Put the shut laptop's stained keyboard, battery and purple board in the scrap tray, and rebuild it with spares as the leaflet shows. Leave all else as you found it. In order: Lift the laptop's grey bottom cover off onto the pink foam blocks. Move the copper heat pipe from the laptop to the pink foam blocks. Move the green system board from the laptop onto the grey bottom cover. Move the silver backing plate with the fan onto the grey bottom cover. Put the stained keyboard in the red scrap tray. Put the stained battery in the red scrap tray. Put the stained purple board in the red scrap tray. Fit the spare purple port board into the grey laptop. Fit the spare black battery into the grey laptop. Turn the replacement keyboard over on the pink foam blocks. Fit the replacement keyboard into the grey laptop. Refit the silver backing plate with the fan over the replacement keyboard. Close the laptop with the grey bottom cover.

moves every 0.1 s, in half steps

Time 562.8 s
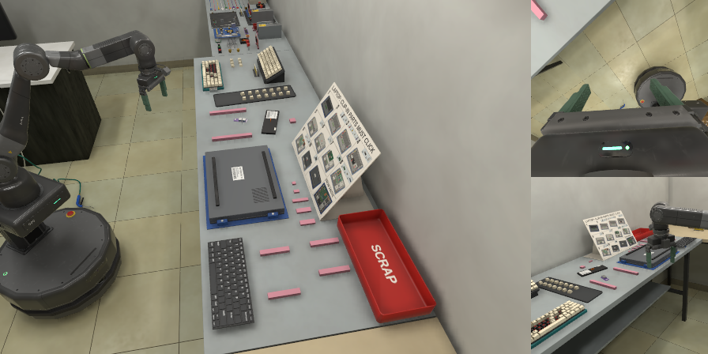C544 R384686559500600500467500406110e297626529

R497498499
B502499501
B506498503
B512496506
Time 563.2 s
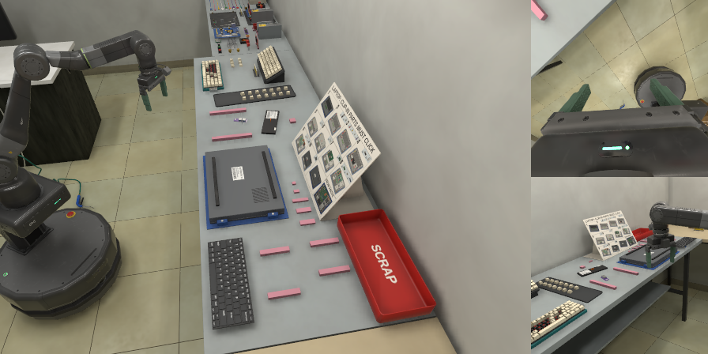C544 R385686559500600500468500405110e298626528

B519495509
B525493512
B531491515
B536489518
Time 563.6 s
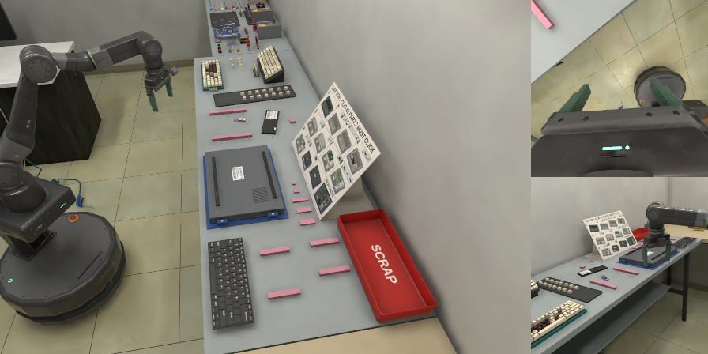C544 R392686558500600500472500404110e305626524

B541488521
B546487523
B551486525
B555484527
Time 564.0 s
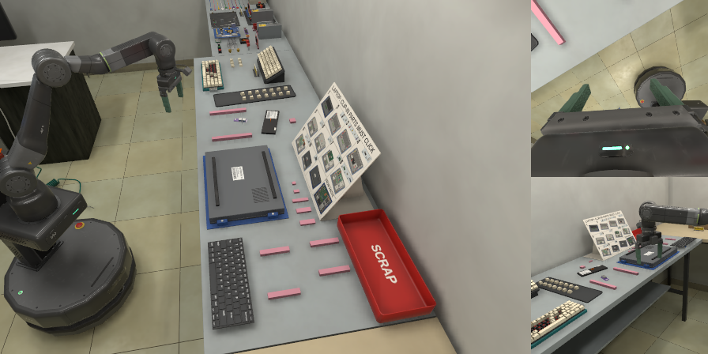C544 R405686556500600500479500402110e320626516

B558483529
B561483531
B564483532
B567482533
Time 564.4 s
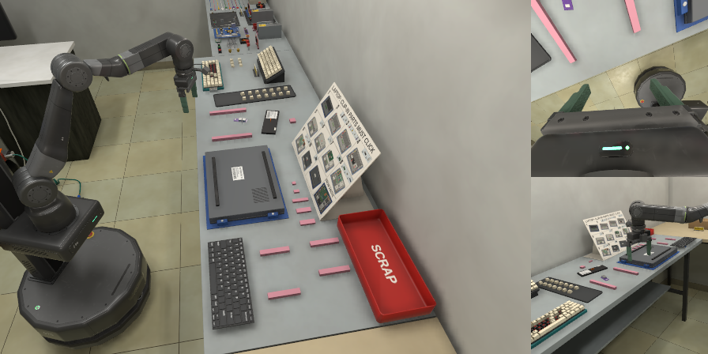C544 R422686556500600500488500401110e341626508

B568481534
B568481534
B569481534
B569481534
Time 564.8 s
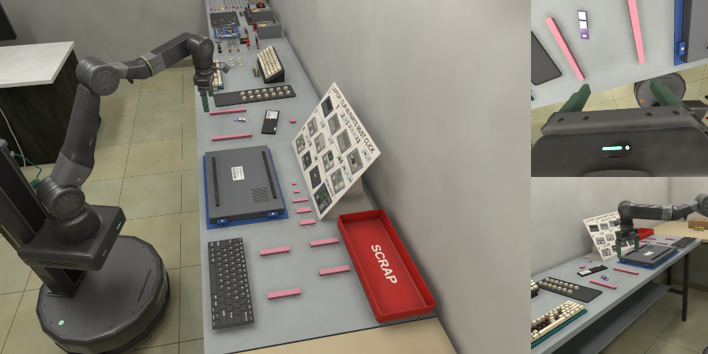C544 R441686557500600500499500400110e365626501

B568481534
B567482533
B565482532
B562483531
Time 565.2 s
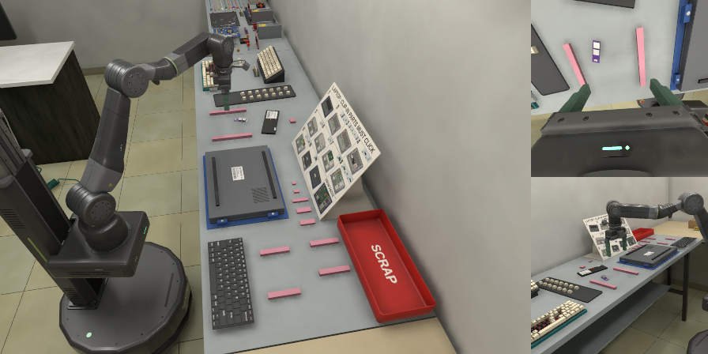C544 R459686560500600500509500400110e389626497

B559483530
B556484528
B552485526
B548487524
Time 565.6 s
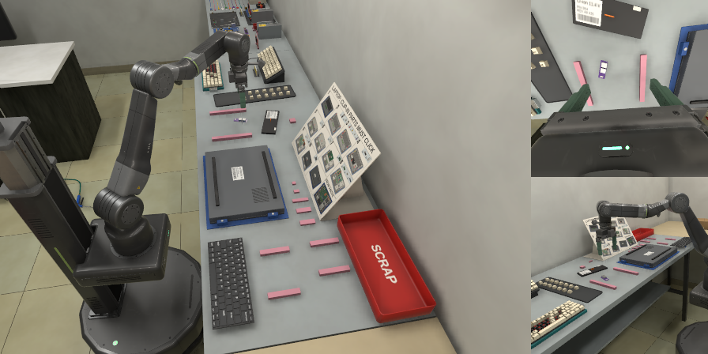C544 R473686564500600500517500402110e409626495

B543488521
B538489519
B532490516
B526492513
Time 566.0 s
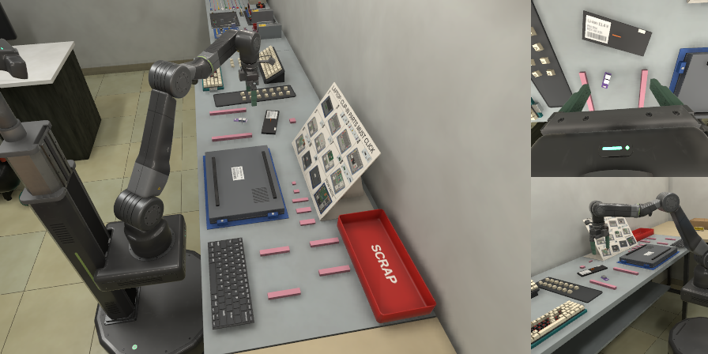C544 R482686567500600500523500403110e423626495

B520494510
B515496508
B509497505
hold
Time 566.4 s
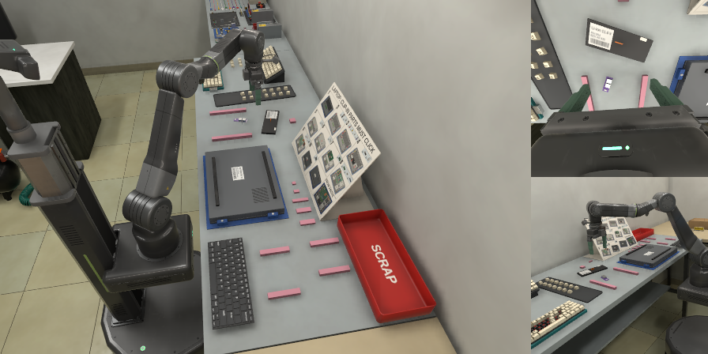C544 R485686569500600500525500403110e429626495

hold
hold
hold
R493502477500510500460
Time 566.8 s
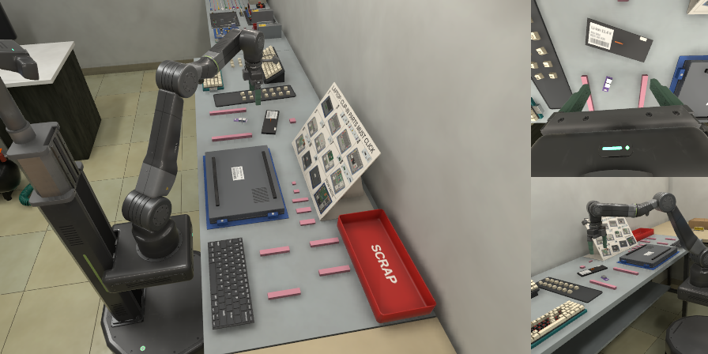C544 R485686568500600500524500403110e429626495

R486504454500520500460
R478506427500532500460
R472512408500542500500
R468514397500548500460
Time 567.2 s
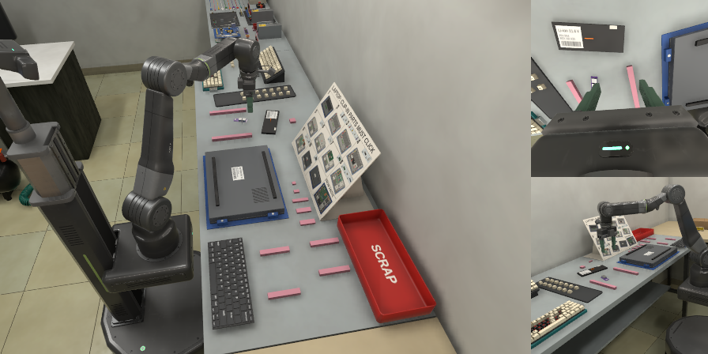C544 R480689551500600500497500400070e424617482

R468514397500550500460
R471514398500548500460
R470514396500548500462
R470514396500548500500
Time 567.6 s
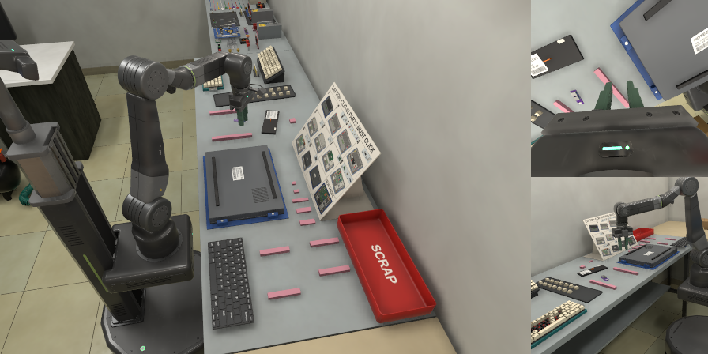C544 R473692529500600501460500408026e415609464

R470514396498548501500
R470514396498548501500
R471514398500548500500
R469514398500548500500
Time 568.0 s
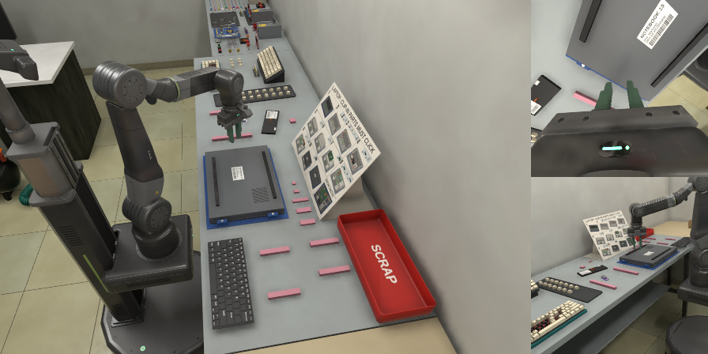C544 R467696506500600501429500429026e406605447

R471516398498548501500
R471516398498548501500
R471514398500548500500
R471514398500546500500
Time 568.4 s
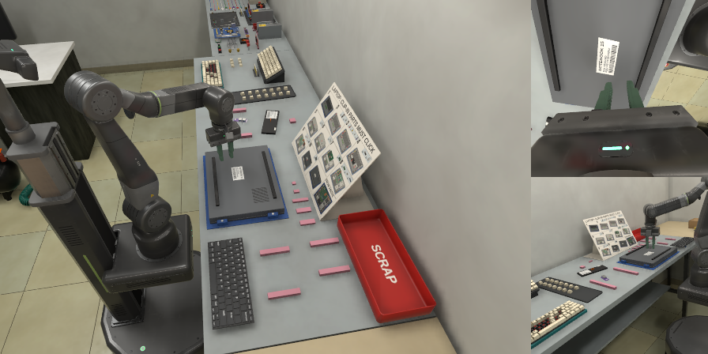C544 R461699483500600501408500460026e395604432

R473514403497544499500
R478512427497534499500
R485508452498522501500
R495504476498512501500
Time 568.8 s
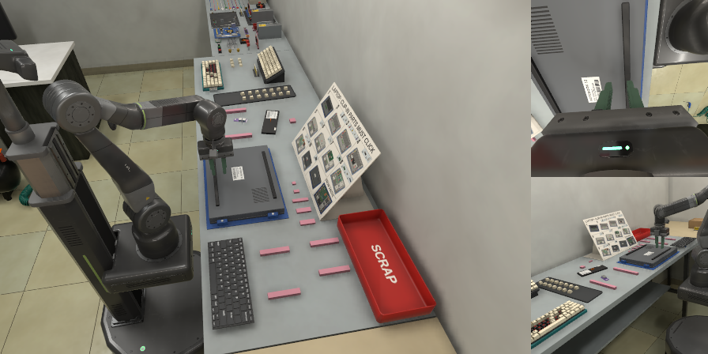C544 R456702469500600500402500482026e385606423

R500500494500504500500
hold
R500500500
R498500501
R488504503
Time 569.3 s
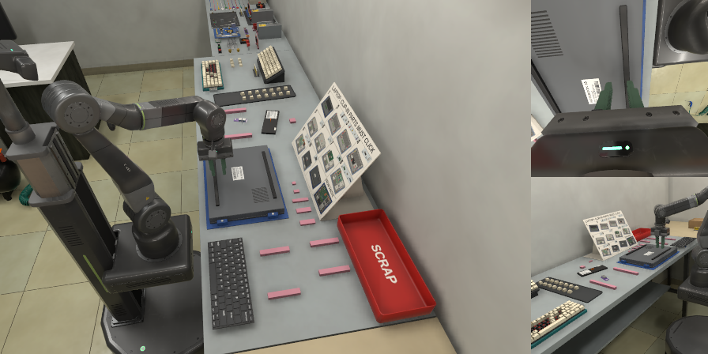C544 R456702469500600500401500483026e385606423

R476510505
R480526504
R490540502
R496538501
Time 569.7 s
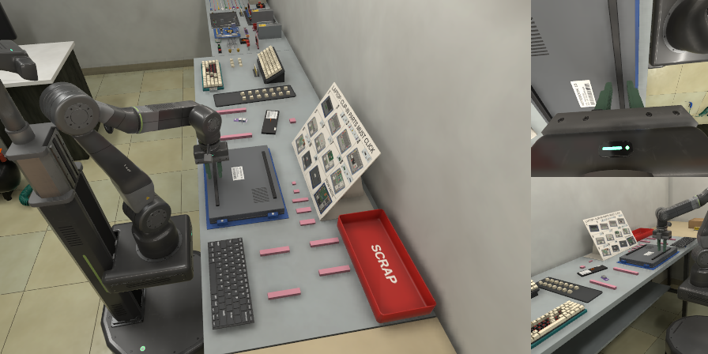C544 R452707469500600500402500483026e385606422

R498526501
R500512500
hold
hold
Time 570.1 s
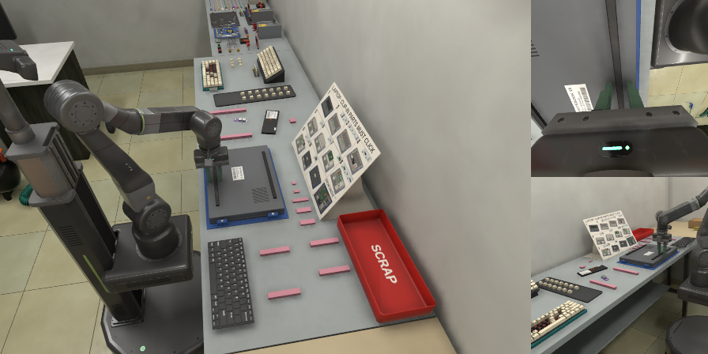C544 R452711469500600500402500483026e387606423

R500500500498500501474
hold
hold
hold
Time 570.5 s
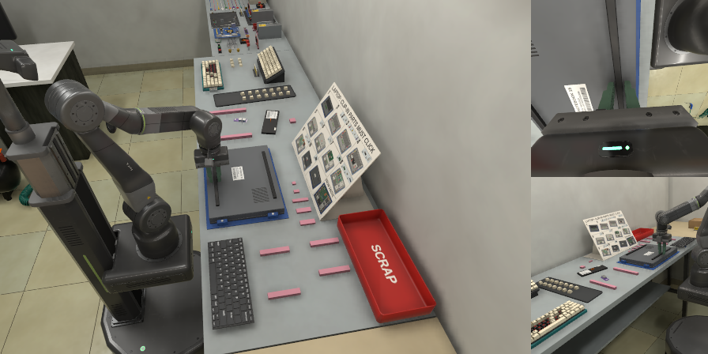C544 R452711469500600499402500483012e387606424

hold
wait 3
R500488500
R500474500
R500458496
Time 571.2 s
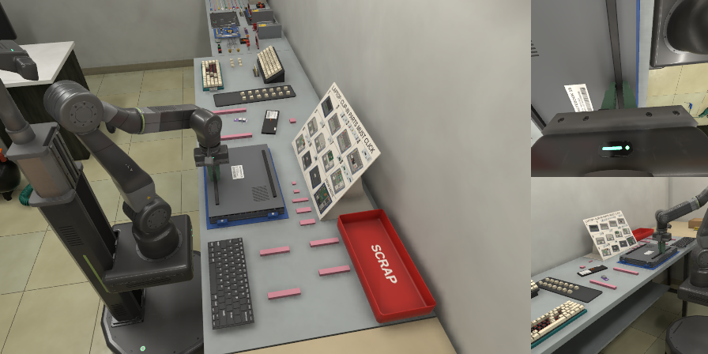C544 R452708469499600499402499483012e386606423

R506456487
R520460458
R534470427
R539488407
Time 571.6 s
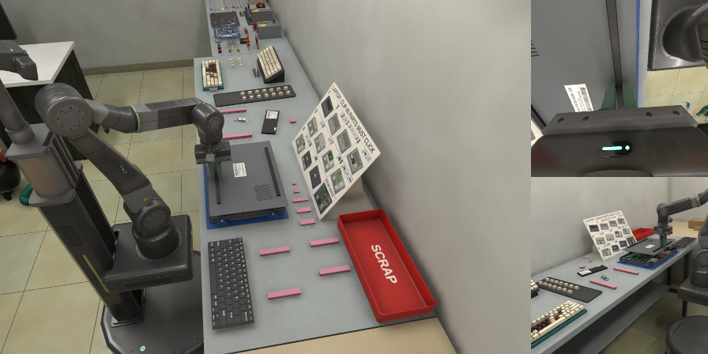C544 R456700460499600500402499483012e380607422

R541502402499500498500
R543510402
R543510402
R543510402
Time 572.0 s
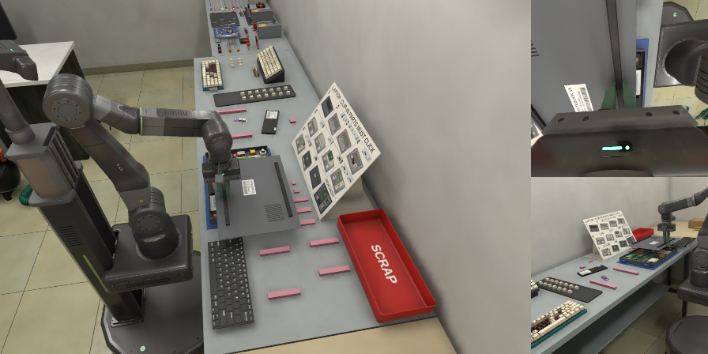C544 R465701439499600501402499483012e381606432

R543512402
R542512400
R542510400
R543510402
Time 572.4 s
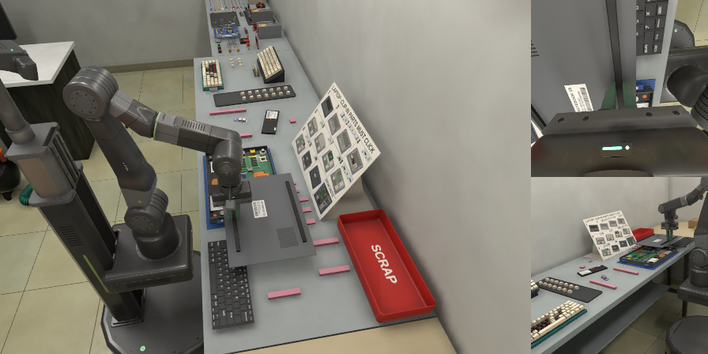C544 R474704417499600500402499483012e394604437

R543512402
R543512402
R543510402
R544510403
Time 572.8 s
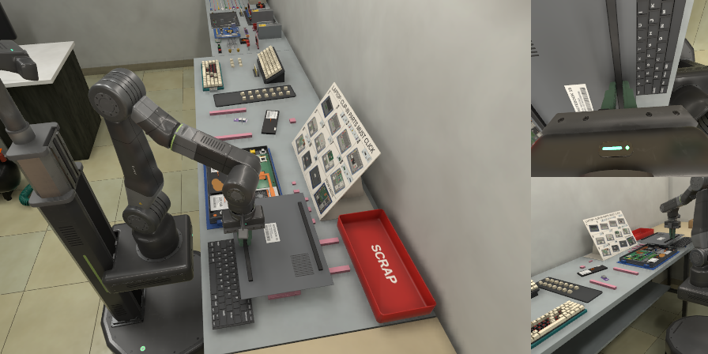C544 R484706396499600500402499483012e411605433

R544512403
R547512406
R548512415
R539516446
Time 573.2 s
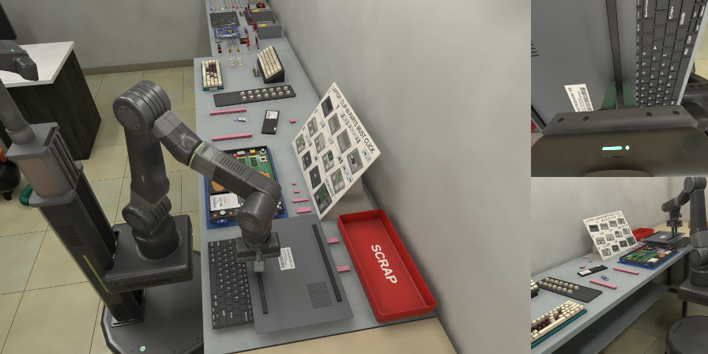C544 R494709375499600500402499483012e427609424

R526520479
R514512497
hold
hold
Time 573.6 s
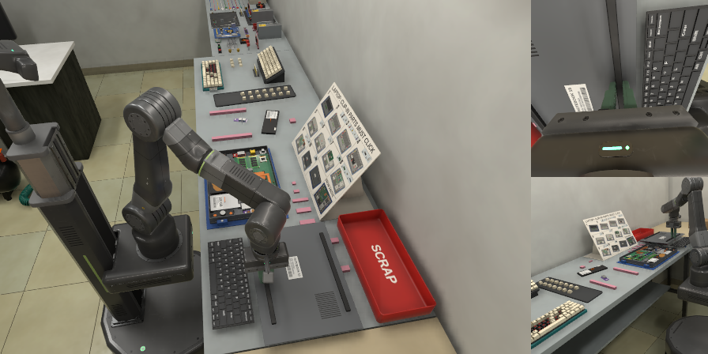C544 R498712372499600500402499483012e432610421

R499498503501500497500
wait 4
R499496503
hold
hold
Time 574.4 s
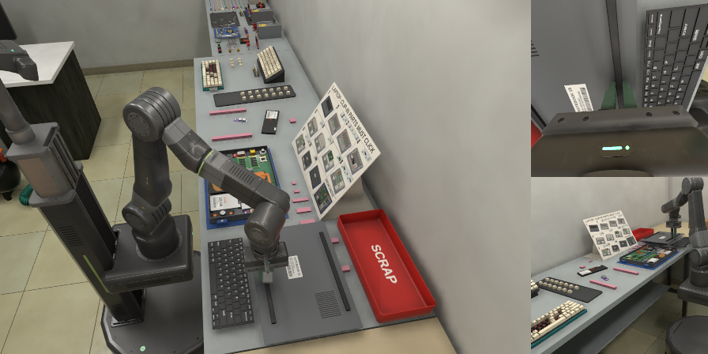C544 R498712373500600500402500483012e432610422

hold
R496506501
R494516502
R496518501499502498500
R499514503499502498515
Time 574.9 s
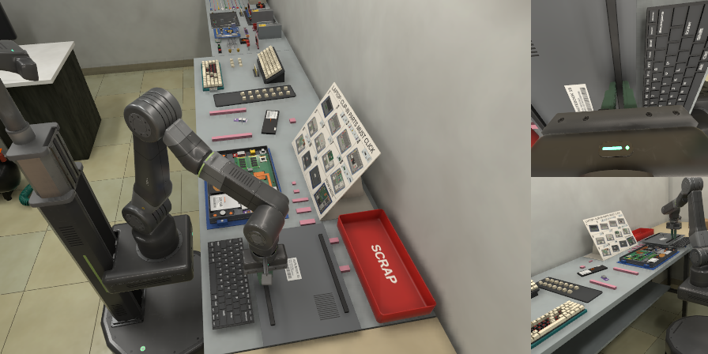C544 R497715373500600500401500483012e432611421

R501506502
R500500500
hold
hold
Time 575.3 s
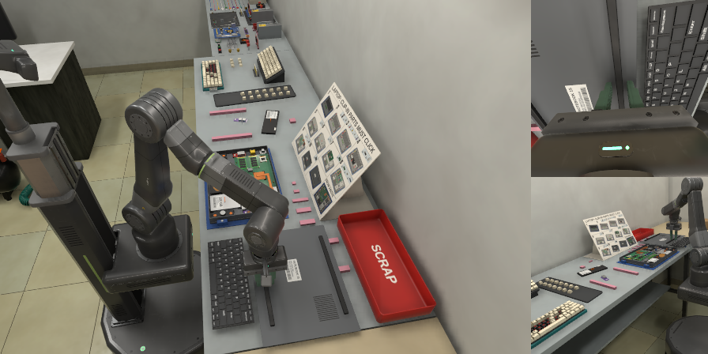C544 R497716373500600500401500483027e433611421

hold
R498480507
R500462515500496500493
R500460534500482500500
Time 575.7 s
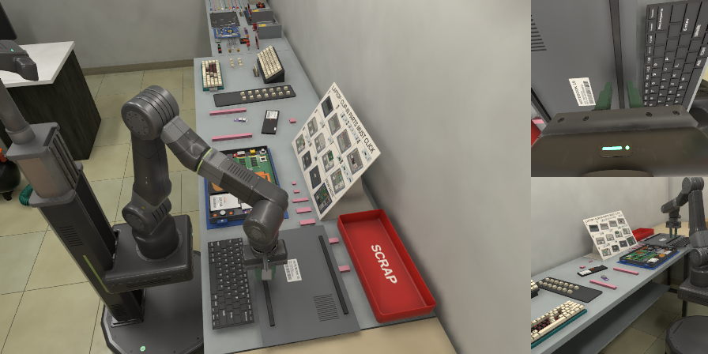C544 R497711375501600500402500480027e431610422

R501470551500466500500
R500480560500444500500
R502488559500426500500
R502496570500418500500
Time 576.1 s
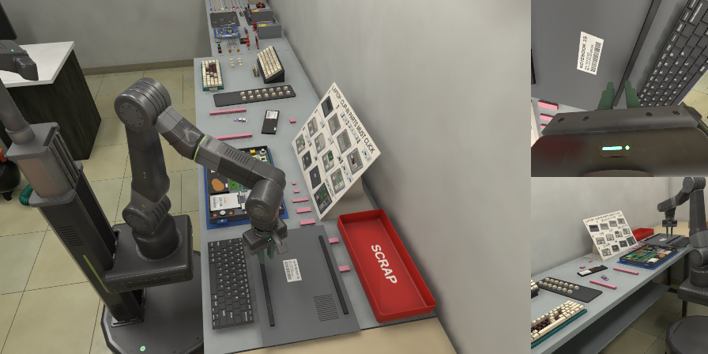C544 R498707388500600500421500438020e425608428

R504498580500416500500
R503498585500416500500
R502498587500418500500
R502498587501418502500
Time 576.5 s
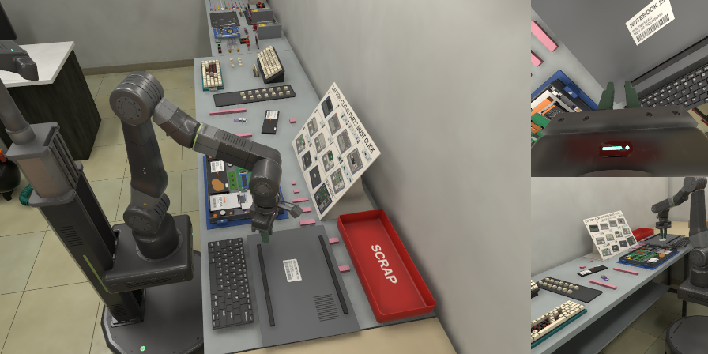C544 R498707407500600500474500403020e421606433

R503498585501418502500
R503498585502418499500
R501498585502416499500
R503500585500416500500
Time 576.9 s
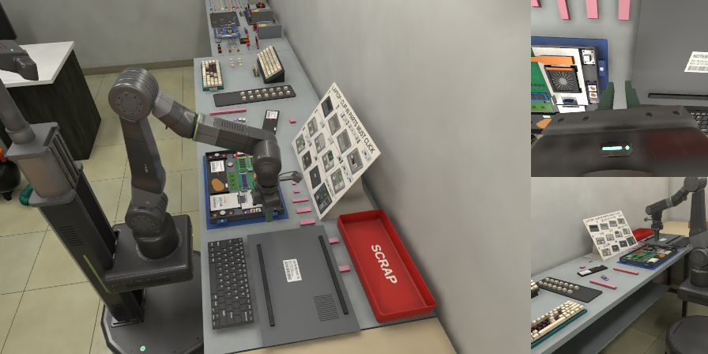C544 R499707426500600500537500407020e418606437

R504500587500418500500
R504498587500418500500
R503498585502418499500
R503498585503418501500
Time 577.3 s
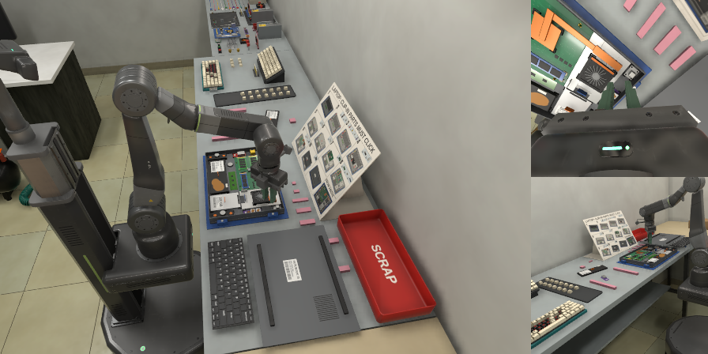C544 R500707445500600500585500447020e417606441

R503498585500418500500
R503500585500418500500
R503500578502424499500
R502498559502440499500
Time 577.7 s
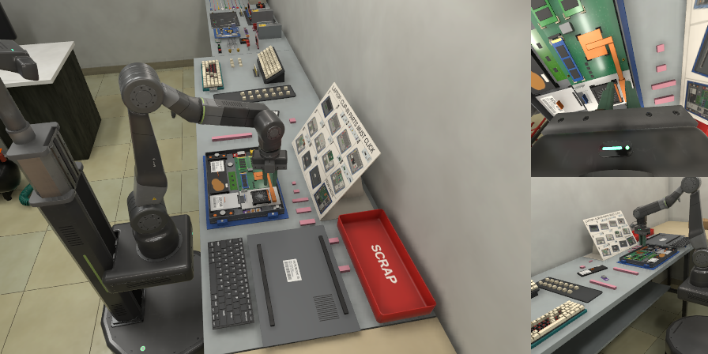C544 R501707463500600500600500504020e419606445

R501498540500460500500
R499498520500480500500
hold
hold
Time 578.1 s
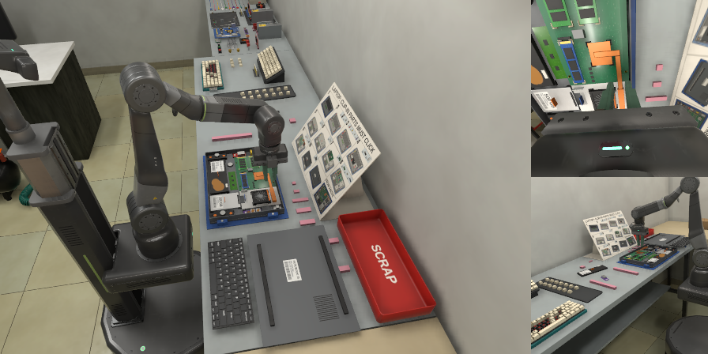C544 R501707467500600499598500518020e420607447

R499500498
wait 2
R499500498
R500500496
hold
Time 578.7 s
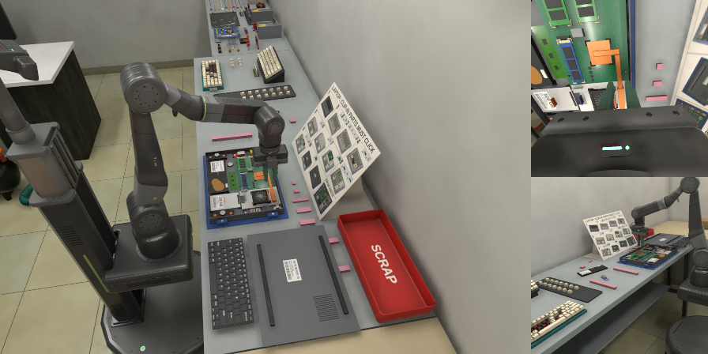C544 R501707466500600500599500517020e420607447

hold
R498500501
hold
R498508501
R500524500
R500534500503500501500
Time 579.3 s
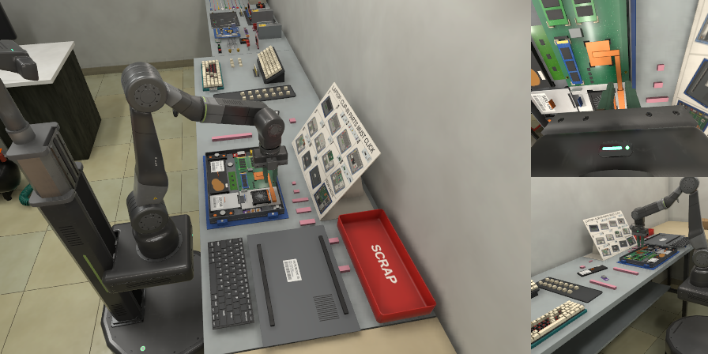C544 R501709466500600500599500517020e421607447

R498530501
R498520501
hold
hold
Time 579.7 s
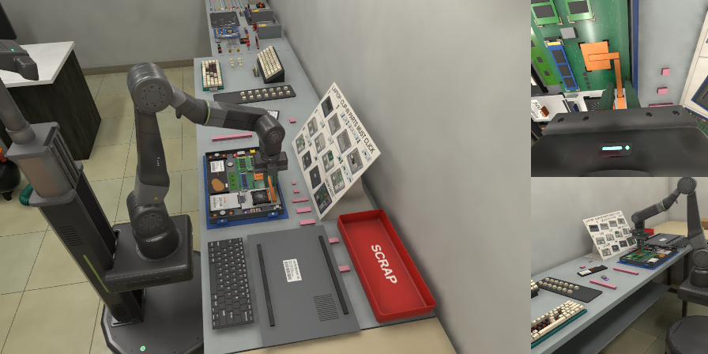C544 R501714467500600501599500517020e424608448

R499498498500500500481
hold
hold
R498500501
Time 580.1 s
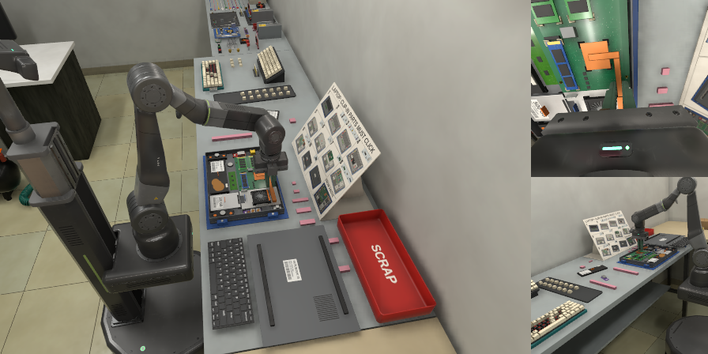C544 R501714466500600501599500517009e424608448

hold
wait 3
R500480500
R499460503
R497444520
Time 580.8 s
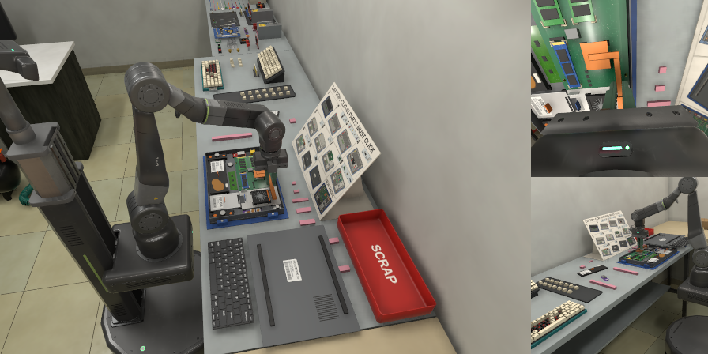C544 R501710467500600501599500517009e422607447

R495440543500506500500
R495458558498534501500
R495484564498564501500
R494500578498574501500
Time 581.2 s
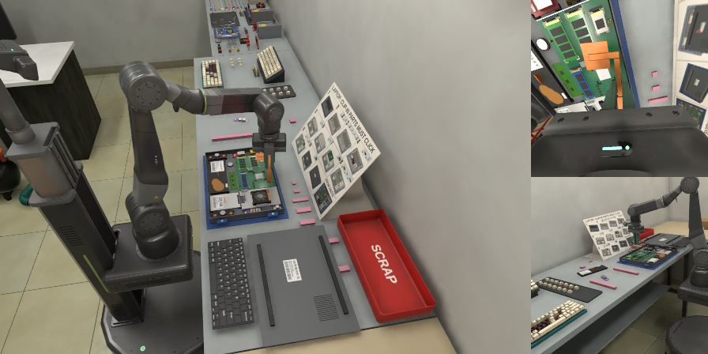C544 R500701478500600499600500492009e420607449

R493504591500574500500
R491508598501574502500
R492508600501574502500
R492508600499572503500
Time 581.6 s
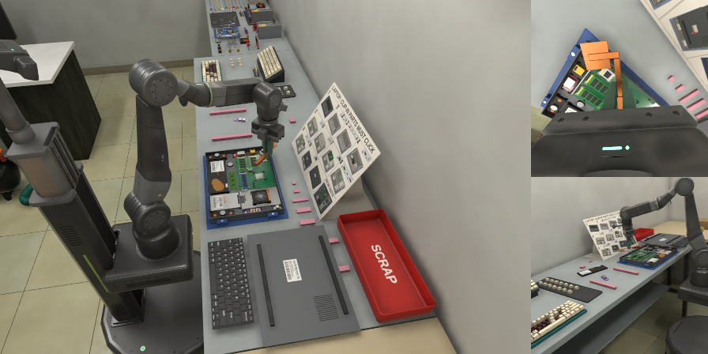C544 R498703500498600499580501440009e424609458

R492508595498572501500
R492508585500576500500
R494510573500576500500
R495518569501560502500
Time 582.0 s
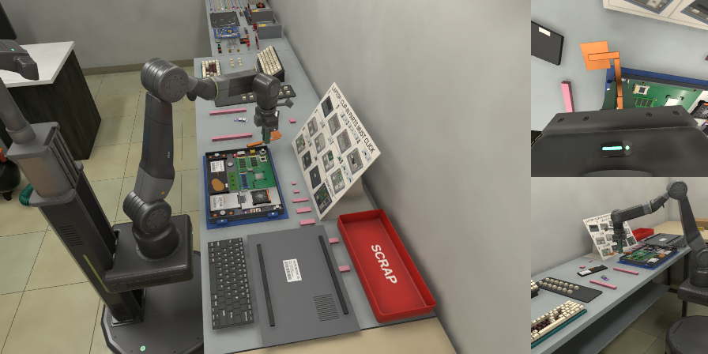C544 R497705519497600498535500406009e429613469

R495528564501538502500
R495532543500518500500
R497530520502506499500
R498516505
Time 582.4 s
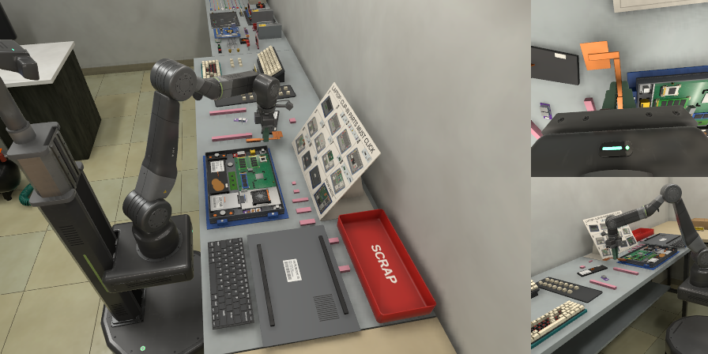C544 R496712530496600499517500401009e432617476

R497504499
hold
R499498498
R499500498
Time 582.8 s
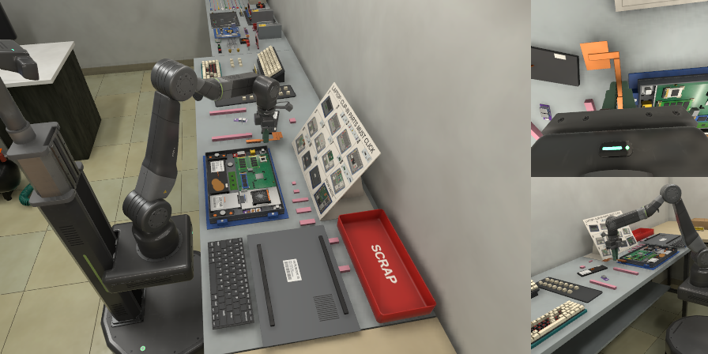C544 R496713530496600500517500401009e432617476

R499514496
R499528496
R500528496
R499522498499500498510
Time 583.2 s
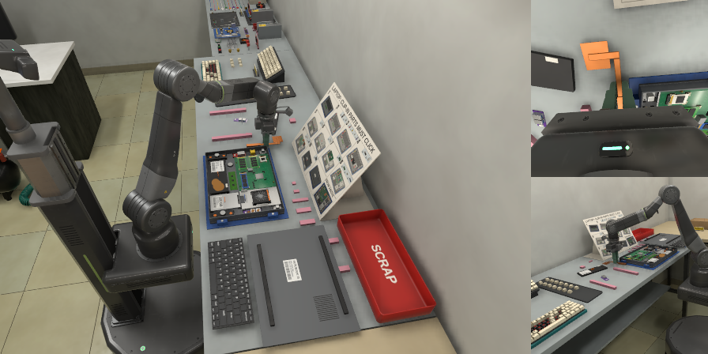C544 R496719529496600499517500401009e433618478

hold
R499502498
hold
hold
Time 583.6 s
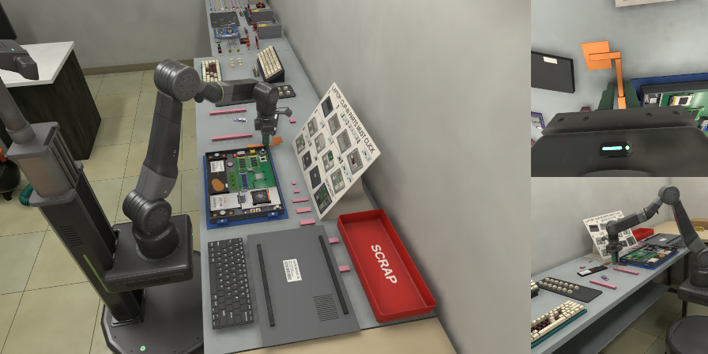C544 R496719530497600499517500402018e434619478

hold
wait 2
R500478496
R499452492
R494424479500500500500
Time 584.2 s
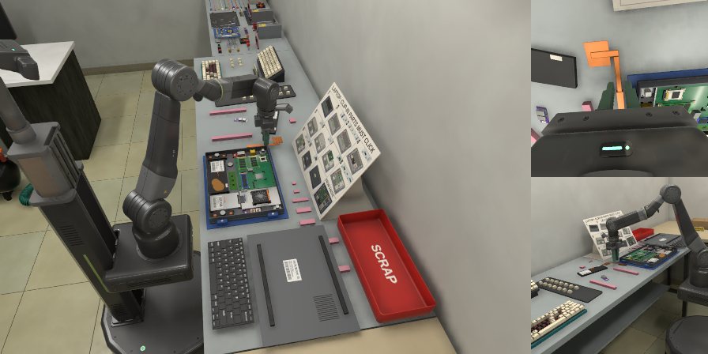C544 R496713529497600499517500401019e432617476

R488418464500500500503
R479444435
R470478407499500498500
R465498394500500496500
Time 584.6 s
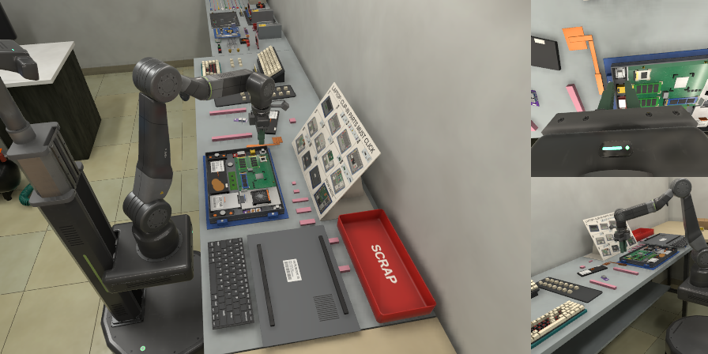C544 R491703513498600500517500402022e424611464

R465506394
R467508395
R470508400499500498500
R473508420
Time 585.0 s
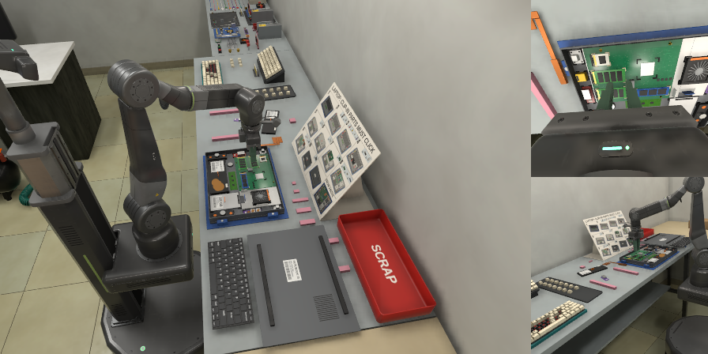C544 R484705491500600500517500402022e414606450

R481506447499500498500
R492502473
hold
hold
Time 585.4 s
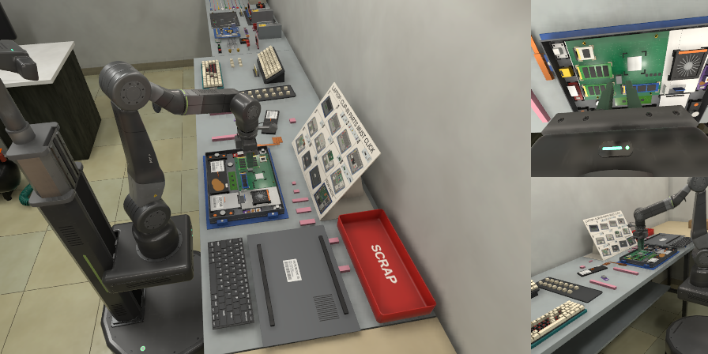C544 R482706485500600500517500402022e410605446

hold
hold
R500516500
R500534500
R498536501
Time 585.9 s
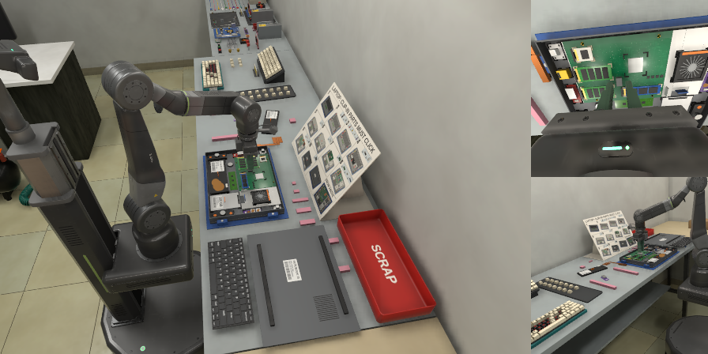C544 R482709486500600500517500402022e411605447

R498526501
R499514498
R499504498
hold
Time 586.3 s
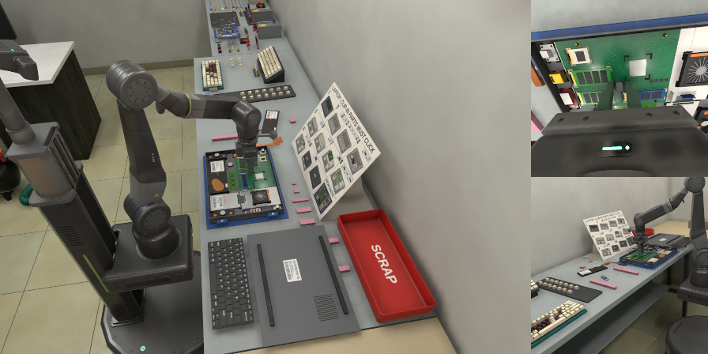C544 R482713486500600500517500402022e413606448

R500498500502500499478
hold
hold
hold
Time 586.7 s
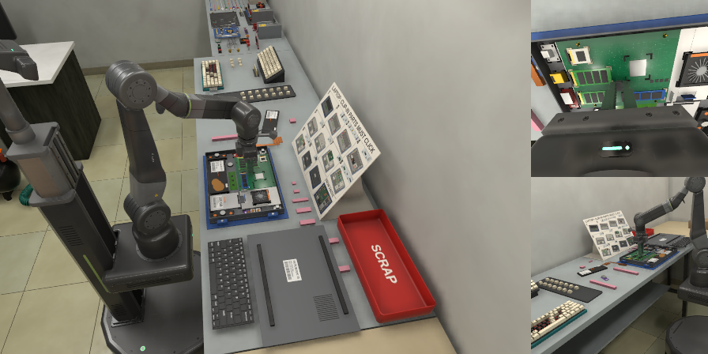C544 R482713486500600500517500402011e413606448

hold
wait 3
R500478500
R500454496
R507438474
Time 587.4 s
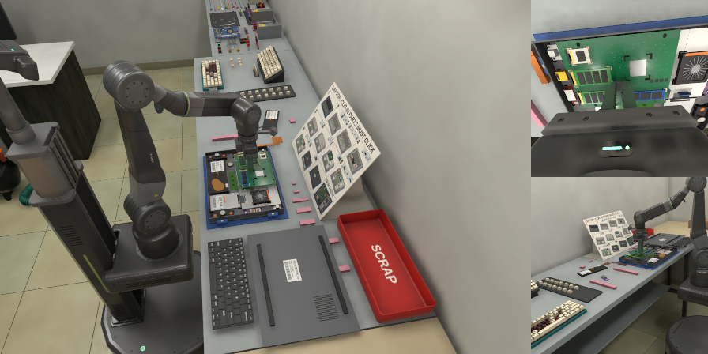C544 R482708486500600500517500402011e411605446

R516436447
R524460420
R530488402
R534506394498500501500
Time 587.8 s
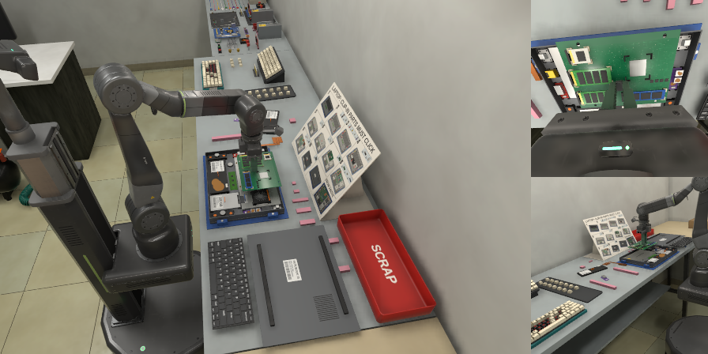C544 R487700469500600501517501402011e407605441

R534510394
R534512394
R533512393
R533512393
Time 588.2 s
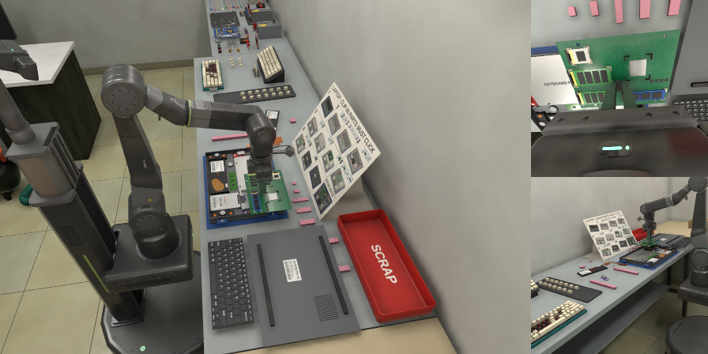C544 R495702446500600501517501402011e411605440

R534512394
R534512394
R534512394
R535514396
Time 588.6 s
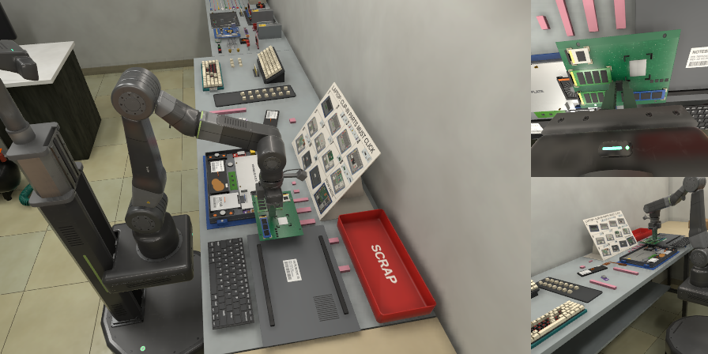C544 R503705423500600501517501402011e420606437

R530518402
R522520425
R516520453
R506512478
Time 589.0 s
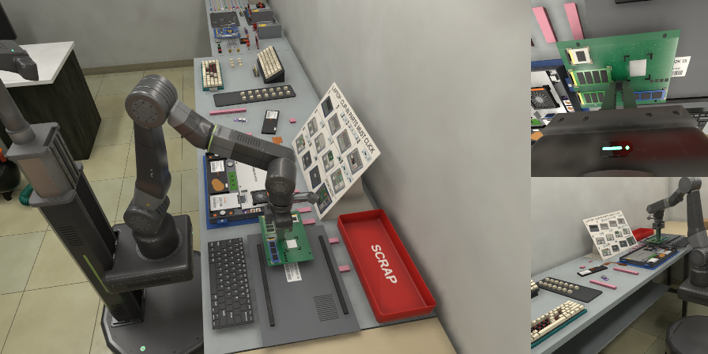C544 R508709406500600501517501402011e430609433

hold
hold
hold
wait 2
R499498503
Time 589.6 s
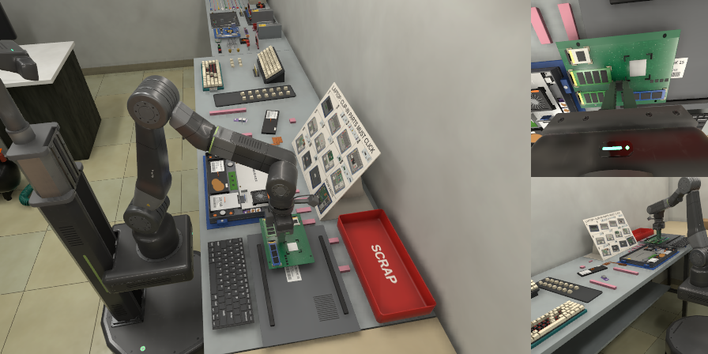C544 R508709406500600500517500402011e430609432

hold
R499498503
hold
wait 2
R497510499
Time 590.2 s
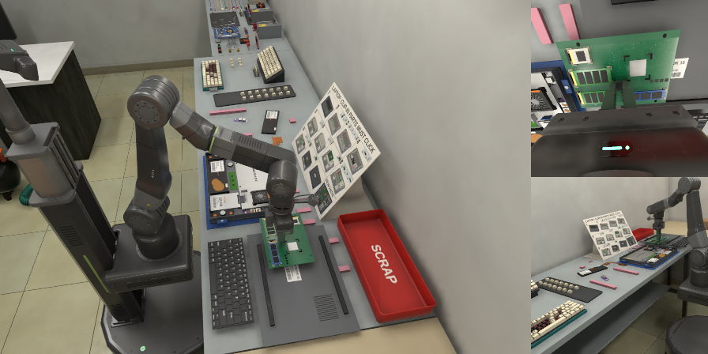C544 R509710406500600500517500402011e430609433

R497522499500502500500
R496522501
R496518501500500500510
R498510501
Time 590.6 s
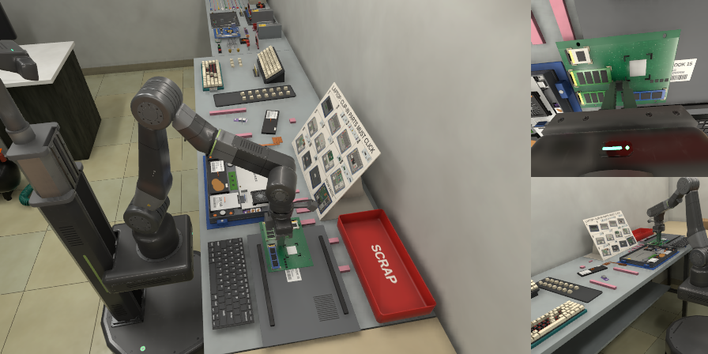C544 R508714406500600500517500401011e432610432

hold
hold
hold
hold
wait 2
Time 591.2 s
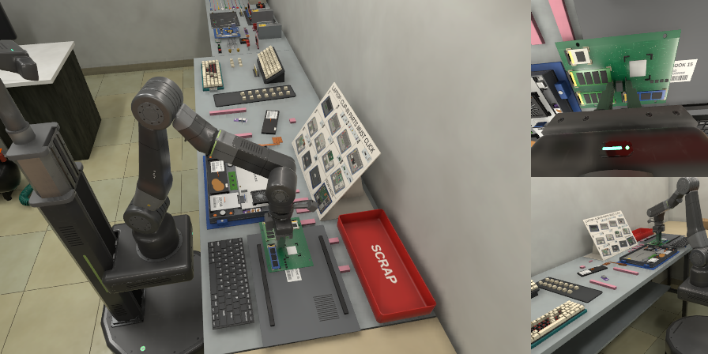C544 R508715406500600500517500401021e433610432

R495480504
R491462514499500498494
R476460542
R461468569
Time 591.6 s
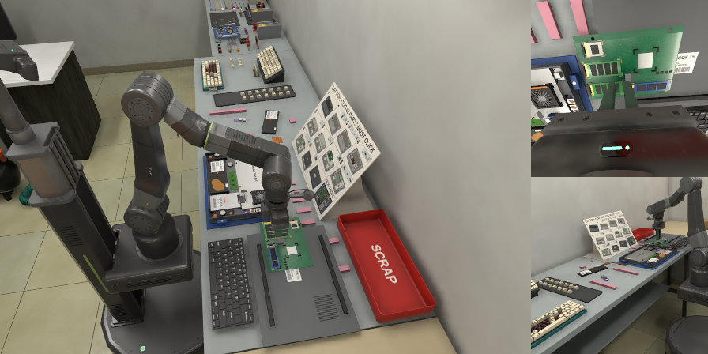C544 R505708412501600500517500401015e426608434

R451482584
R449494589
R449500589501500502500
R449500589
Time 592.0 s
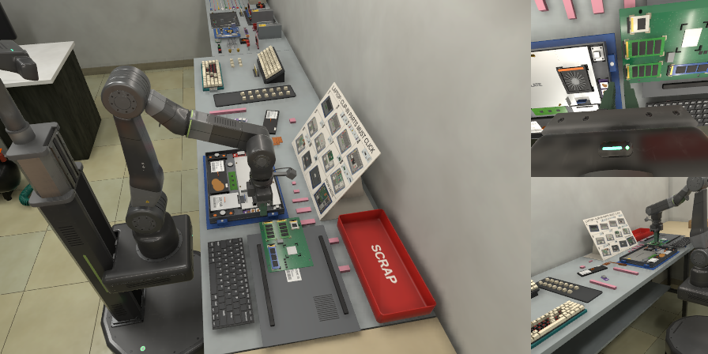C544 R493707432500600499517499401015e413605438

R450502591
R450502591
R451502588
R453500583
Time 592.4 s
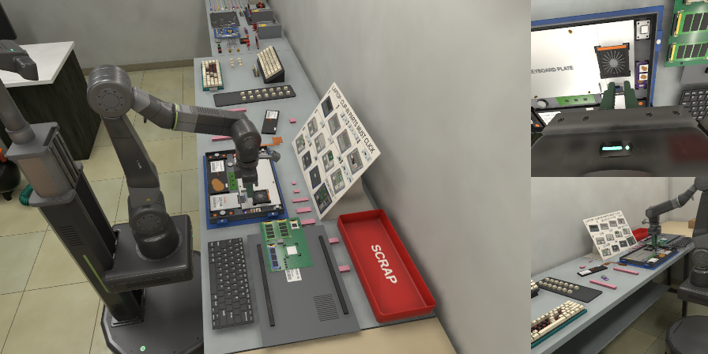C544 R482707451500600499517499401015e403604438

R464500566
R476502544
R489500521
hold
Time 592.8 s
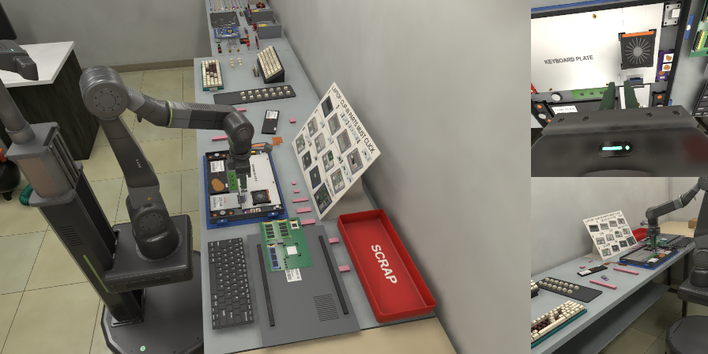C544 R478707459500600500517500401015e400604437

hold
hold
R500500500500498500500
hold
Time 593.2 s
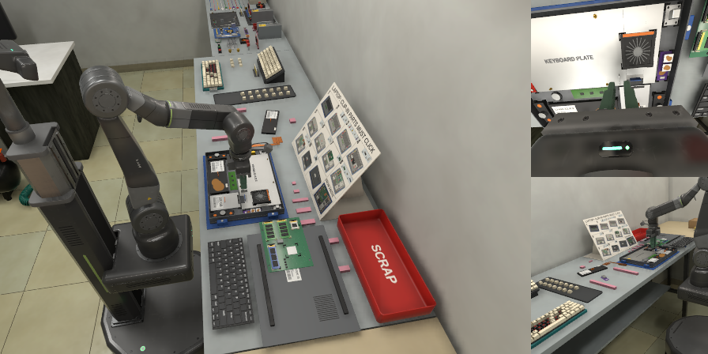C544 R478707459500600500518500402015e400604437

R502510499
R502526499
R502536499
R502534499
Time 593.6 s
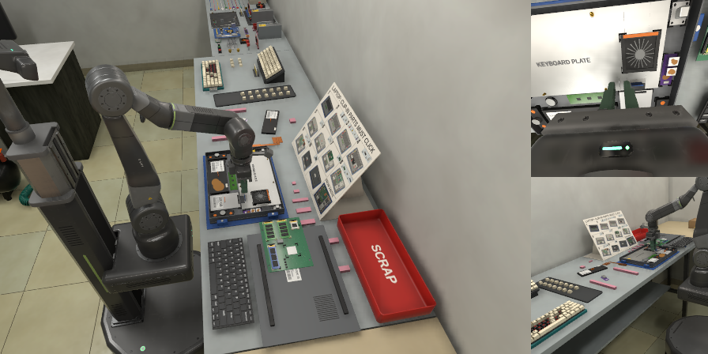C544 R478713459500600500518500402015e403604438

R500522500
hold
R500502500
R500500500502500499485
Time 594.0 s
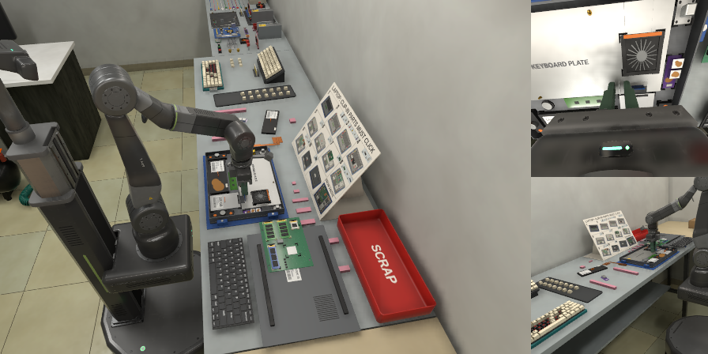C544 R478715459500600500518500402015e404604439

hold
hold
hold
hold
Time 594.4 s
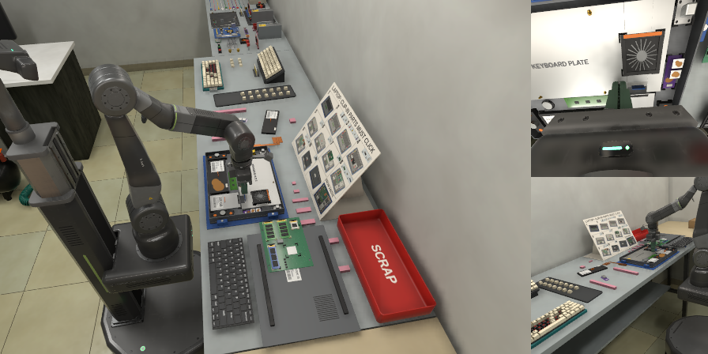C544 R478715459500600500518500402001e404604439

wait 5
R501500497
hold
hold
R500500500
hold
R500496500
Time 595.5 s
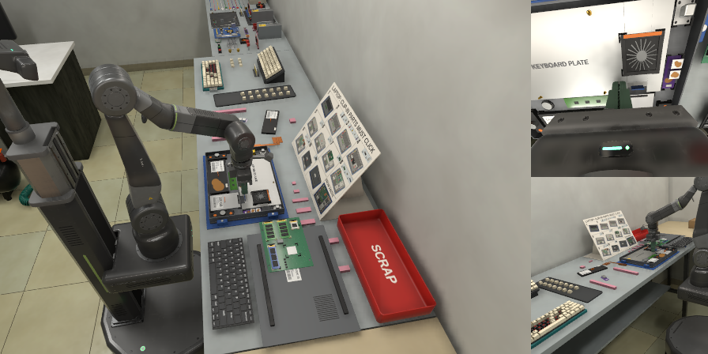C544 R478715459500600500518500402001e404604439

R500478500
R499456498
R499438487
R504432471500502500500
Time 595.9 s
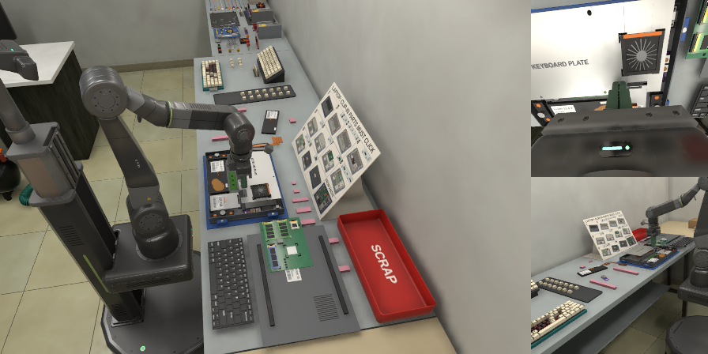C544 R479704457500600500518500402001e399604437

R508458443500512500500
R514492420500524500500
R516508408500542500500
R517510405500556500500
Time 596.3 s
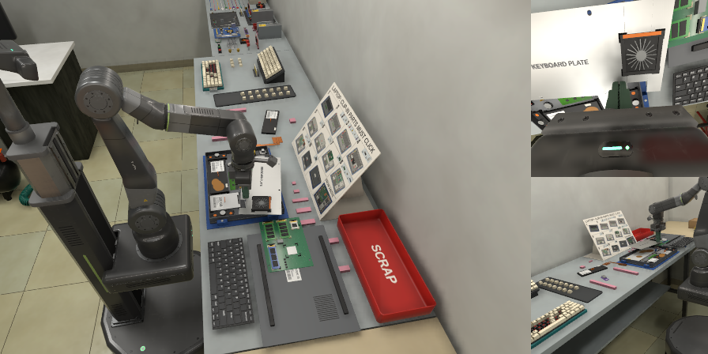C544 R481702439500600501493501400001e397604436

R516510399499558498500
R519510394497554499500
R518510392498550501500
R520510391500548500500
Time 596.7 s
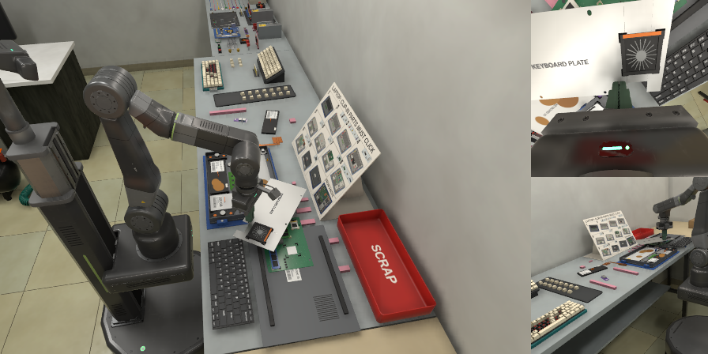C544 R486704416500600501455501411001e404604437

R520510391499548498500
R520510391497550499500
R521510395498556501500
R523510401498560501500
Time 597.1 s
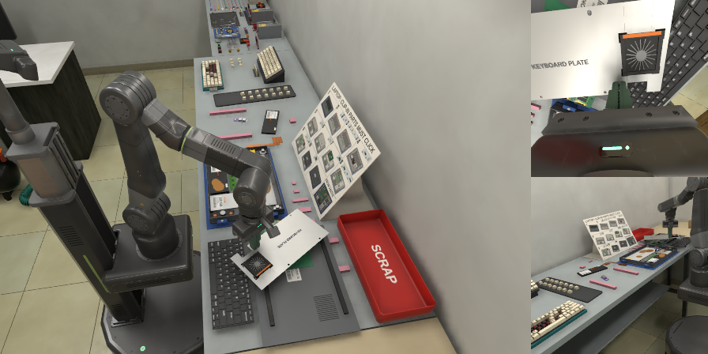C544 R490707393500600501423500436001e416606432

R528510412497560499500
R534510422499556498500
R551510428500548500500
R565512436498538501500
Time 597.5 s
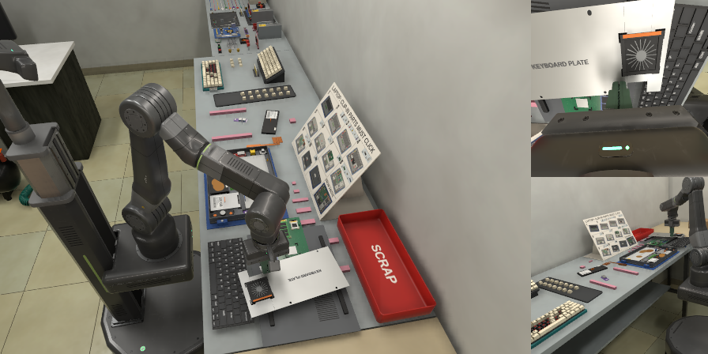C544 R500709376500600501404500471001e429609424

R563510463497528499500
R549504487499520498500
R526500501499510498500
hold
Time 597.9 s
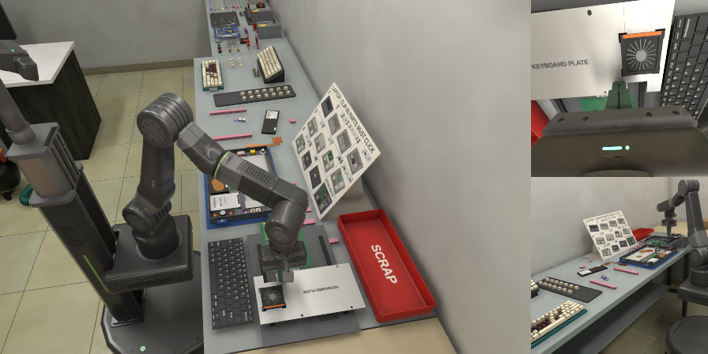C544 R509710372500600500401500483001e439613420

hold
hold
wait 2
R499496503
R497496503
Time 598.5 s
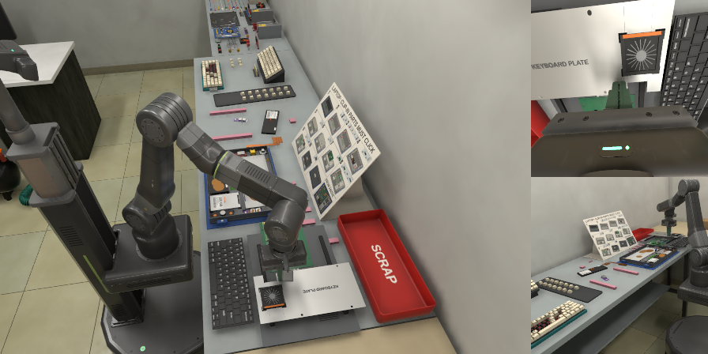C544 R509710373500600500401500483001e439613420

hold
hold
hold
R497504514500502500500
R494512524
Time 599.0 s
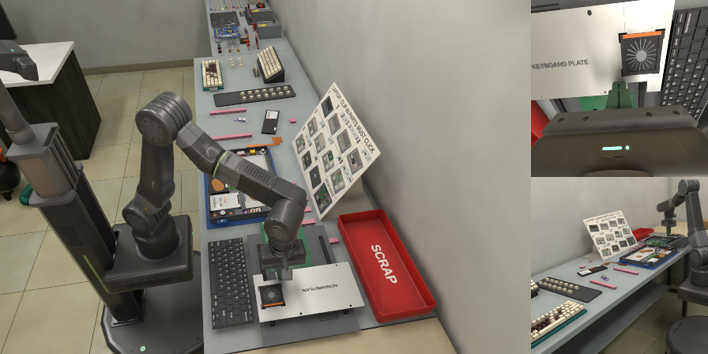C544 R508711375500600500401500484001e439613420

R495518519
R497518508499500498514
R499512503
hold
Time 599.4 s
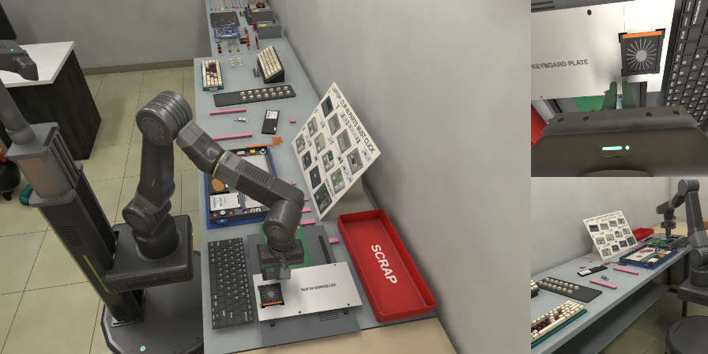C544 R508714376501600500401501484015e439613421

hold
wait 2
R496480501
R496462506501498502500
R491456525500486500500
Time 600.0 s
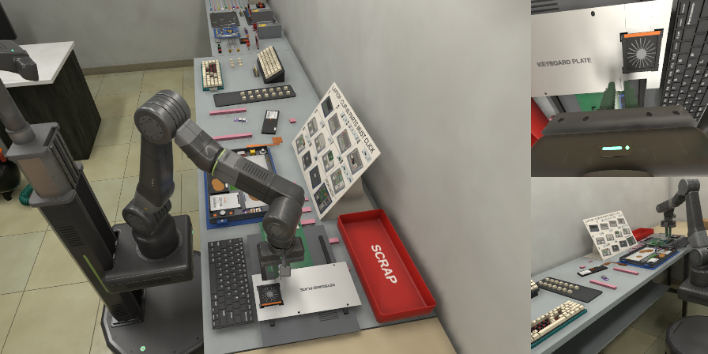C544 R508710376500600500401500483015e437612422

R483462543500468500500
R478474549500446500500
R480488549500426500500
R479496556500418500500
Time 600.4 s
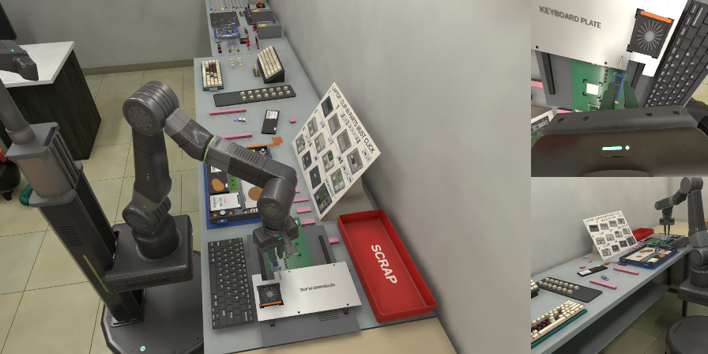C544 R504705386500600500415500447015e429609427

R474500566500416500500
R471502569500416500500
R473502569500416500500
R474502570500416500500
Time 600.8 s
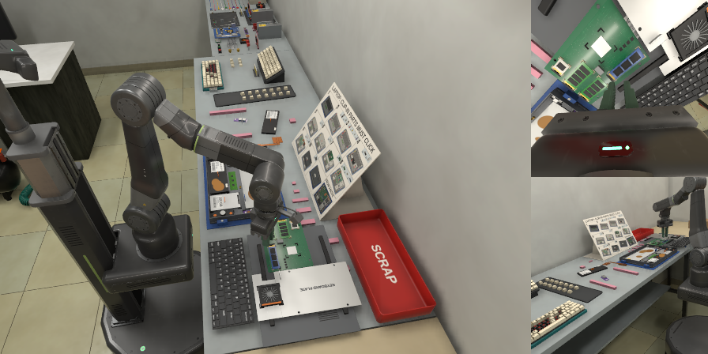C544 R498705401500600500465500406015e421607433

R472502571500416500500
R473502569500416500500
R473502569500416500500
R473502569501416502500
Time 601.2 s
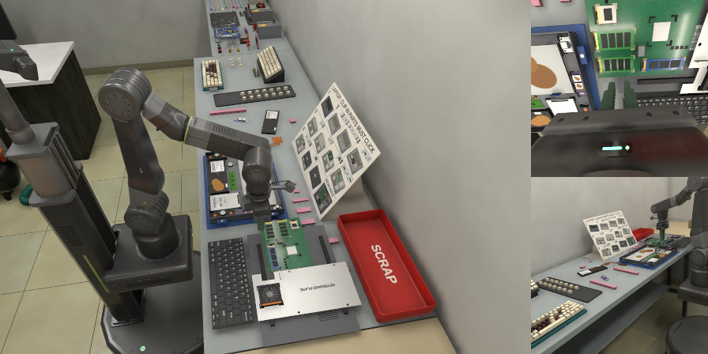C544 R492706416501600499528499404015e412605436

R473502569501418502500
R473504569502418499500
R473504569502416499500
R473502569500416500500
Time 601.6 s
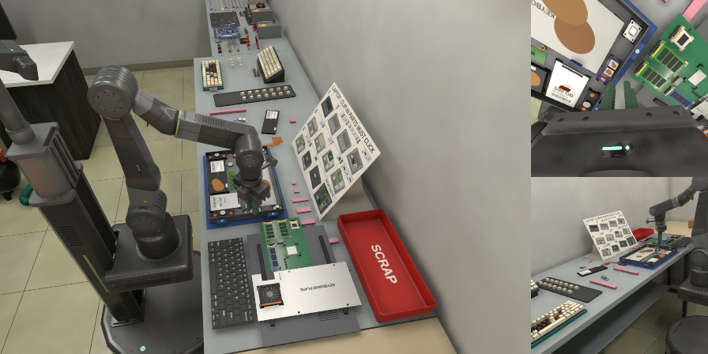C544 R486707432500600500580499440015e405604437

R473502569500416500500
R473502569501418502500
R475502563501424502500
R481502550502440499500
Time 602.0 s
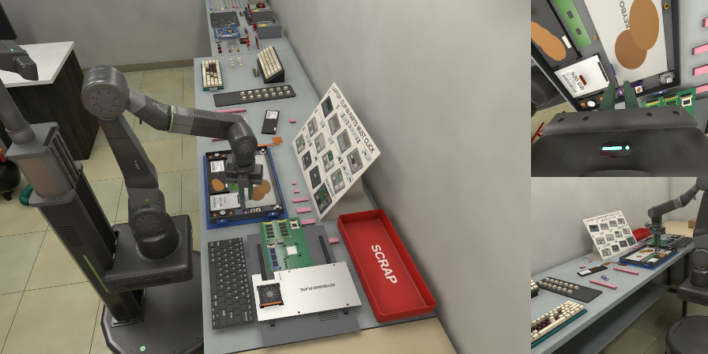C544 R481707446500600499600500498015e400604437

R487502533502460499500
R493500516500480500500
hold
hold
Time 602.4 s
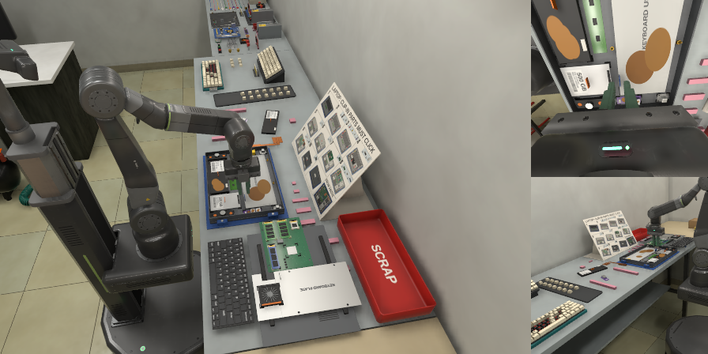C544 R479707451500600499598500518015e399604437

hold
hold
hold
R502502499
hold
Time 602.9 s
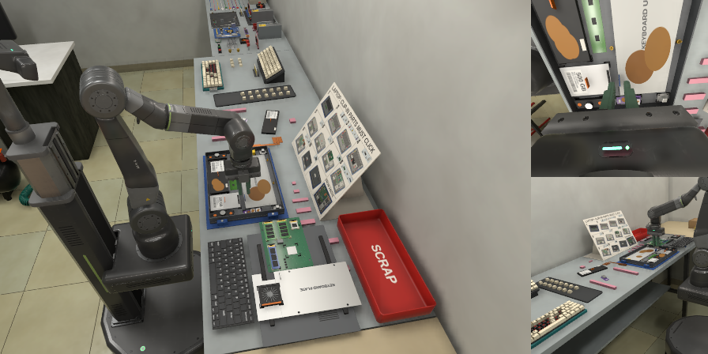C544 R479708451500600500599500517015e399604437

hold
hold
R499516498
R499532498503500501500
R500534500
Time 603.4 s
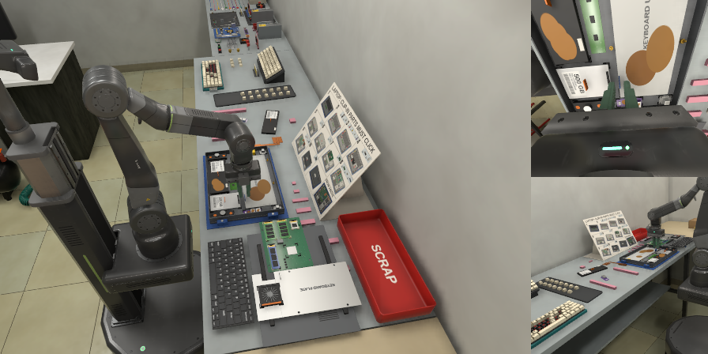C544 R479711451500600500599500517015e401604438

R498526501
R498516501
hold
R500500500500500500485
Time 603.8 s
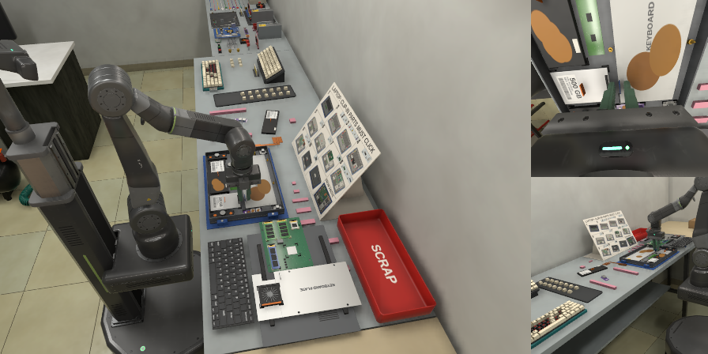C544 R479715451500600501599500517015e403604438

hold
hold
hold
hold
hold
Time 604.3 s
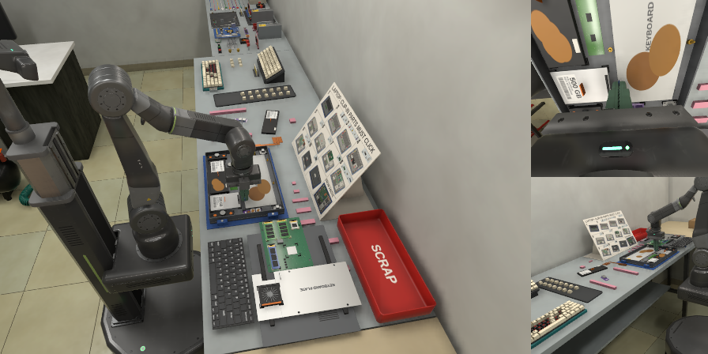C544 R479715451500600501599500517001e403604438

R500480500
R500454500
R502426495
R505412485
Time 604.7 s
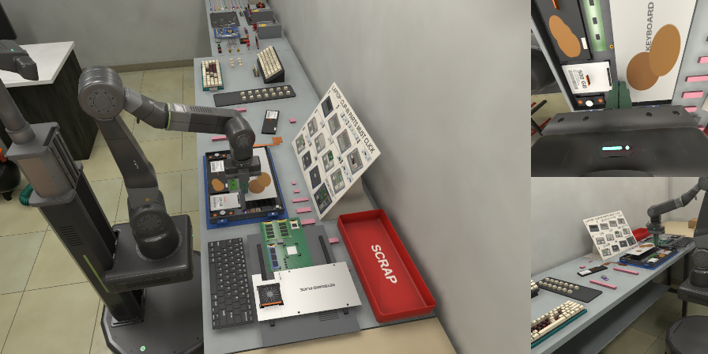C544 R479703450500600501598500517001e398604436

R516428453
R531456421
R538482406500500500500
R539496401
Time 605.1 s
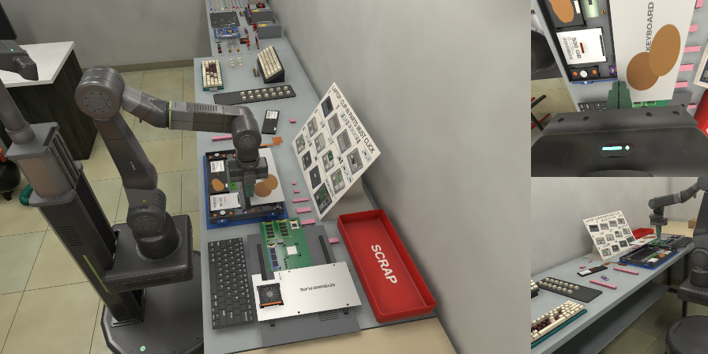C544 R486694433500600501598500517001e398604437

R540500399
R542502398
R540502399
R540502399
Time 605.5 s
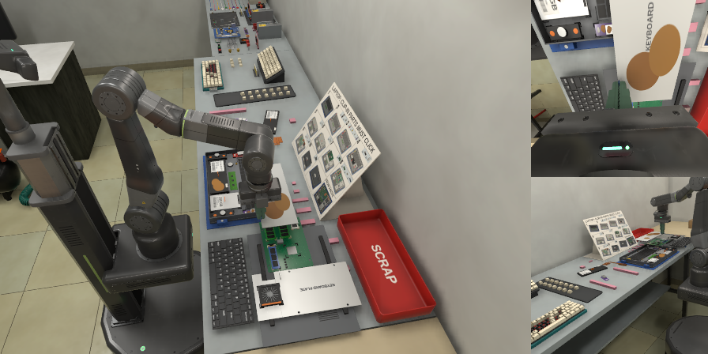C544 R495694411500600501598500517001e410605436

R540502399
R540502399
R538502399
R540502400
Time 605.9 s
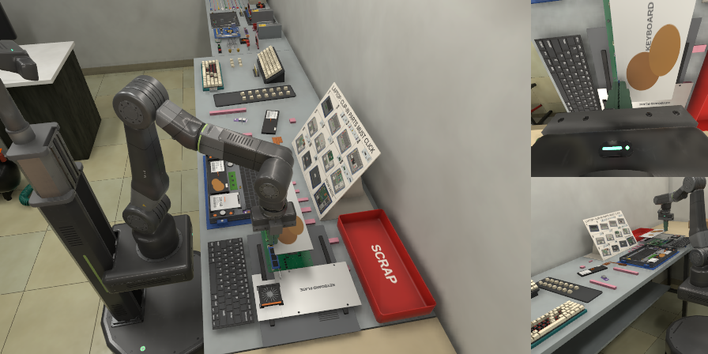C544 R504695389500600501598500517001e424607430

R546502405
R555500410
R566500421
R576500431
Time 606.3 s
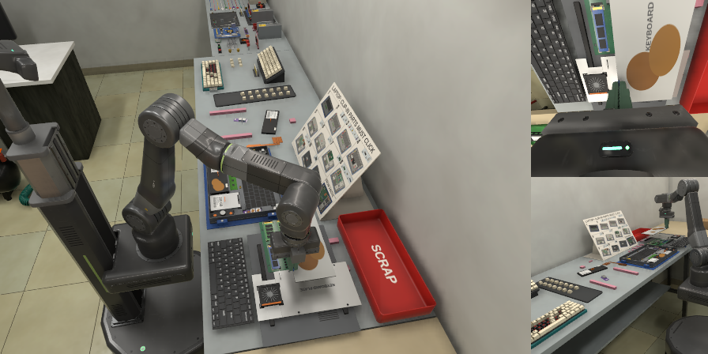C544 R517695369500600501598500517001e440614420

R589500448499498498500
R597500462
R600500482
R604498496
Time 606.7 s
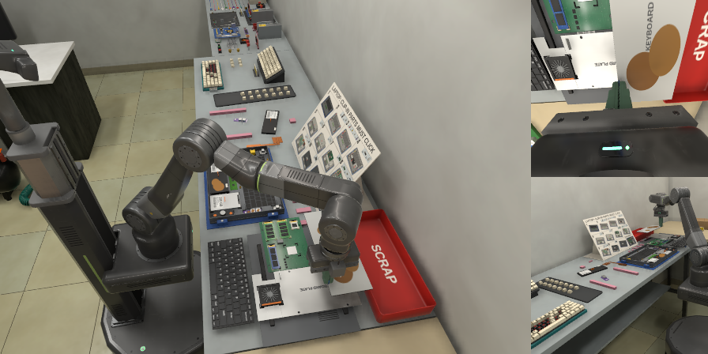C544 R539695362500600501598500518001e459626412

R604498509
R603500516
R595504517
R588508517
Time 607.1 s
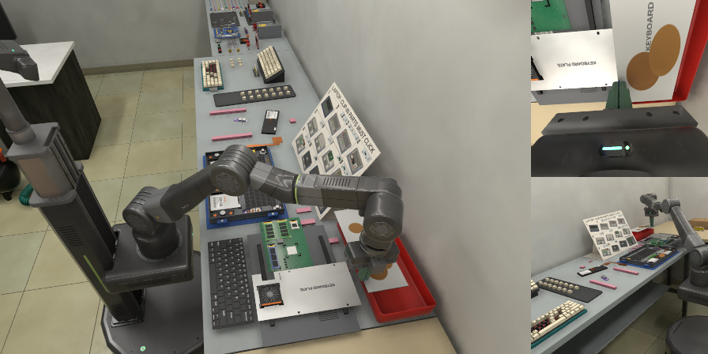C544 R562696365500600501598500518001e479644410

R572530513499500498500
R551562510
R526568507
R508554503
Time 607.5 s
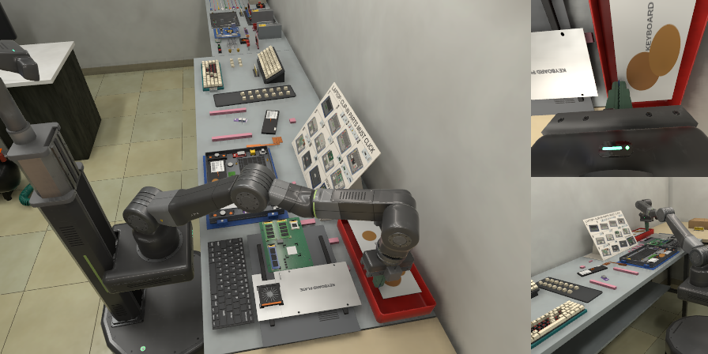C544 R572709367500600500598500518001e489660409

R499530503
hold
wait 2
R498498501
hold
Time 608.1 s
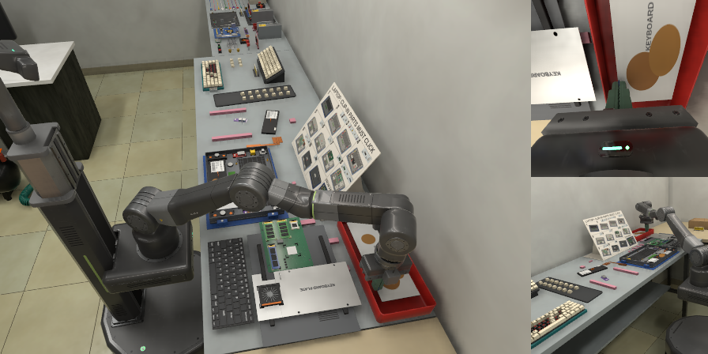C544 R572712367500600500598500518001e489659409

R496496501
hold
R497496503
hold
hold
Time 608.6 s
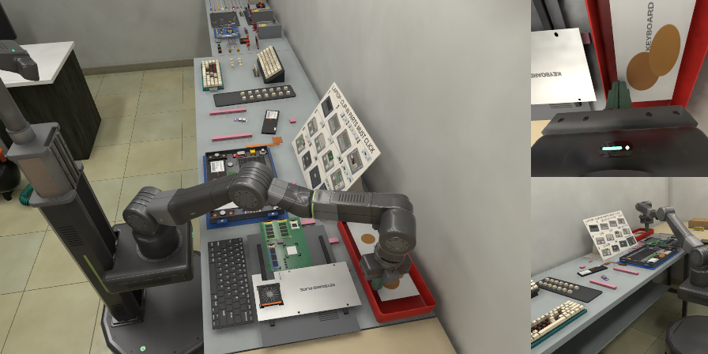C544 R571712367500600500598500518001e489658409

R499510503
R499522503
R499524503
R498518501500500500514
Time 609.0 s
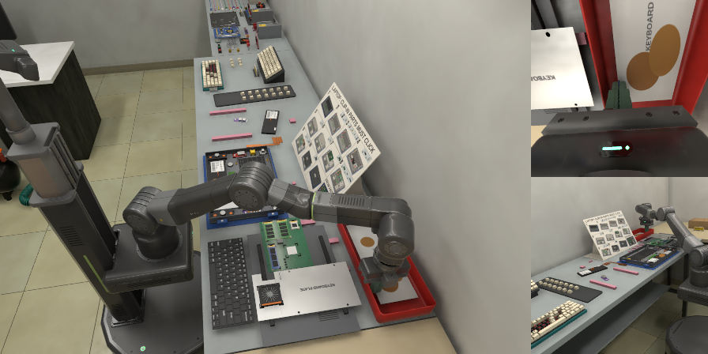C544 R572716367500600500598500518001e489658409

R498510501
hold
hold
hold
hold
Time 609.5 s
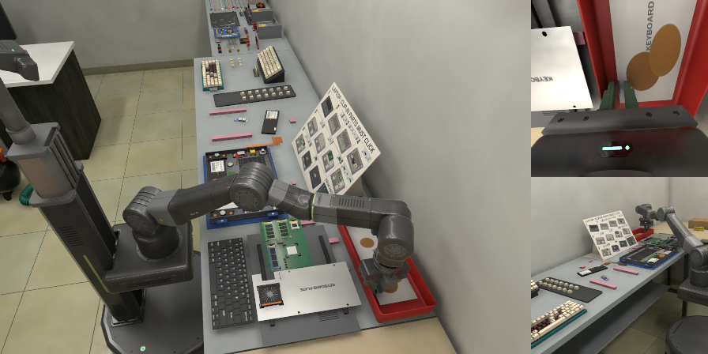C544 R572717367500600500598500518015e489659409

R497476503
R497450503
R493422505
R485410512
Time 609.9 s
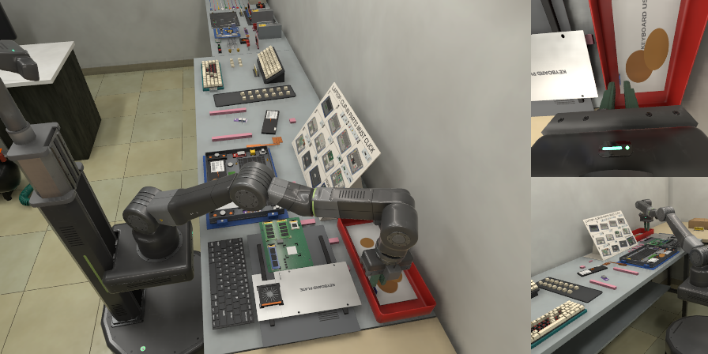C544 R571705368500600500598500518015e489658410

R469430529
R450462548
R437482559
R427494567
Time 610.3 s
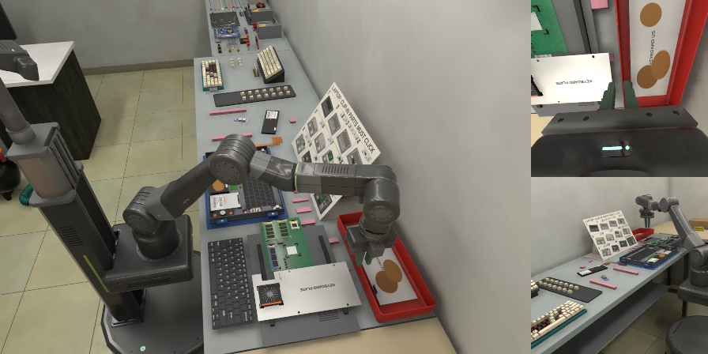C544 R560698378500600500598500518015e478641416

R421502574
R418504577
R418504577
R418504577
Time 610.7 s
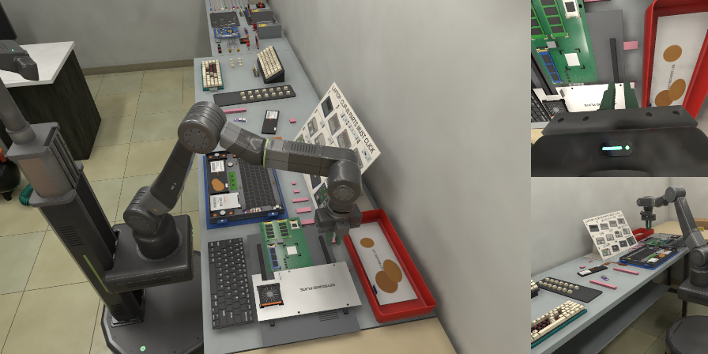C544 R542699395501600500598499518015e459623426

R418504577
R420504576
R420504576
R420506576
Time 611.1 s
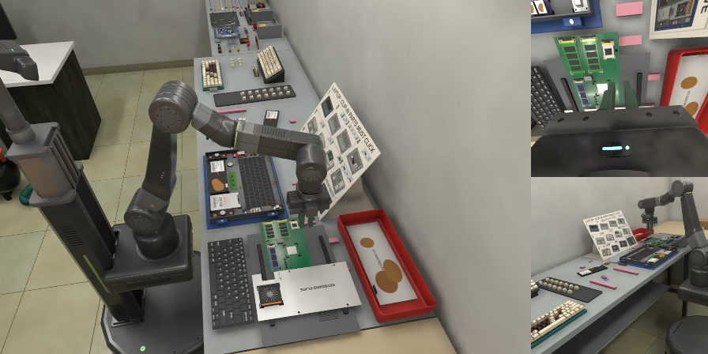C544 R525700412501600500598500518015e441613433

R420506576
R420504576
R420504574
R420504574
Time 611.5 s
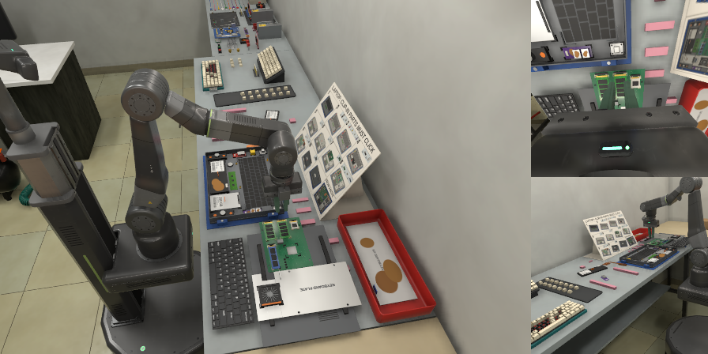C544 R507702429500600500598500518015e424607438

R420504576
R420506576
R420506574
R420504574
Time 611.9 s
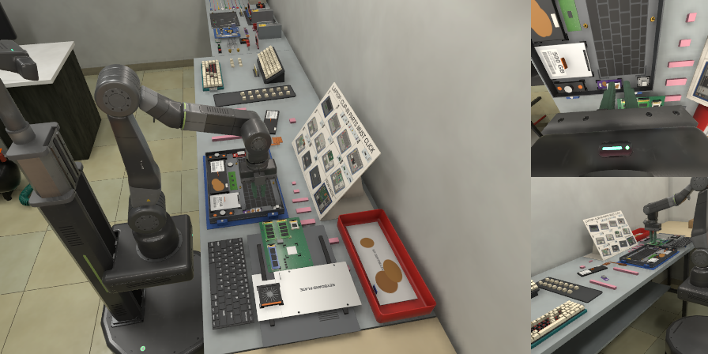C544 R489703445501600500598500518015e408605439

R420504576
R422506576
R422506576501502502500
R422506576
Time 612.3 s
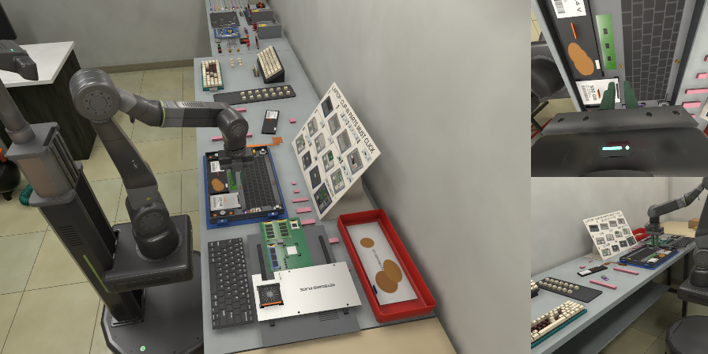C544 R472704462500600499598500517015e395604434

R422506576
R424504575
R433504569
R448504553
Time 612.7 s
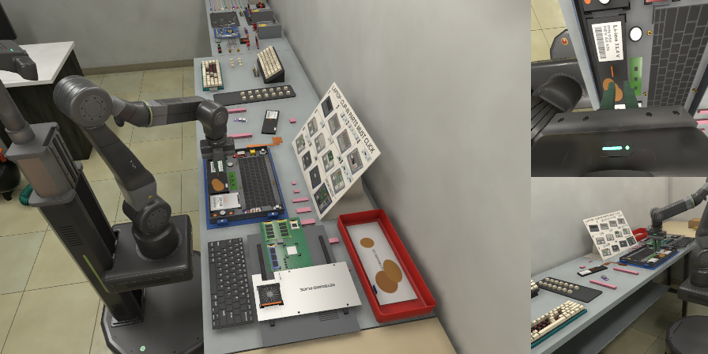C544 R456706477500600499598500517015e391605427

R468502534
R487500516
hold
hold
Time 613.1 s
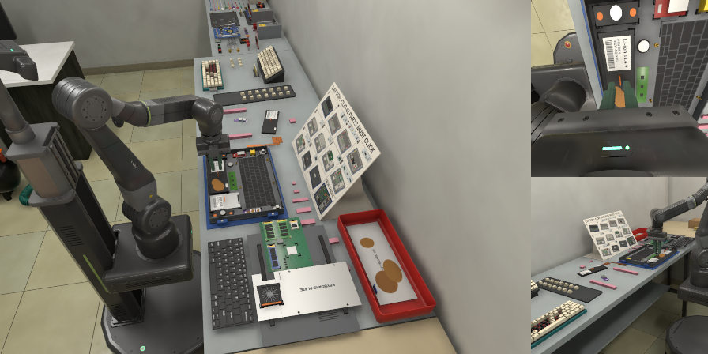C544 R453706480500600500598500517015e391605426

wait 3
R502500499
hold
hold
R502518499
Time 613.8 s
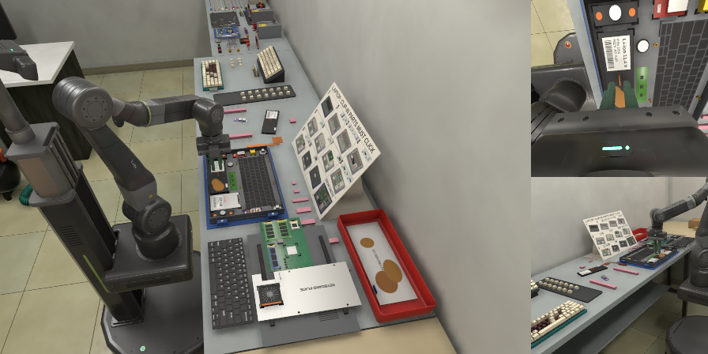C544 R453706480500600500598500517015e391605426

R502536499502500499500
R500538500
R500528500
R500516500
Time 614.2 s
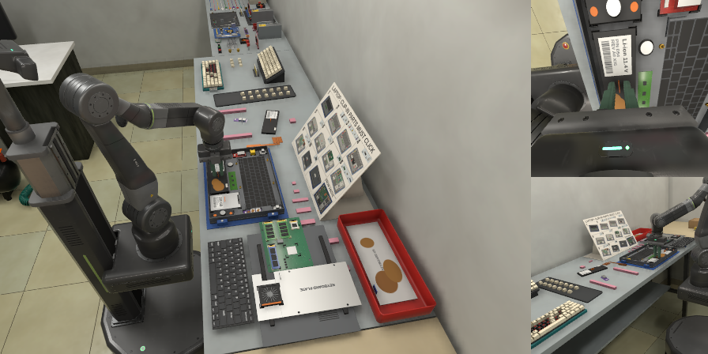C544 R453714480500600501598500517015e394605430

hold
hold
R500498500499500498485
hold
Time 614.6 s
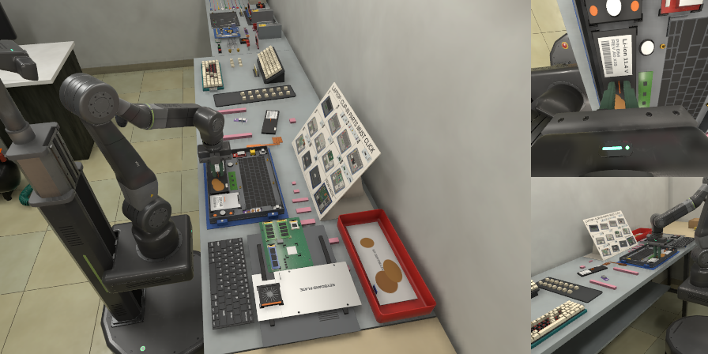C544 R453714480501600500598499517012e394605430

R502500499500500500500
hold
hold
hold
R502488499
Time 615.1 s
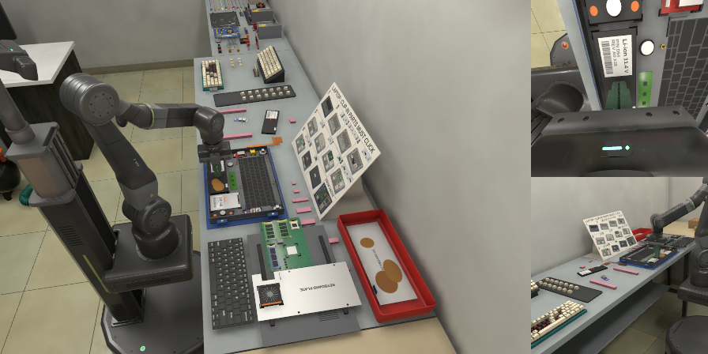C544 R453714480500600500598500517002e394605430

R501476497
R499460498
R505452496
R525446477
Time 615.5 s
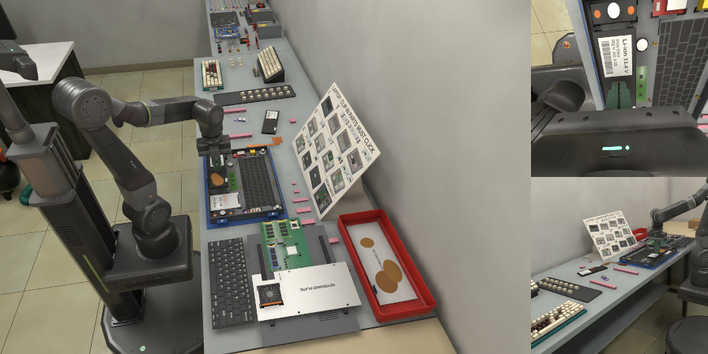C544 R454705479501600500598499517002e391605426

R549448455
R565466440
R574486430
R579496426
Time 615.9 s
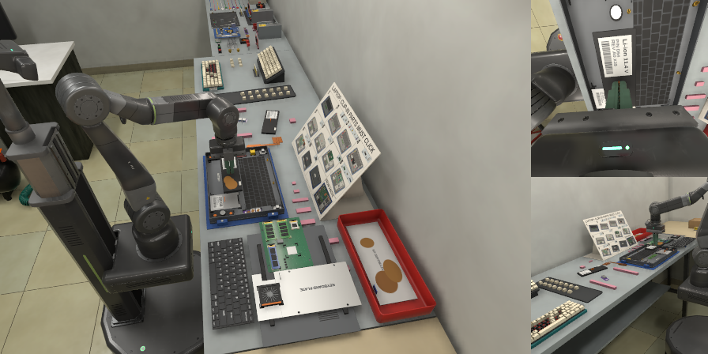C544 R469699465500600501598500517002e390605429

R579498426
R579500426
R579500426
R579500426
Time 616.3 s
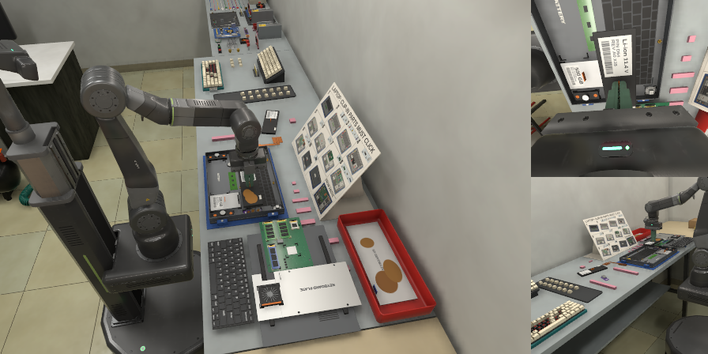C544 R486699449500600501598500517002e399604437

R579500426
R579500428
R577498429
R577498427
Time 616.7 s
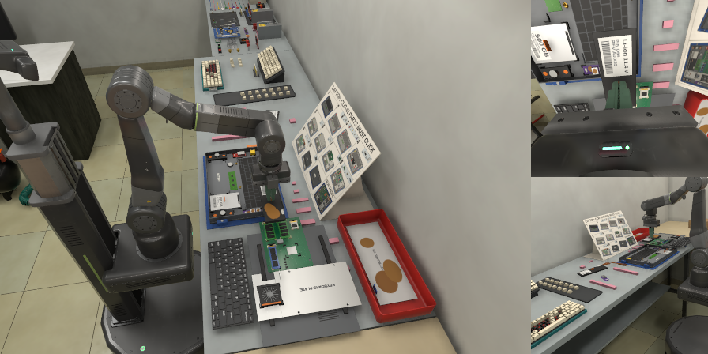C544 R503698434500600501598500517002e415605439

R577500427
R577500427
R577500427
R577498427
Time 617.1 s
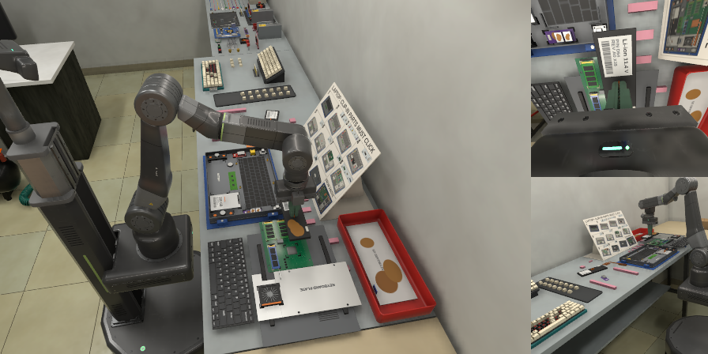C544 R521699417500600501598500517002e432609436

R577498427499498498500
R576498430
R576498431
R579498433
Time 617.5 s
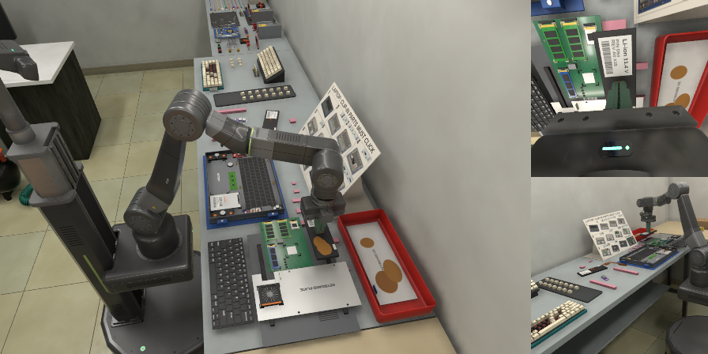C544 R538699402500600501598499518002e450617430

R580498436
R585498443
R589496452
R595496467
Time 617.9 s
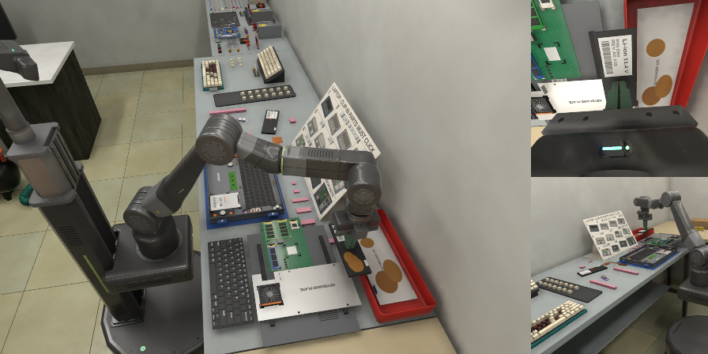C544 R558699390500600501598500518002e469631423

R599500483
R590518499498500501500
R573536510
R542542509
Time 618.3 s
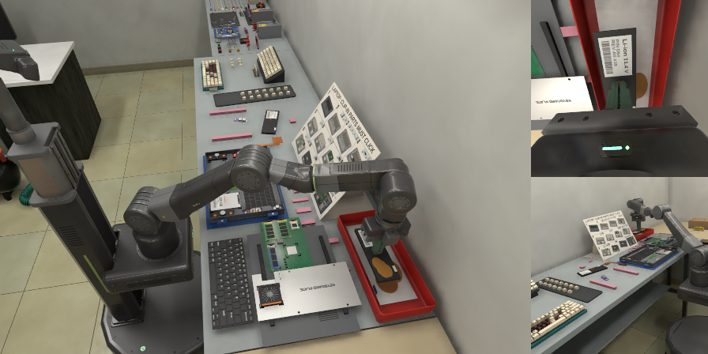C544 R576705390499600500598501518002e488653421

R512536504
R498518501
hold
hold
hold
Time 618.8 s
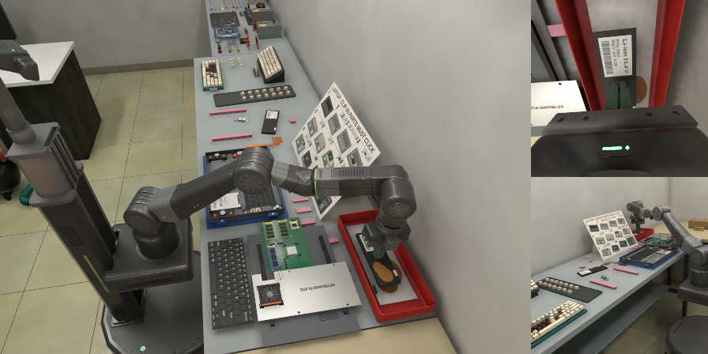C544 R577709390500600500598500518002e490655421

hold
hold
R495494504
hold
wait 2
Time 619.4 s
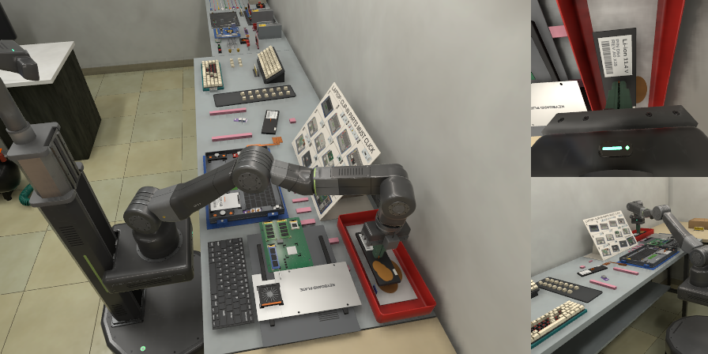C544 R577709390500600500598500518002e489654421

R496512501
R496524501
R496526501
R496520501499498498514
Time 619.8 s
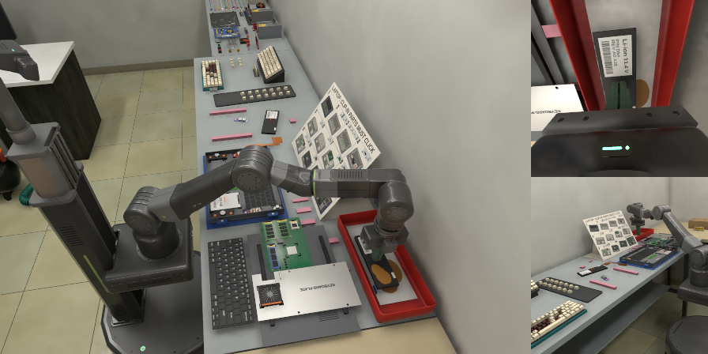C544 R576714390500600500598500518002e489653421

R498510501
hold
hold
hold
hold
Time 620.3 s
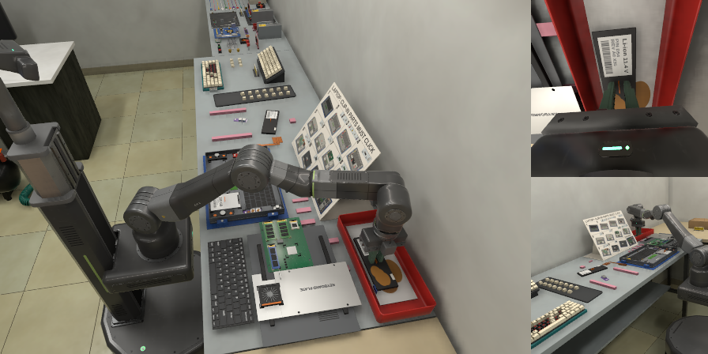C544 R576715390501600500598499519016e489653421

R496478501
R494456502
R478438511
R459434522500500500526
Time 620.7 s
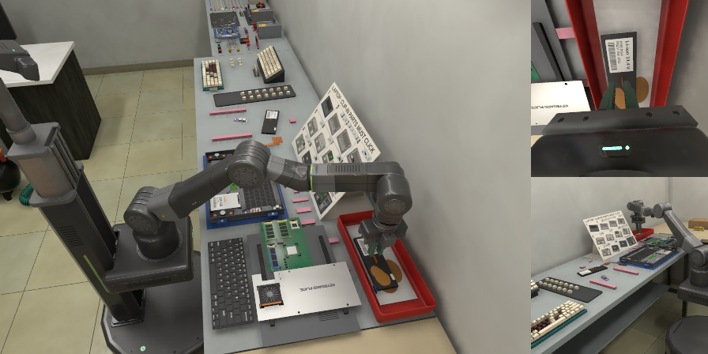C544 R573705391501600500598499519016e487650422

R437452536
R417482545
R408498551500502500500
R408502551
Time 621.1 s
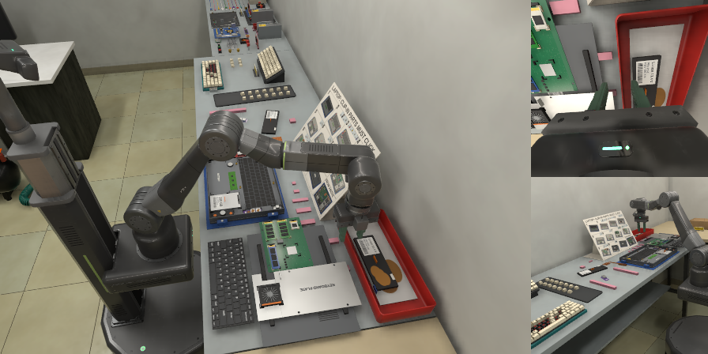C544 R556702401501600500598499518042e470631428

R410506550
R409508548501500502500
R408506549
R408506549
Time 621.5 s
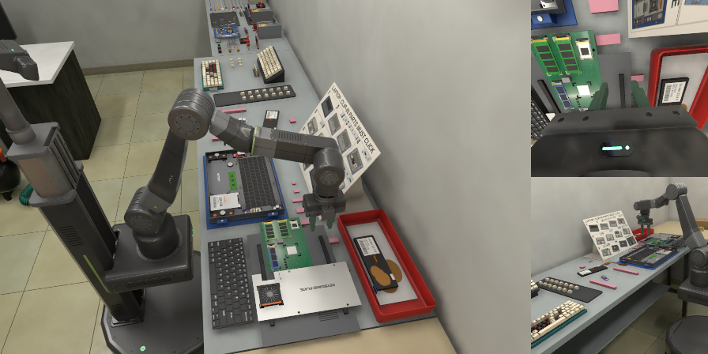C544 R536703412501600500598499518042e452618433

R409506548
R409506548
R409506548
R409506548
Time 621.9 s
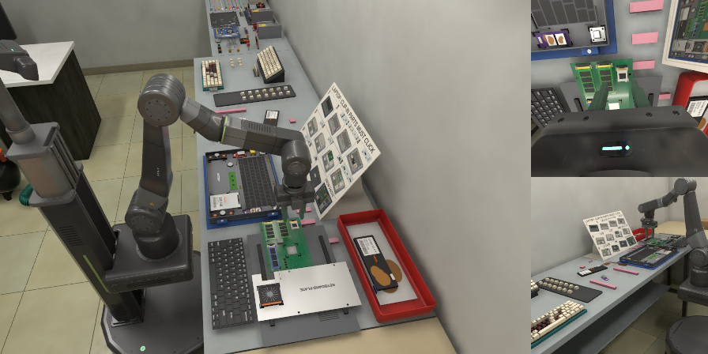C544 R516705422501600500598499518042e434610437

R409506548
R409506548
R411506548
R417506545
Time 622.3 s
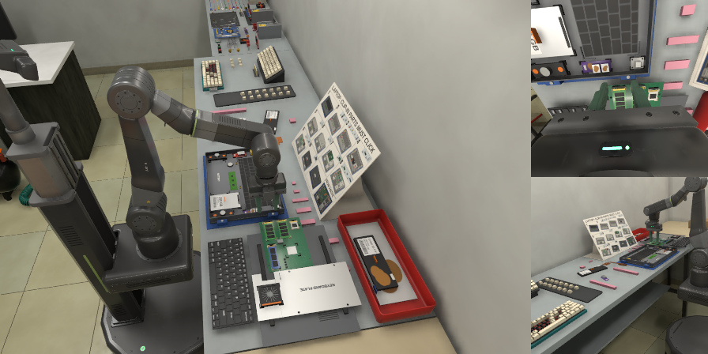C544 R496707433501600500598499518042e416606439

R436504534
R457504523
R479502512501502502500
hold
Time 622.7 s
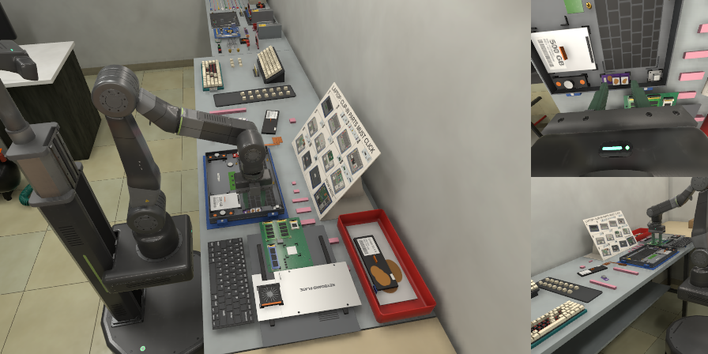C544 R488708437500600500598500517042e407605438

hold
hold
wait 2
R501500497
R501502497
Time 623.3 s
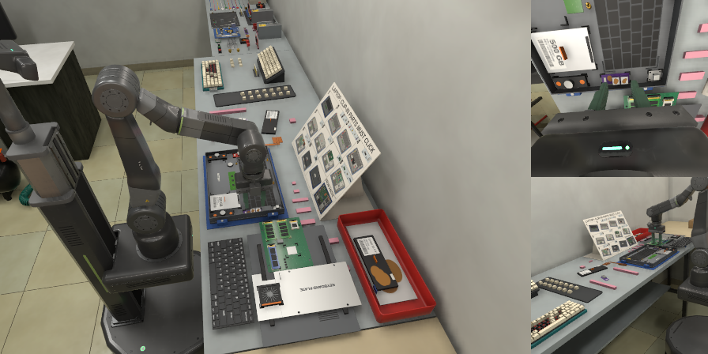C544 R488708437500600500598500517042e407605438

hold
hold
hold
R501514502
R501530502
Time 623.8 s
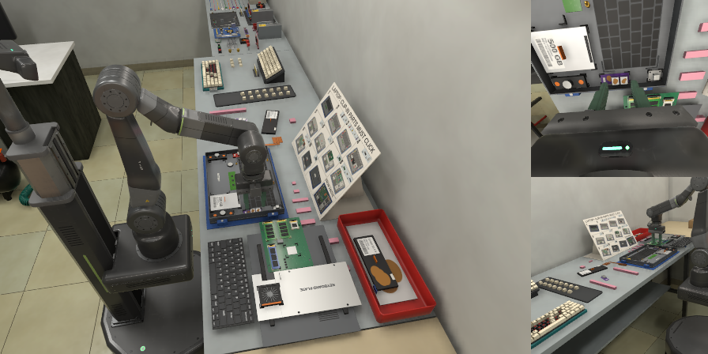C544 R488709437500600500598500517042e408605438

R501534502
R498526501
R498514501501500497500
hold
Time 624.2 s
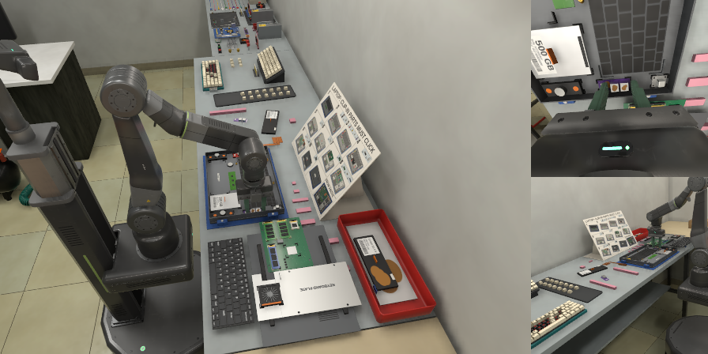C544 R488715437500600500598500517042e411605439

hold
R500498500500500500460
hold
hold
hold
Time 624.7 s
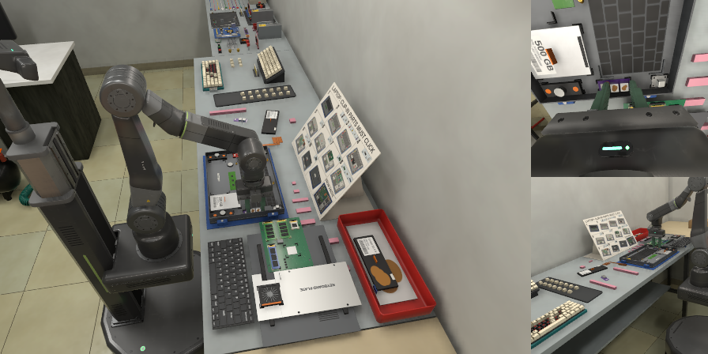C544 R488715437501600501598499517032e411605439

hold
hold
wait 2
R500480500
R502456499
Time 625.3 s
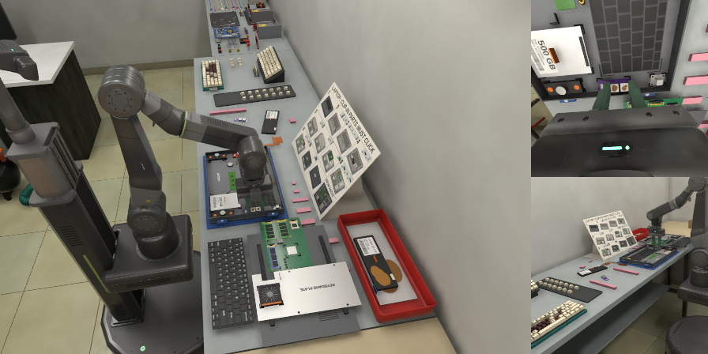C544 R489712437501600501598499517032e410605439

R507432491
R517420478
R539442457
R561474437
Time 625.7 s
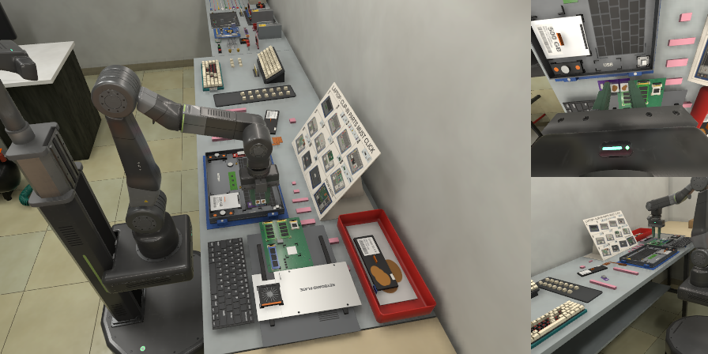C544 R495698430501600501598499517032e408605438

R576496430
R580504430
R586506440
R593506453
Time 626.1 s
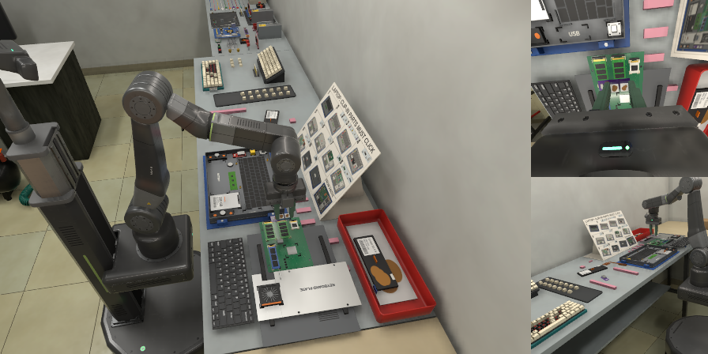C544 R514699416500600501598500517032e426608436

R596506467497498499500
R601506478
R603506490
R603506499
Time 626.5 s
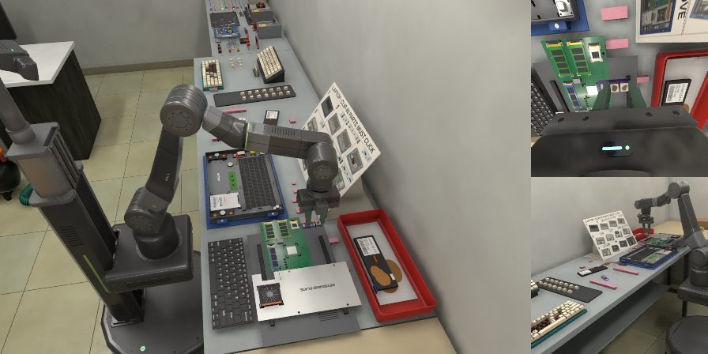C544 R537701412500600500598500518032e447616434

R602504507
R600504514
R599504517
R595504517
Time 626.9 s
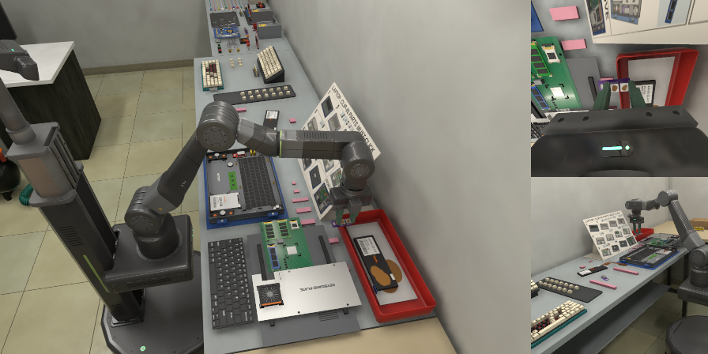C544 R559702415500600500598500518032e467628434

R572502515
R547500510
R521498505
hold
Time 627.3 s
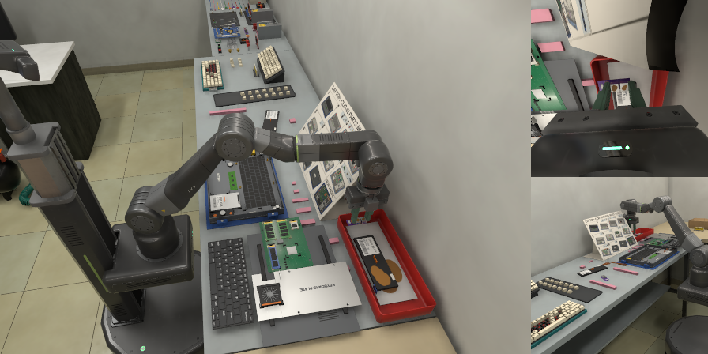C544 R569702417501600500598499518032e477638435

R498498501
hold
R500502500
R498516501
R497532499501500502500
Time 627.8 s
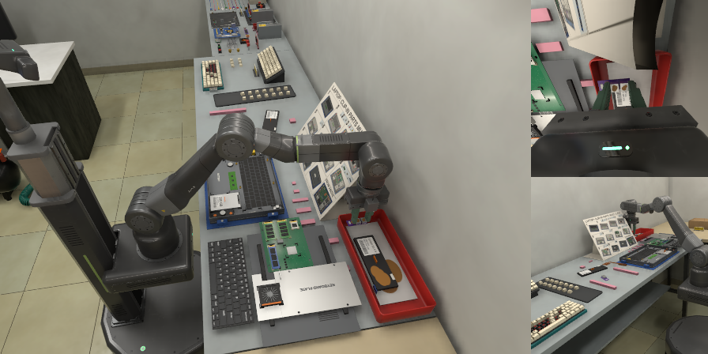C544 R569704417501600500598499518032e477638435

R497546499
R497554499
R498542501
R498524501500498500510
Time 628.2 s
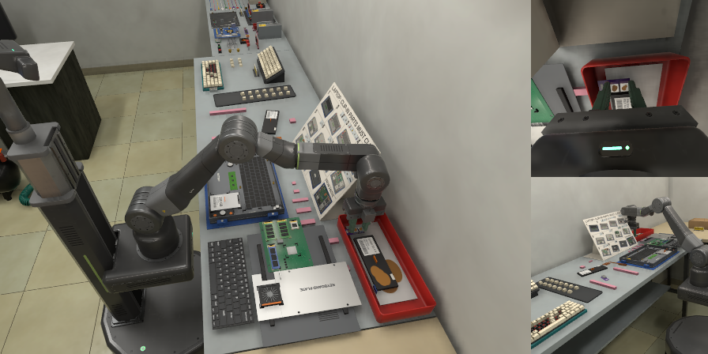C544 R569714417500600500598500518032e479640435

R498510501500498500506
R498504501
hold
hold
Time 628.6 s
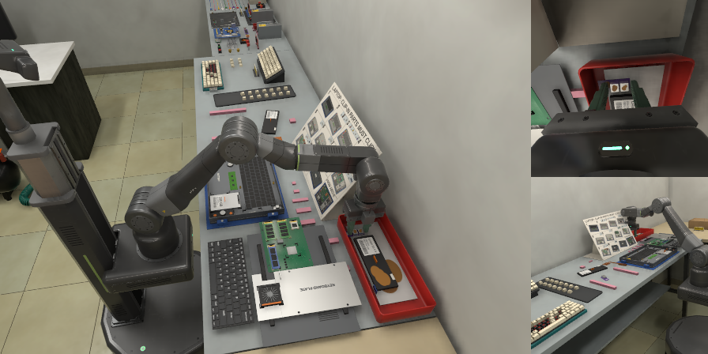C544 R569716417500600500598500519042e479640435

hold
hold
hold
R498478501
R496454500
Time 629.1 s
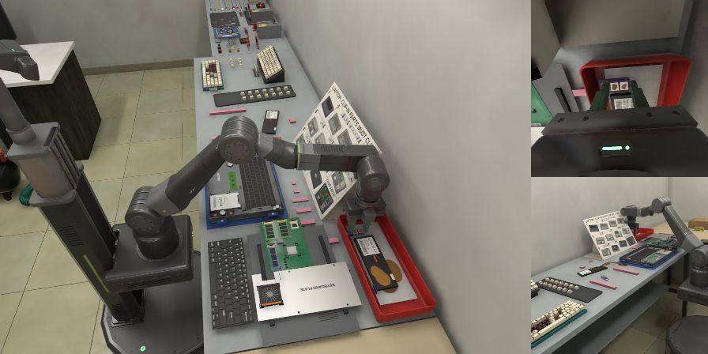C544 R569713417499600500598500519038e479640435

R487426499
R475414497500500500504
R443434490
R411466486
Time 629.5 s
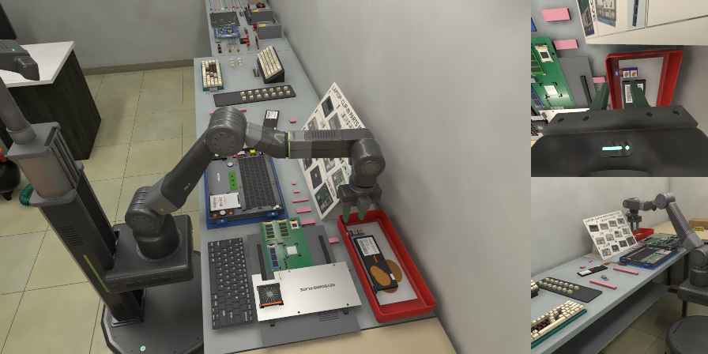C544 R560699415500600500598500519038e472632434

R395488485
R394500488
R394504492
R392504499
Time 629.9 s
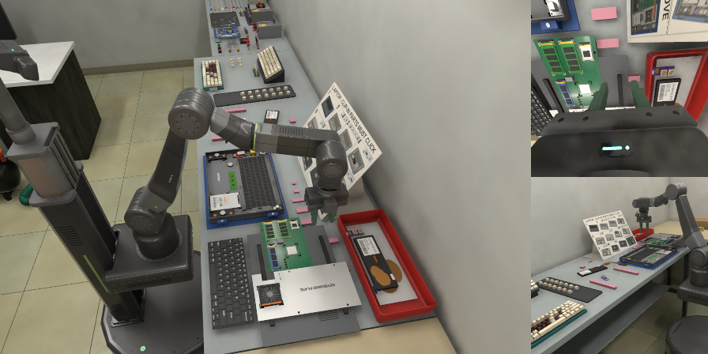C544 R536699412500600500598500519042e452618434

R394504516
R404504533
R422504558
R442506583
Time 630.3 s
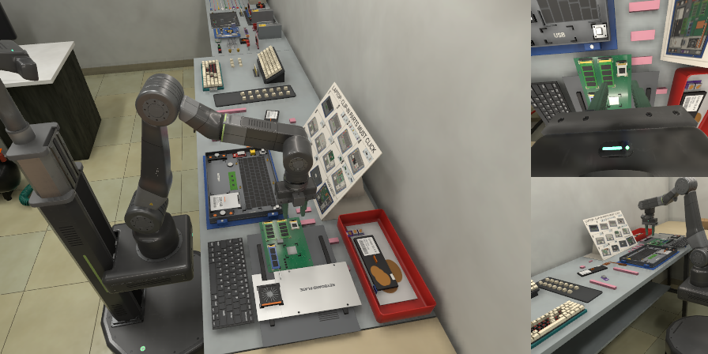C544 R517700422500600500598500519042e433610436

R458504596
R465504602
R469504602502502499500
R469504602502504499500
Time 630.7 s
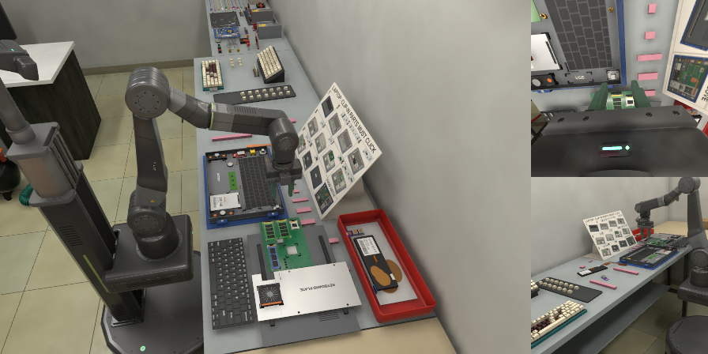C544 R509701444500600500598500518042e425607442

R468504600500508500500
R469504602500510500500
R469502602502510499500
R468504600503508501500
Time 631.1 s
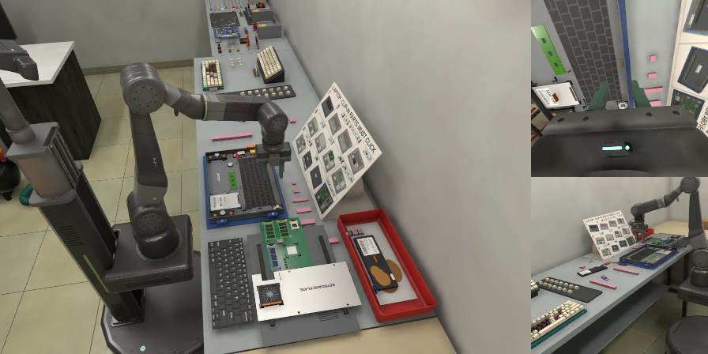C544 R502702467501600500599499511042e420607446

R468504600503508501500
R471504602500508500500
R471504602500508500500
R469504602503508501500
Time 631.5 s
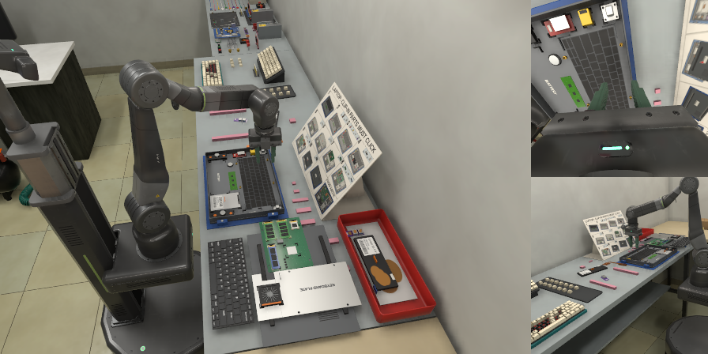C544 R496704489500600500600500505042e420607451

R468504600503508501500
R470504600502508499500
R470504600502508499500
R468504600501508502500
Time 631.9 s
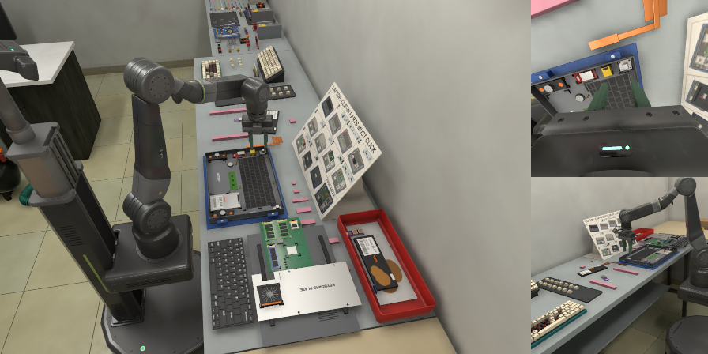C544 R489705512500600500600500499042e420609459

R468504600501506502500
R471504602502506499500
R470504600502508499500
R468504600502508499500
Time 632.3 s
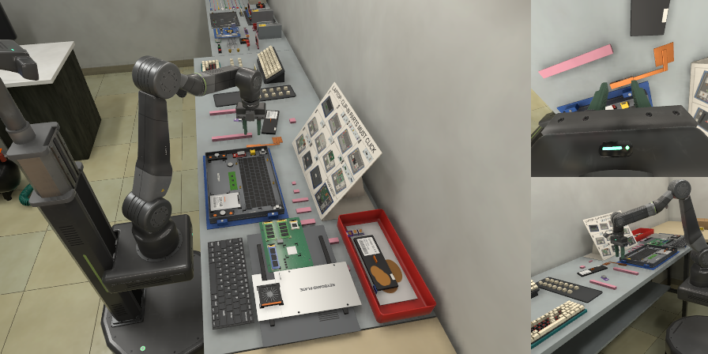C544 R482706535500600500600500493042e422612471

R468504600502508499500
R470504598501508502500
R470504598501508502500
R470504600502508499500
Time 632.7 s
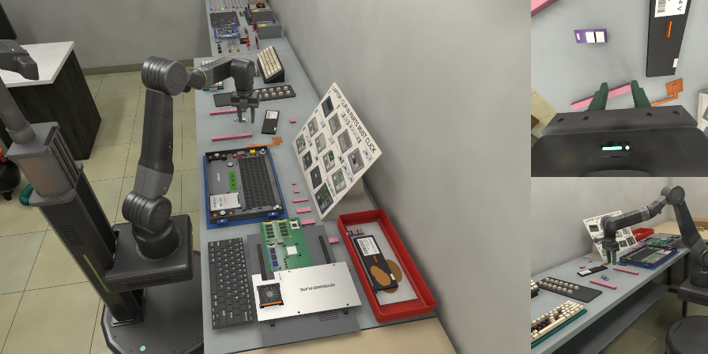C544 R475707557500600500599500487042e423618485

R470504598502506499500
R472504593502506499500
R478502571502506499500
R484500547501504502500
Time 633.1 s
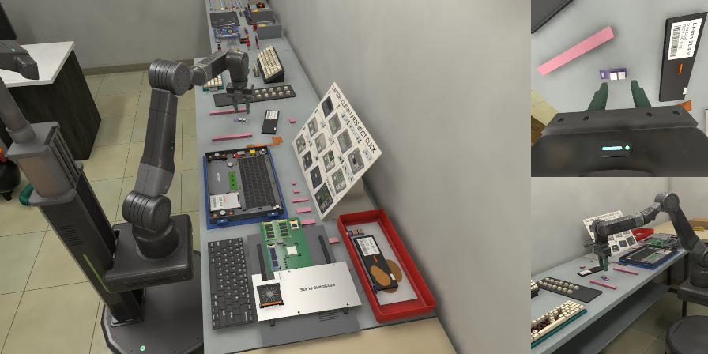C544 R469708575501600500598499482042e423626498

R491498521
R498500505
R499498498502500499500
hold
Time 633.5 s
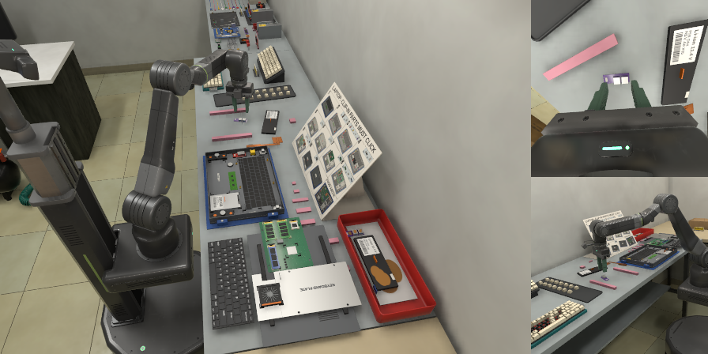C544 R469708577500600500598500482042e423628500

hold
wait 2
R499498496
R500496496
hold
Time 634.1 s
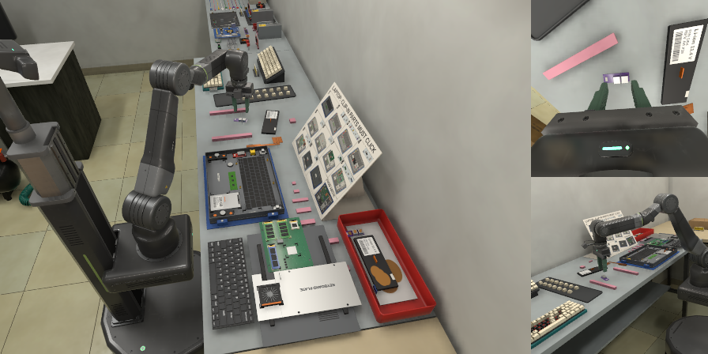C544 R469708577500600500598500482042e423627499

R499498498
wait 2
R500510494
R501522491
R502534493
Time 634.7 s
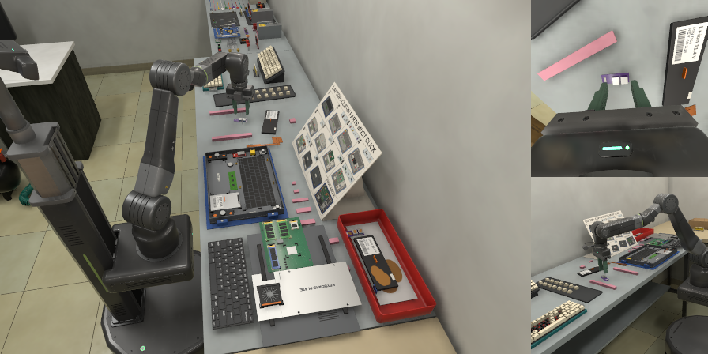C544 R469711576500600500598500482042e423627499

R500540496
R499534498
R499522498
R499510498
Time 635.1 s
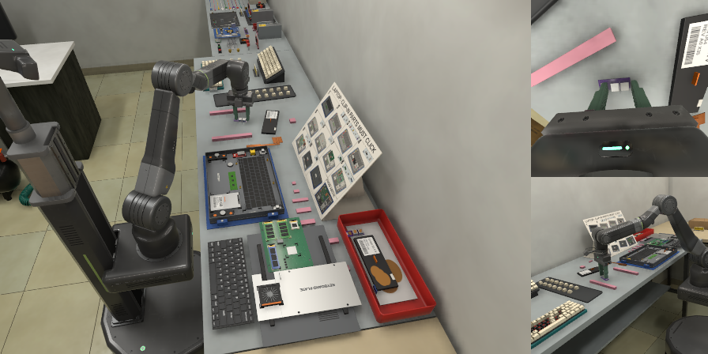C544 R469718576500600500598500482042e423629501

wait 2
R499498498500500500460
R499498498500500500460
R499498498500500500460
hold
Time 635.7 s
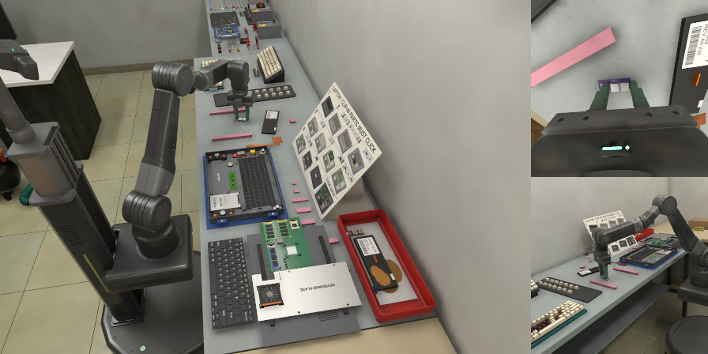C544 R469718576500600500598500482032e424629501

R499498498500500500462
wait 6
R500476494
R502456484
R506450448500498500500
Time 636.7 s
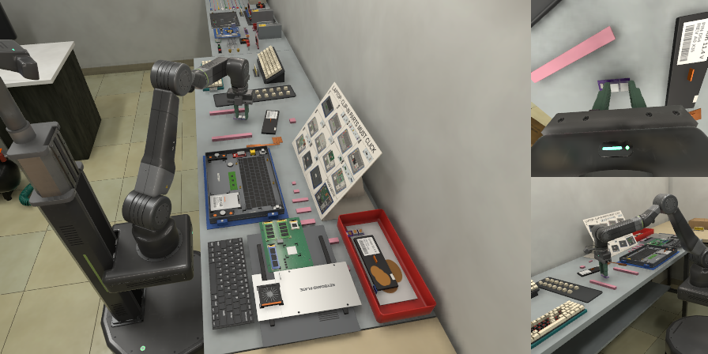C544 R469714575500600500598500482032e423627499

R510458415500496500500
R512472394500492500500
R513488390500490500500
R515496389500492500500
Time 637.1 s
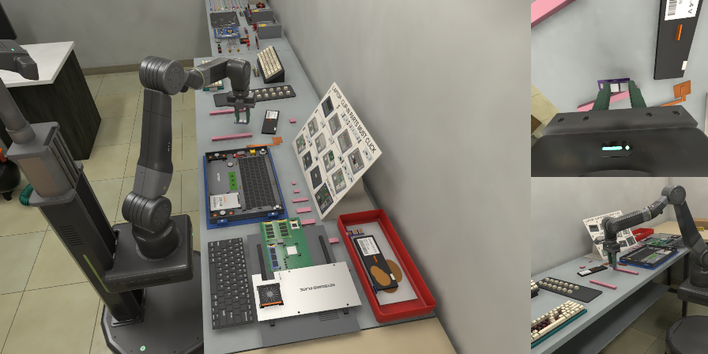C544 R472708554500600501599500487032e421617483

R515496389497492499500
R514496387497492499500
R514496387500492500500
R514496387500492500500
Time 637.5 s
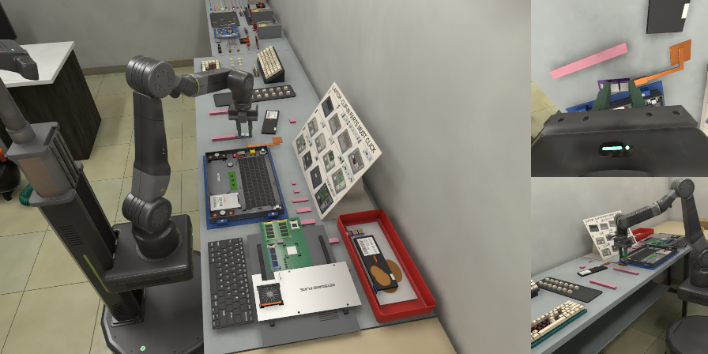C544 R476707529500600501600500494032e418610467

R515496389500492500500
R515496389497492499500
R515494389497492499500
R515494389500492500500
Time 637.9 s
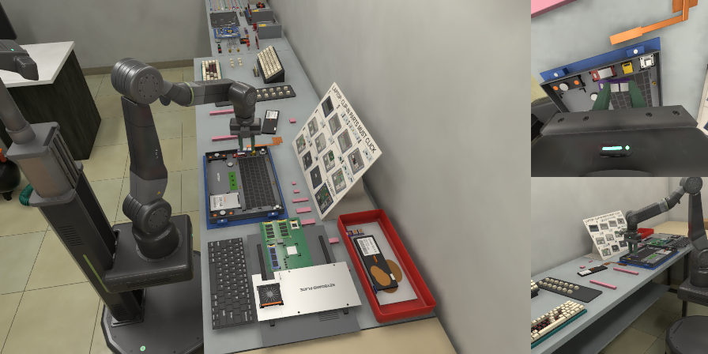C544 R479707505500600500600500500032e414607453

R515496389500492500500
R514498387497492499500
R514496387497492499500
R515496389498492501500
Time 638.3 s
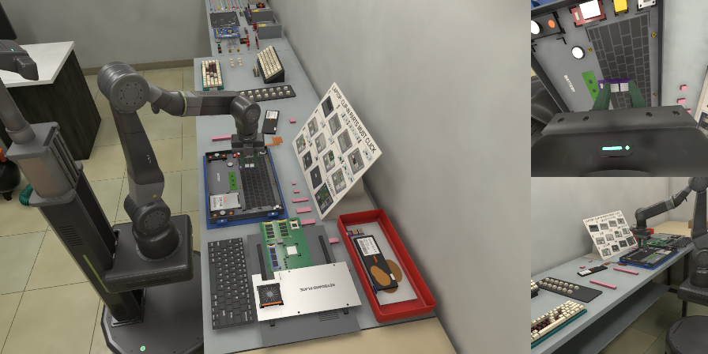C544 R482706480500600501600500506032e408605444

R515496391498492501500
R515496389497492499500
R515496389497492499500
R515498391498490501500
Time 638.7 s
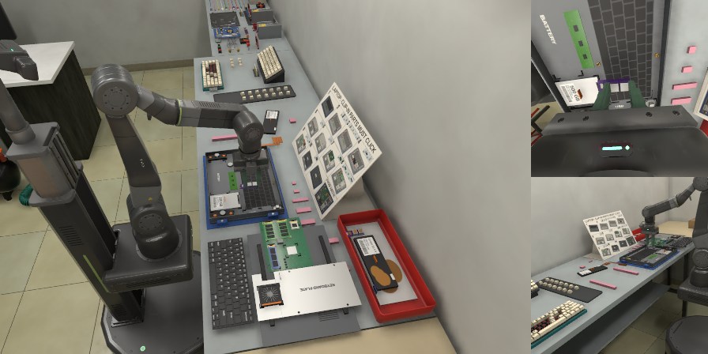C544 R486705455500600501599500512032e405604439

R515502395498490501500
R514508420
R509512447499498498500
R505508474
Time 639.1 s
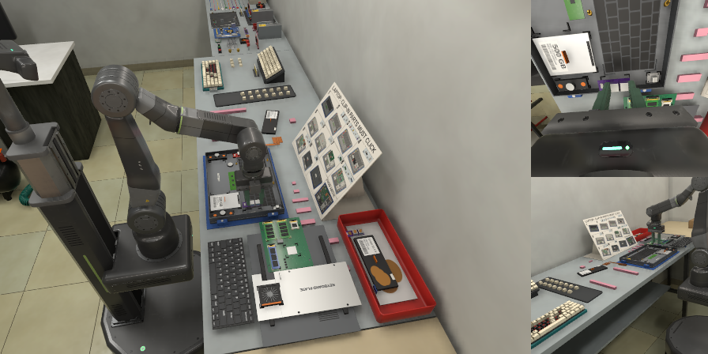C544 R488707438500600501598500517032e407605438

hold
R500498500498500501500
hold
hold
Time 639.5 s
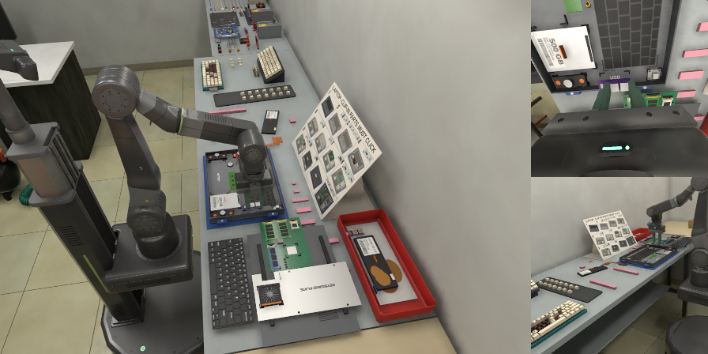C544 R488707437500600500598500517032e407605438

hold
hold
R501500502
R501500504
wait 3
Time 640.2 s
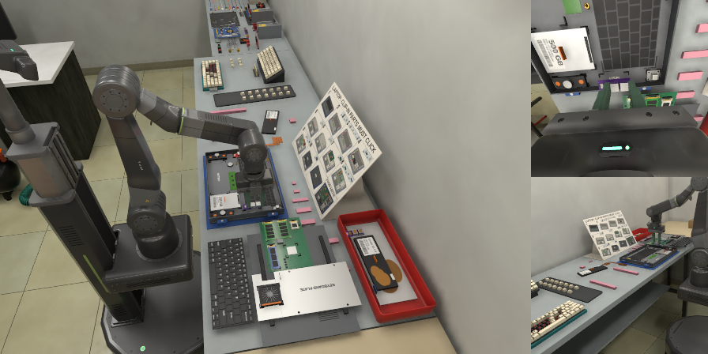C544 R489707437500600500598500517032e407605438

R497514499
R497528499
R497530499
R497526499
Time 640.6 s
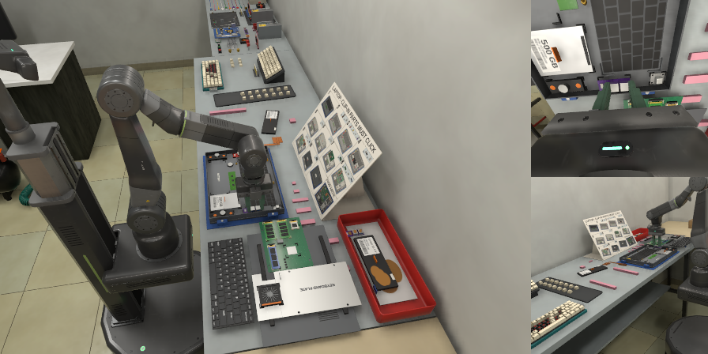C544 R488713437500600500599500517032e410605439

R500520500
R500514500500500500510
R500506500500500500506
hold
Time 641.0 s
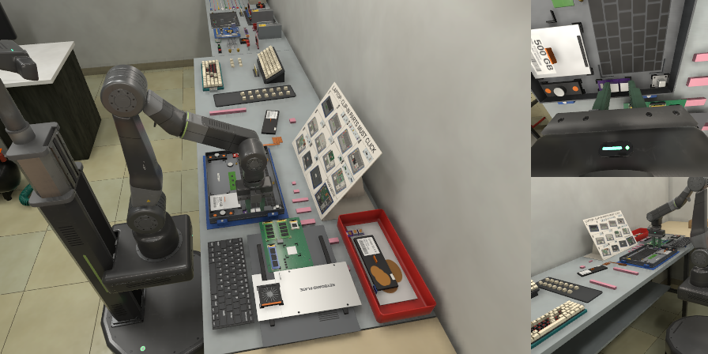C544 R488715437500600500599500517032e412605439

hold
hold
hold
hold
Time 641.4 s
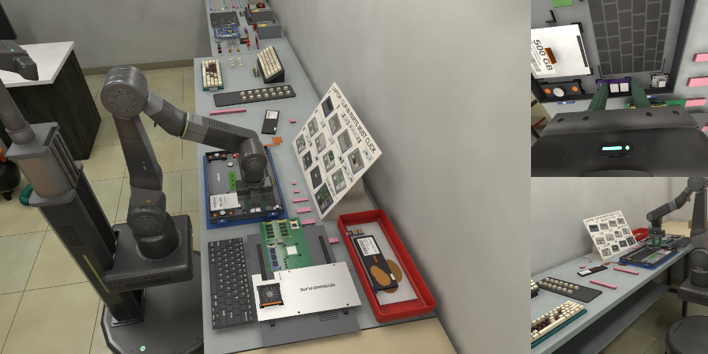C544 R489715437500600500599500517040e412605439

hold
hold
hold
R498480507
R500462517500500500477
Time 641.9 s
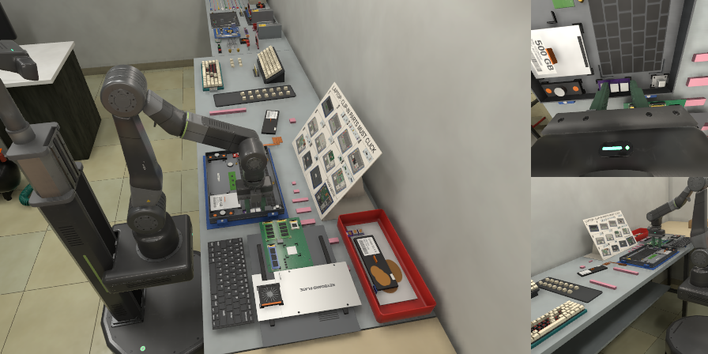C544 R489714437500600500598500517038e411605439

R504460550500502500500
R509468583500504500500
R510482601500506500500
R509492606502508499500
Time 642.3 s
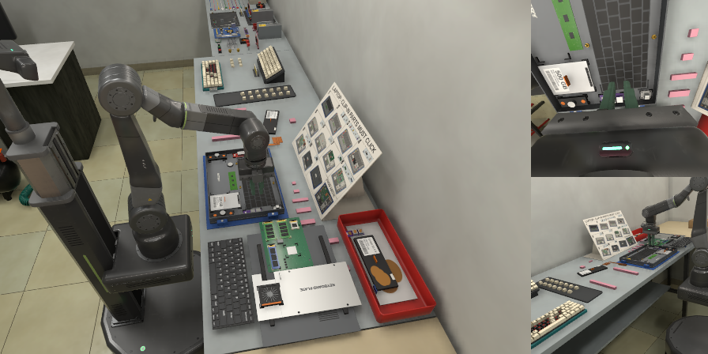C544 R490707453500600500599500514015e409605441

R510498608502508499500
R510500608502506499500
R510500608503506501500
R510500608501506502500
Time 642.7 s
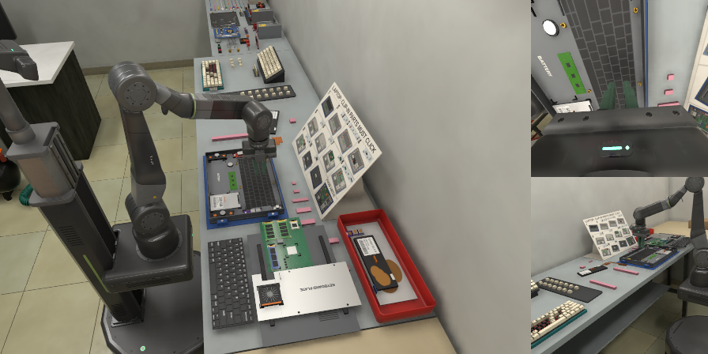C544 R492706477500600500600500509015e415606447

R510502608500506500500
R510500608502508499500
R510498608502508499500
R510500608502506499500
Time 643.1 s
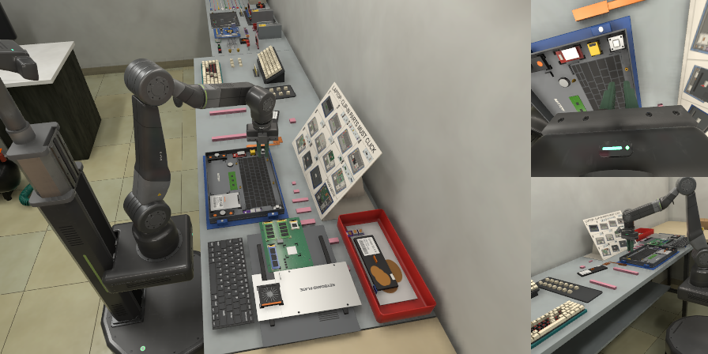C544 R494706501500600500600500504015e422609458

R509502606502506499500
R509500606503506501500
R509498606503506501500
R511498605502506499500
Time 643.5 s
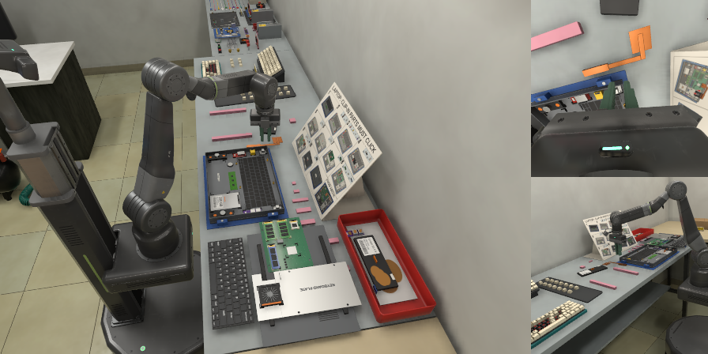C544 R496707525500600500600500499015e429614471

R510498603500506500500
R509500604500508500500
R509500606502508499500
R509498604502506499500
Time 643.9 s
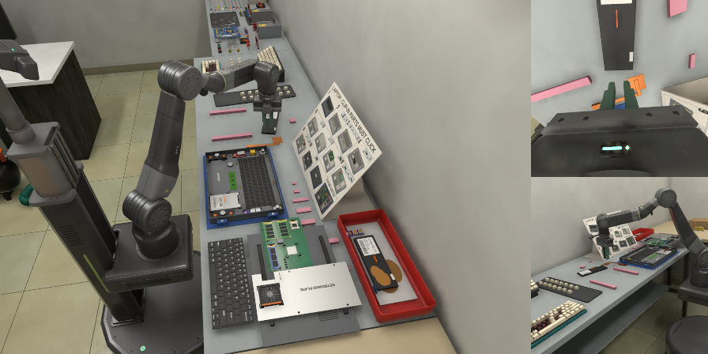C544 R499707549500600500600500494015e435623487

R510498601502506499500
R508498598502506499500
R507498577
R503498551502502499500
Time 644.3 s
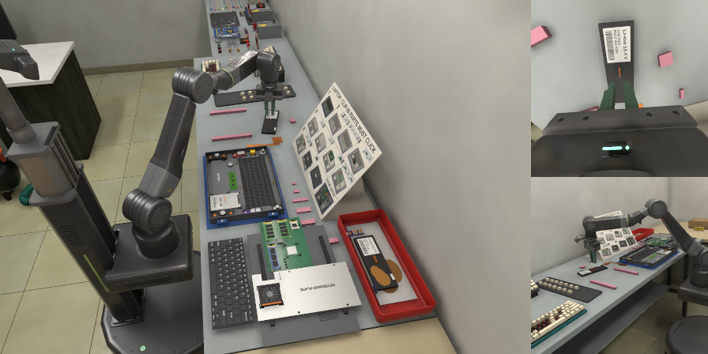C544 R500707570500600500599500490015e439635502

R502498523
hold
R499498498500500500500
hold
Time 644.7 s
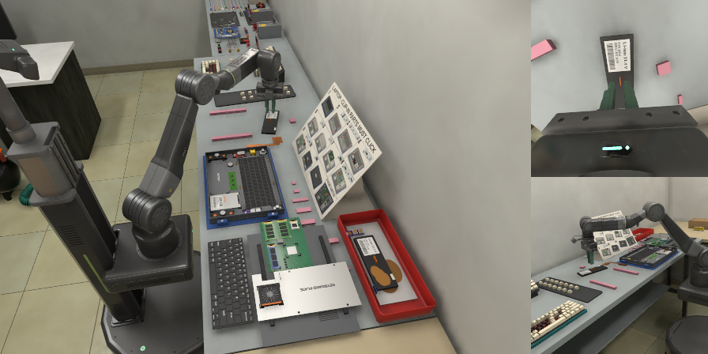C544 R501707573501600500599500489015e440638504

hold
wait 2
R497496497
R496496495
hold
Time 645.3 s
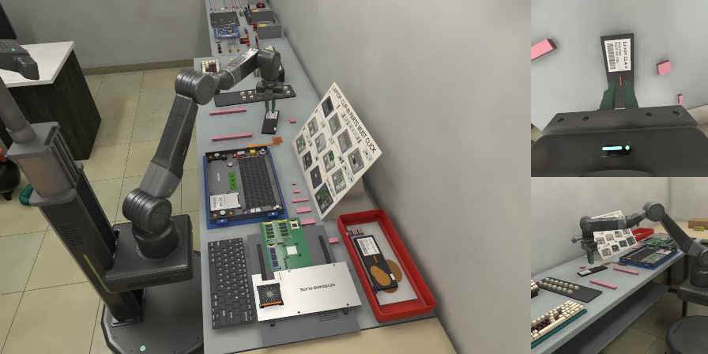C544 R501707573500600500599500489015e440638504

hold
hold
R502508493
R502522489501502502500
R501534491
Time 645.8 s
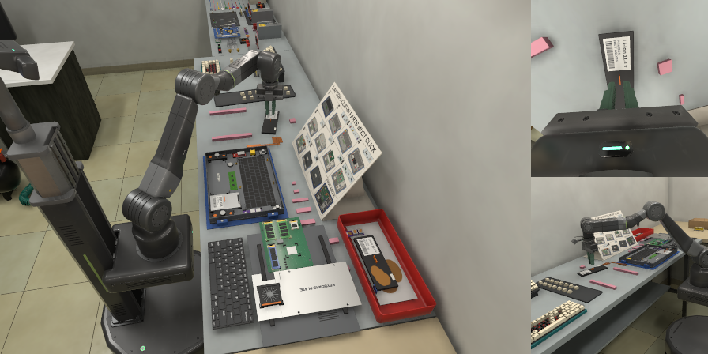C544 R501709572500600500599500488015e440637503

R500540496
R499534498
R499520498
R499508498
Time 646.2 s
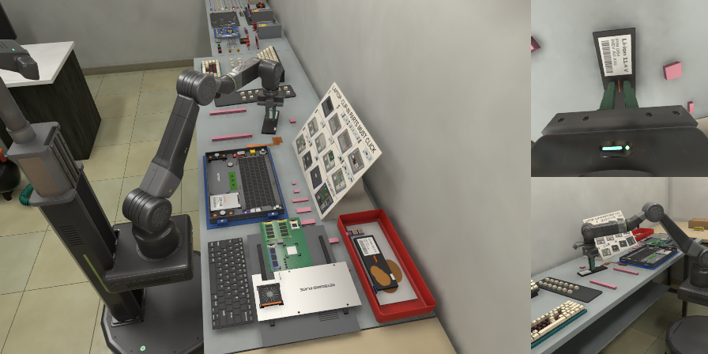C544 R501717572500600500599500488015e441639504

hold
hold
R499498498500500500485
hold
hold
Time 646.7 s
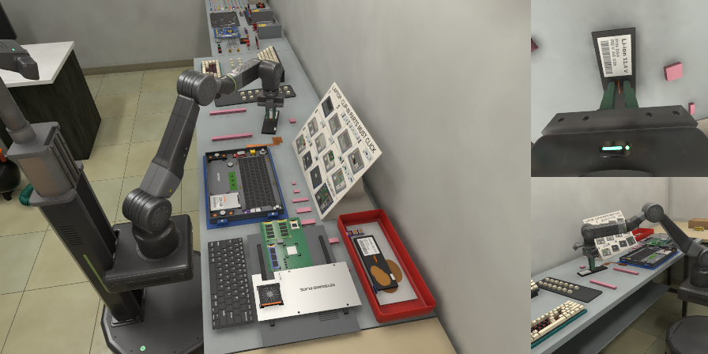C544 R501717572499600500599501488014e441639504

R497496497
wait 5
R499496498
hold
hold
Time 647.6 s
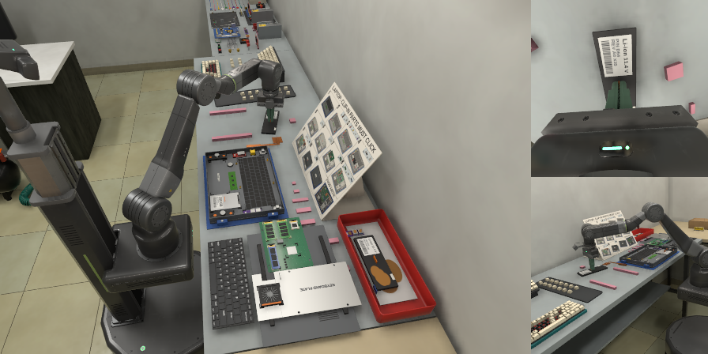C544 R501717572499600500599501488002e441639504

R497476497
R494456491
R482448464501498497500
R466454436500496500500
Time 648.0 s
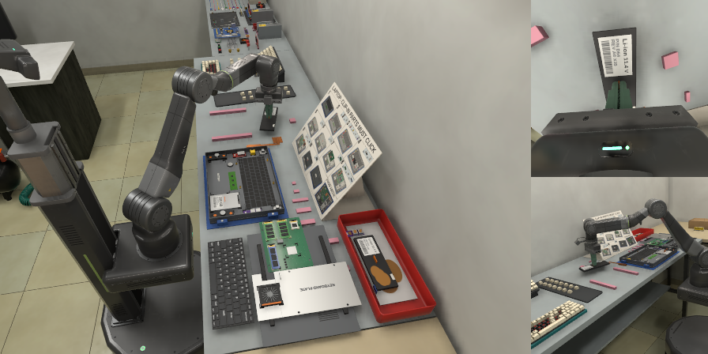C544 R499709567500600500599500489002e438634500

R455464419500494500500
R452482411500490500500
R451492408500490500500
R453494407500492500500
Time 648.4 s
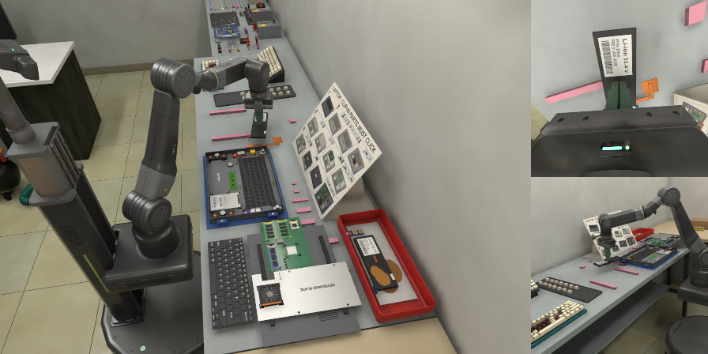C544 R488706547500600501600500496002e429620484

R452494409500492500500
R452494409498490501500
R451494408498492501500
R451494408500492500500
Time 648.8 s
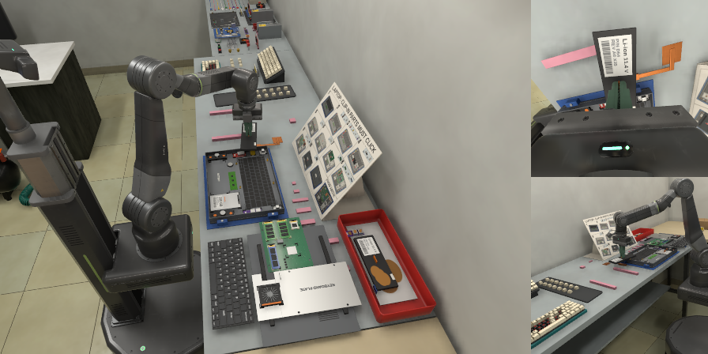C544 R478705527500600501600500502002e420611468

R452494409500492500500
R452494409498492501500
R453496409498492501500
R453496409500492500500
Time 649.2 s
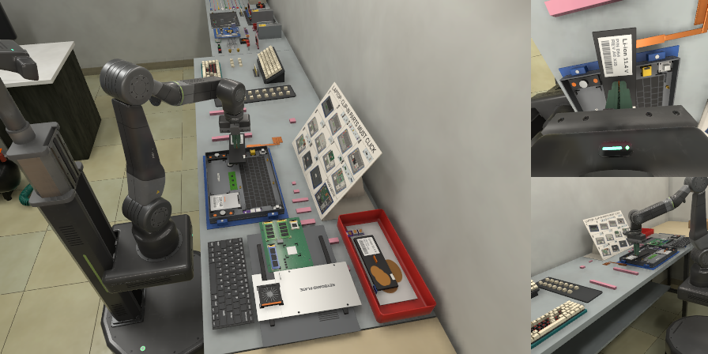C544 R468705507500600500600500509002e409606451

R452494409500492500500
R452494409500492500500
R454498411500490500500
R456500416498490501500
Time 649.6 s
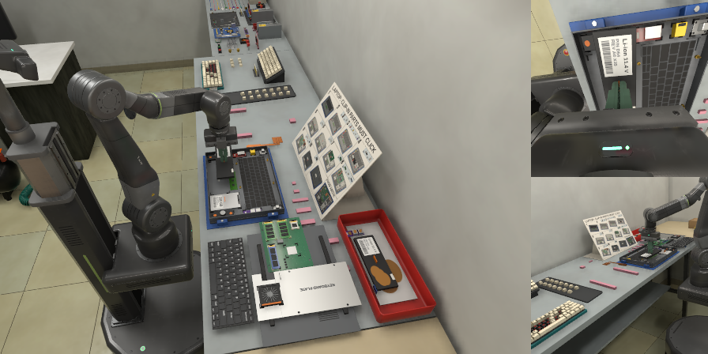C544 R457705487500600501599499516002e397604434

R466504436498494501500
R479508459
R491506482
hold
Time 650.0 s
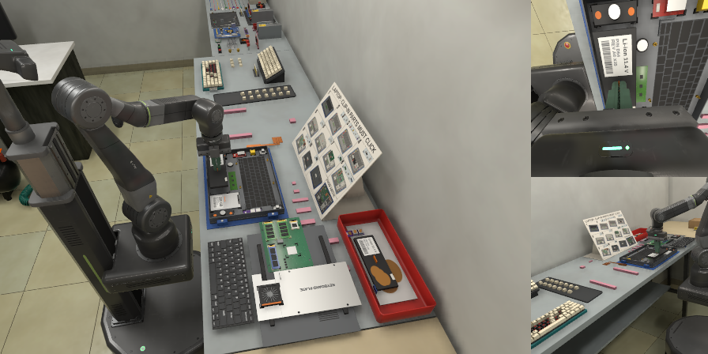C544 R453706480500600501598500517002e391605426

R500498500
hold
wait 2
R503500501
R503502501
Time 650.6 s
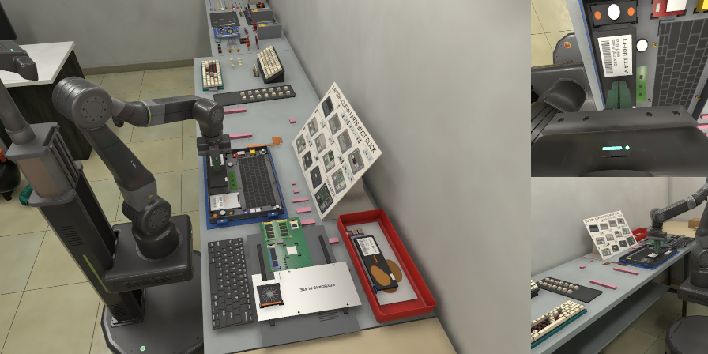C544 R453706480500600500598500517002e391605426

hold
R500498500
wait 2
R500512500
R498524501
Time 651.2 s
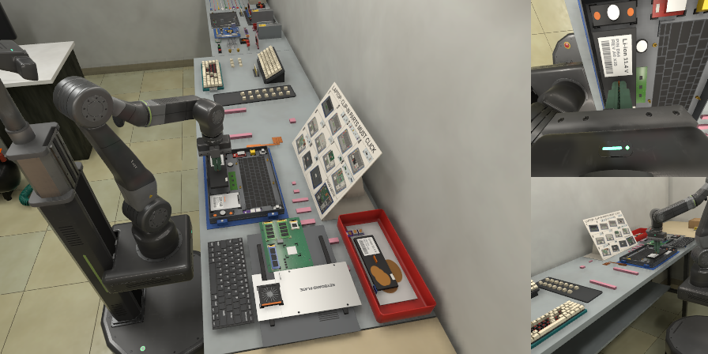C544 R453707480500600500598500517002e391605427

R498526501
R497522499
R499518498
R500514500
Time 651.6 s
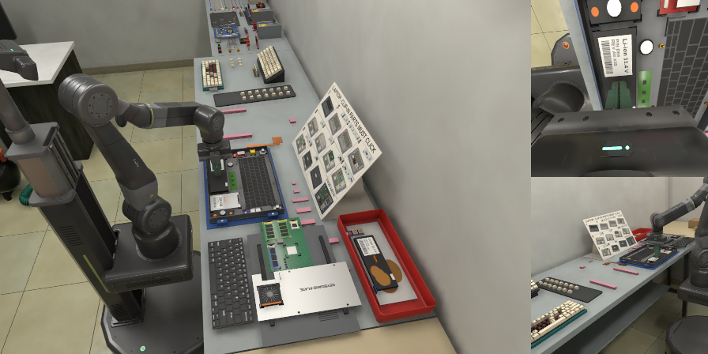C544 R453713480500600500598500517002e393605429

R500514500
R500514500
R500522500
R500526500
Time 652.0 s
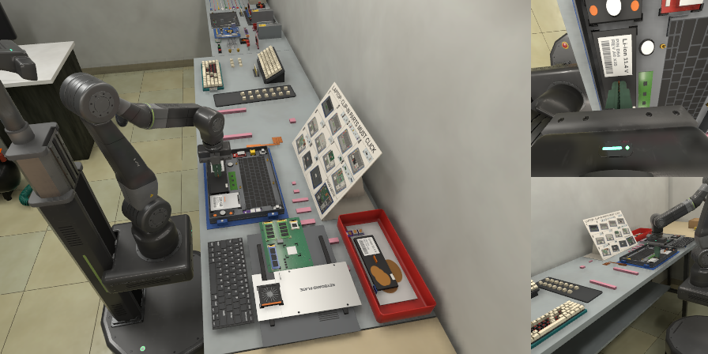C544 R453714480501600500598499517002e394604430

R500528500
R500526500
R500518500
R500508500
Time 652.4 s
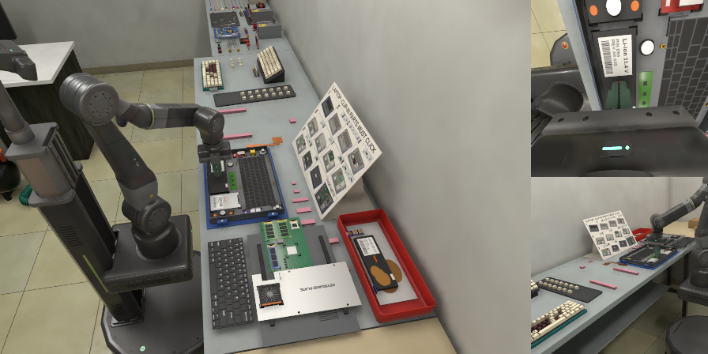C544 R453714480500600500598500517002e394605430

R500502500
R500498500
hold
hold
R500498500500500500514
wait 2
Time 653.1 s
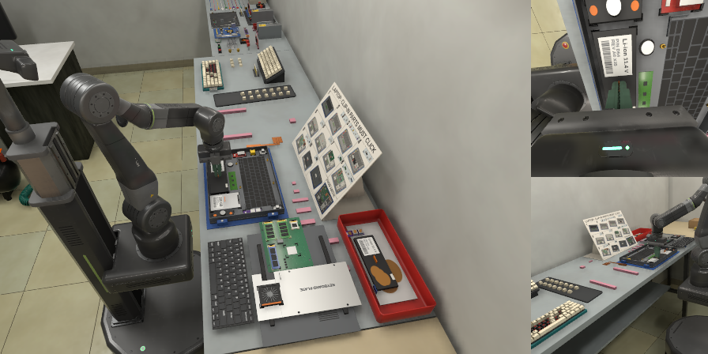C544 R453714480500600500598500517002e394605430

hold
hold
hold
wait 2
R502482493
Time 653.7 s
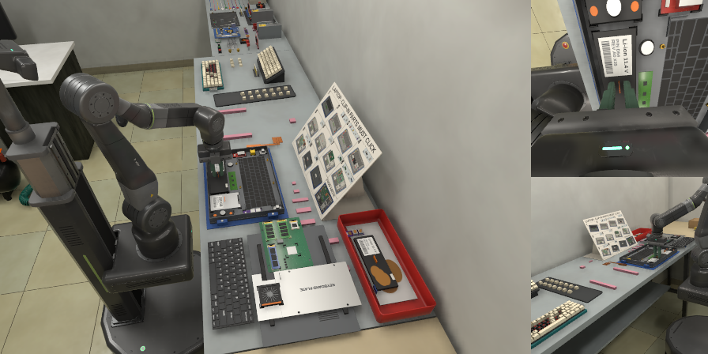C544 R453713480500600500598500517016e394605430

R505464485500504500497
R509464473502528499500
R511476463502554499500
R511486457500574500500
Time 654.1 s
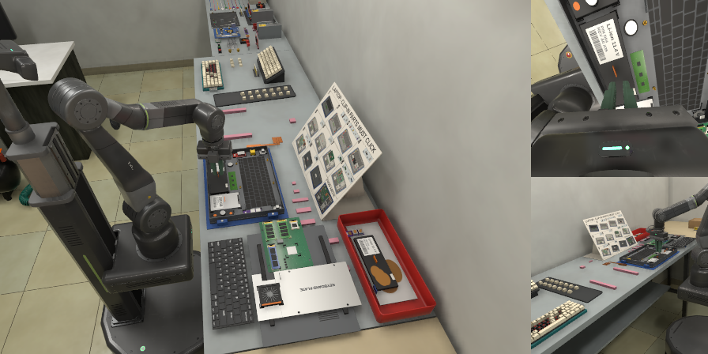C544 R455706473501600501599500489013e389605425

R512492454499586498500
R514496449501590497500
R515498445502592499500
R514498443502592499500
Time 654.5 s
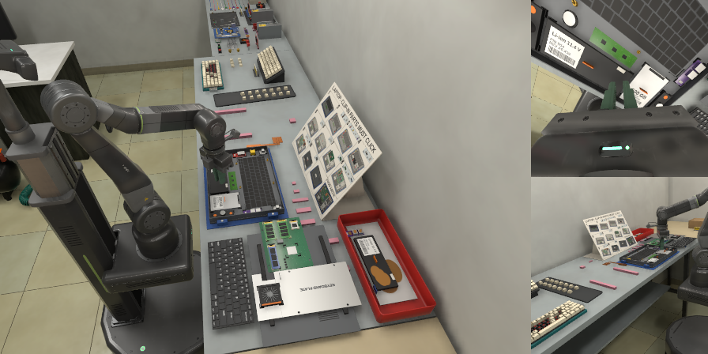C544 R458705462502600502569500427013e383606424

R513498441501592497500
R512498442503590497500
R510498443507590497500
R509498441509590494500
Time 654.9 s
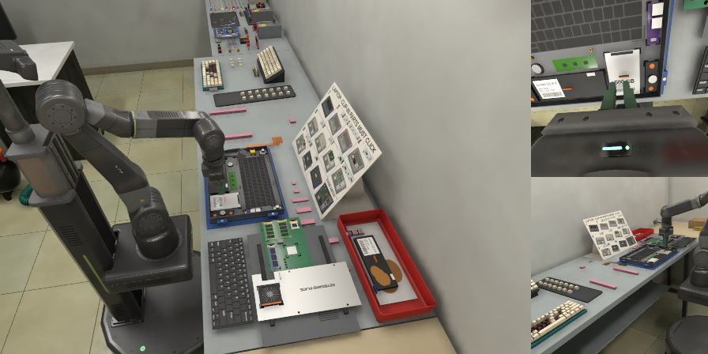C544 R461705449506600503506503400013e377607425

R507500441510590494500
R505500442510590494500
R505500442510590494500
R503500441510590494500
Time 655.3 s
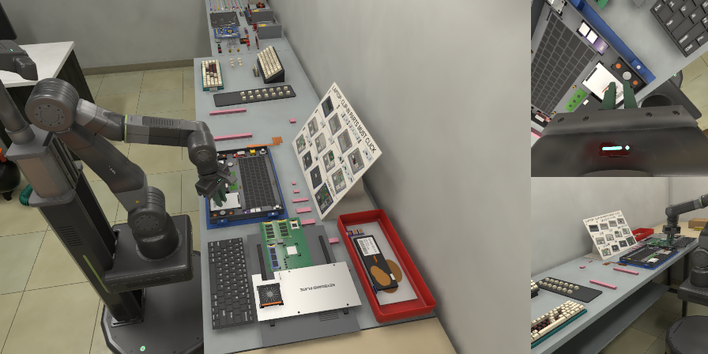C544 R462705436514599505441513420013e370608429

R503500441510590494500
R501500442517590493500
R500502440522588491500
R497502439526586490500
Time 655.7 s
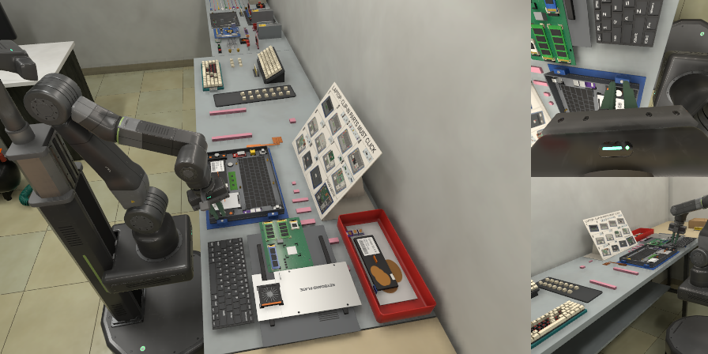C544 R462705422523597508406525478013e367609437

R497500439527586487500
R496500439527586487500
R494502440528584489500
R491502439534582489500
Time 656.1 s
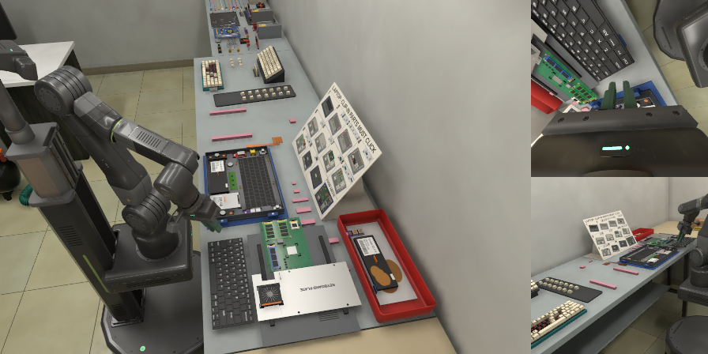C544 R460705409538592510416530546013e368609448

R493502443536574488500
R495500465522544491500
R499500487506514498500
hold
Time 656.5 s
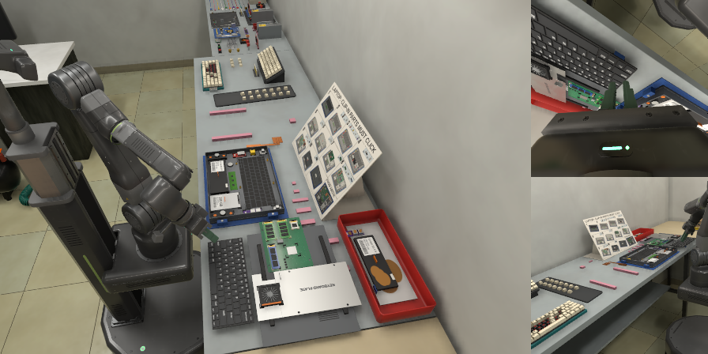C544 R460706402546588511434525571013e375608453

hold
R494500474521532494500
R488502449544564485500
R487502439549574483500
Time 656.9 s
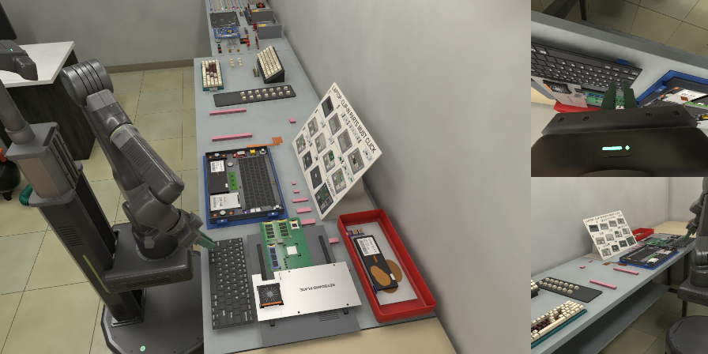C544 R458706395555582513461512592013e382607454

R485500439552572484500
R483500440557566482500
R483500440564560482500
R481500441567556480500
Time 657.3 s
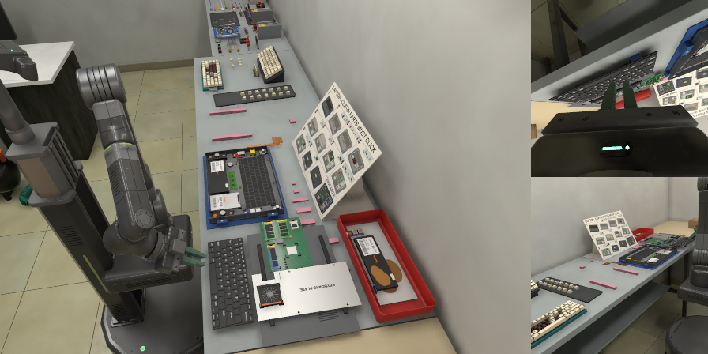C544 R454706382573567516508468594013e396605444

R482500443565552479500
R484500455549540483500
R488498470532526489500
R495500487517514495500
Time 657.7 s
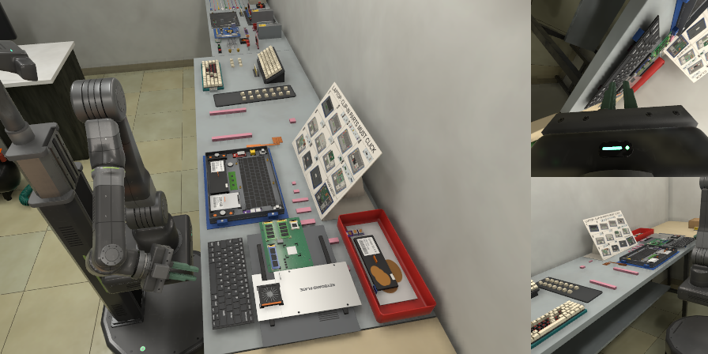C544 R451706372584553515526437573013e401605428

hold
hold
hold
hold
hold
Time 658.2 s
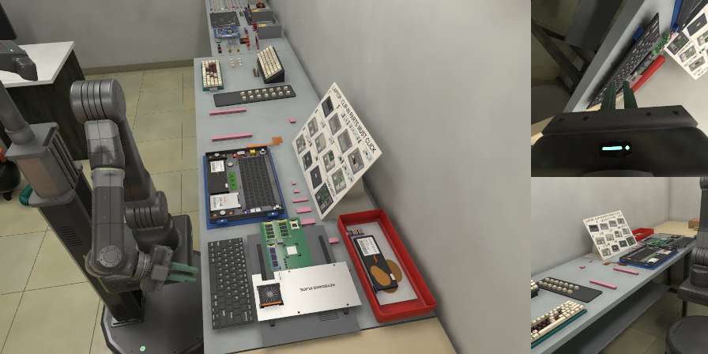C544 R451706372584552515527436572013e401605427

R501498504
hold
hold
hold
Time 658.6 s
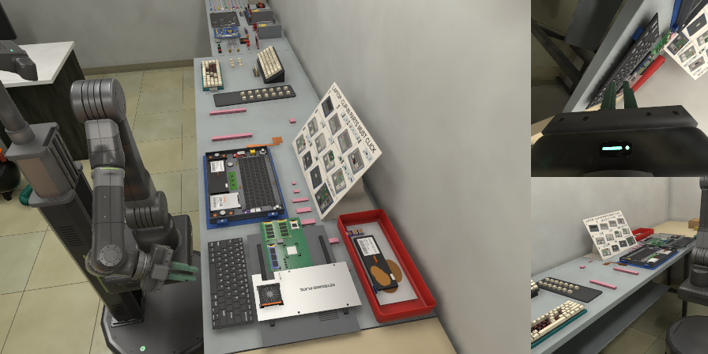C544 R451706373584553515527437573013e401605427

R503506501511504496500
R507512502527510492500
R511518500542516486500
R513522499555518481500
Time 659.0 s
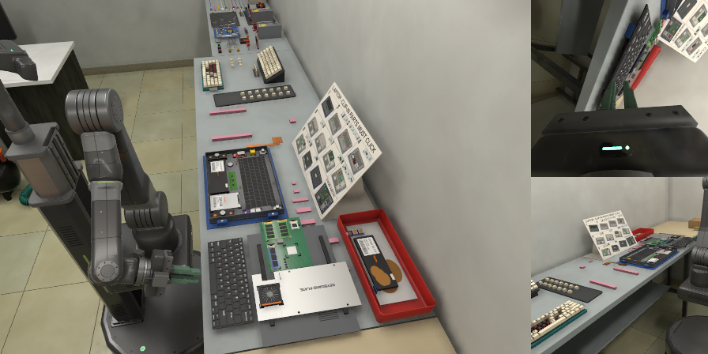C544 R453709373589541519526419552013e401606418

R512526497562520478500
R514524497562522478500
R512516497551518482500
R509512501538514487500
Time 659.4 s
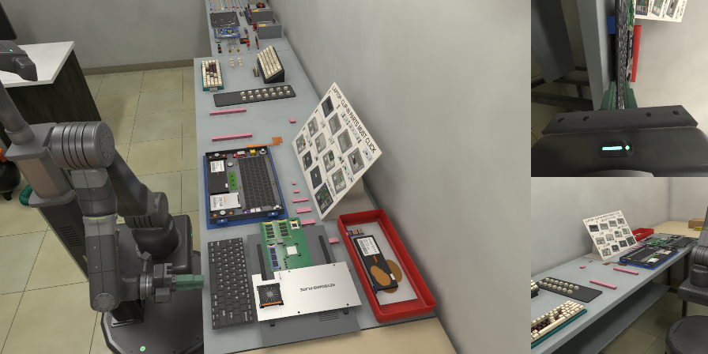C544 R455713372596519518518402510013e401613395

R510510503520508492500
R513508501509502496500
R516506502
R519504503
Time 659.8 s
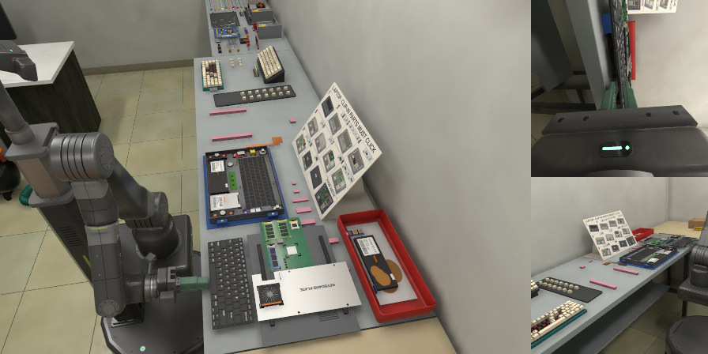C544 R458715372597515518515401502013e402615389

R519502505
R515502505500500500488
R508500503500502496500
R503498503502502489500
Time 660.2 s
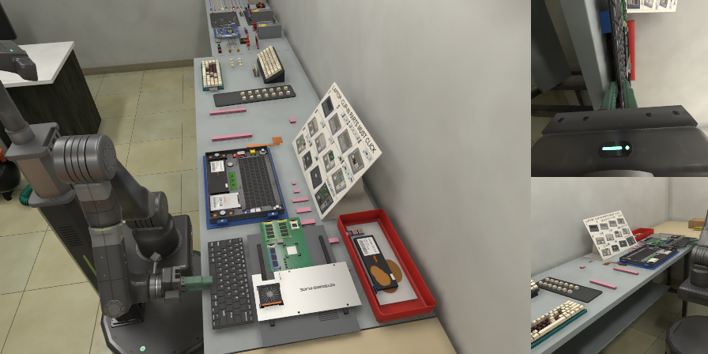C544 R461715372598513517513401502013e404616388

R501496502503500480500
R501496502502500478500
R500496500501500487500
hold
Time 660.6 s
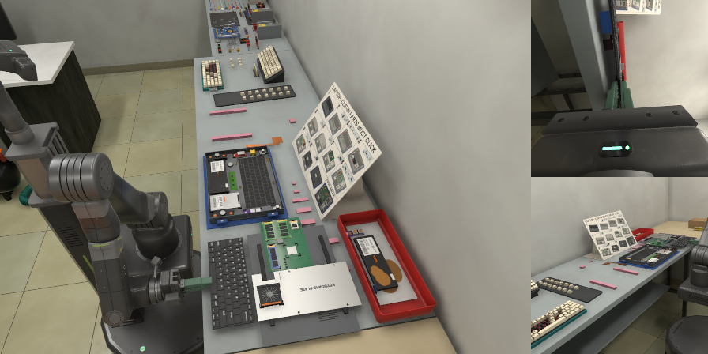C544 R461714372599501517500400500004e403621379

R501498502499500498500
R501500502
hold
hold
R501490502
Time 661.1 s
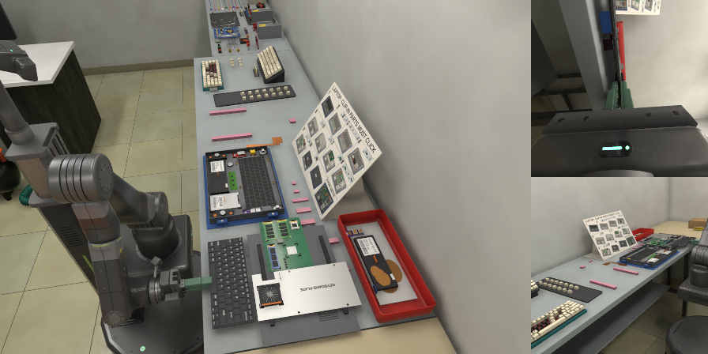C544 R461715372599500517500400500004e403621379

R501478504497500499500
R501458504481500497500
R501440502466500494500
R499432503451500491500
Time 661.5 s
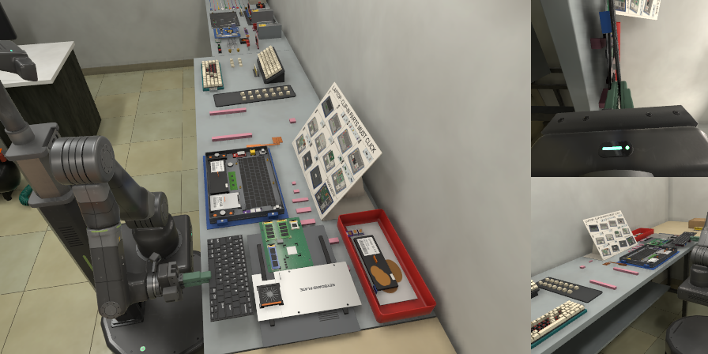C544 R461706372599500517498401514004e403615390

R498432501444500490500
R500432500440500489500
R501432502435500489500
R499434503430500487500
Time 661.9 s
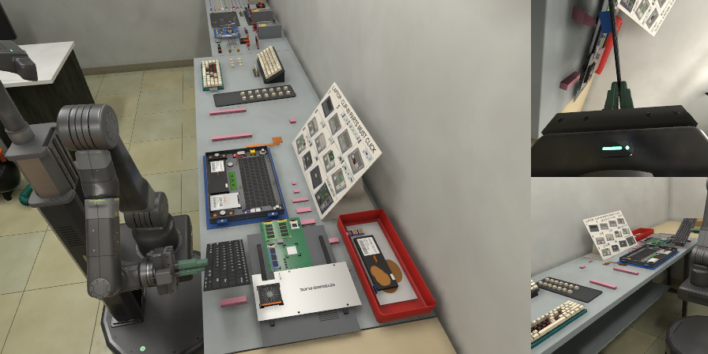C544 R461691372599500517491418557004e401608409

R498438501428500485500
R500446500426500486500
R501454502422500488500
R499468503420500486500
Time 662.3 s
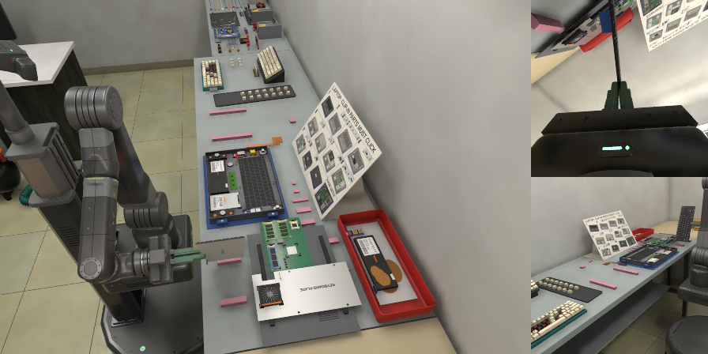C544 R460679372599500517484464592004e400605422

R499482503419500485500
R498498501419498485500
R500512500420500486500
R500528500421500486500
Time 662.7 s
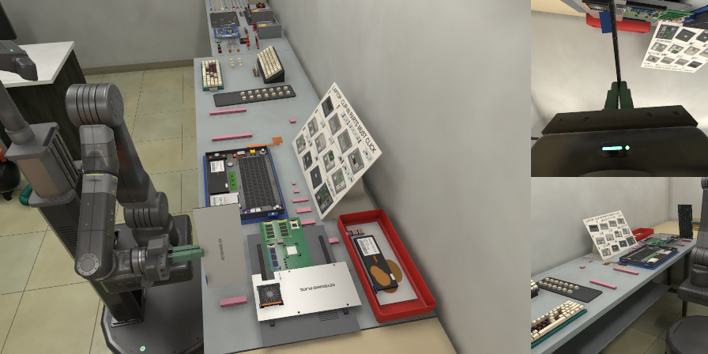C544 R460678372599500517483526595004e400605422

R499540503421500486500
R498552501422500488500
R498560501425500489500
R501566502429500489500
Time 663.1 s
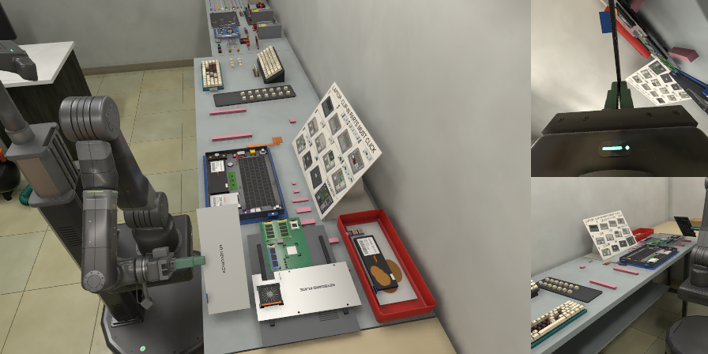C544 R459689372598500517489576564004e401608410

R501568502434500489500
R499568503436500491500
R499566503441500491500
R501560502447500491500
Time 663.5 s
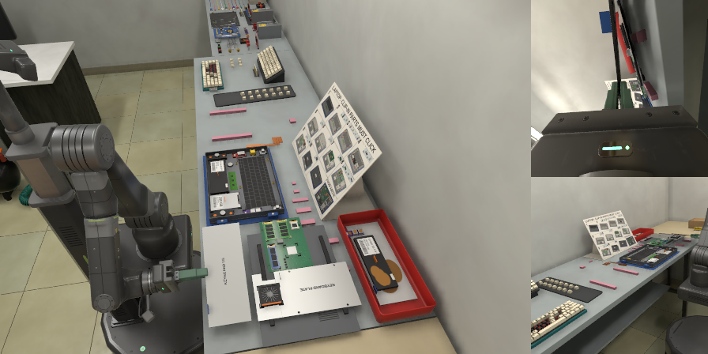C544 R459704372599500517496598521004e402614391

R501552502457498493500
R499538503475500497500
R501526502491500499500
R501518502
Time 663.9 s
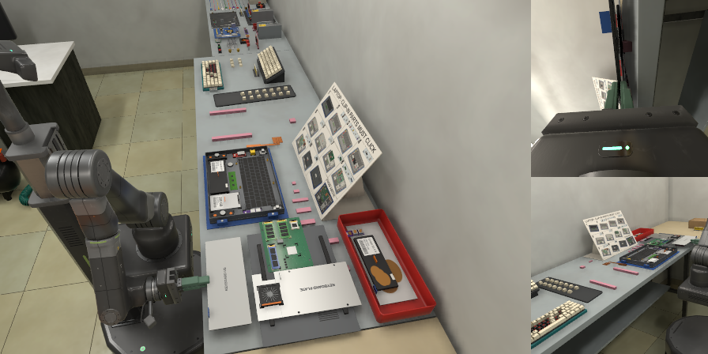C544 R459713372598500517500600500004e402620380

R501512502
R501506502
R501502502
R501500502500500500500
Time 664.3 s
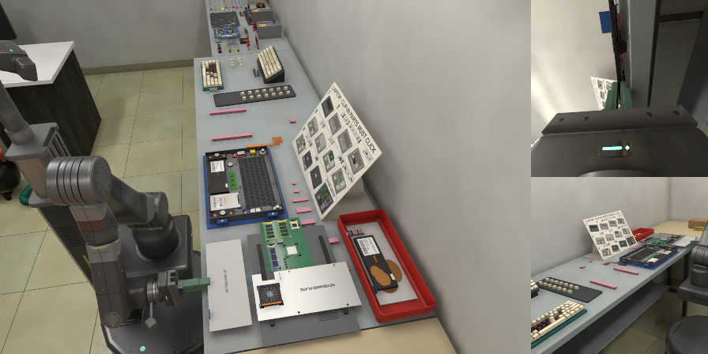C544 R459715372598500518500600500004e402622377

hold
R501500502500500500510
R501500502500500500508
hold
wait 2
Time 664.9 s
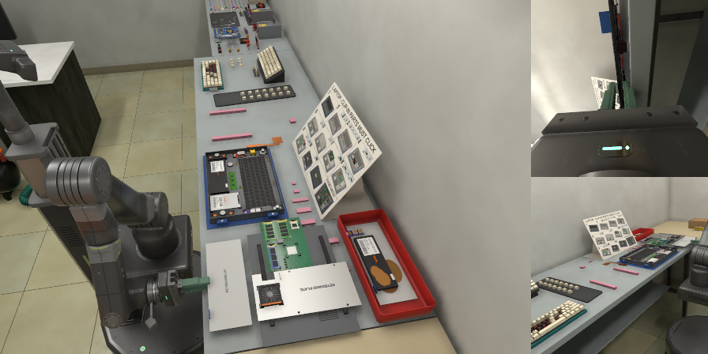C544 R459715372598500518500600500012e402622377

hold
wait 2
R482500498
R466498494500500504503
R473492485495500521500
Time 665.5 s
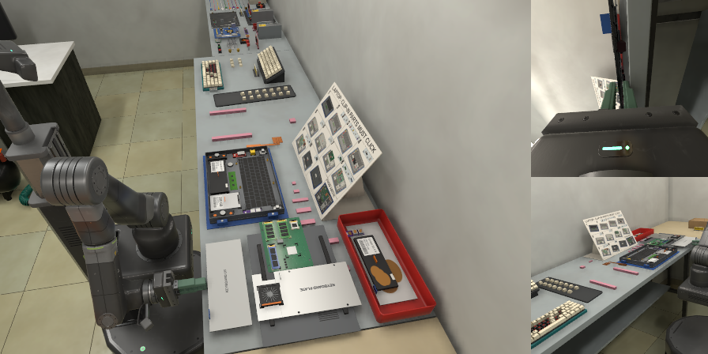C544 R455715371598501517499600500012e400622378

R489488477491500542500
R498484468488500563500
R506480461487500576500
R512478459487500582500
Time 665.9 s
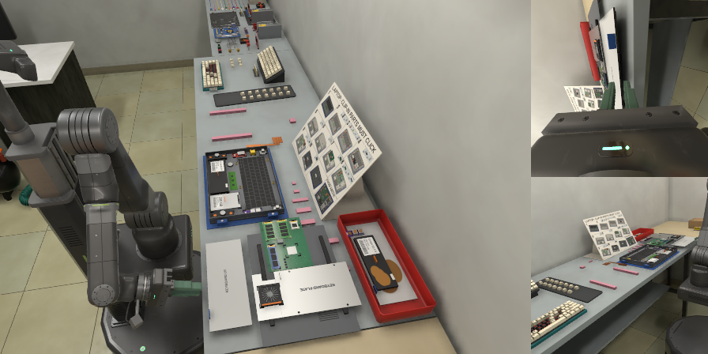C544 R454712364588544517457590492015e403608408

R514482458487500582500
R517486461485502581500
R520488462485502581500
R523490465486500579500
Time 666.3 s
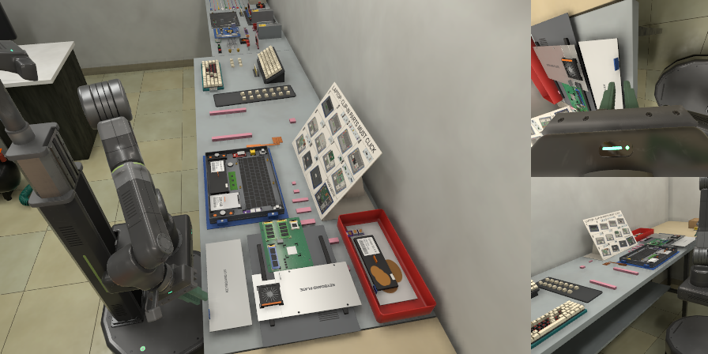C544 R458708355545589509413546484015e406605425

R524492467486500574500
R518492476488502558500
R511494483492502540500
R503496492495500521500
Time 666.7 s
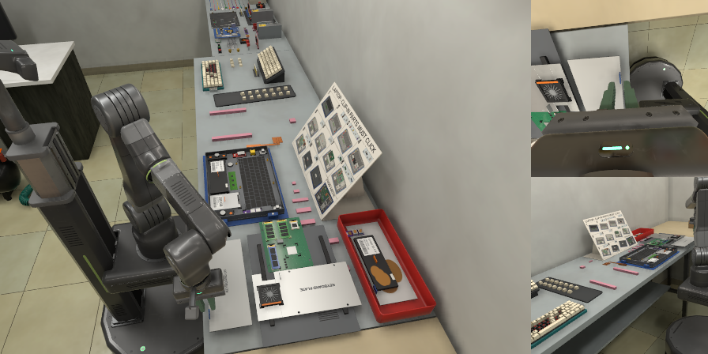C544 R462706349503600501402503483015e416607419

hold
R497500503
hold
hold
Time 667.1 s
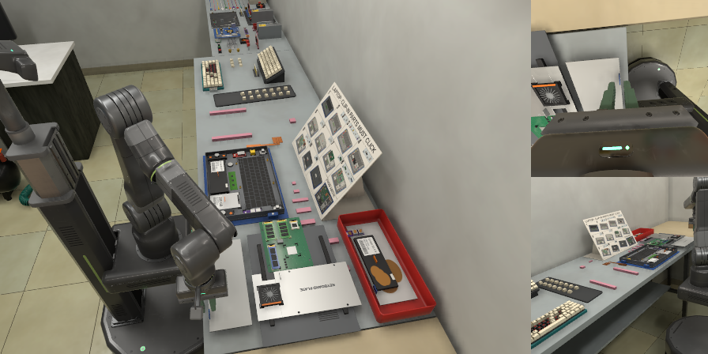C544 R462706349500600500402500482015e417607419

hold
R499500503
R497500503
hold
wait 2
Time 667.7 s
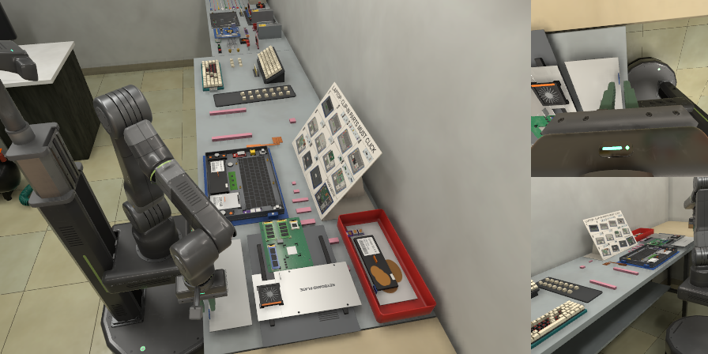C544 R462707349500600500402500482015e416607419

R501516497
R502534495
R502536495
R500528500500502500500
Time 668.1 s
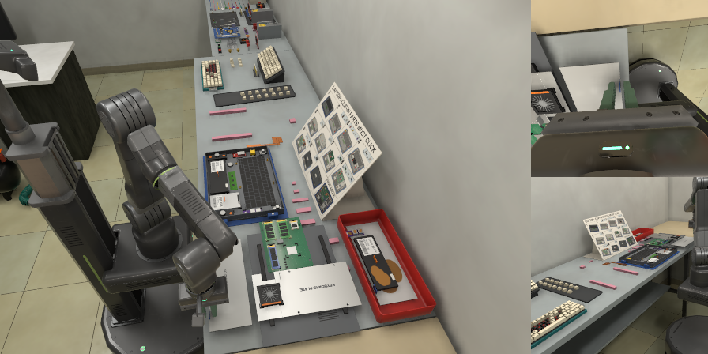C544 R462713348500600500402500483015e419608416

R499516503
hold
hold
R499498503500500500485
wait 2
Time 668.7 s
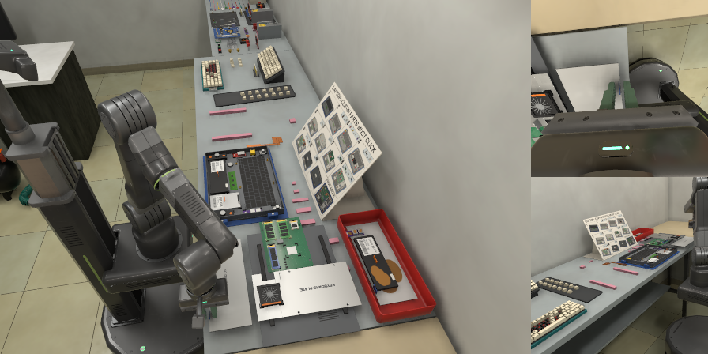C544 R462714348500600500401500483015e420608416

hold
hold
hold
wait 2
R500478506
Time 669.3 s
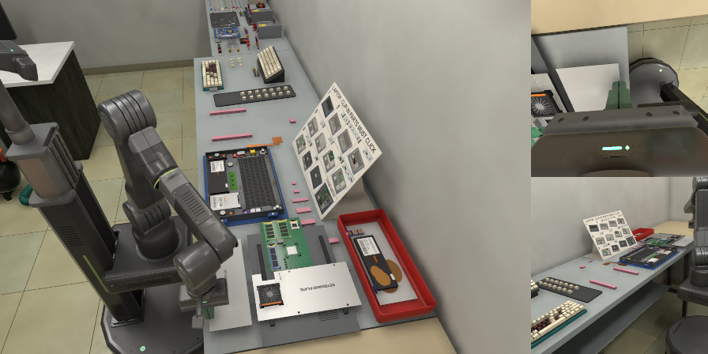C544 R462714348500600500401500483001e420608416

R504458520
R509456555
R513468589
R517480605
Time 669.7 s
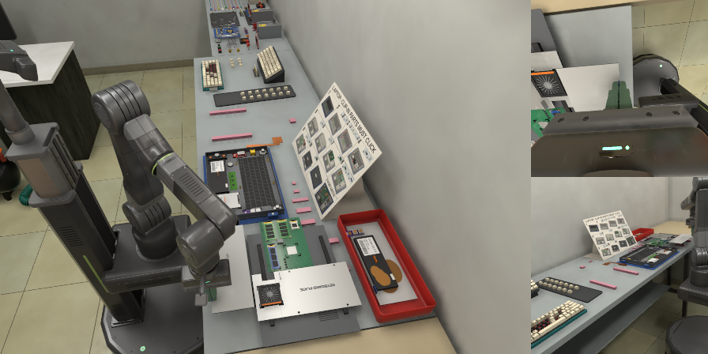C544 R464706360500600500401500483001e413606425

R519492609
R520500610
R518500611
R518500611
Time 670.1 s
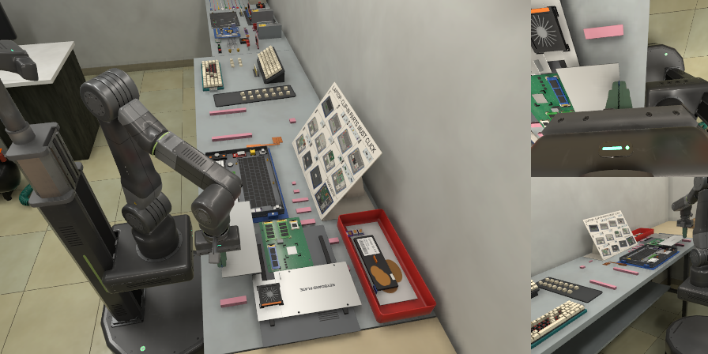C544 R468706384500600499401500483001e403604435

R519500613
R520500612
R520500610
R518502611
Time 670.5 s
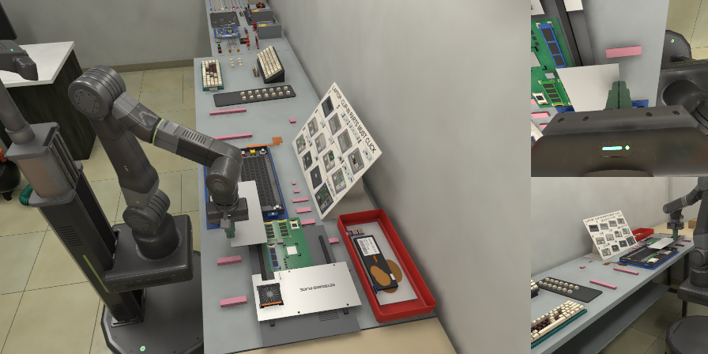C544 R472706408500600499401499483001e395604437

R518500611
R520500610502498499500
R520502610
R520502610
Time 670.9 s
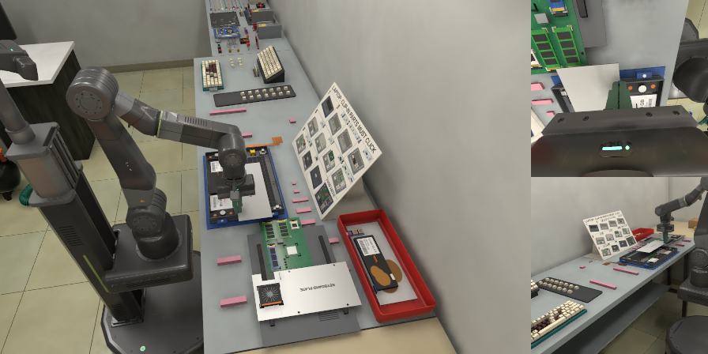C544 R476706432500600499402500483001e394604436

R519504604504500499500
R514510580
R510514554
R506510528
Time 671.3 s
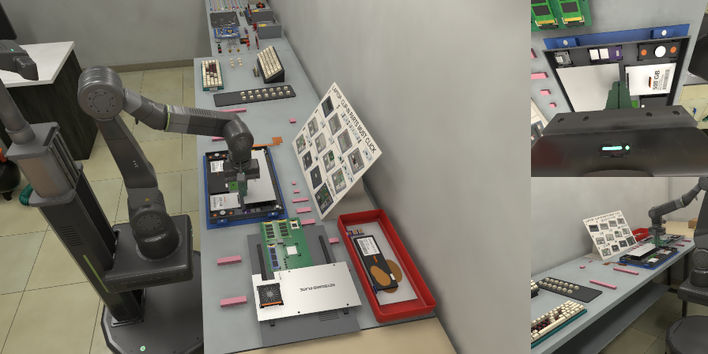C544 R479708450500600499402500483001e399604437

hold
hold
hold
hold
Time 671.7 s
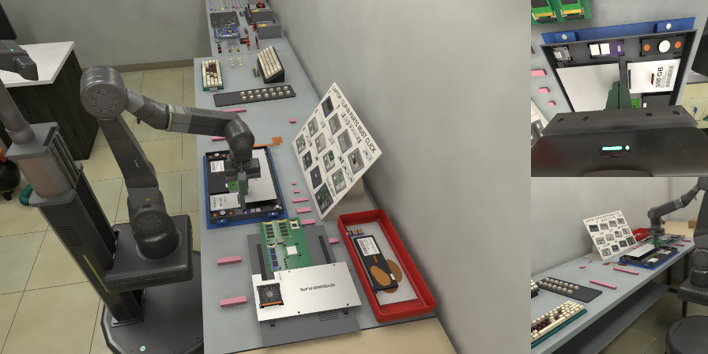C544 R479708451500600500402500483001e399604437

hold
R502498499
R501498497
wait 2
R500500500
hold
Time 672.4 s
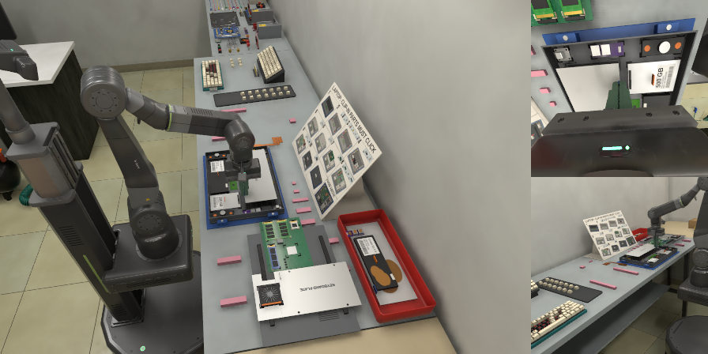C544 R479708451500600500402500483001e400604437

R500506500
R500518500
R501526502
R499524503
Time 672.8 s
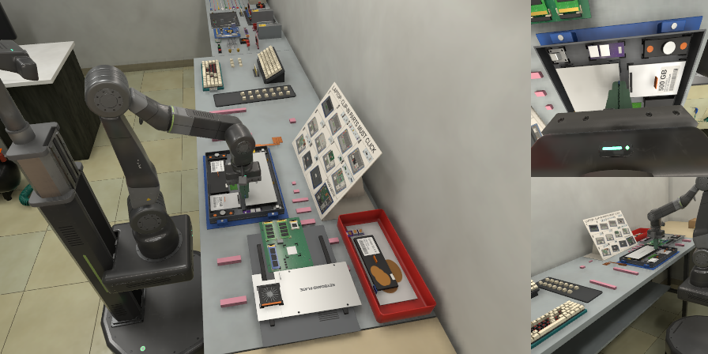C544 R479713451500600500402500483001e402604438

R498520501
R500514500
R500508500500500500514
hold
hold
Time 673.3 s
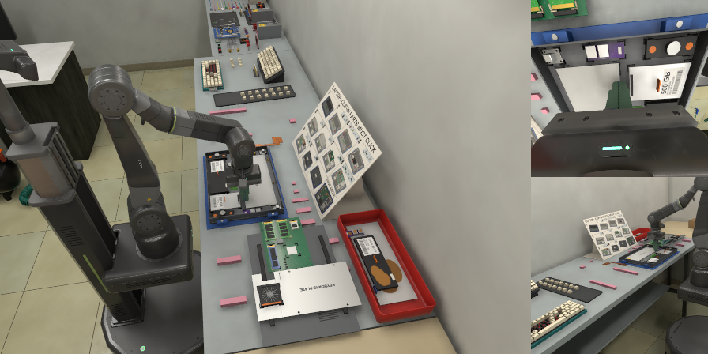C544 R479715451500600500402500483001e404604438

hold
hold
hold
hold
hold
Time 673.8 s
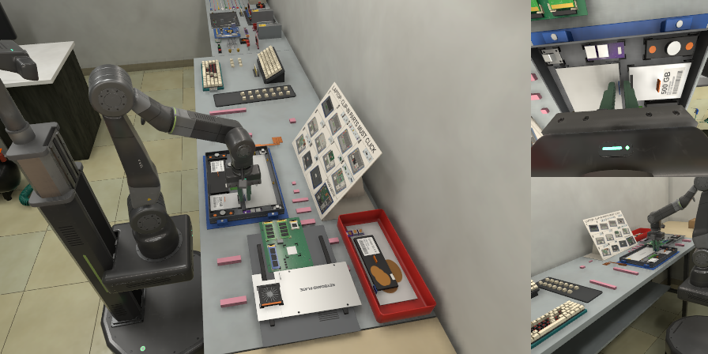C544 R479715451500600500402500482015e404604438

R499482498
R503464492
R514456464
R524460435
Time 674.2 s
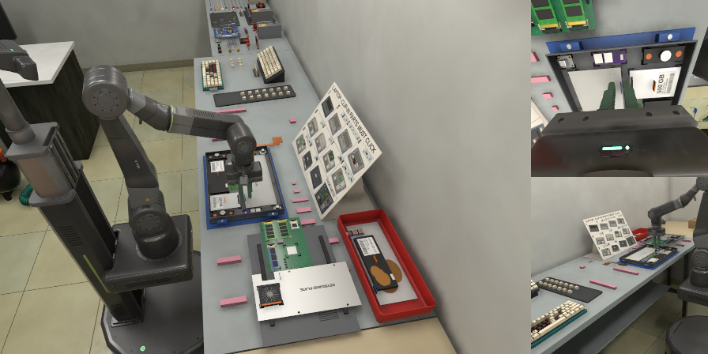C544 R481708445500600500402500482015e401604437

R532474417
R535490409
R536498406
R534502405498502501500
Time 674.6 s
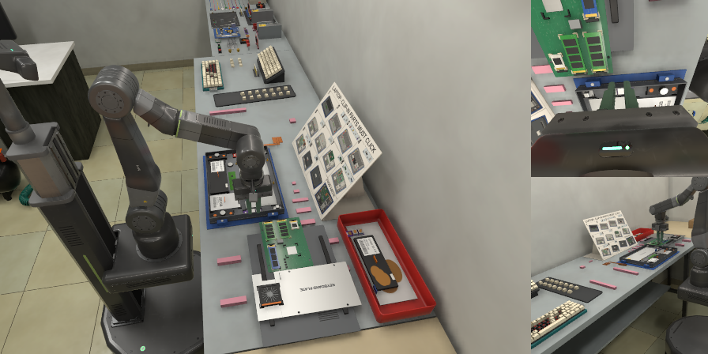C544 R489705426500600501402500483015e406604437

R534504405
R536502404
R536502404
R536502406
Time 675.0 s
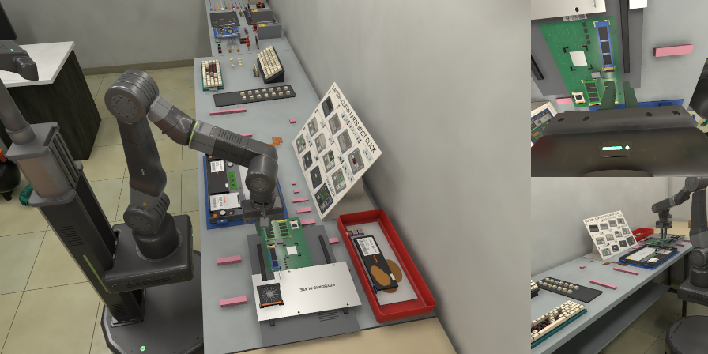C544 R497706405500600501401500483015e418606434

R536502406
R536502406
R534502407
R531502415
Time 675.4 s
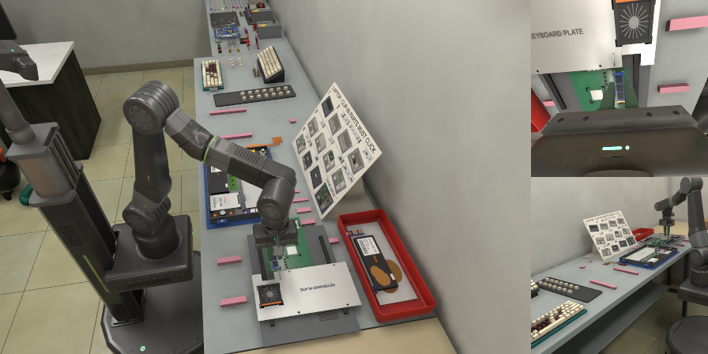C544 R505707384500600500401500483015e430609427

R524502435
R516500457499502498500
R507498480
hold
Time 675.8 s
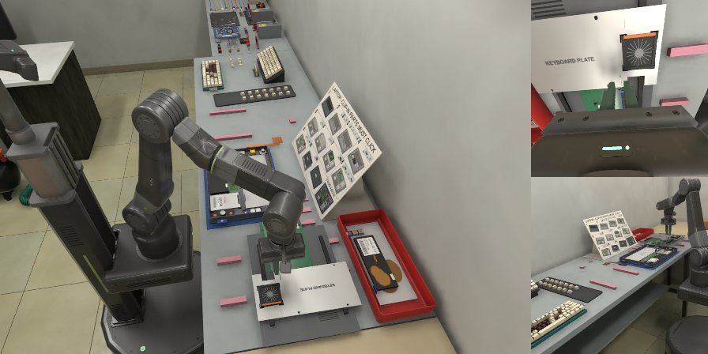C544 R508707376500600501401500484015e436612422

hold
hold
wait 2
R497498503
hold
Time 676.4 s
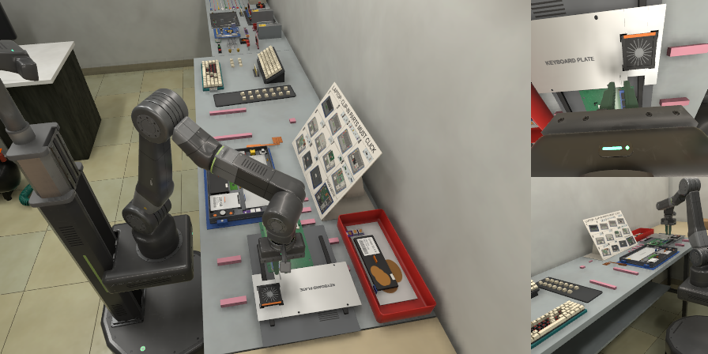C544 R508707376500600500401500484015e436612422

hold
hold
R496516501
R496530500501498502500
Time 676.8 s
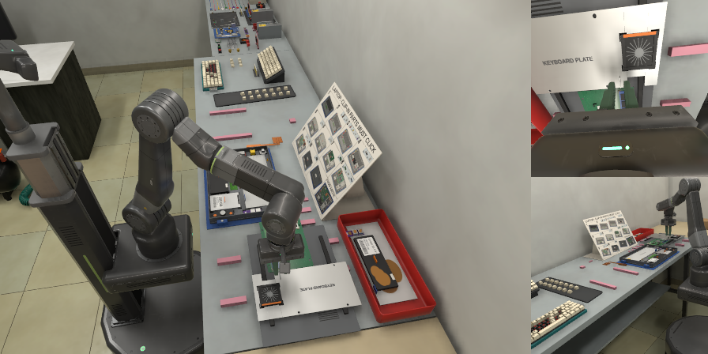C544 R507709376500600500401500484015e436612422

R496532500
R498524501
R497514503
hold
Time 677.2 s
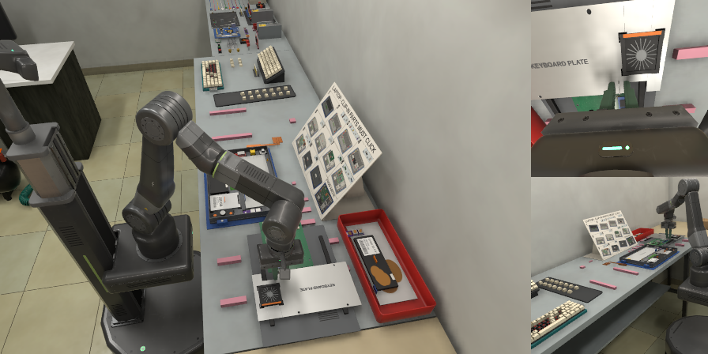C544 R507714376499600501401500483015e439613421

hold
R498498501500500500485
hold
hold
hold
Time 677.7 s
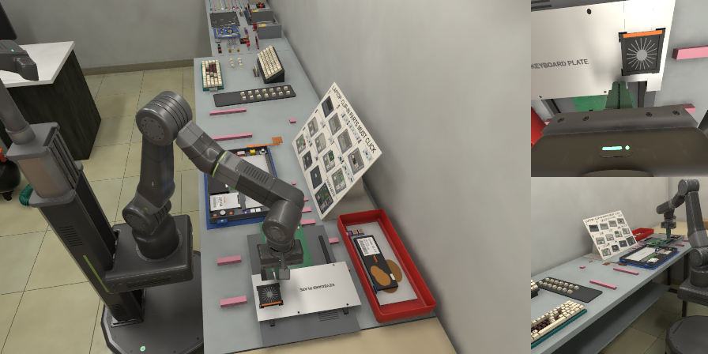C544 R507714376499600501401500483001e439613421

hold
hold
R491480499
R476464499497496499500
R443470503499478498500
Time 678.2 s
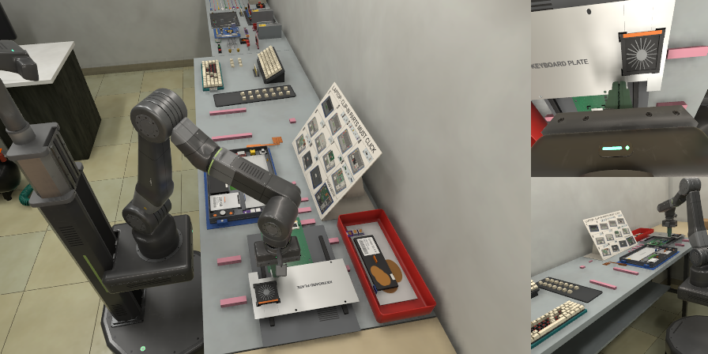C544 R503710376500600500402500480001e435612422

R416484516500460500500
R421492544500456500500
R439496573500454500500
R456498590498448501500
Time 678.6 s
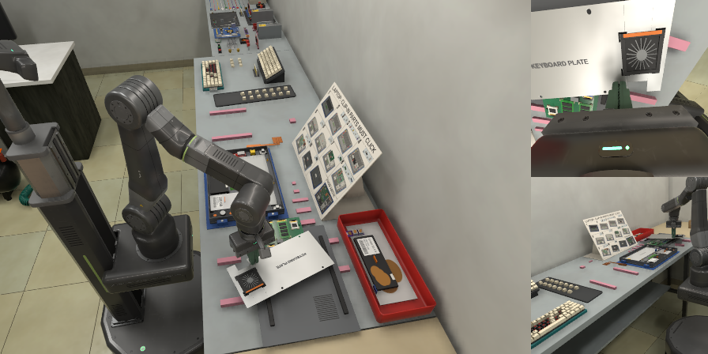C544 R488708387500600500415500447001e420607429

R467496597498442501500
R474496605500442500500
R478498609502448499500
R481498611502452499500
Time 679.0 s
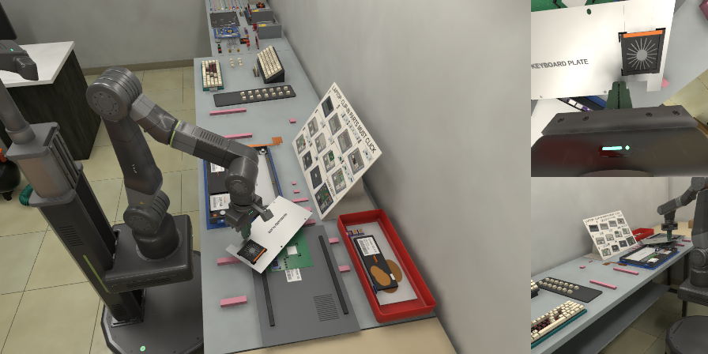C544 R482708410500600500444500417001e407605436

R481498611500454500500
R482498612500452500500
R484496612502448499500
R486496602502442499500
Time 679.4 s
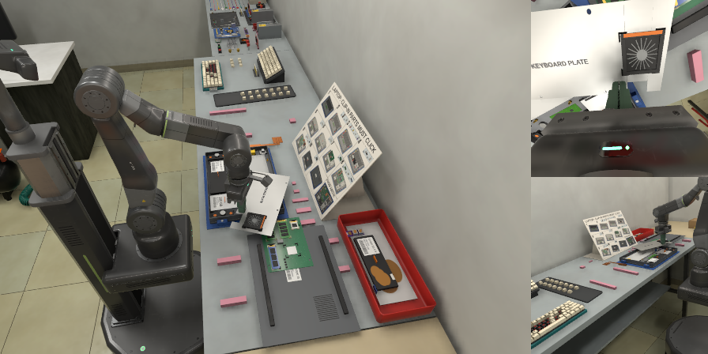C544 R478708434500600499481499402001e398604436

R488498595503440501500
R492498595503452501500
R498498593502468499500
R506498575502480499500
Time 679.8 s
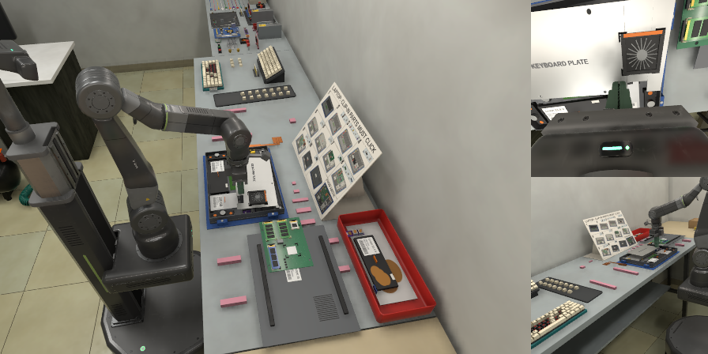C544 R476708454500600499514499401001e397604436

R512498551502488499500
R510498526
hold
hold
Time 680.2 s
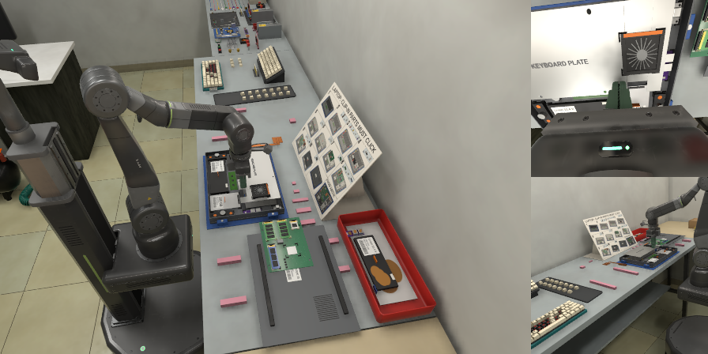C544 R478708459500600500517500401001e400604437

R500498500502500499500
hold
hold
R502514499
R502526499
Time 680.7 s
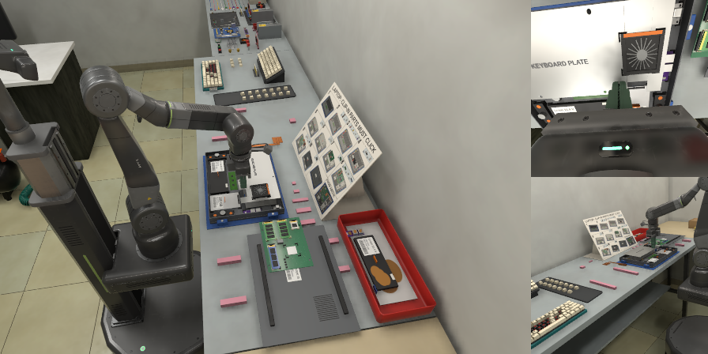C544 R478709459500600500517500401001e400604437

R502528499
R500524500
R500518500
R500512500500498500514
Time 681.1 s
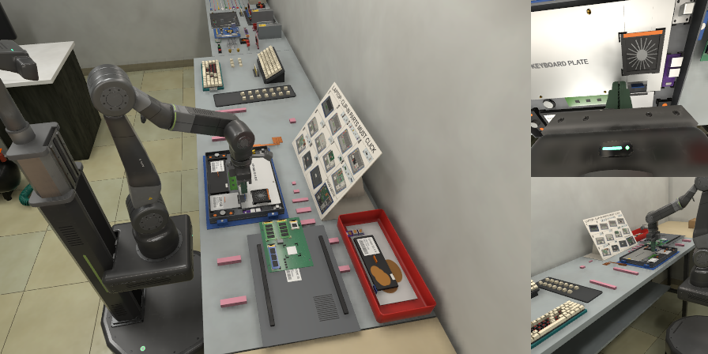C544 R478714459500600500517500401001e404604439

R500506500
hold
R500502500
hold
hold
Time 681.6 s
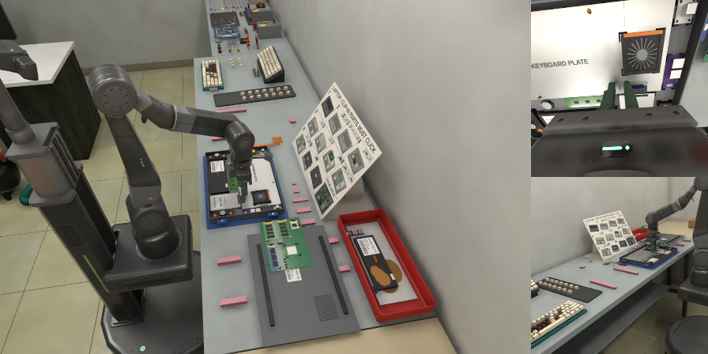C544 R478715459500600500518500402015e404604439

R500480500
R504460494500500500506
R517450467
R534454439
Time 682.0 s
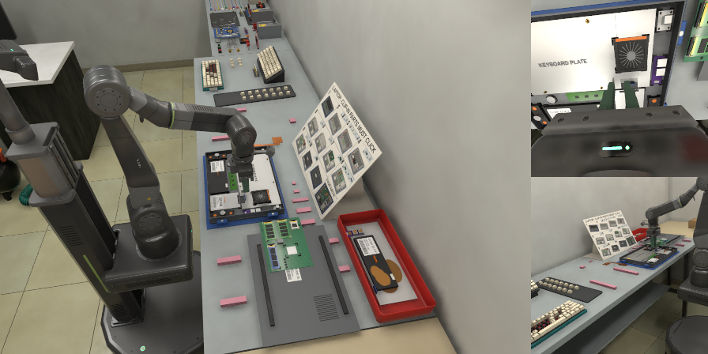C544 R481707454500600500518500402021e401604438

R545474418500502500500
R550494409
R552504407
R552506407
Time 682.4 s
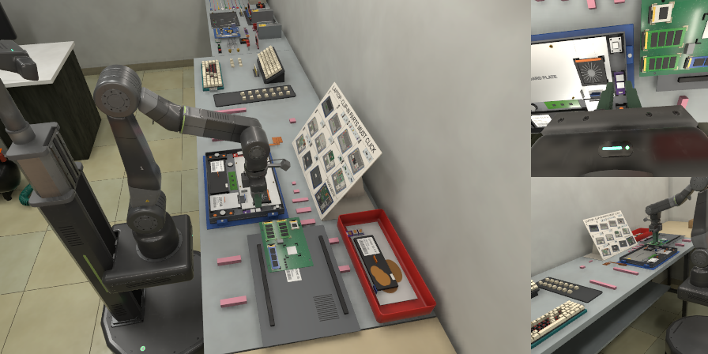C544 R492705435500600501517501401021e408605438

R553508404
R553508404
R552508407
R547508413
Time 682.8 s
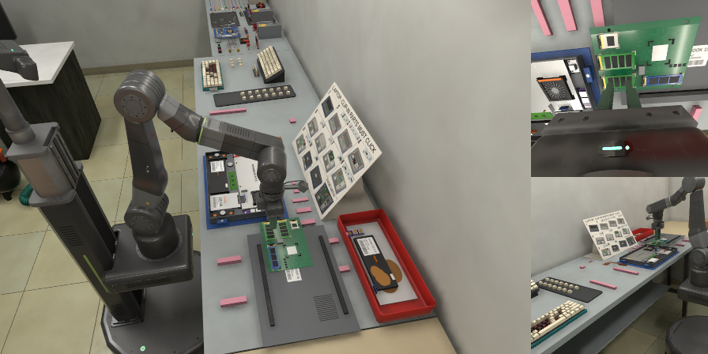C544 R504707414500600501517501401021e422607436

R538506432498502501500
R525504454
R511500479
R502500495499500498500
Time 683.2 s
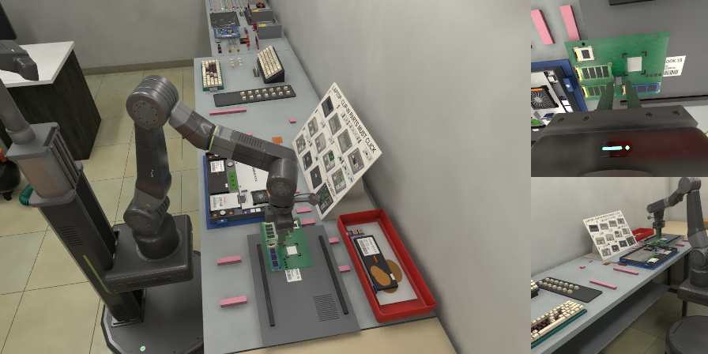C544 R508707406499600500516501401021e430609433

hold
hold
R499514503
R497528503
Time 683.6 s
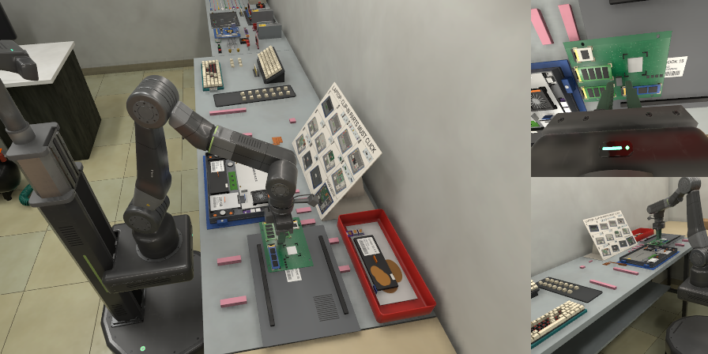C544 R508710406500600500516500401021e430609433

R499532503
R498524501
R498514501
hold
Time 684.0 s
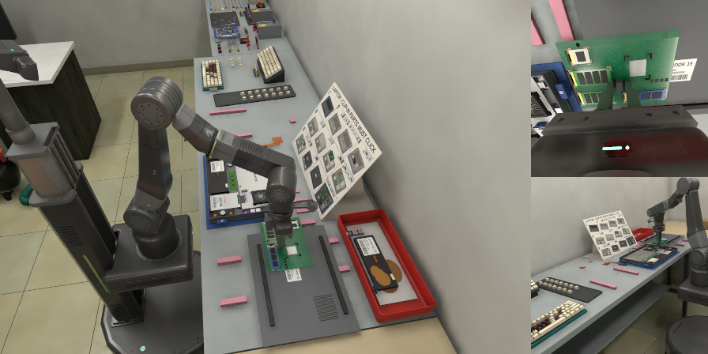C544 R508715406500600500516500401021e432610432

R498498501497498499500
R498498501497498499479
R498498501500500500500
hold
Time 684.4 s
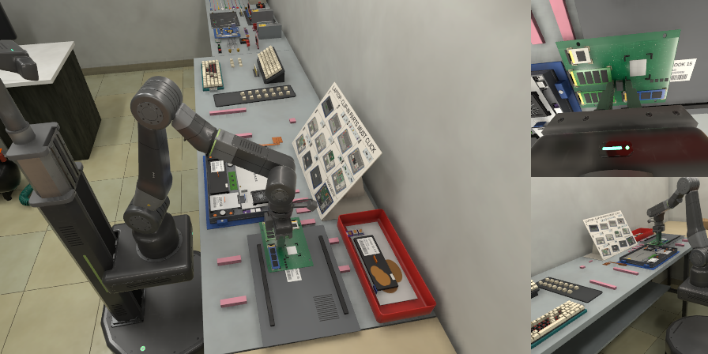C544 R508714406500600500517500401012e432609432

R500500500
hold
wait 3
R498480501
R497458508
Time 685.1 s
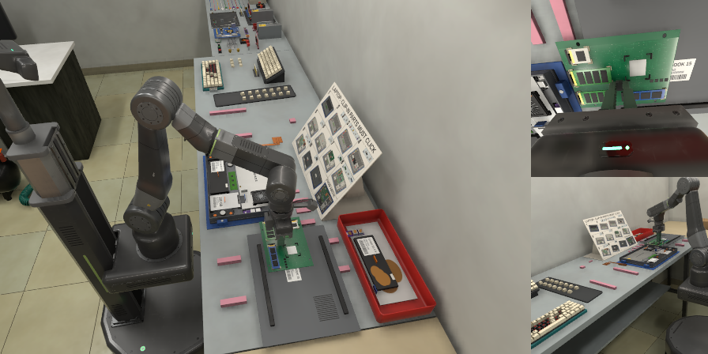C544 R508713406500600500517500401011e431609432

R488448535
R478450564
R470468587
R468490599
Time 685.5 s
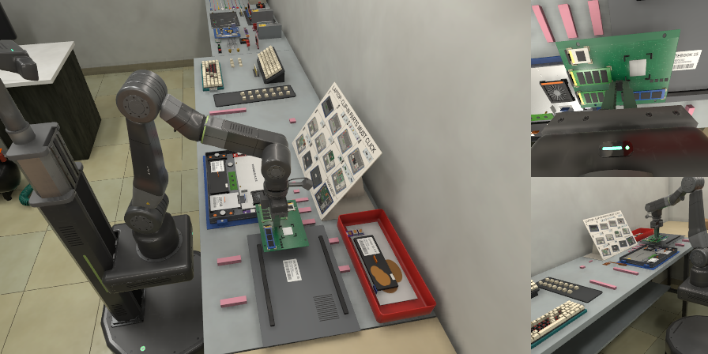C544 R504703418500600499517499401011e421607436

R467500601
R467502601
R467504601
R467504601
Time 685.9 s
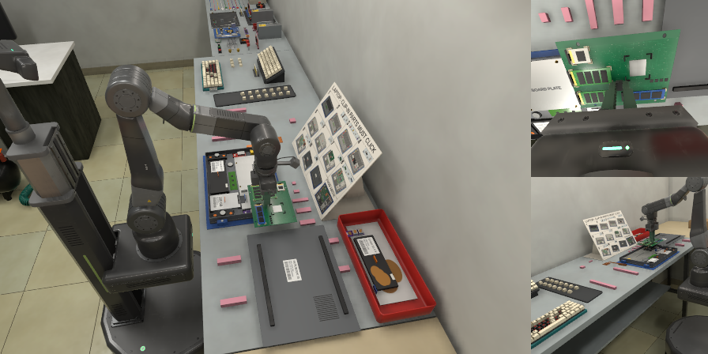C544 R497704441500600499517499401011e413605440

R467504601
R468504600
R468504600
R468504600
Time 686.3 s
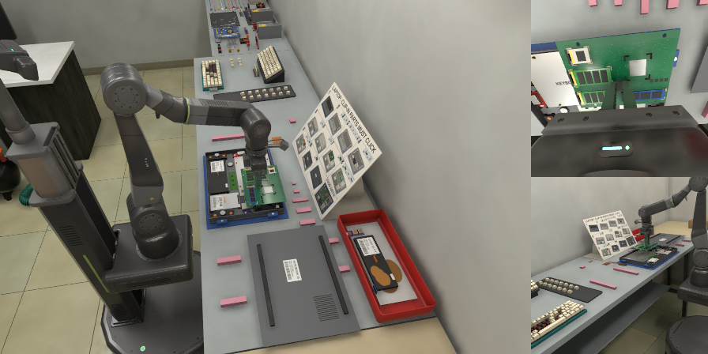C544 R490705463500600499517499401011e410605442

R468504600
R471504595
R478502575
R485502549
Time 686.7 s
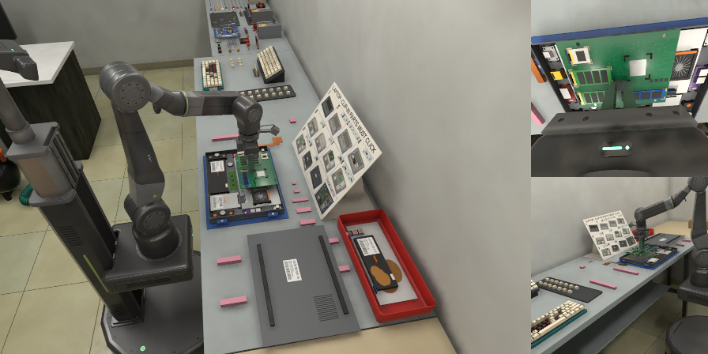C544 R483706483500600499517499401011e410605445

R492500524503498501500
hold
hold
R499500498
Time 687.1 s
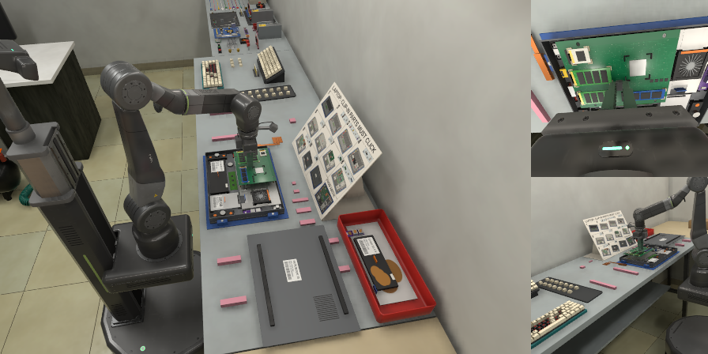C544 R482706486500600500518500402011e410605446

R499502498
R499512498
R499522498
R499524498501502497500
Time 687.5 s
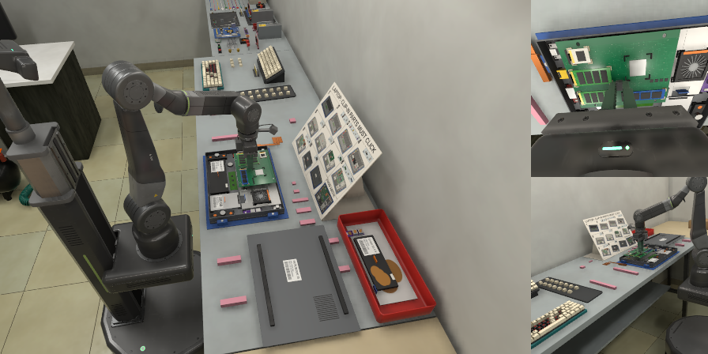C544 R482709486500600500518500402011e411605447

R499522498
R499516498500500500500
R499512498500500500510
R500506500500500500500
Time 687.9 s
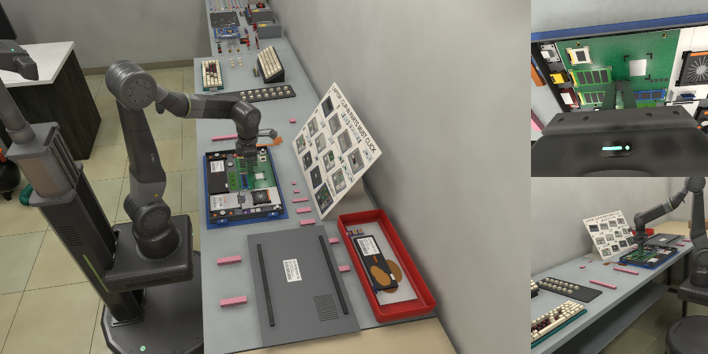C544 R482713486501600500517500401011e413606448

hold
hold
hold
hold
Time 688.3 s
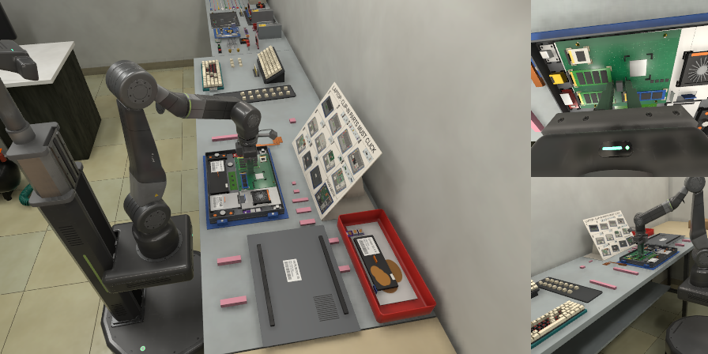C544 R482713486500600500517500401021e413606448

hold
hold
hold
R499500498
R500500496
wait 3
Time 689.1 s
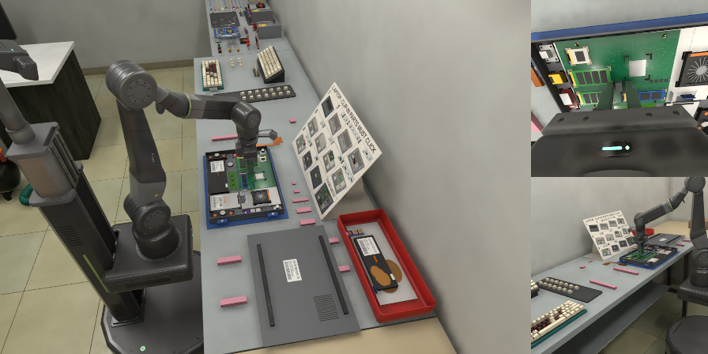C544 R482713485500600500517500401021e413606448

R500478500
R502456506500500500497
R509448535
R521454569499500503500
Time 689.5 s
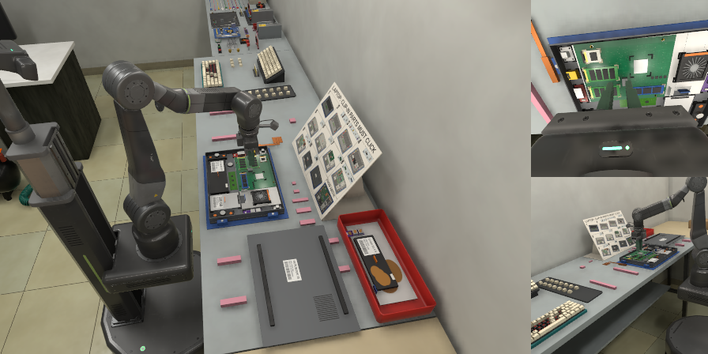C544 R484704491500600500517500401019e411605447

R529474592
R533492601499500503500
R532502603501500504500
R531506602501500504500
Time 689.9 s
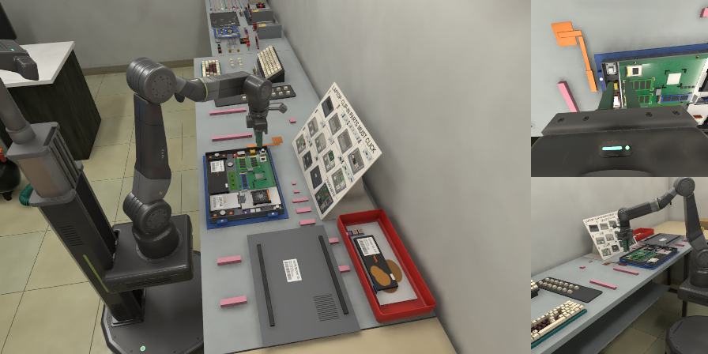C544 R491703513497600499517500401018e422609460

R529518596
R527532586501500502500
R517540555
R507538523
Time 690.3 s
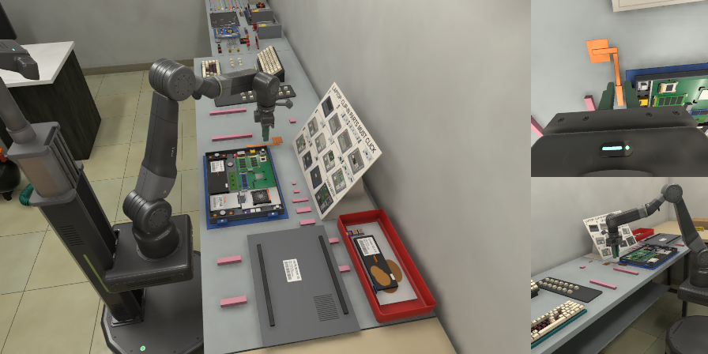C544 R496710529496600499517500401018e431616475

R500522504
R499506498
hold
R499498498
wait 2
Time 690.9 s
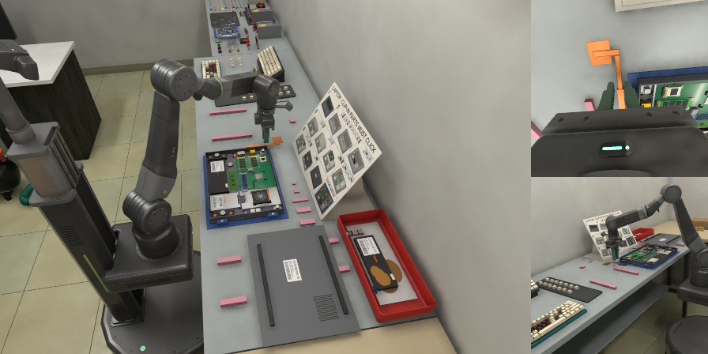C544 R496712530496600499517500401018e432617476

hold
R499496496
hold
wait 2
R497516499500498500500
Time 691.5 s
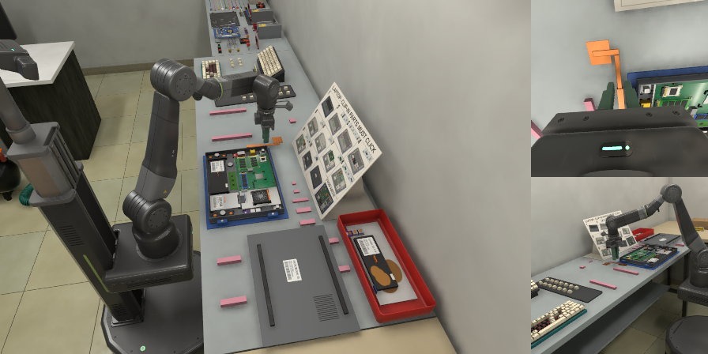C544 R496712529496600500517500401018e432617476

R497532499
R499534498
R499526498
R499514498
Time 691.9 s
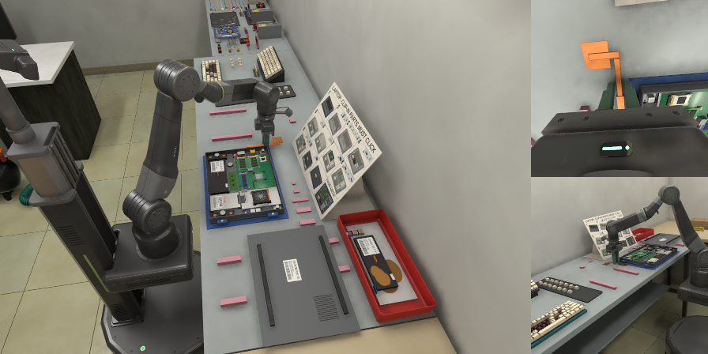C544 R496719529496600499518500402018e433618478

hold
R497504499500500500482
hold
hold
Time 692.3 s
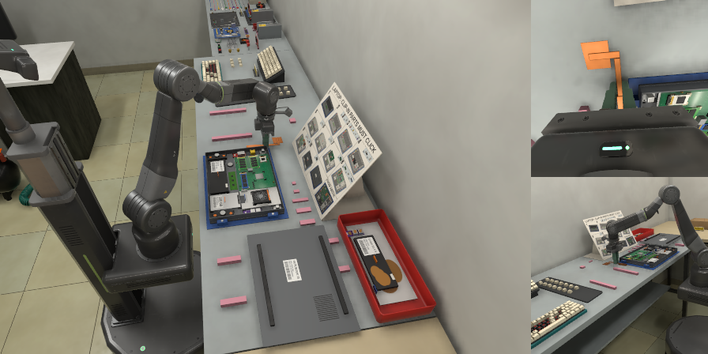C544 R496719529497600499518499402009e433618478

hold
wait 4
R498484501
R499460498
R502432482
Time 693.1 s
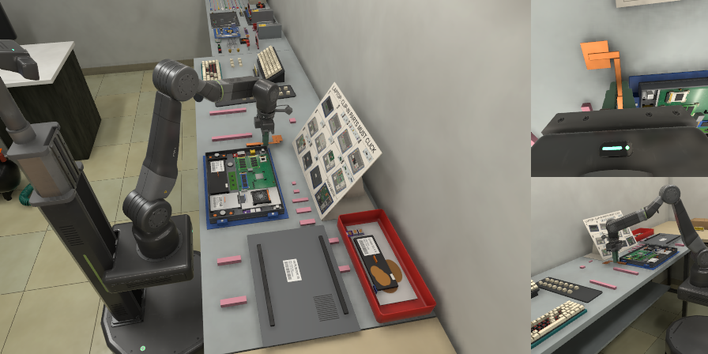C544 R496715529496600499518500402009e432618477

R501422463500494500500
R502444444502468499500
R504476428502440499500
R506498412502426499500
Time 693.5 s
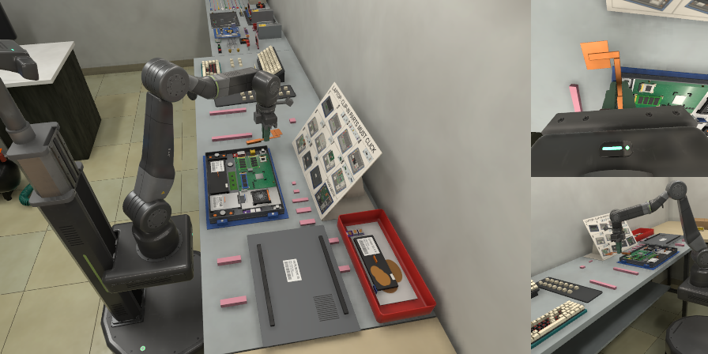C544 R497704518497600500541501409009e428613467

R508504400499422498500
R508506394501422497500
R508508394501424497500
R508510394499426498500
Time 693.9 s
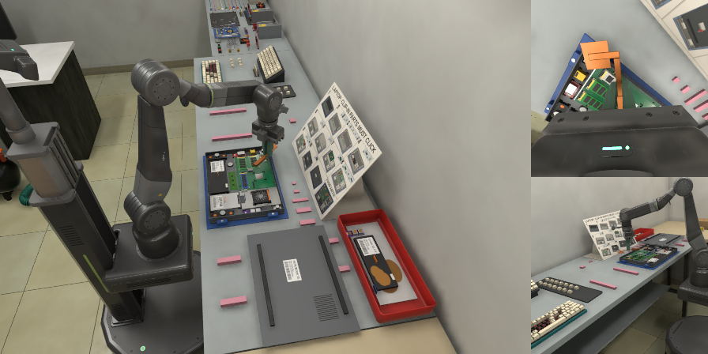C544 R499706496499600500585501447009e424609457

R506508395499426498500
R507508396502426499500
R507508403502430499500
R504506423499444498500
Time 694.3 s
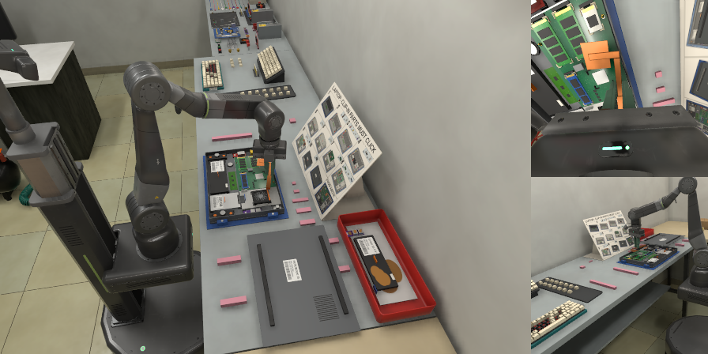C544 R500708473499600501600501500009e422607449

R503504447499462498500
R501500476499480498500
hold
R498498501
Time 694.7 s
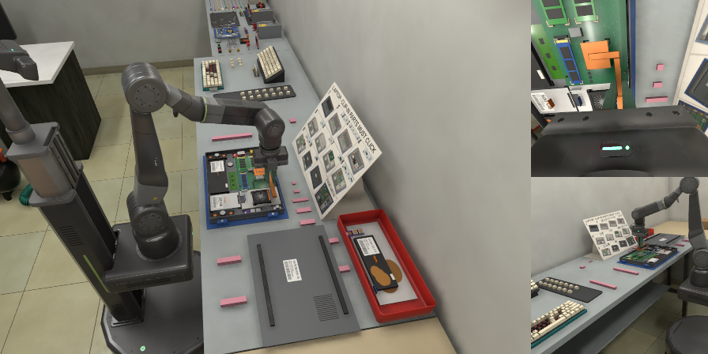C544 R501708466501600500598499518009e421607447

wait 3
R500500500
hold
R500500500
hold
hold
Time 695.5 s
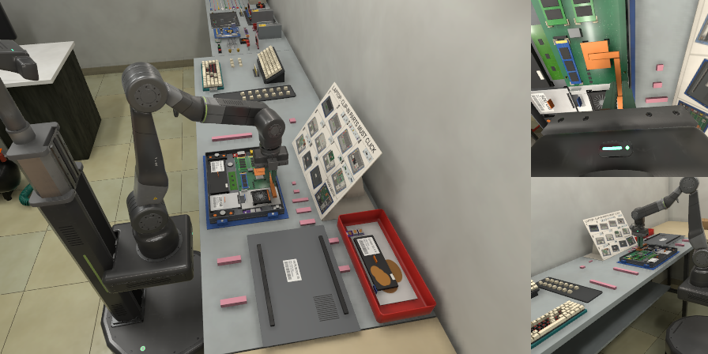C544 R501708466500600500598499517009e421607447

R497514499
R496526500501500502500
R498526501
R497518499500500500510
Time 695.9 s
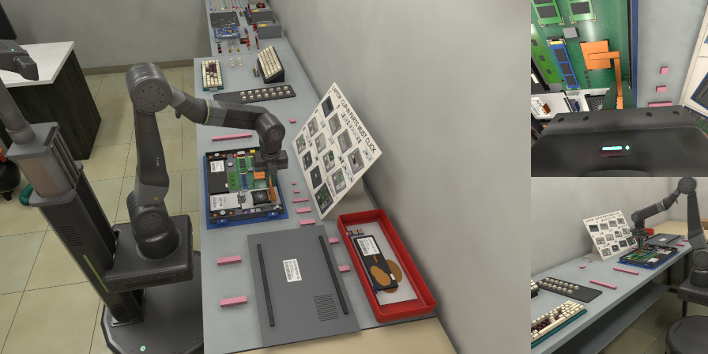C544 R501713466500600500598500517009e423608448

R497508499
hold
hold
R500500500
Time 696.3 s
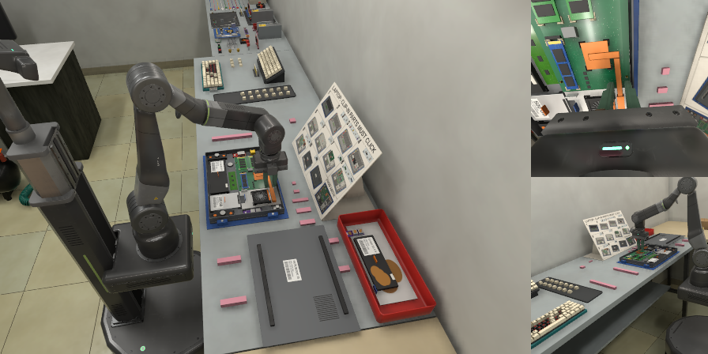C544 R501714466500600500598500517019e423608448

hold
hold
hold
R497478499
R498458494500502500507
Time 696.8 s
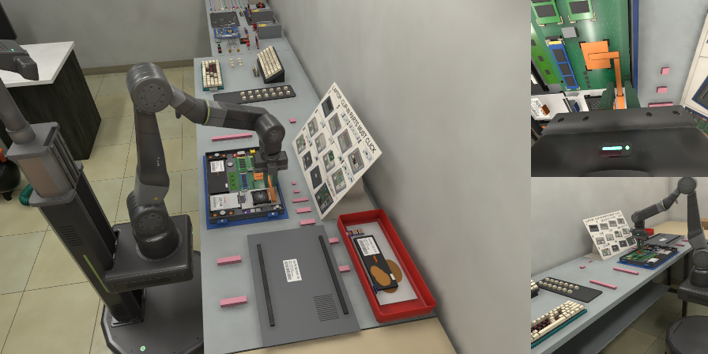C544 R501712466500600500598500517019e423607448

R498450473500510500500
R498454451500524500500
R497470443500550500500
R496488441500574500500
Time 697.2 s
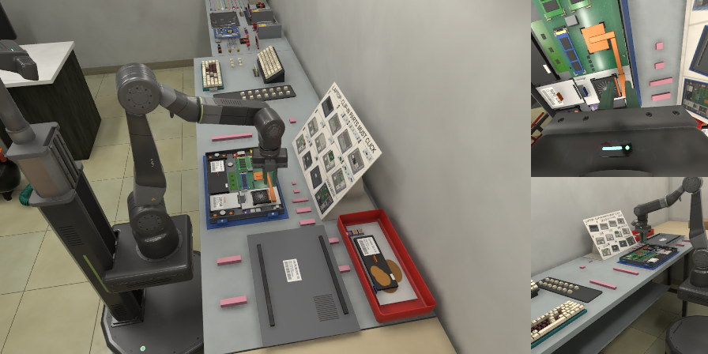C544 R500703458500600501600500497019e417606444

R495500431500584500500
R495504420498584501500
R496504413498584501500
R496504413500584500500
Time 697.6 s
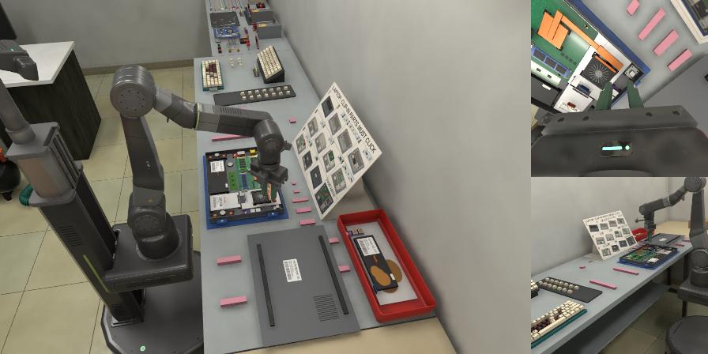C544 R500704441500600500578500437026e416606440

R494506414500584500500
R494506414498584501500
R496506413498584501500
R496506413500584500500
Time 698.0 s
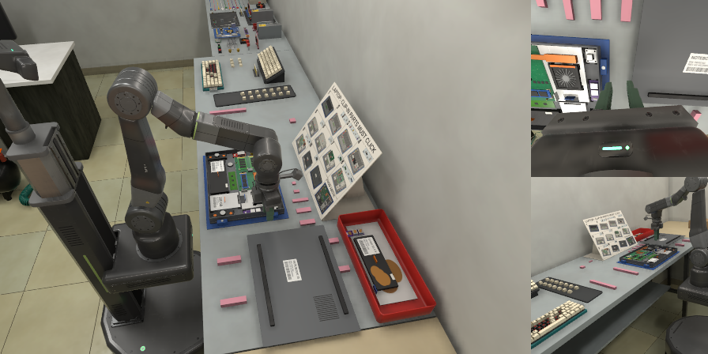C544 R499705421500600501524501403026e417606437

R494506414500584500500
R494506414498584501500
R496506413498584501500
R496504413498584501500
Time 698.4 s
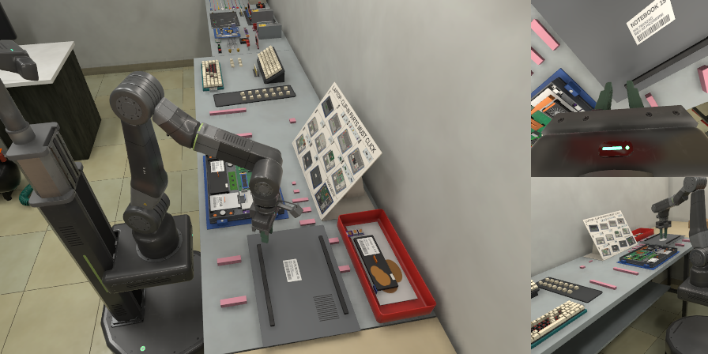C544 R498707402500600501460501408026e421607433

R494504414498586501500
R494506414497584499500
R495506416498582501500
R495504420500578500500
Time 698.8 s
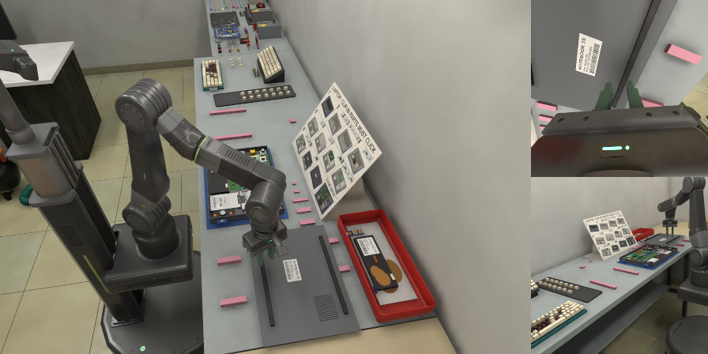C544 R497708383500600500413500451026e427608426

R495504438500562500500
R497502458498542501500
R499500481497520499500
hold
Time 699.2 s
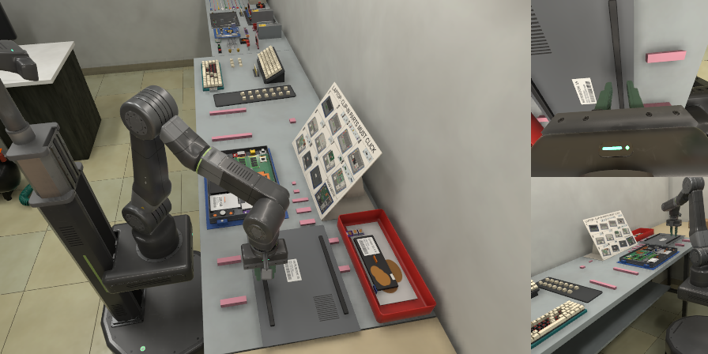C544 R497709372500600500401500484026e430610422

R497498503500500500500
hold
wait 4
R499498503
hold
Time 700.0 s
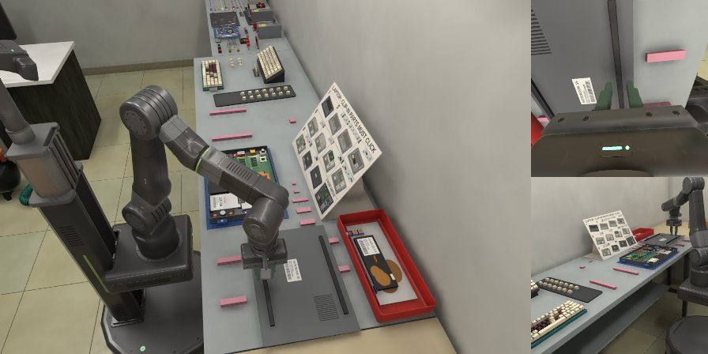C544 R497709373500600500401500484026e430610422

hold
hold
R499516503
R499532503
R501534502
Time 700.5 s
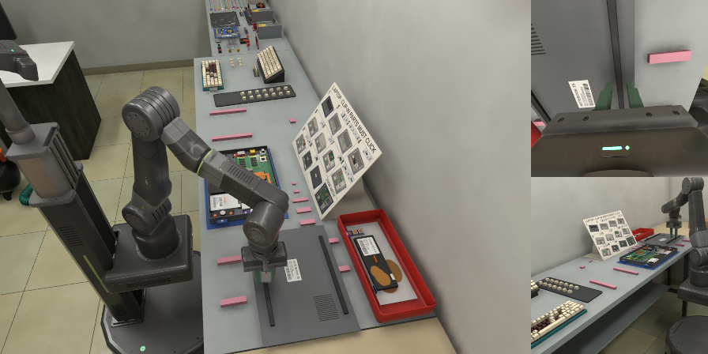C544 R497713373500600500401500483026e431610422

R498528501
R498516501
hold
hold
R498498501499500498474
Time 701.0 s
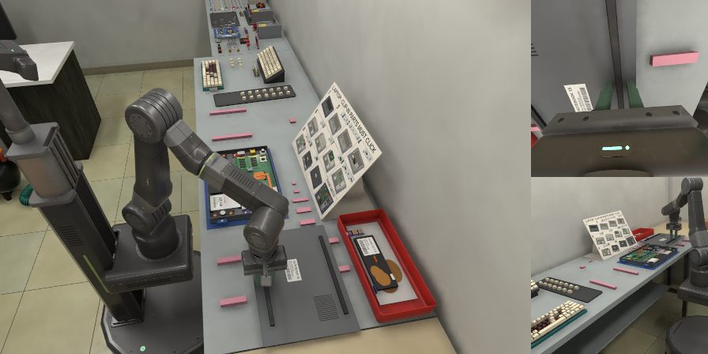C544 R497716373500600500401500483026e433611421

hold
hold
hold
hold
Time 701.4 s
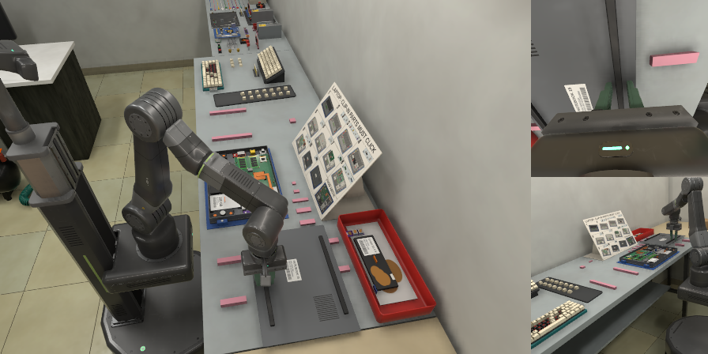C544 R497716373501600500401501483026e433611421

hold
hold
hold
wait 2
R501478502
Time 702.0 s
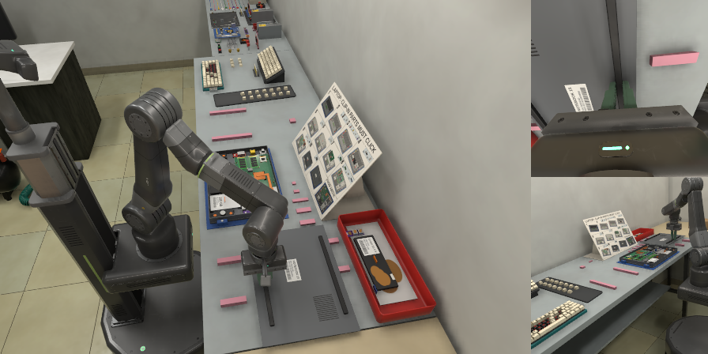C544 R497716373500600500401500484012e433611421

R496458506
R476458527500500500500
R455468550
R449480574
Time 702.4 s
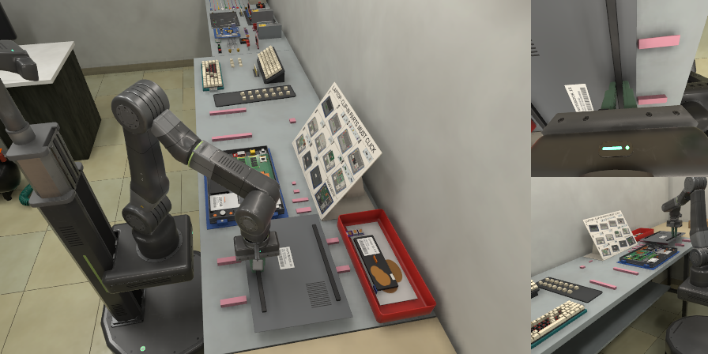C544 R491708380500600500401500484012e424608426

R454490591
R456496597
R457498598
R457498598
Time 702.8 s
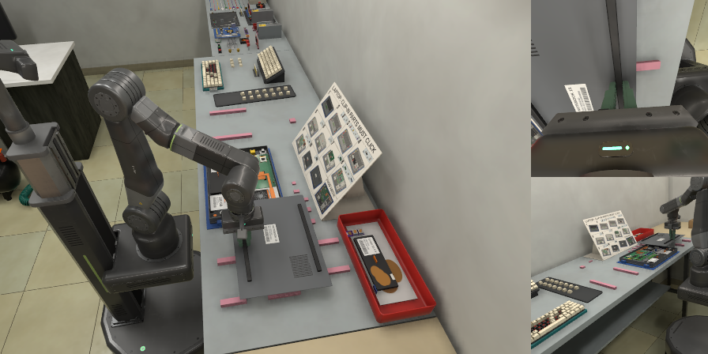C544 R481708402500600499401499484012e409605434

R459498598
R459498598
R460496600
R460496600
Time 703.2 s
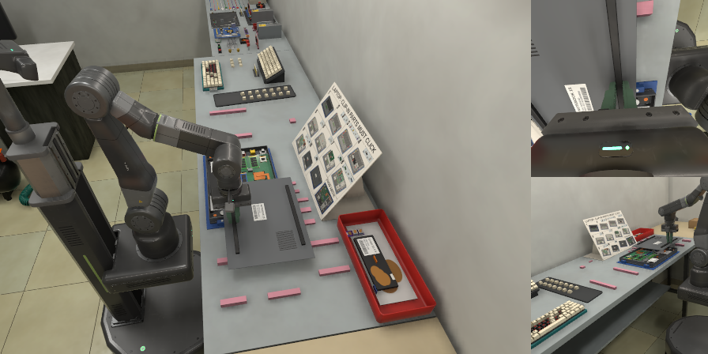C544 R471707423500600499401499484012e393604437

R460498600
R461498599
R461498599502498499500
R459498598
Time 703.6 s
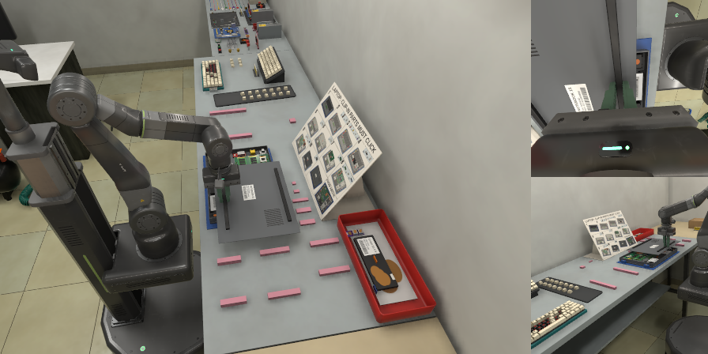C544 R462707445500600499401500483012e383606431

R460496600
R461496599
R464498594
R471498574
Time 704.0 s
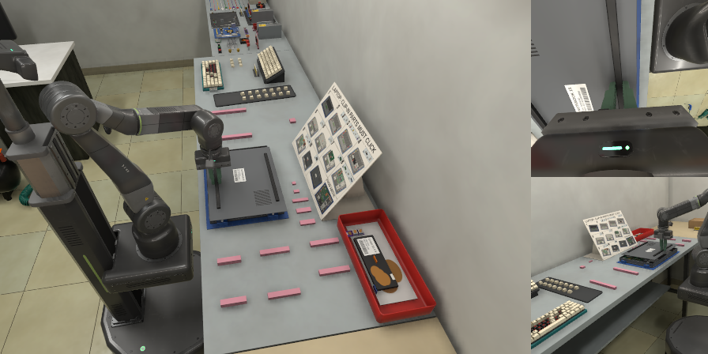C544 R453707465500600499402500483012e383606422

R481498550
R492498524
R499498509
hold
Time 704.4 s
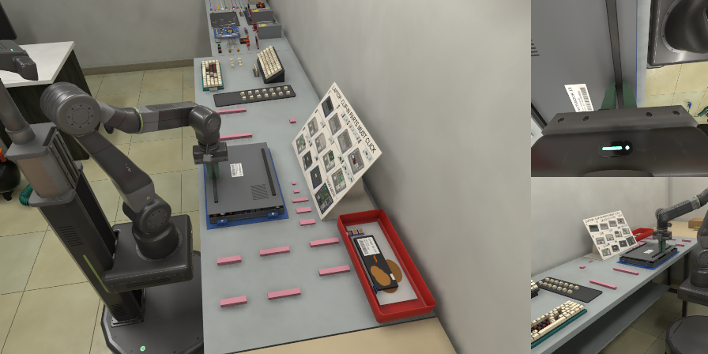C544 R451707470499600500402499483012e385606421

hold
hold
hold
R504500499501500497500
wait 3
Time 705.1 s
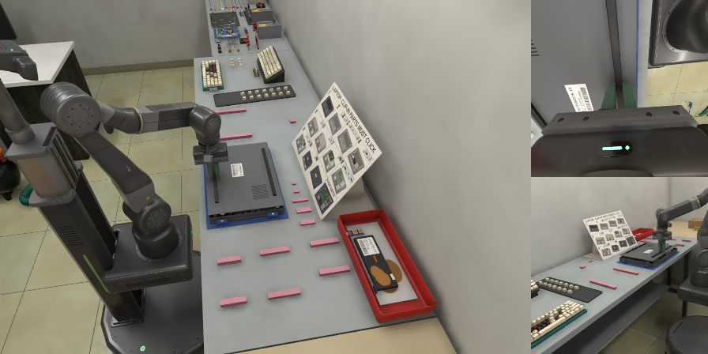C544 R452707470500600500402500483012e385606421

R501508497
R501516497
R502516499
R501512502500500500515
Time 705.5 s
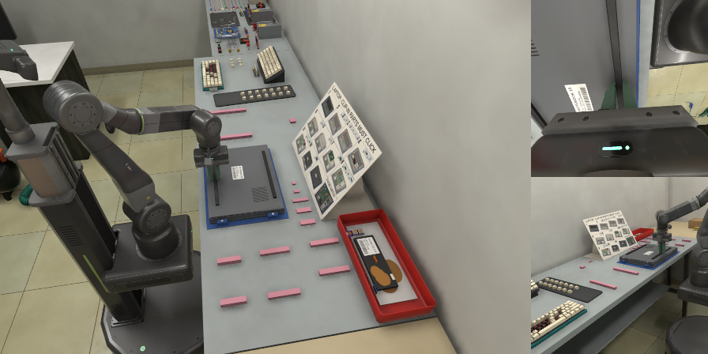C544 R452710469500600500402500483012e386606423

R500508500
hold
hold
hold
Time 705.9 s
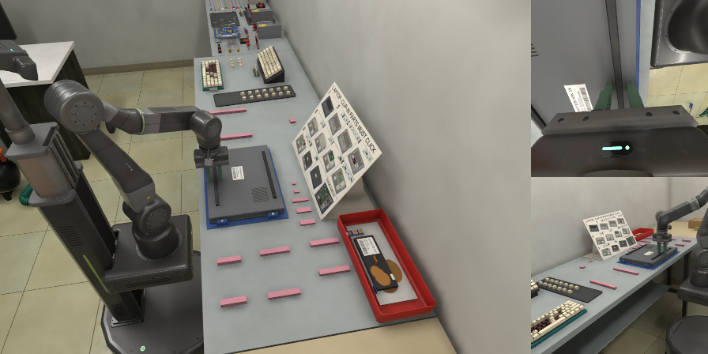C544 R452711469500600500402500483027e387606423

hold
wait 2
R500482500
R507466502
R536468505
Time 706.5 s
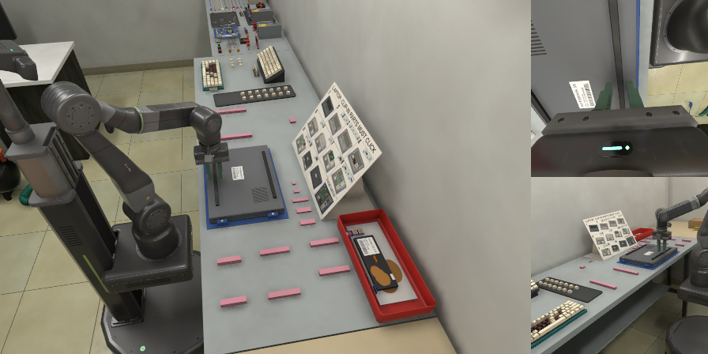C544 R453706470500600500402500483027e385606422

R569480512
R583492515
R580502514
R565514511
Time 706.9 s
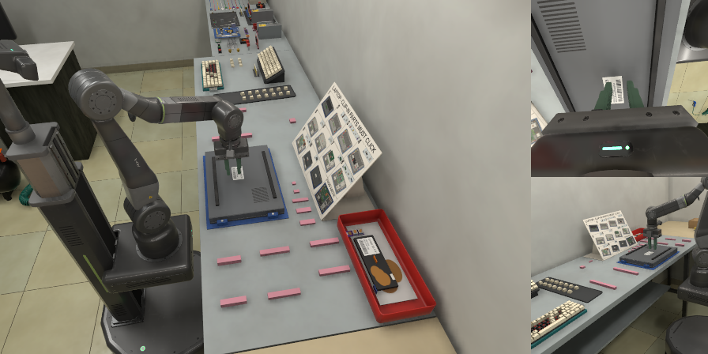C544 R471705473500600500401500483027e396604434

R544522508
R520526503
R506528500
R500526500
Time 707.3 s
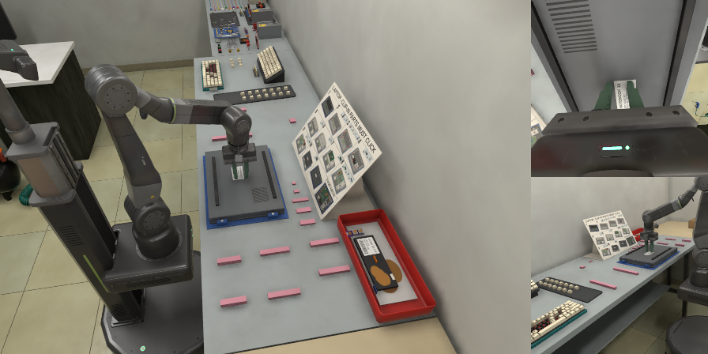C544 R475711473500600500402500483027e403604440

R500520500
R497522499
R497528499
hold
hold
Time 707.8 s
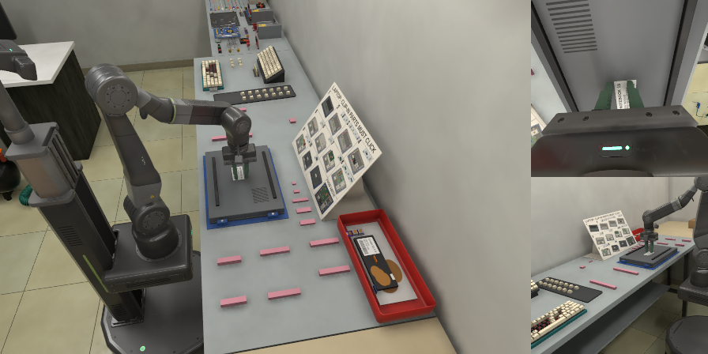C544 R475711474500600500402500483027e404604440

R497508499
R497484499498498501540
R489452498500490500540
R480428497502476499540
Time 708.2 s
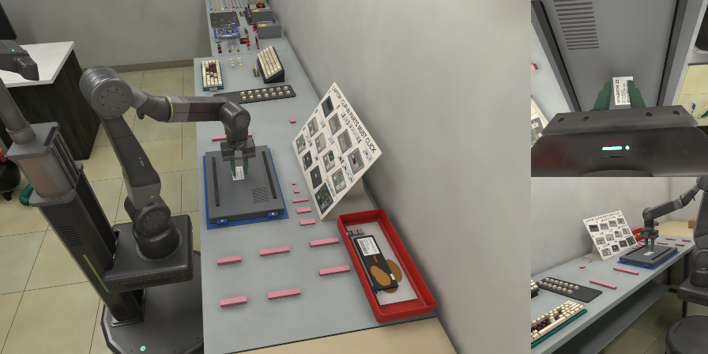C544 R473704473500600500403500477041e400604438

R476438494500450500540
R474456495498424501540
R473462496500414500540
R467460493500412500540
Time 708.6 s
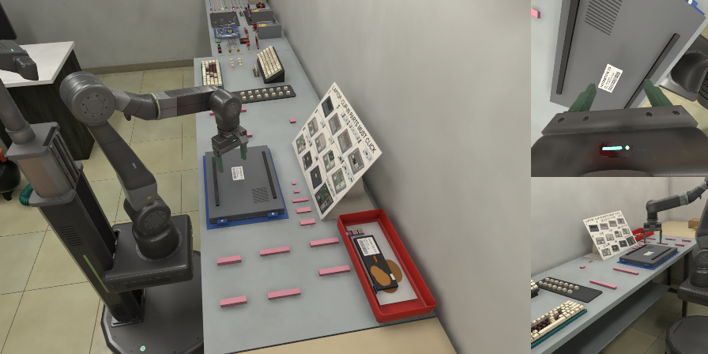C544 R467694472500600500430500428098e392605431

R465458492500412500523
R464458495501414502500
R466460494499414503500
R467462493498418501500
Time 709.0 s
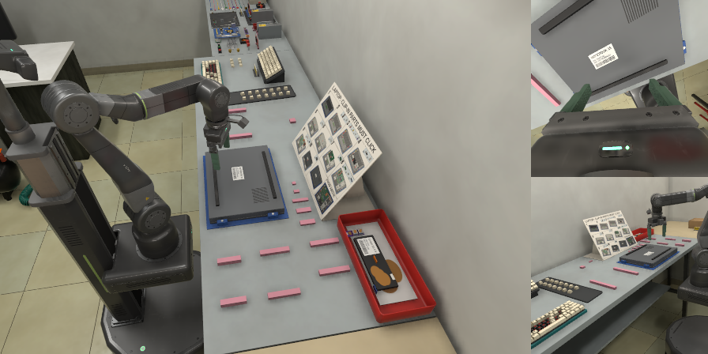C544 R460685471500600500490500401107e384606423

R474470495500436500500
R481482497500456500500
R491492499500478500500
hold
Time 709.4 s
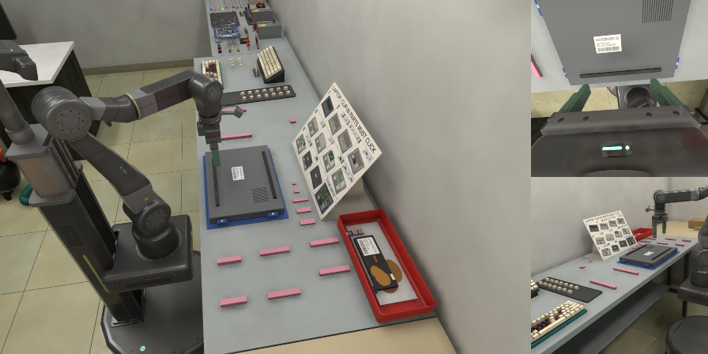C544 R456681470501600500518500402110e381607418

hold
hold
hold
hold
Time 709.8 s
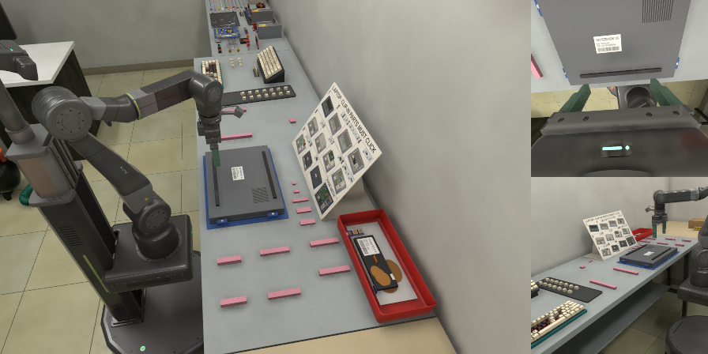C544 R456681470500600500517500402110e381607418

hold
hold
hold
hold
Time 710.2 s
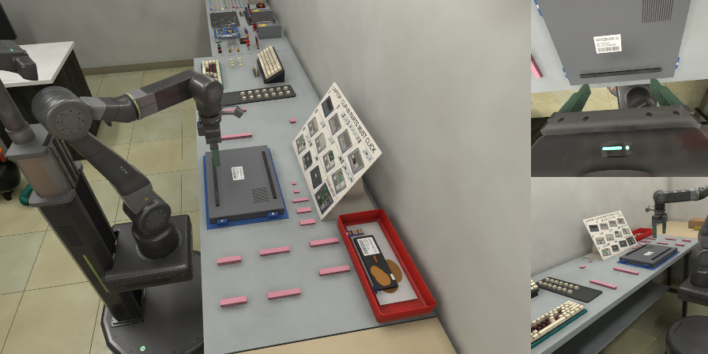C544 R456681470500600500517500401110e381607418

done
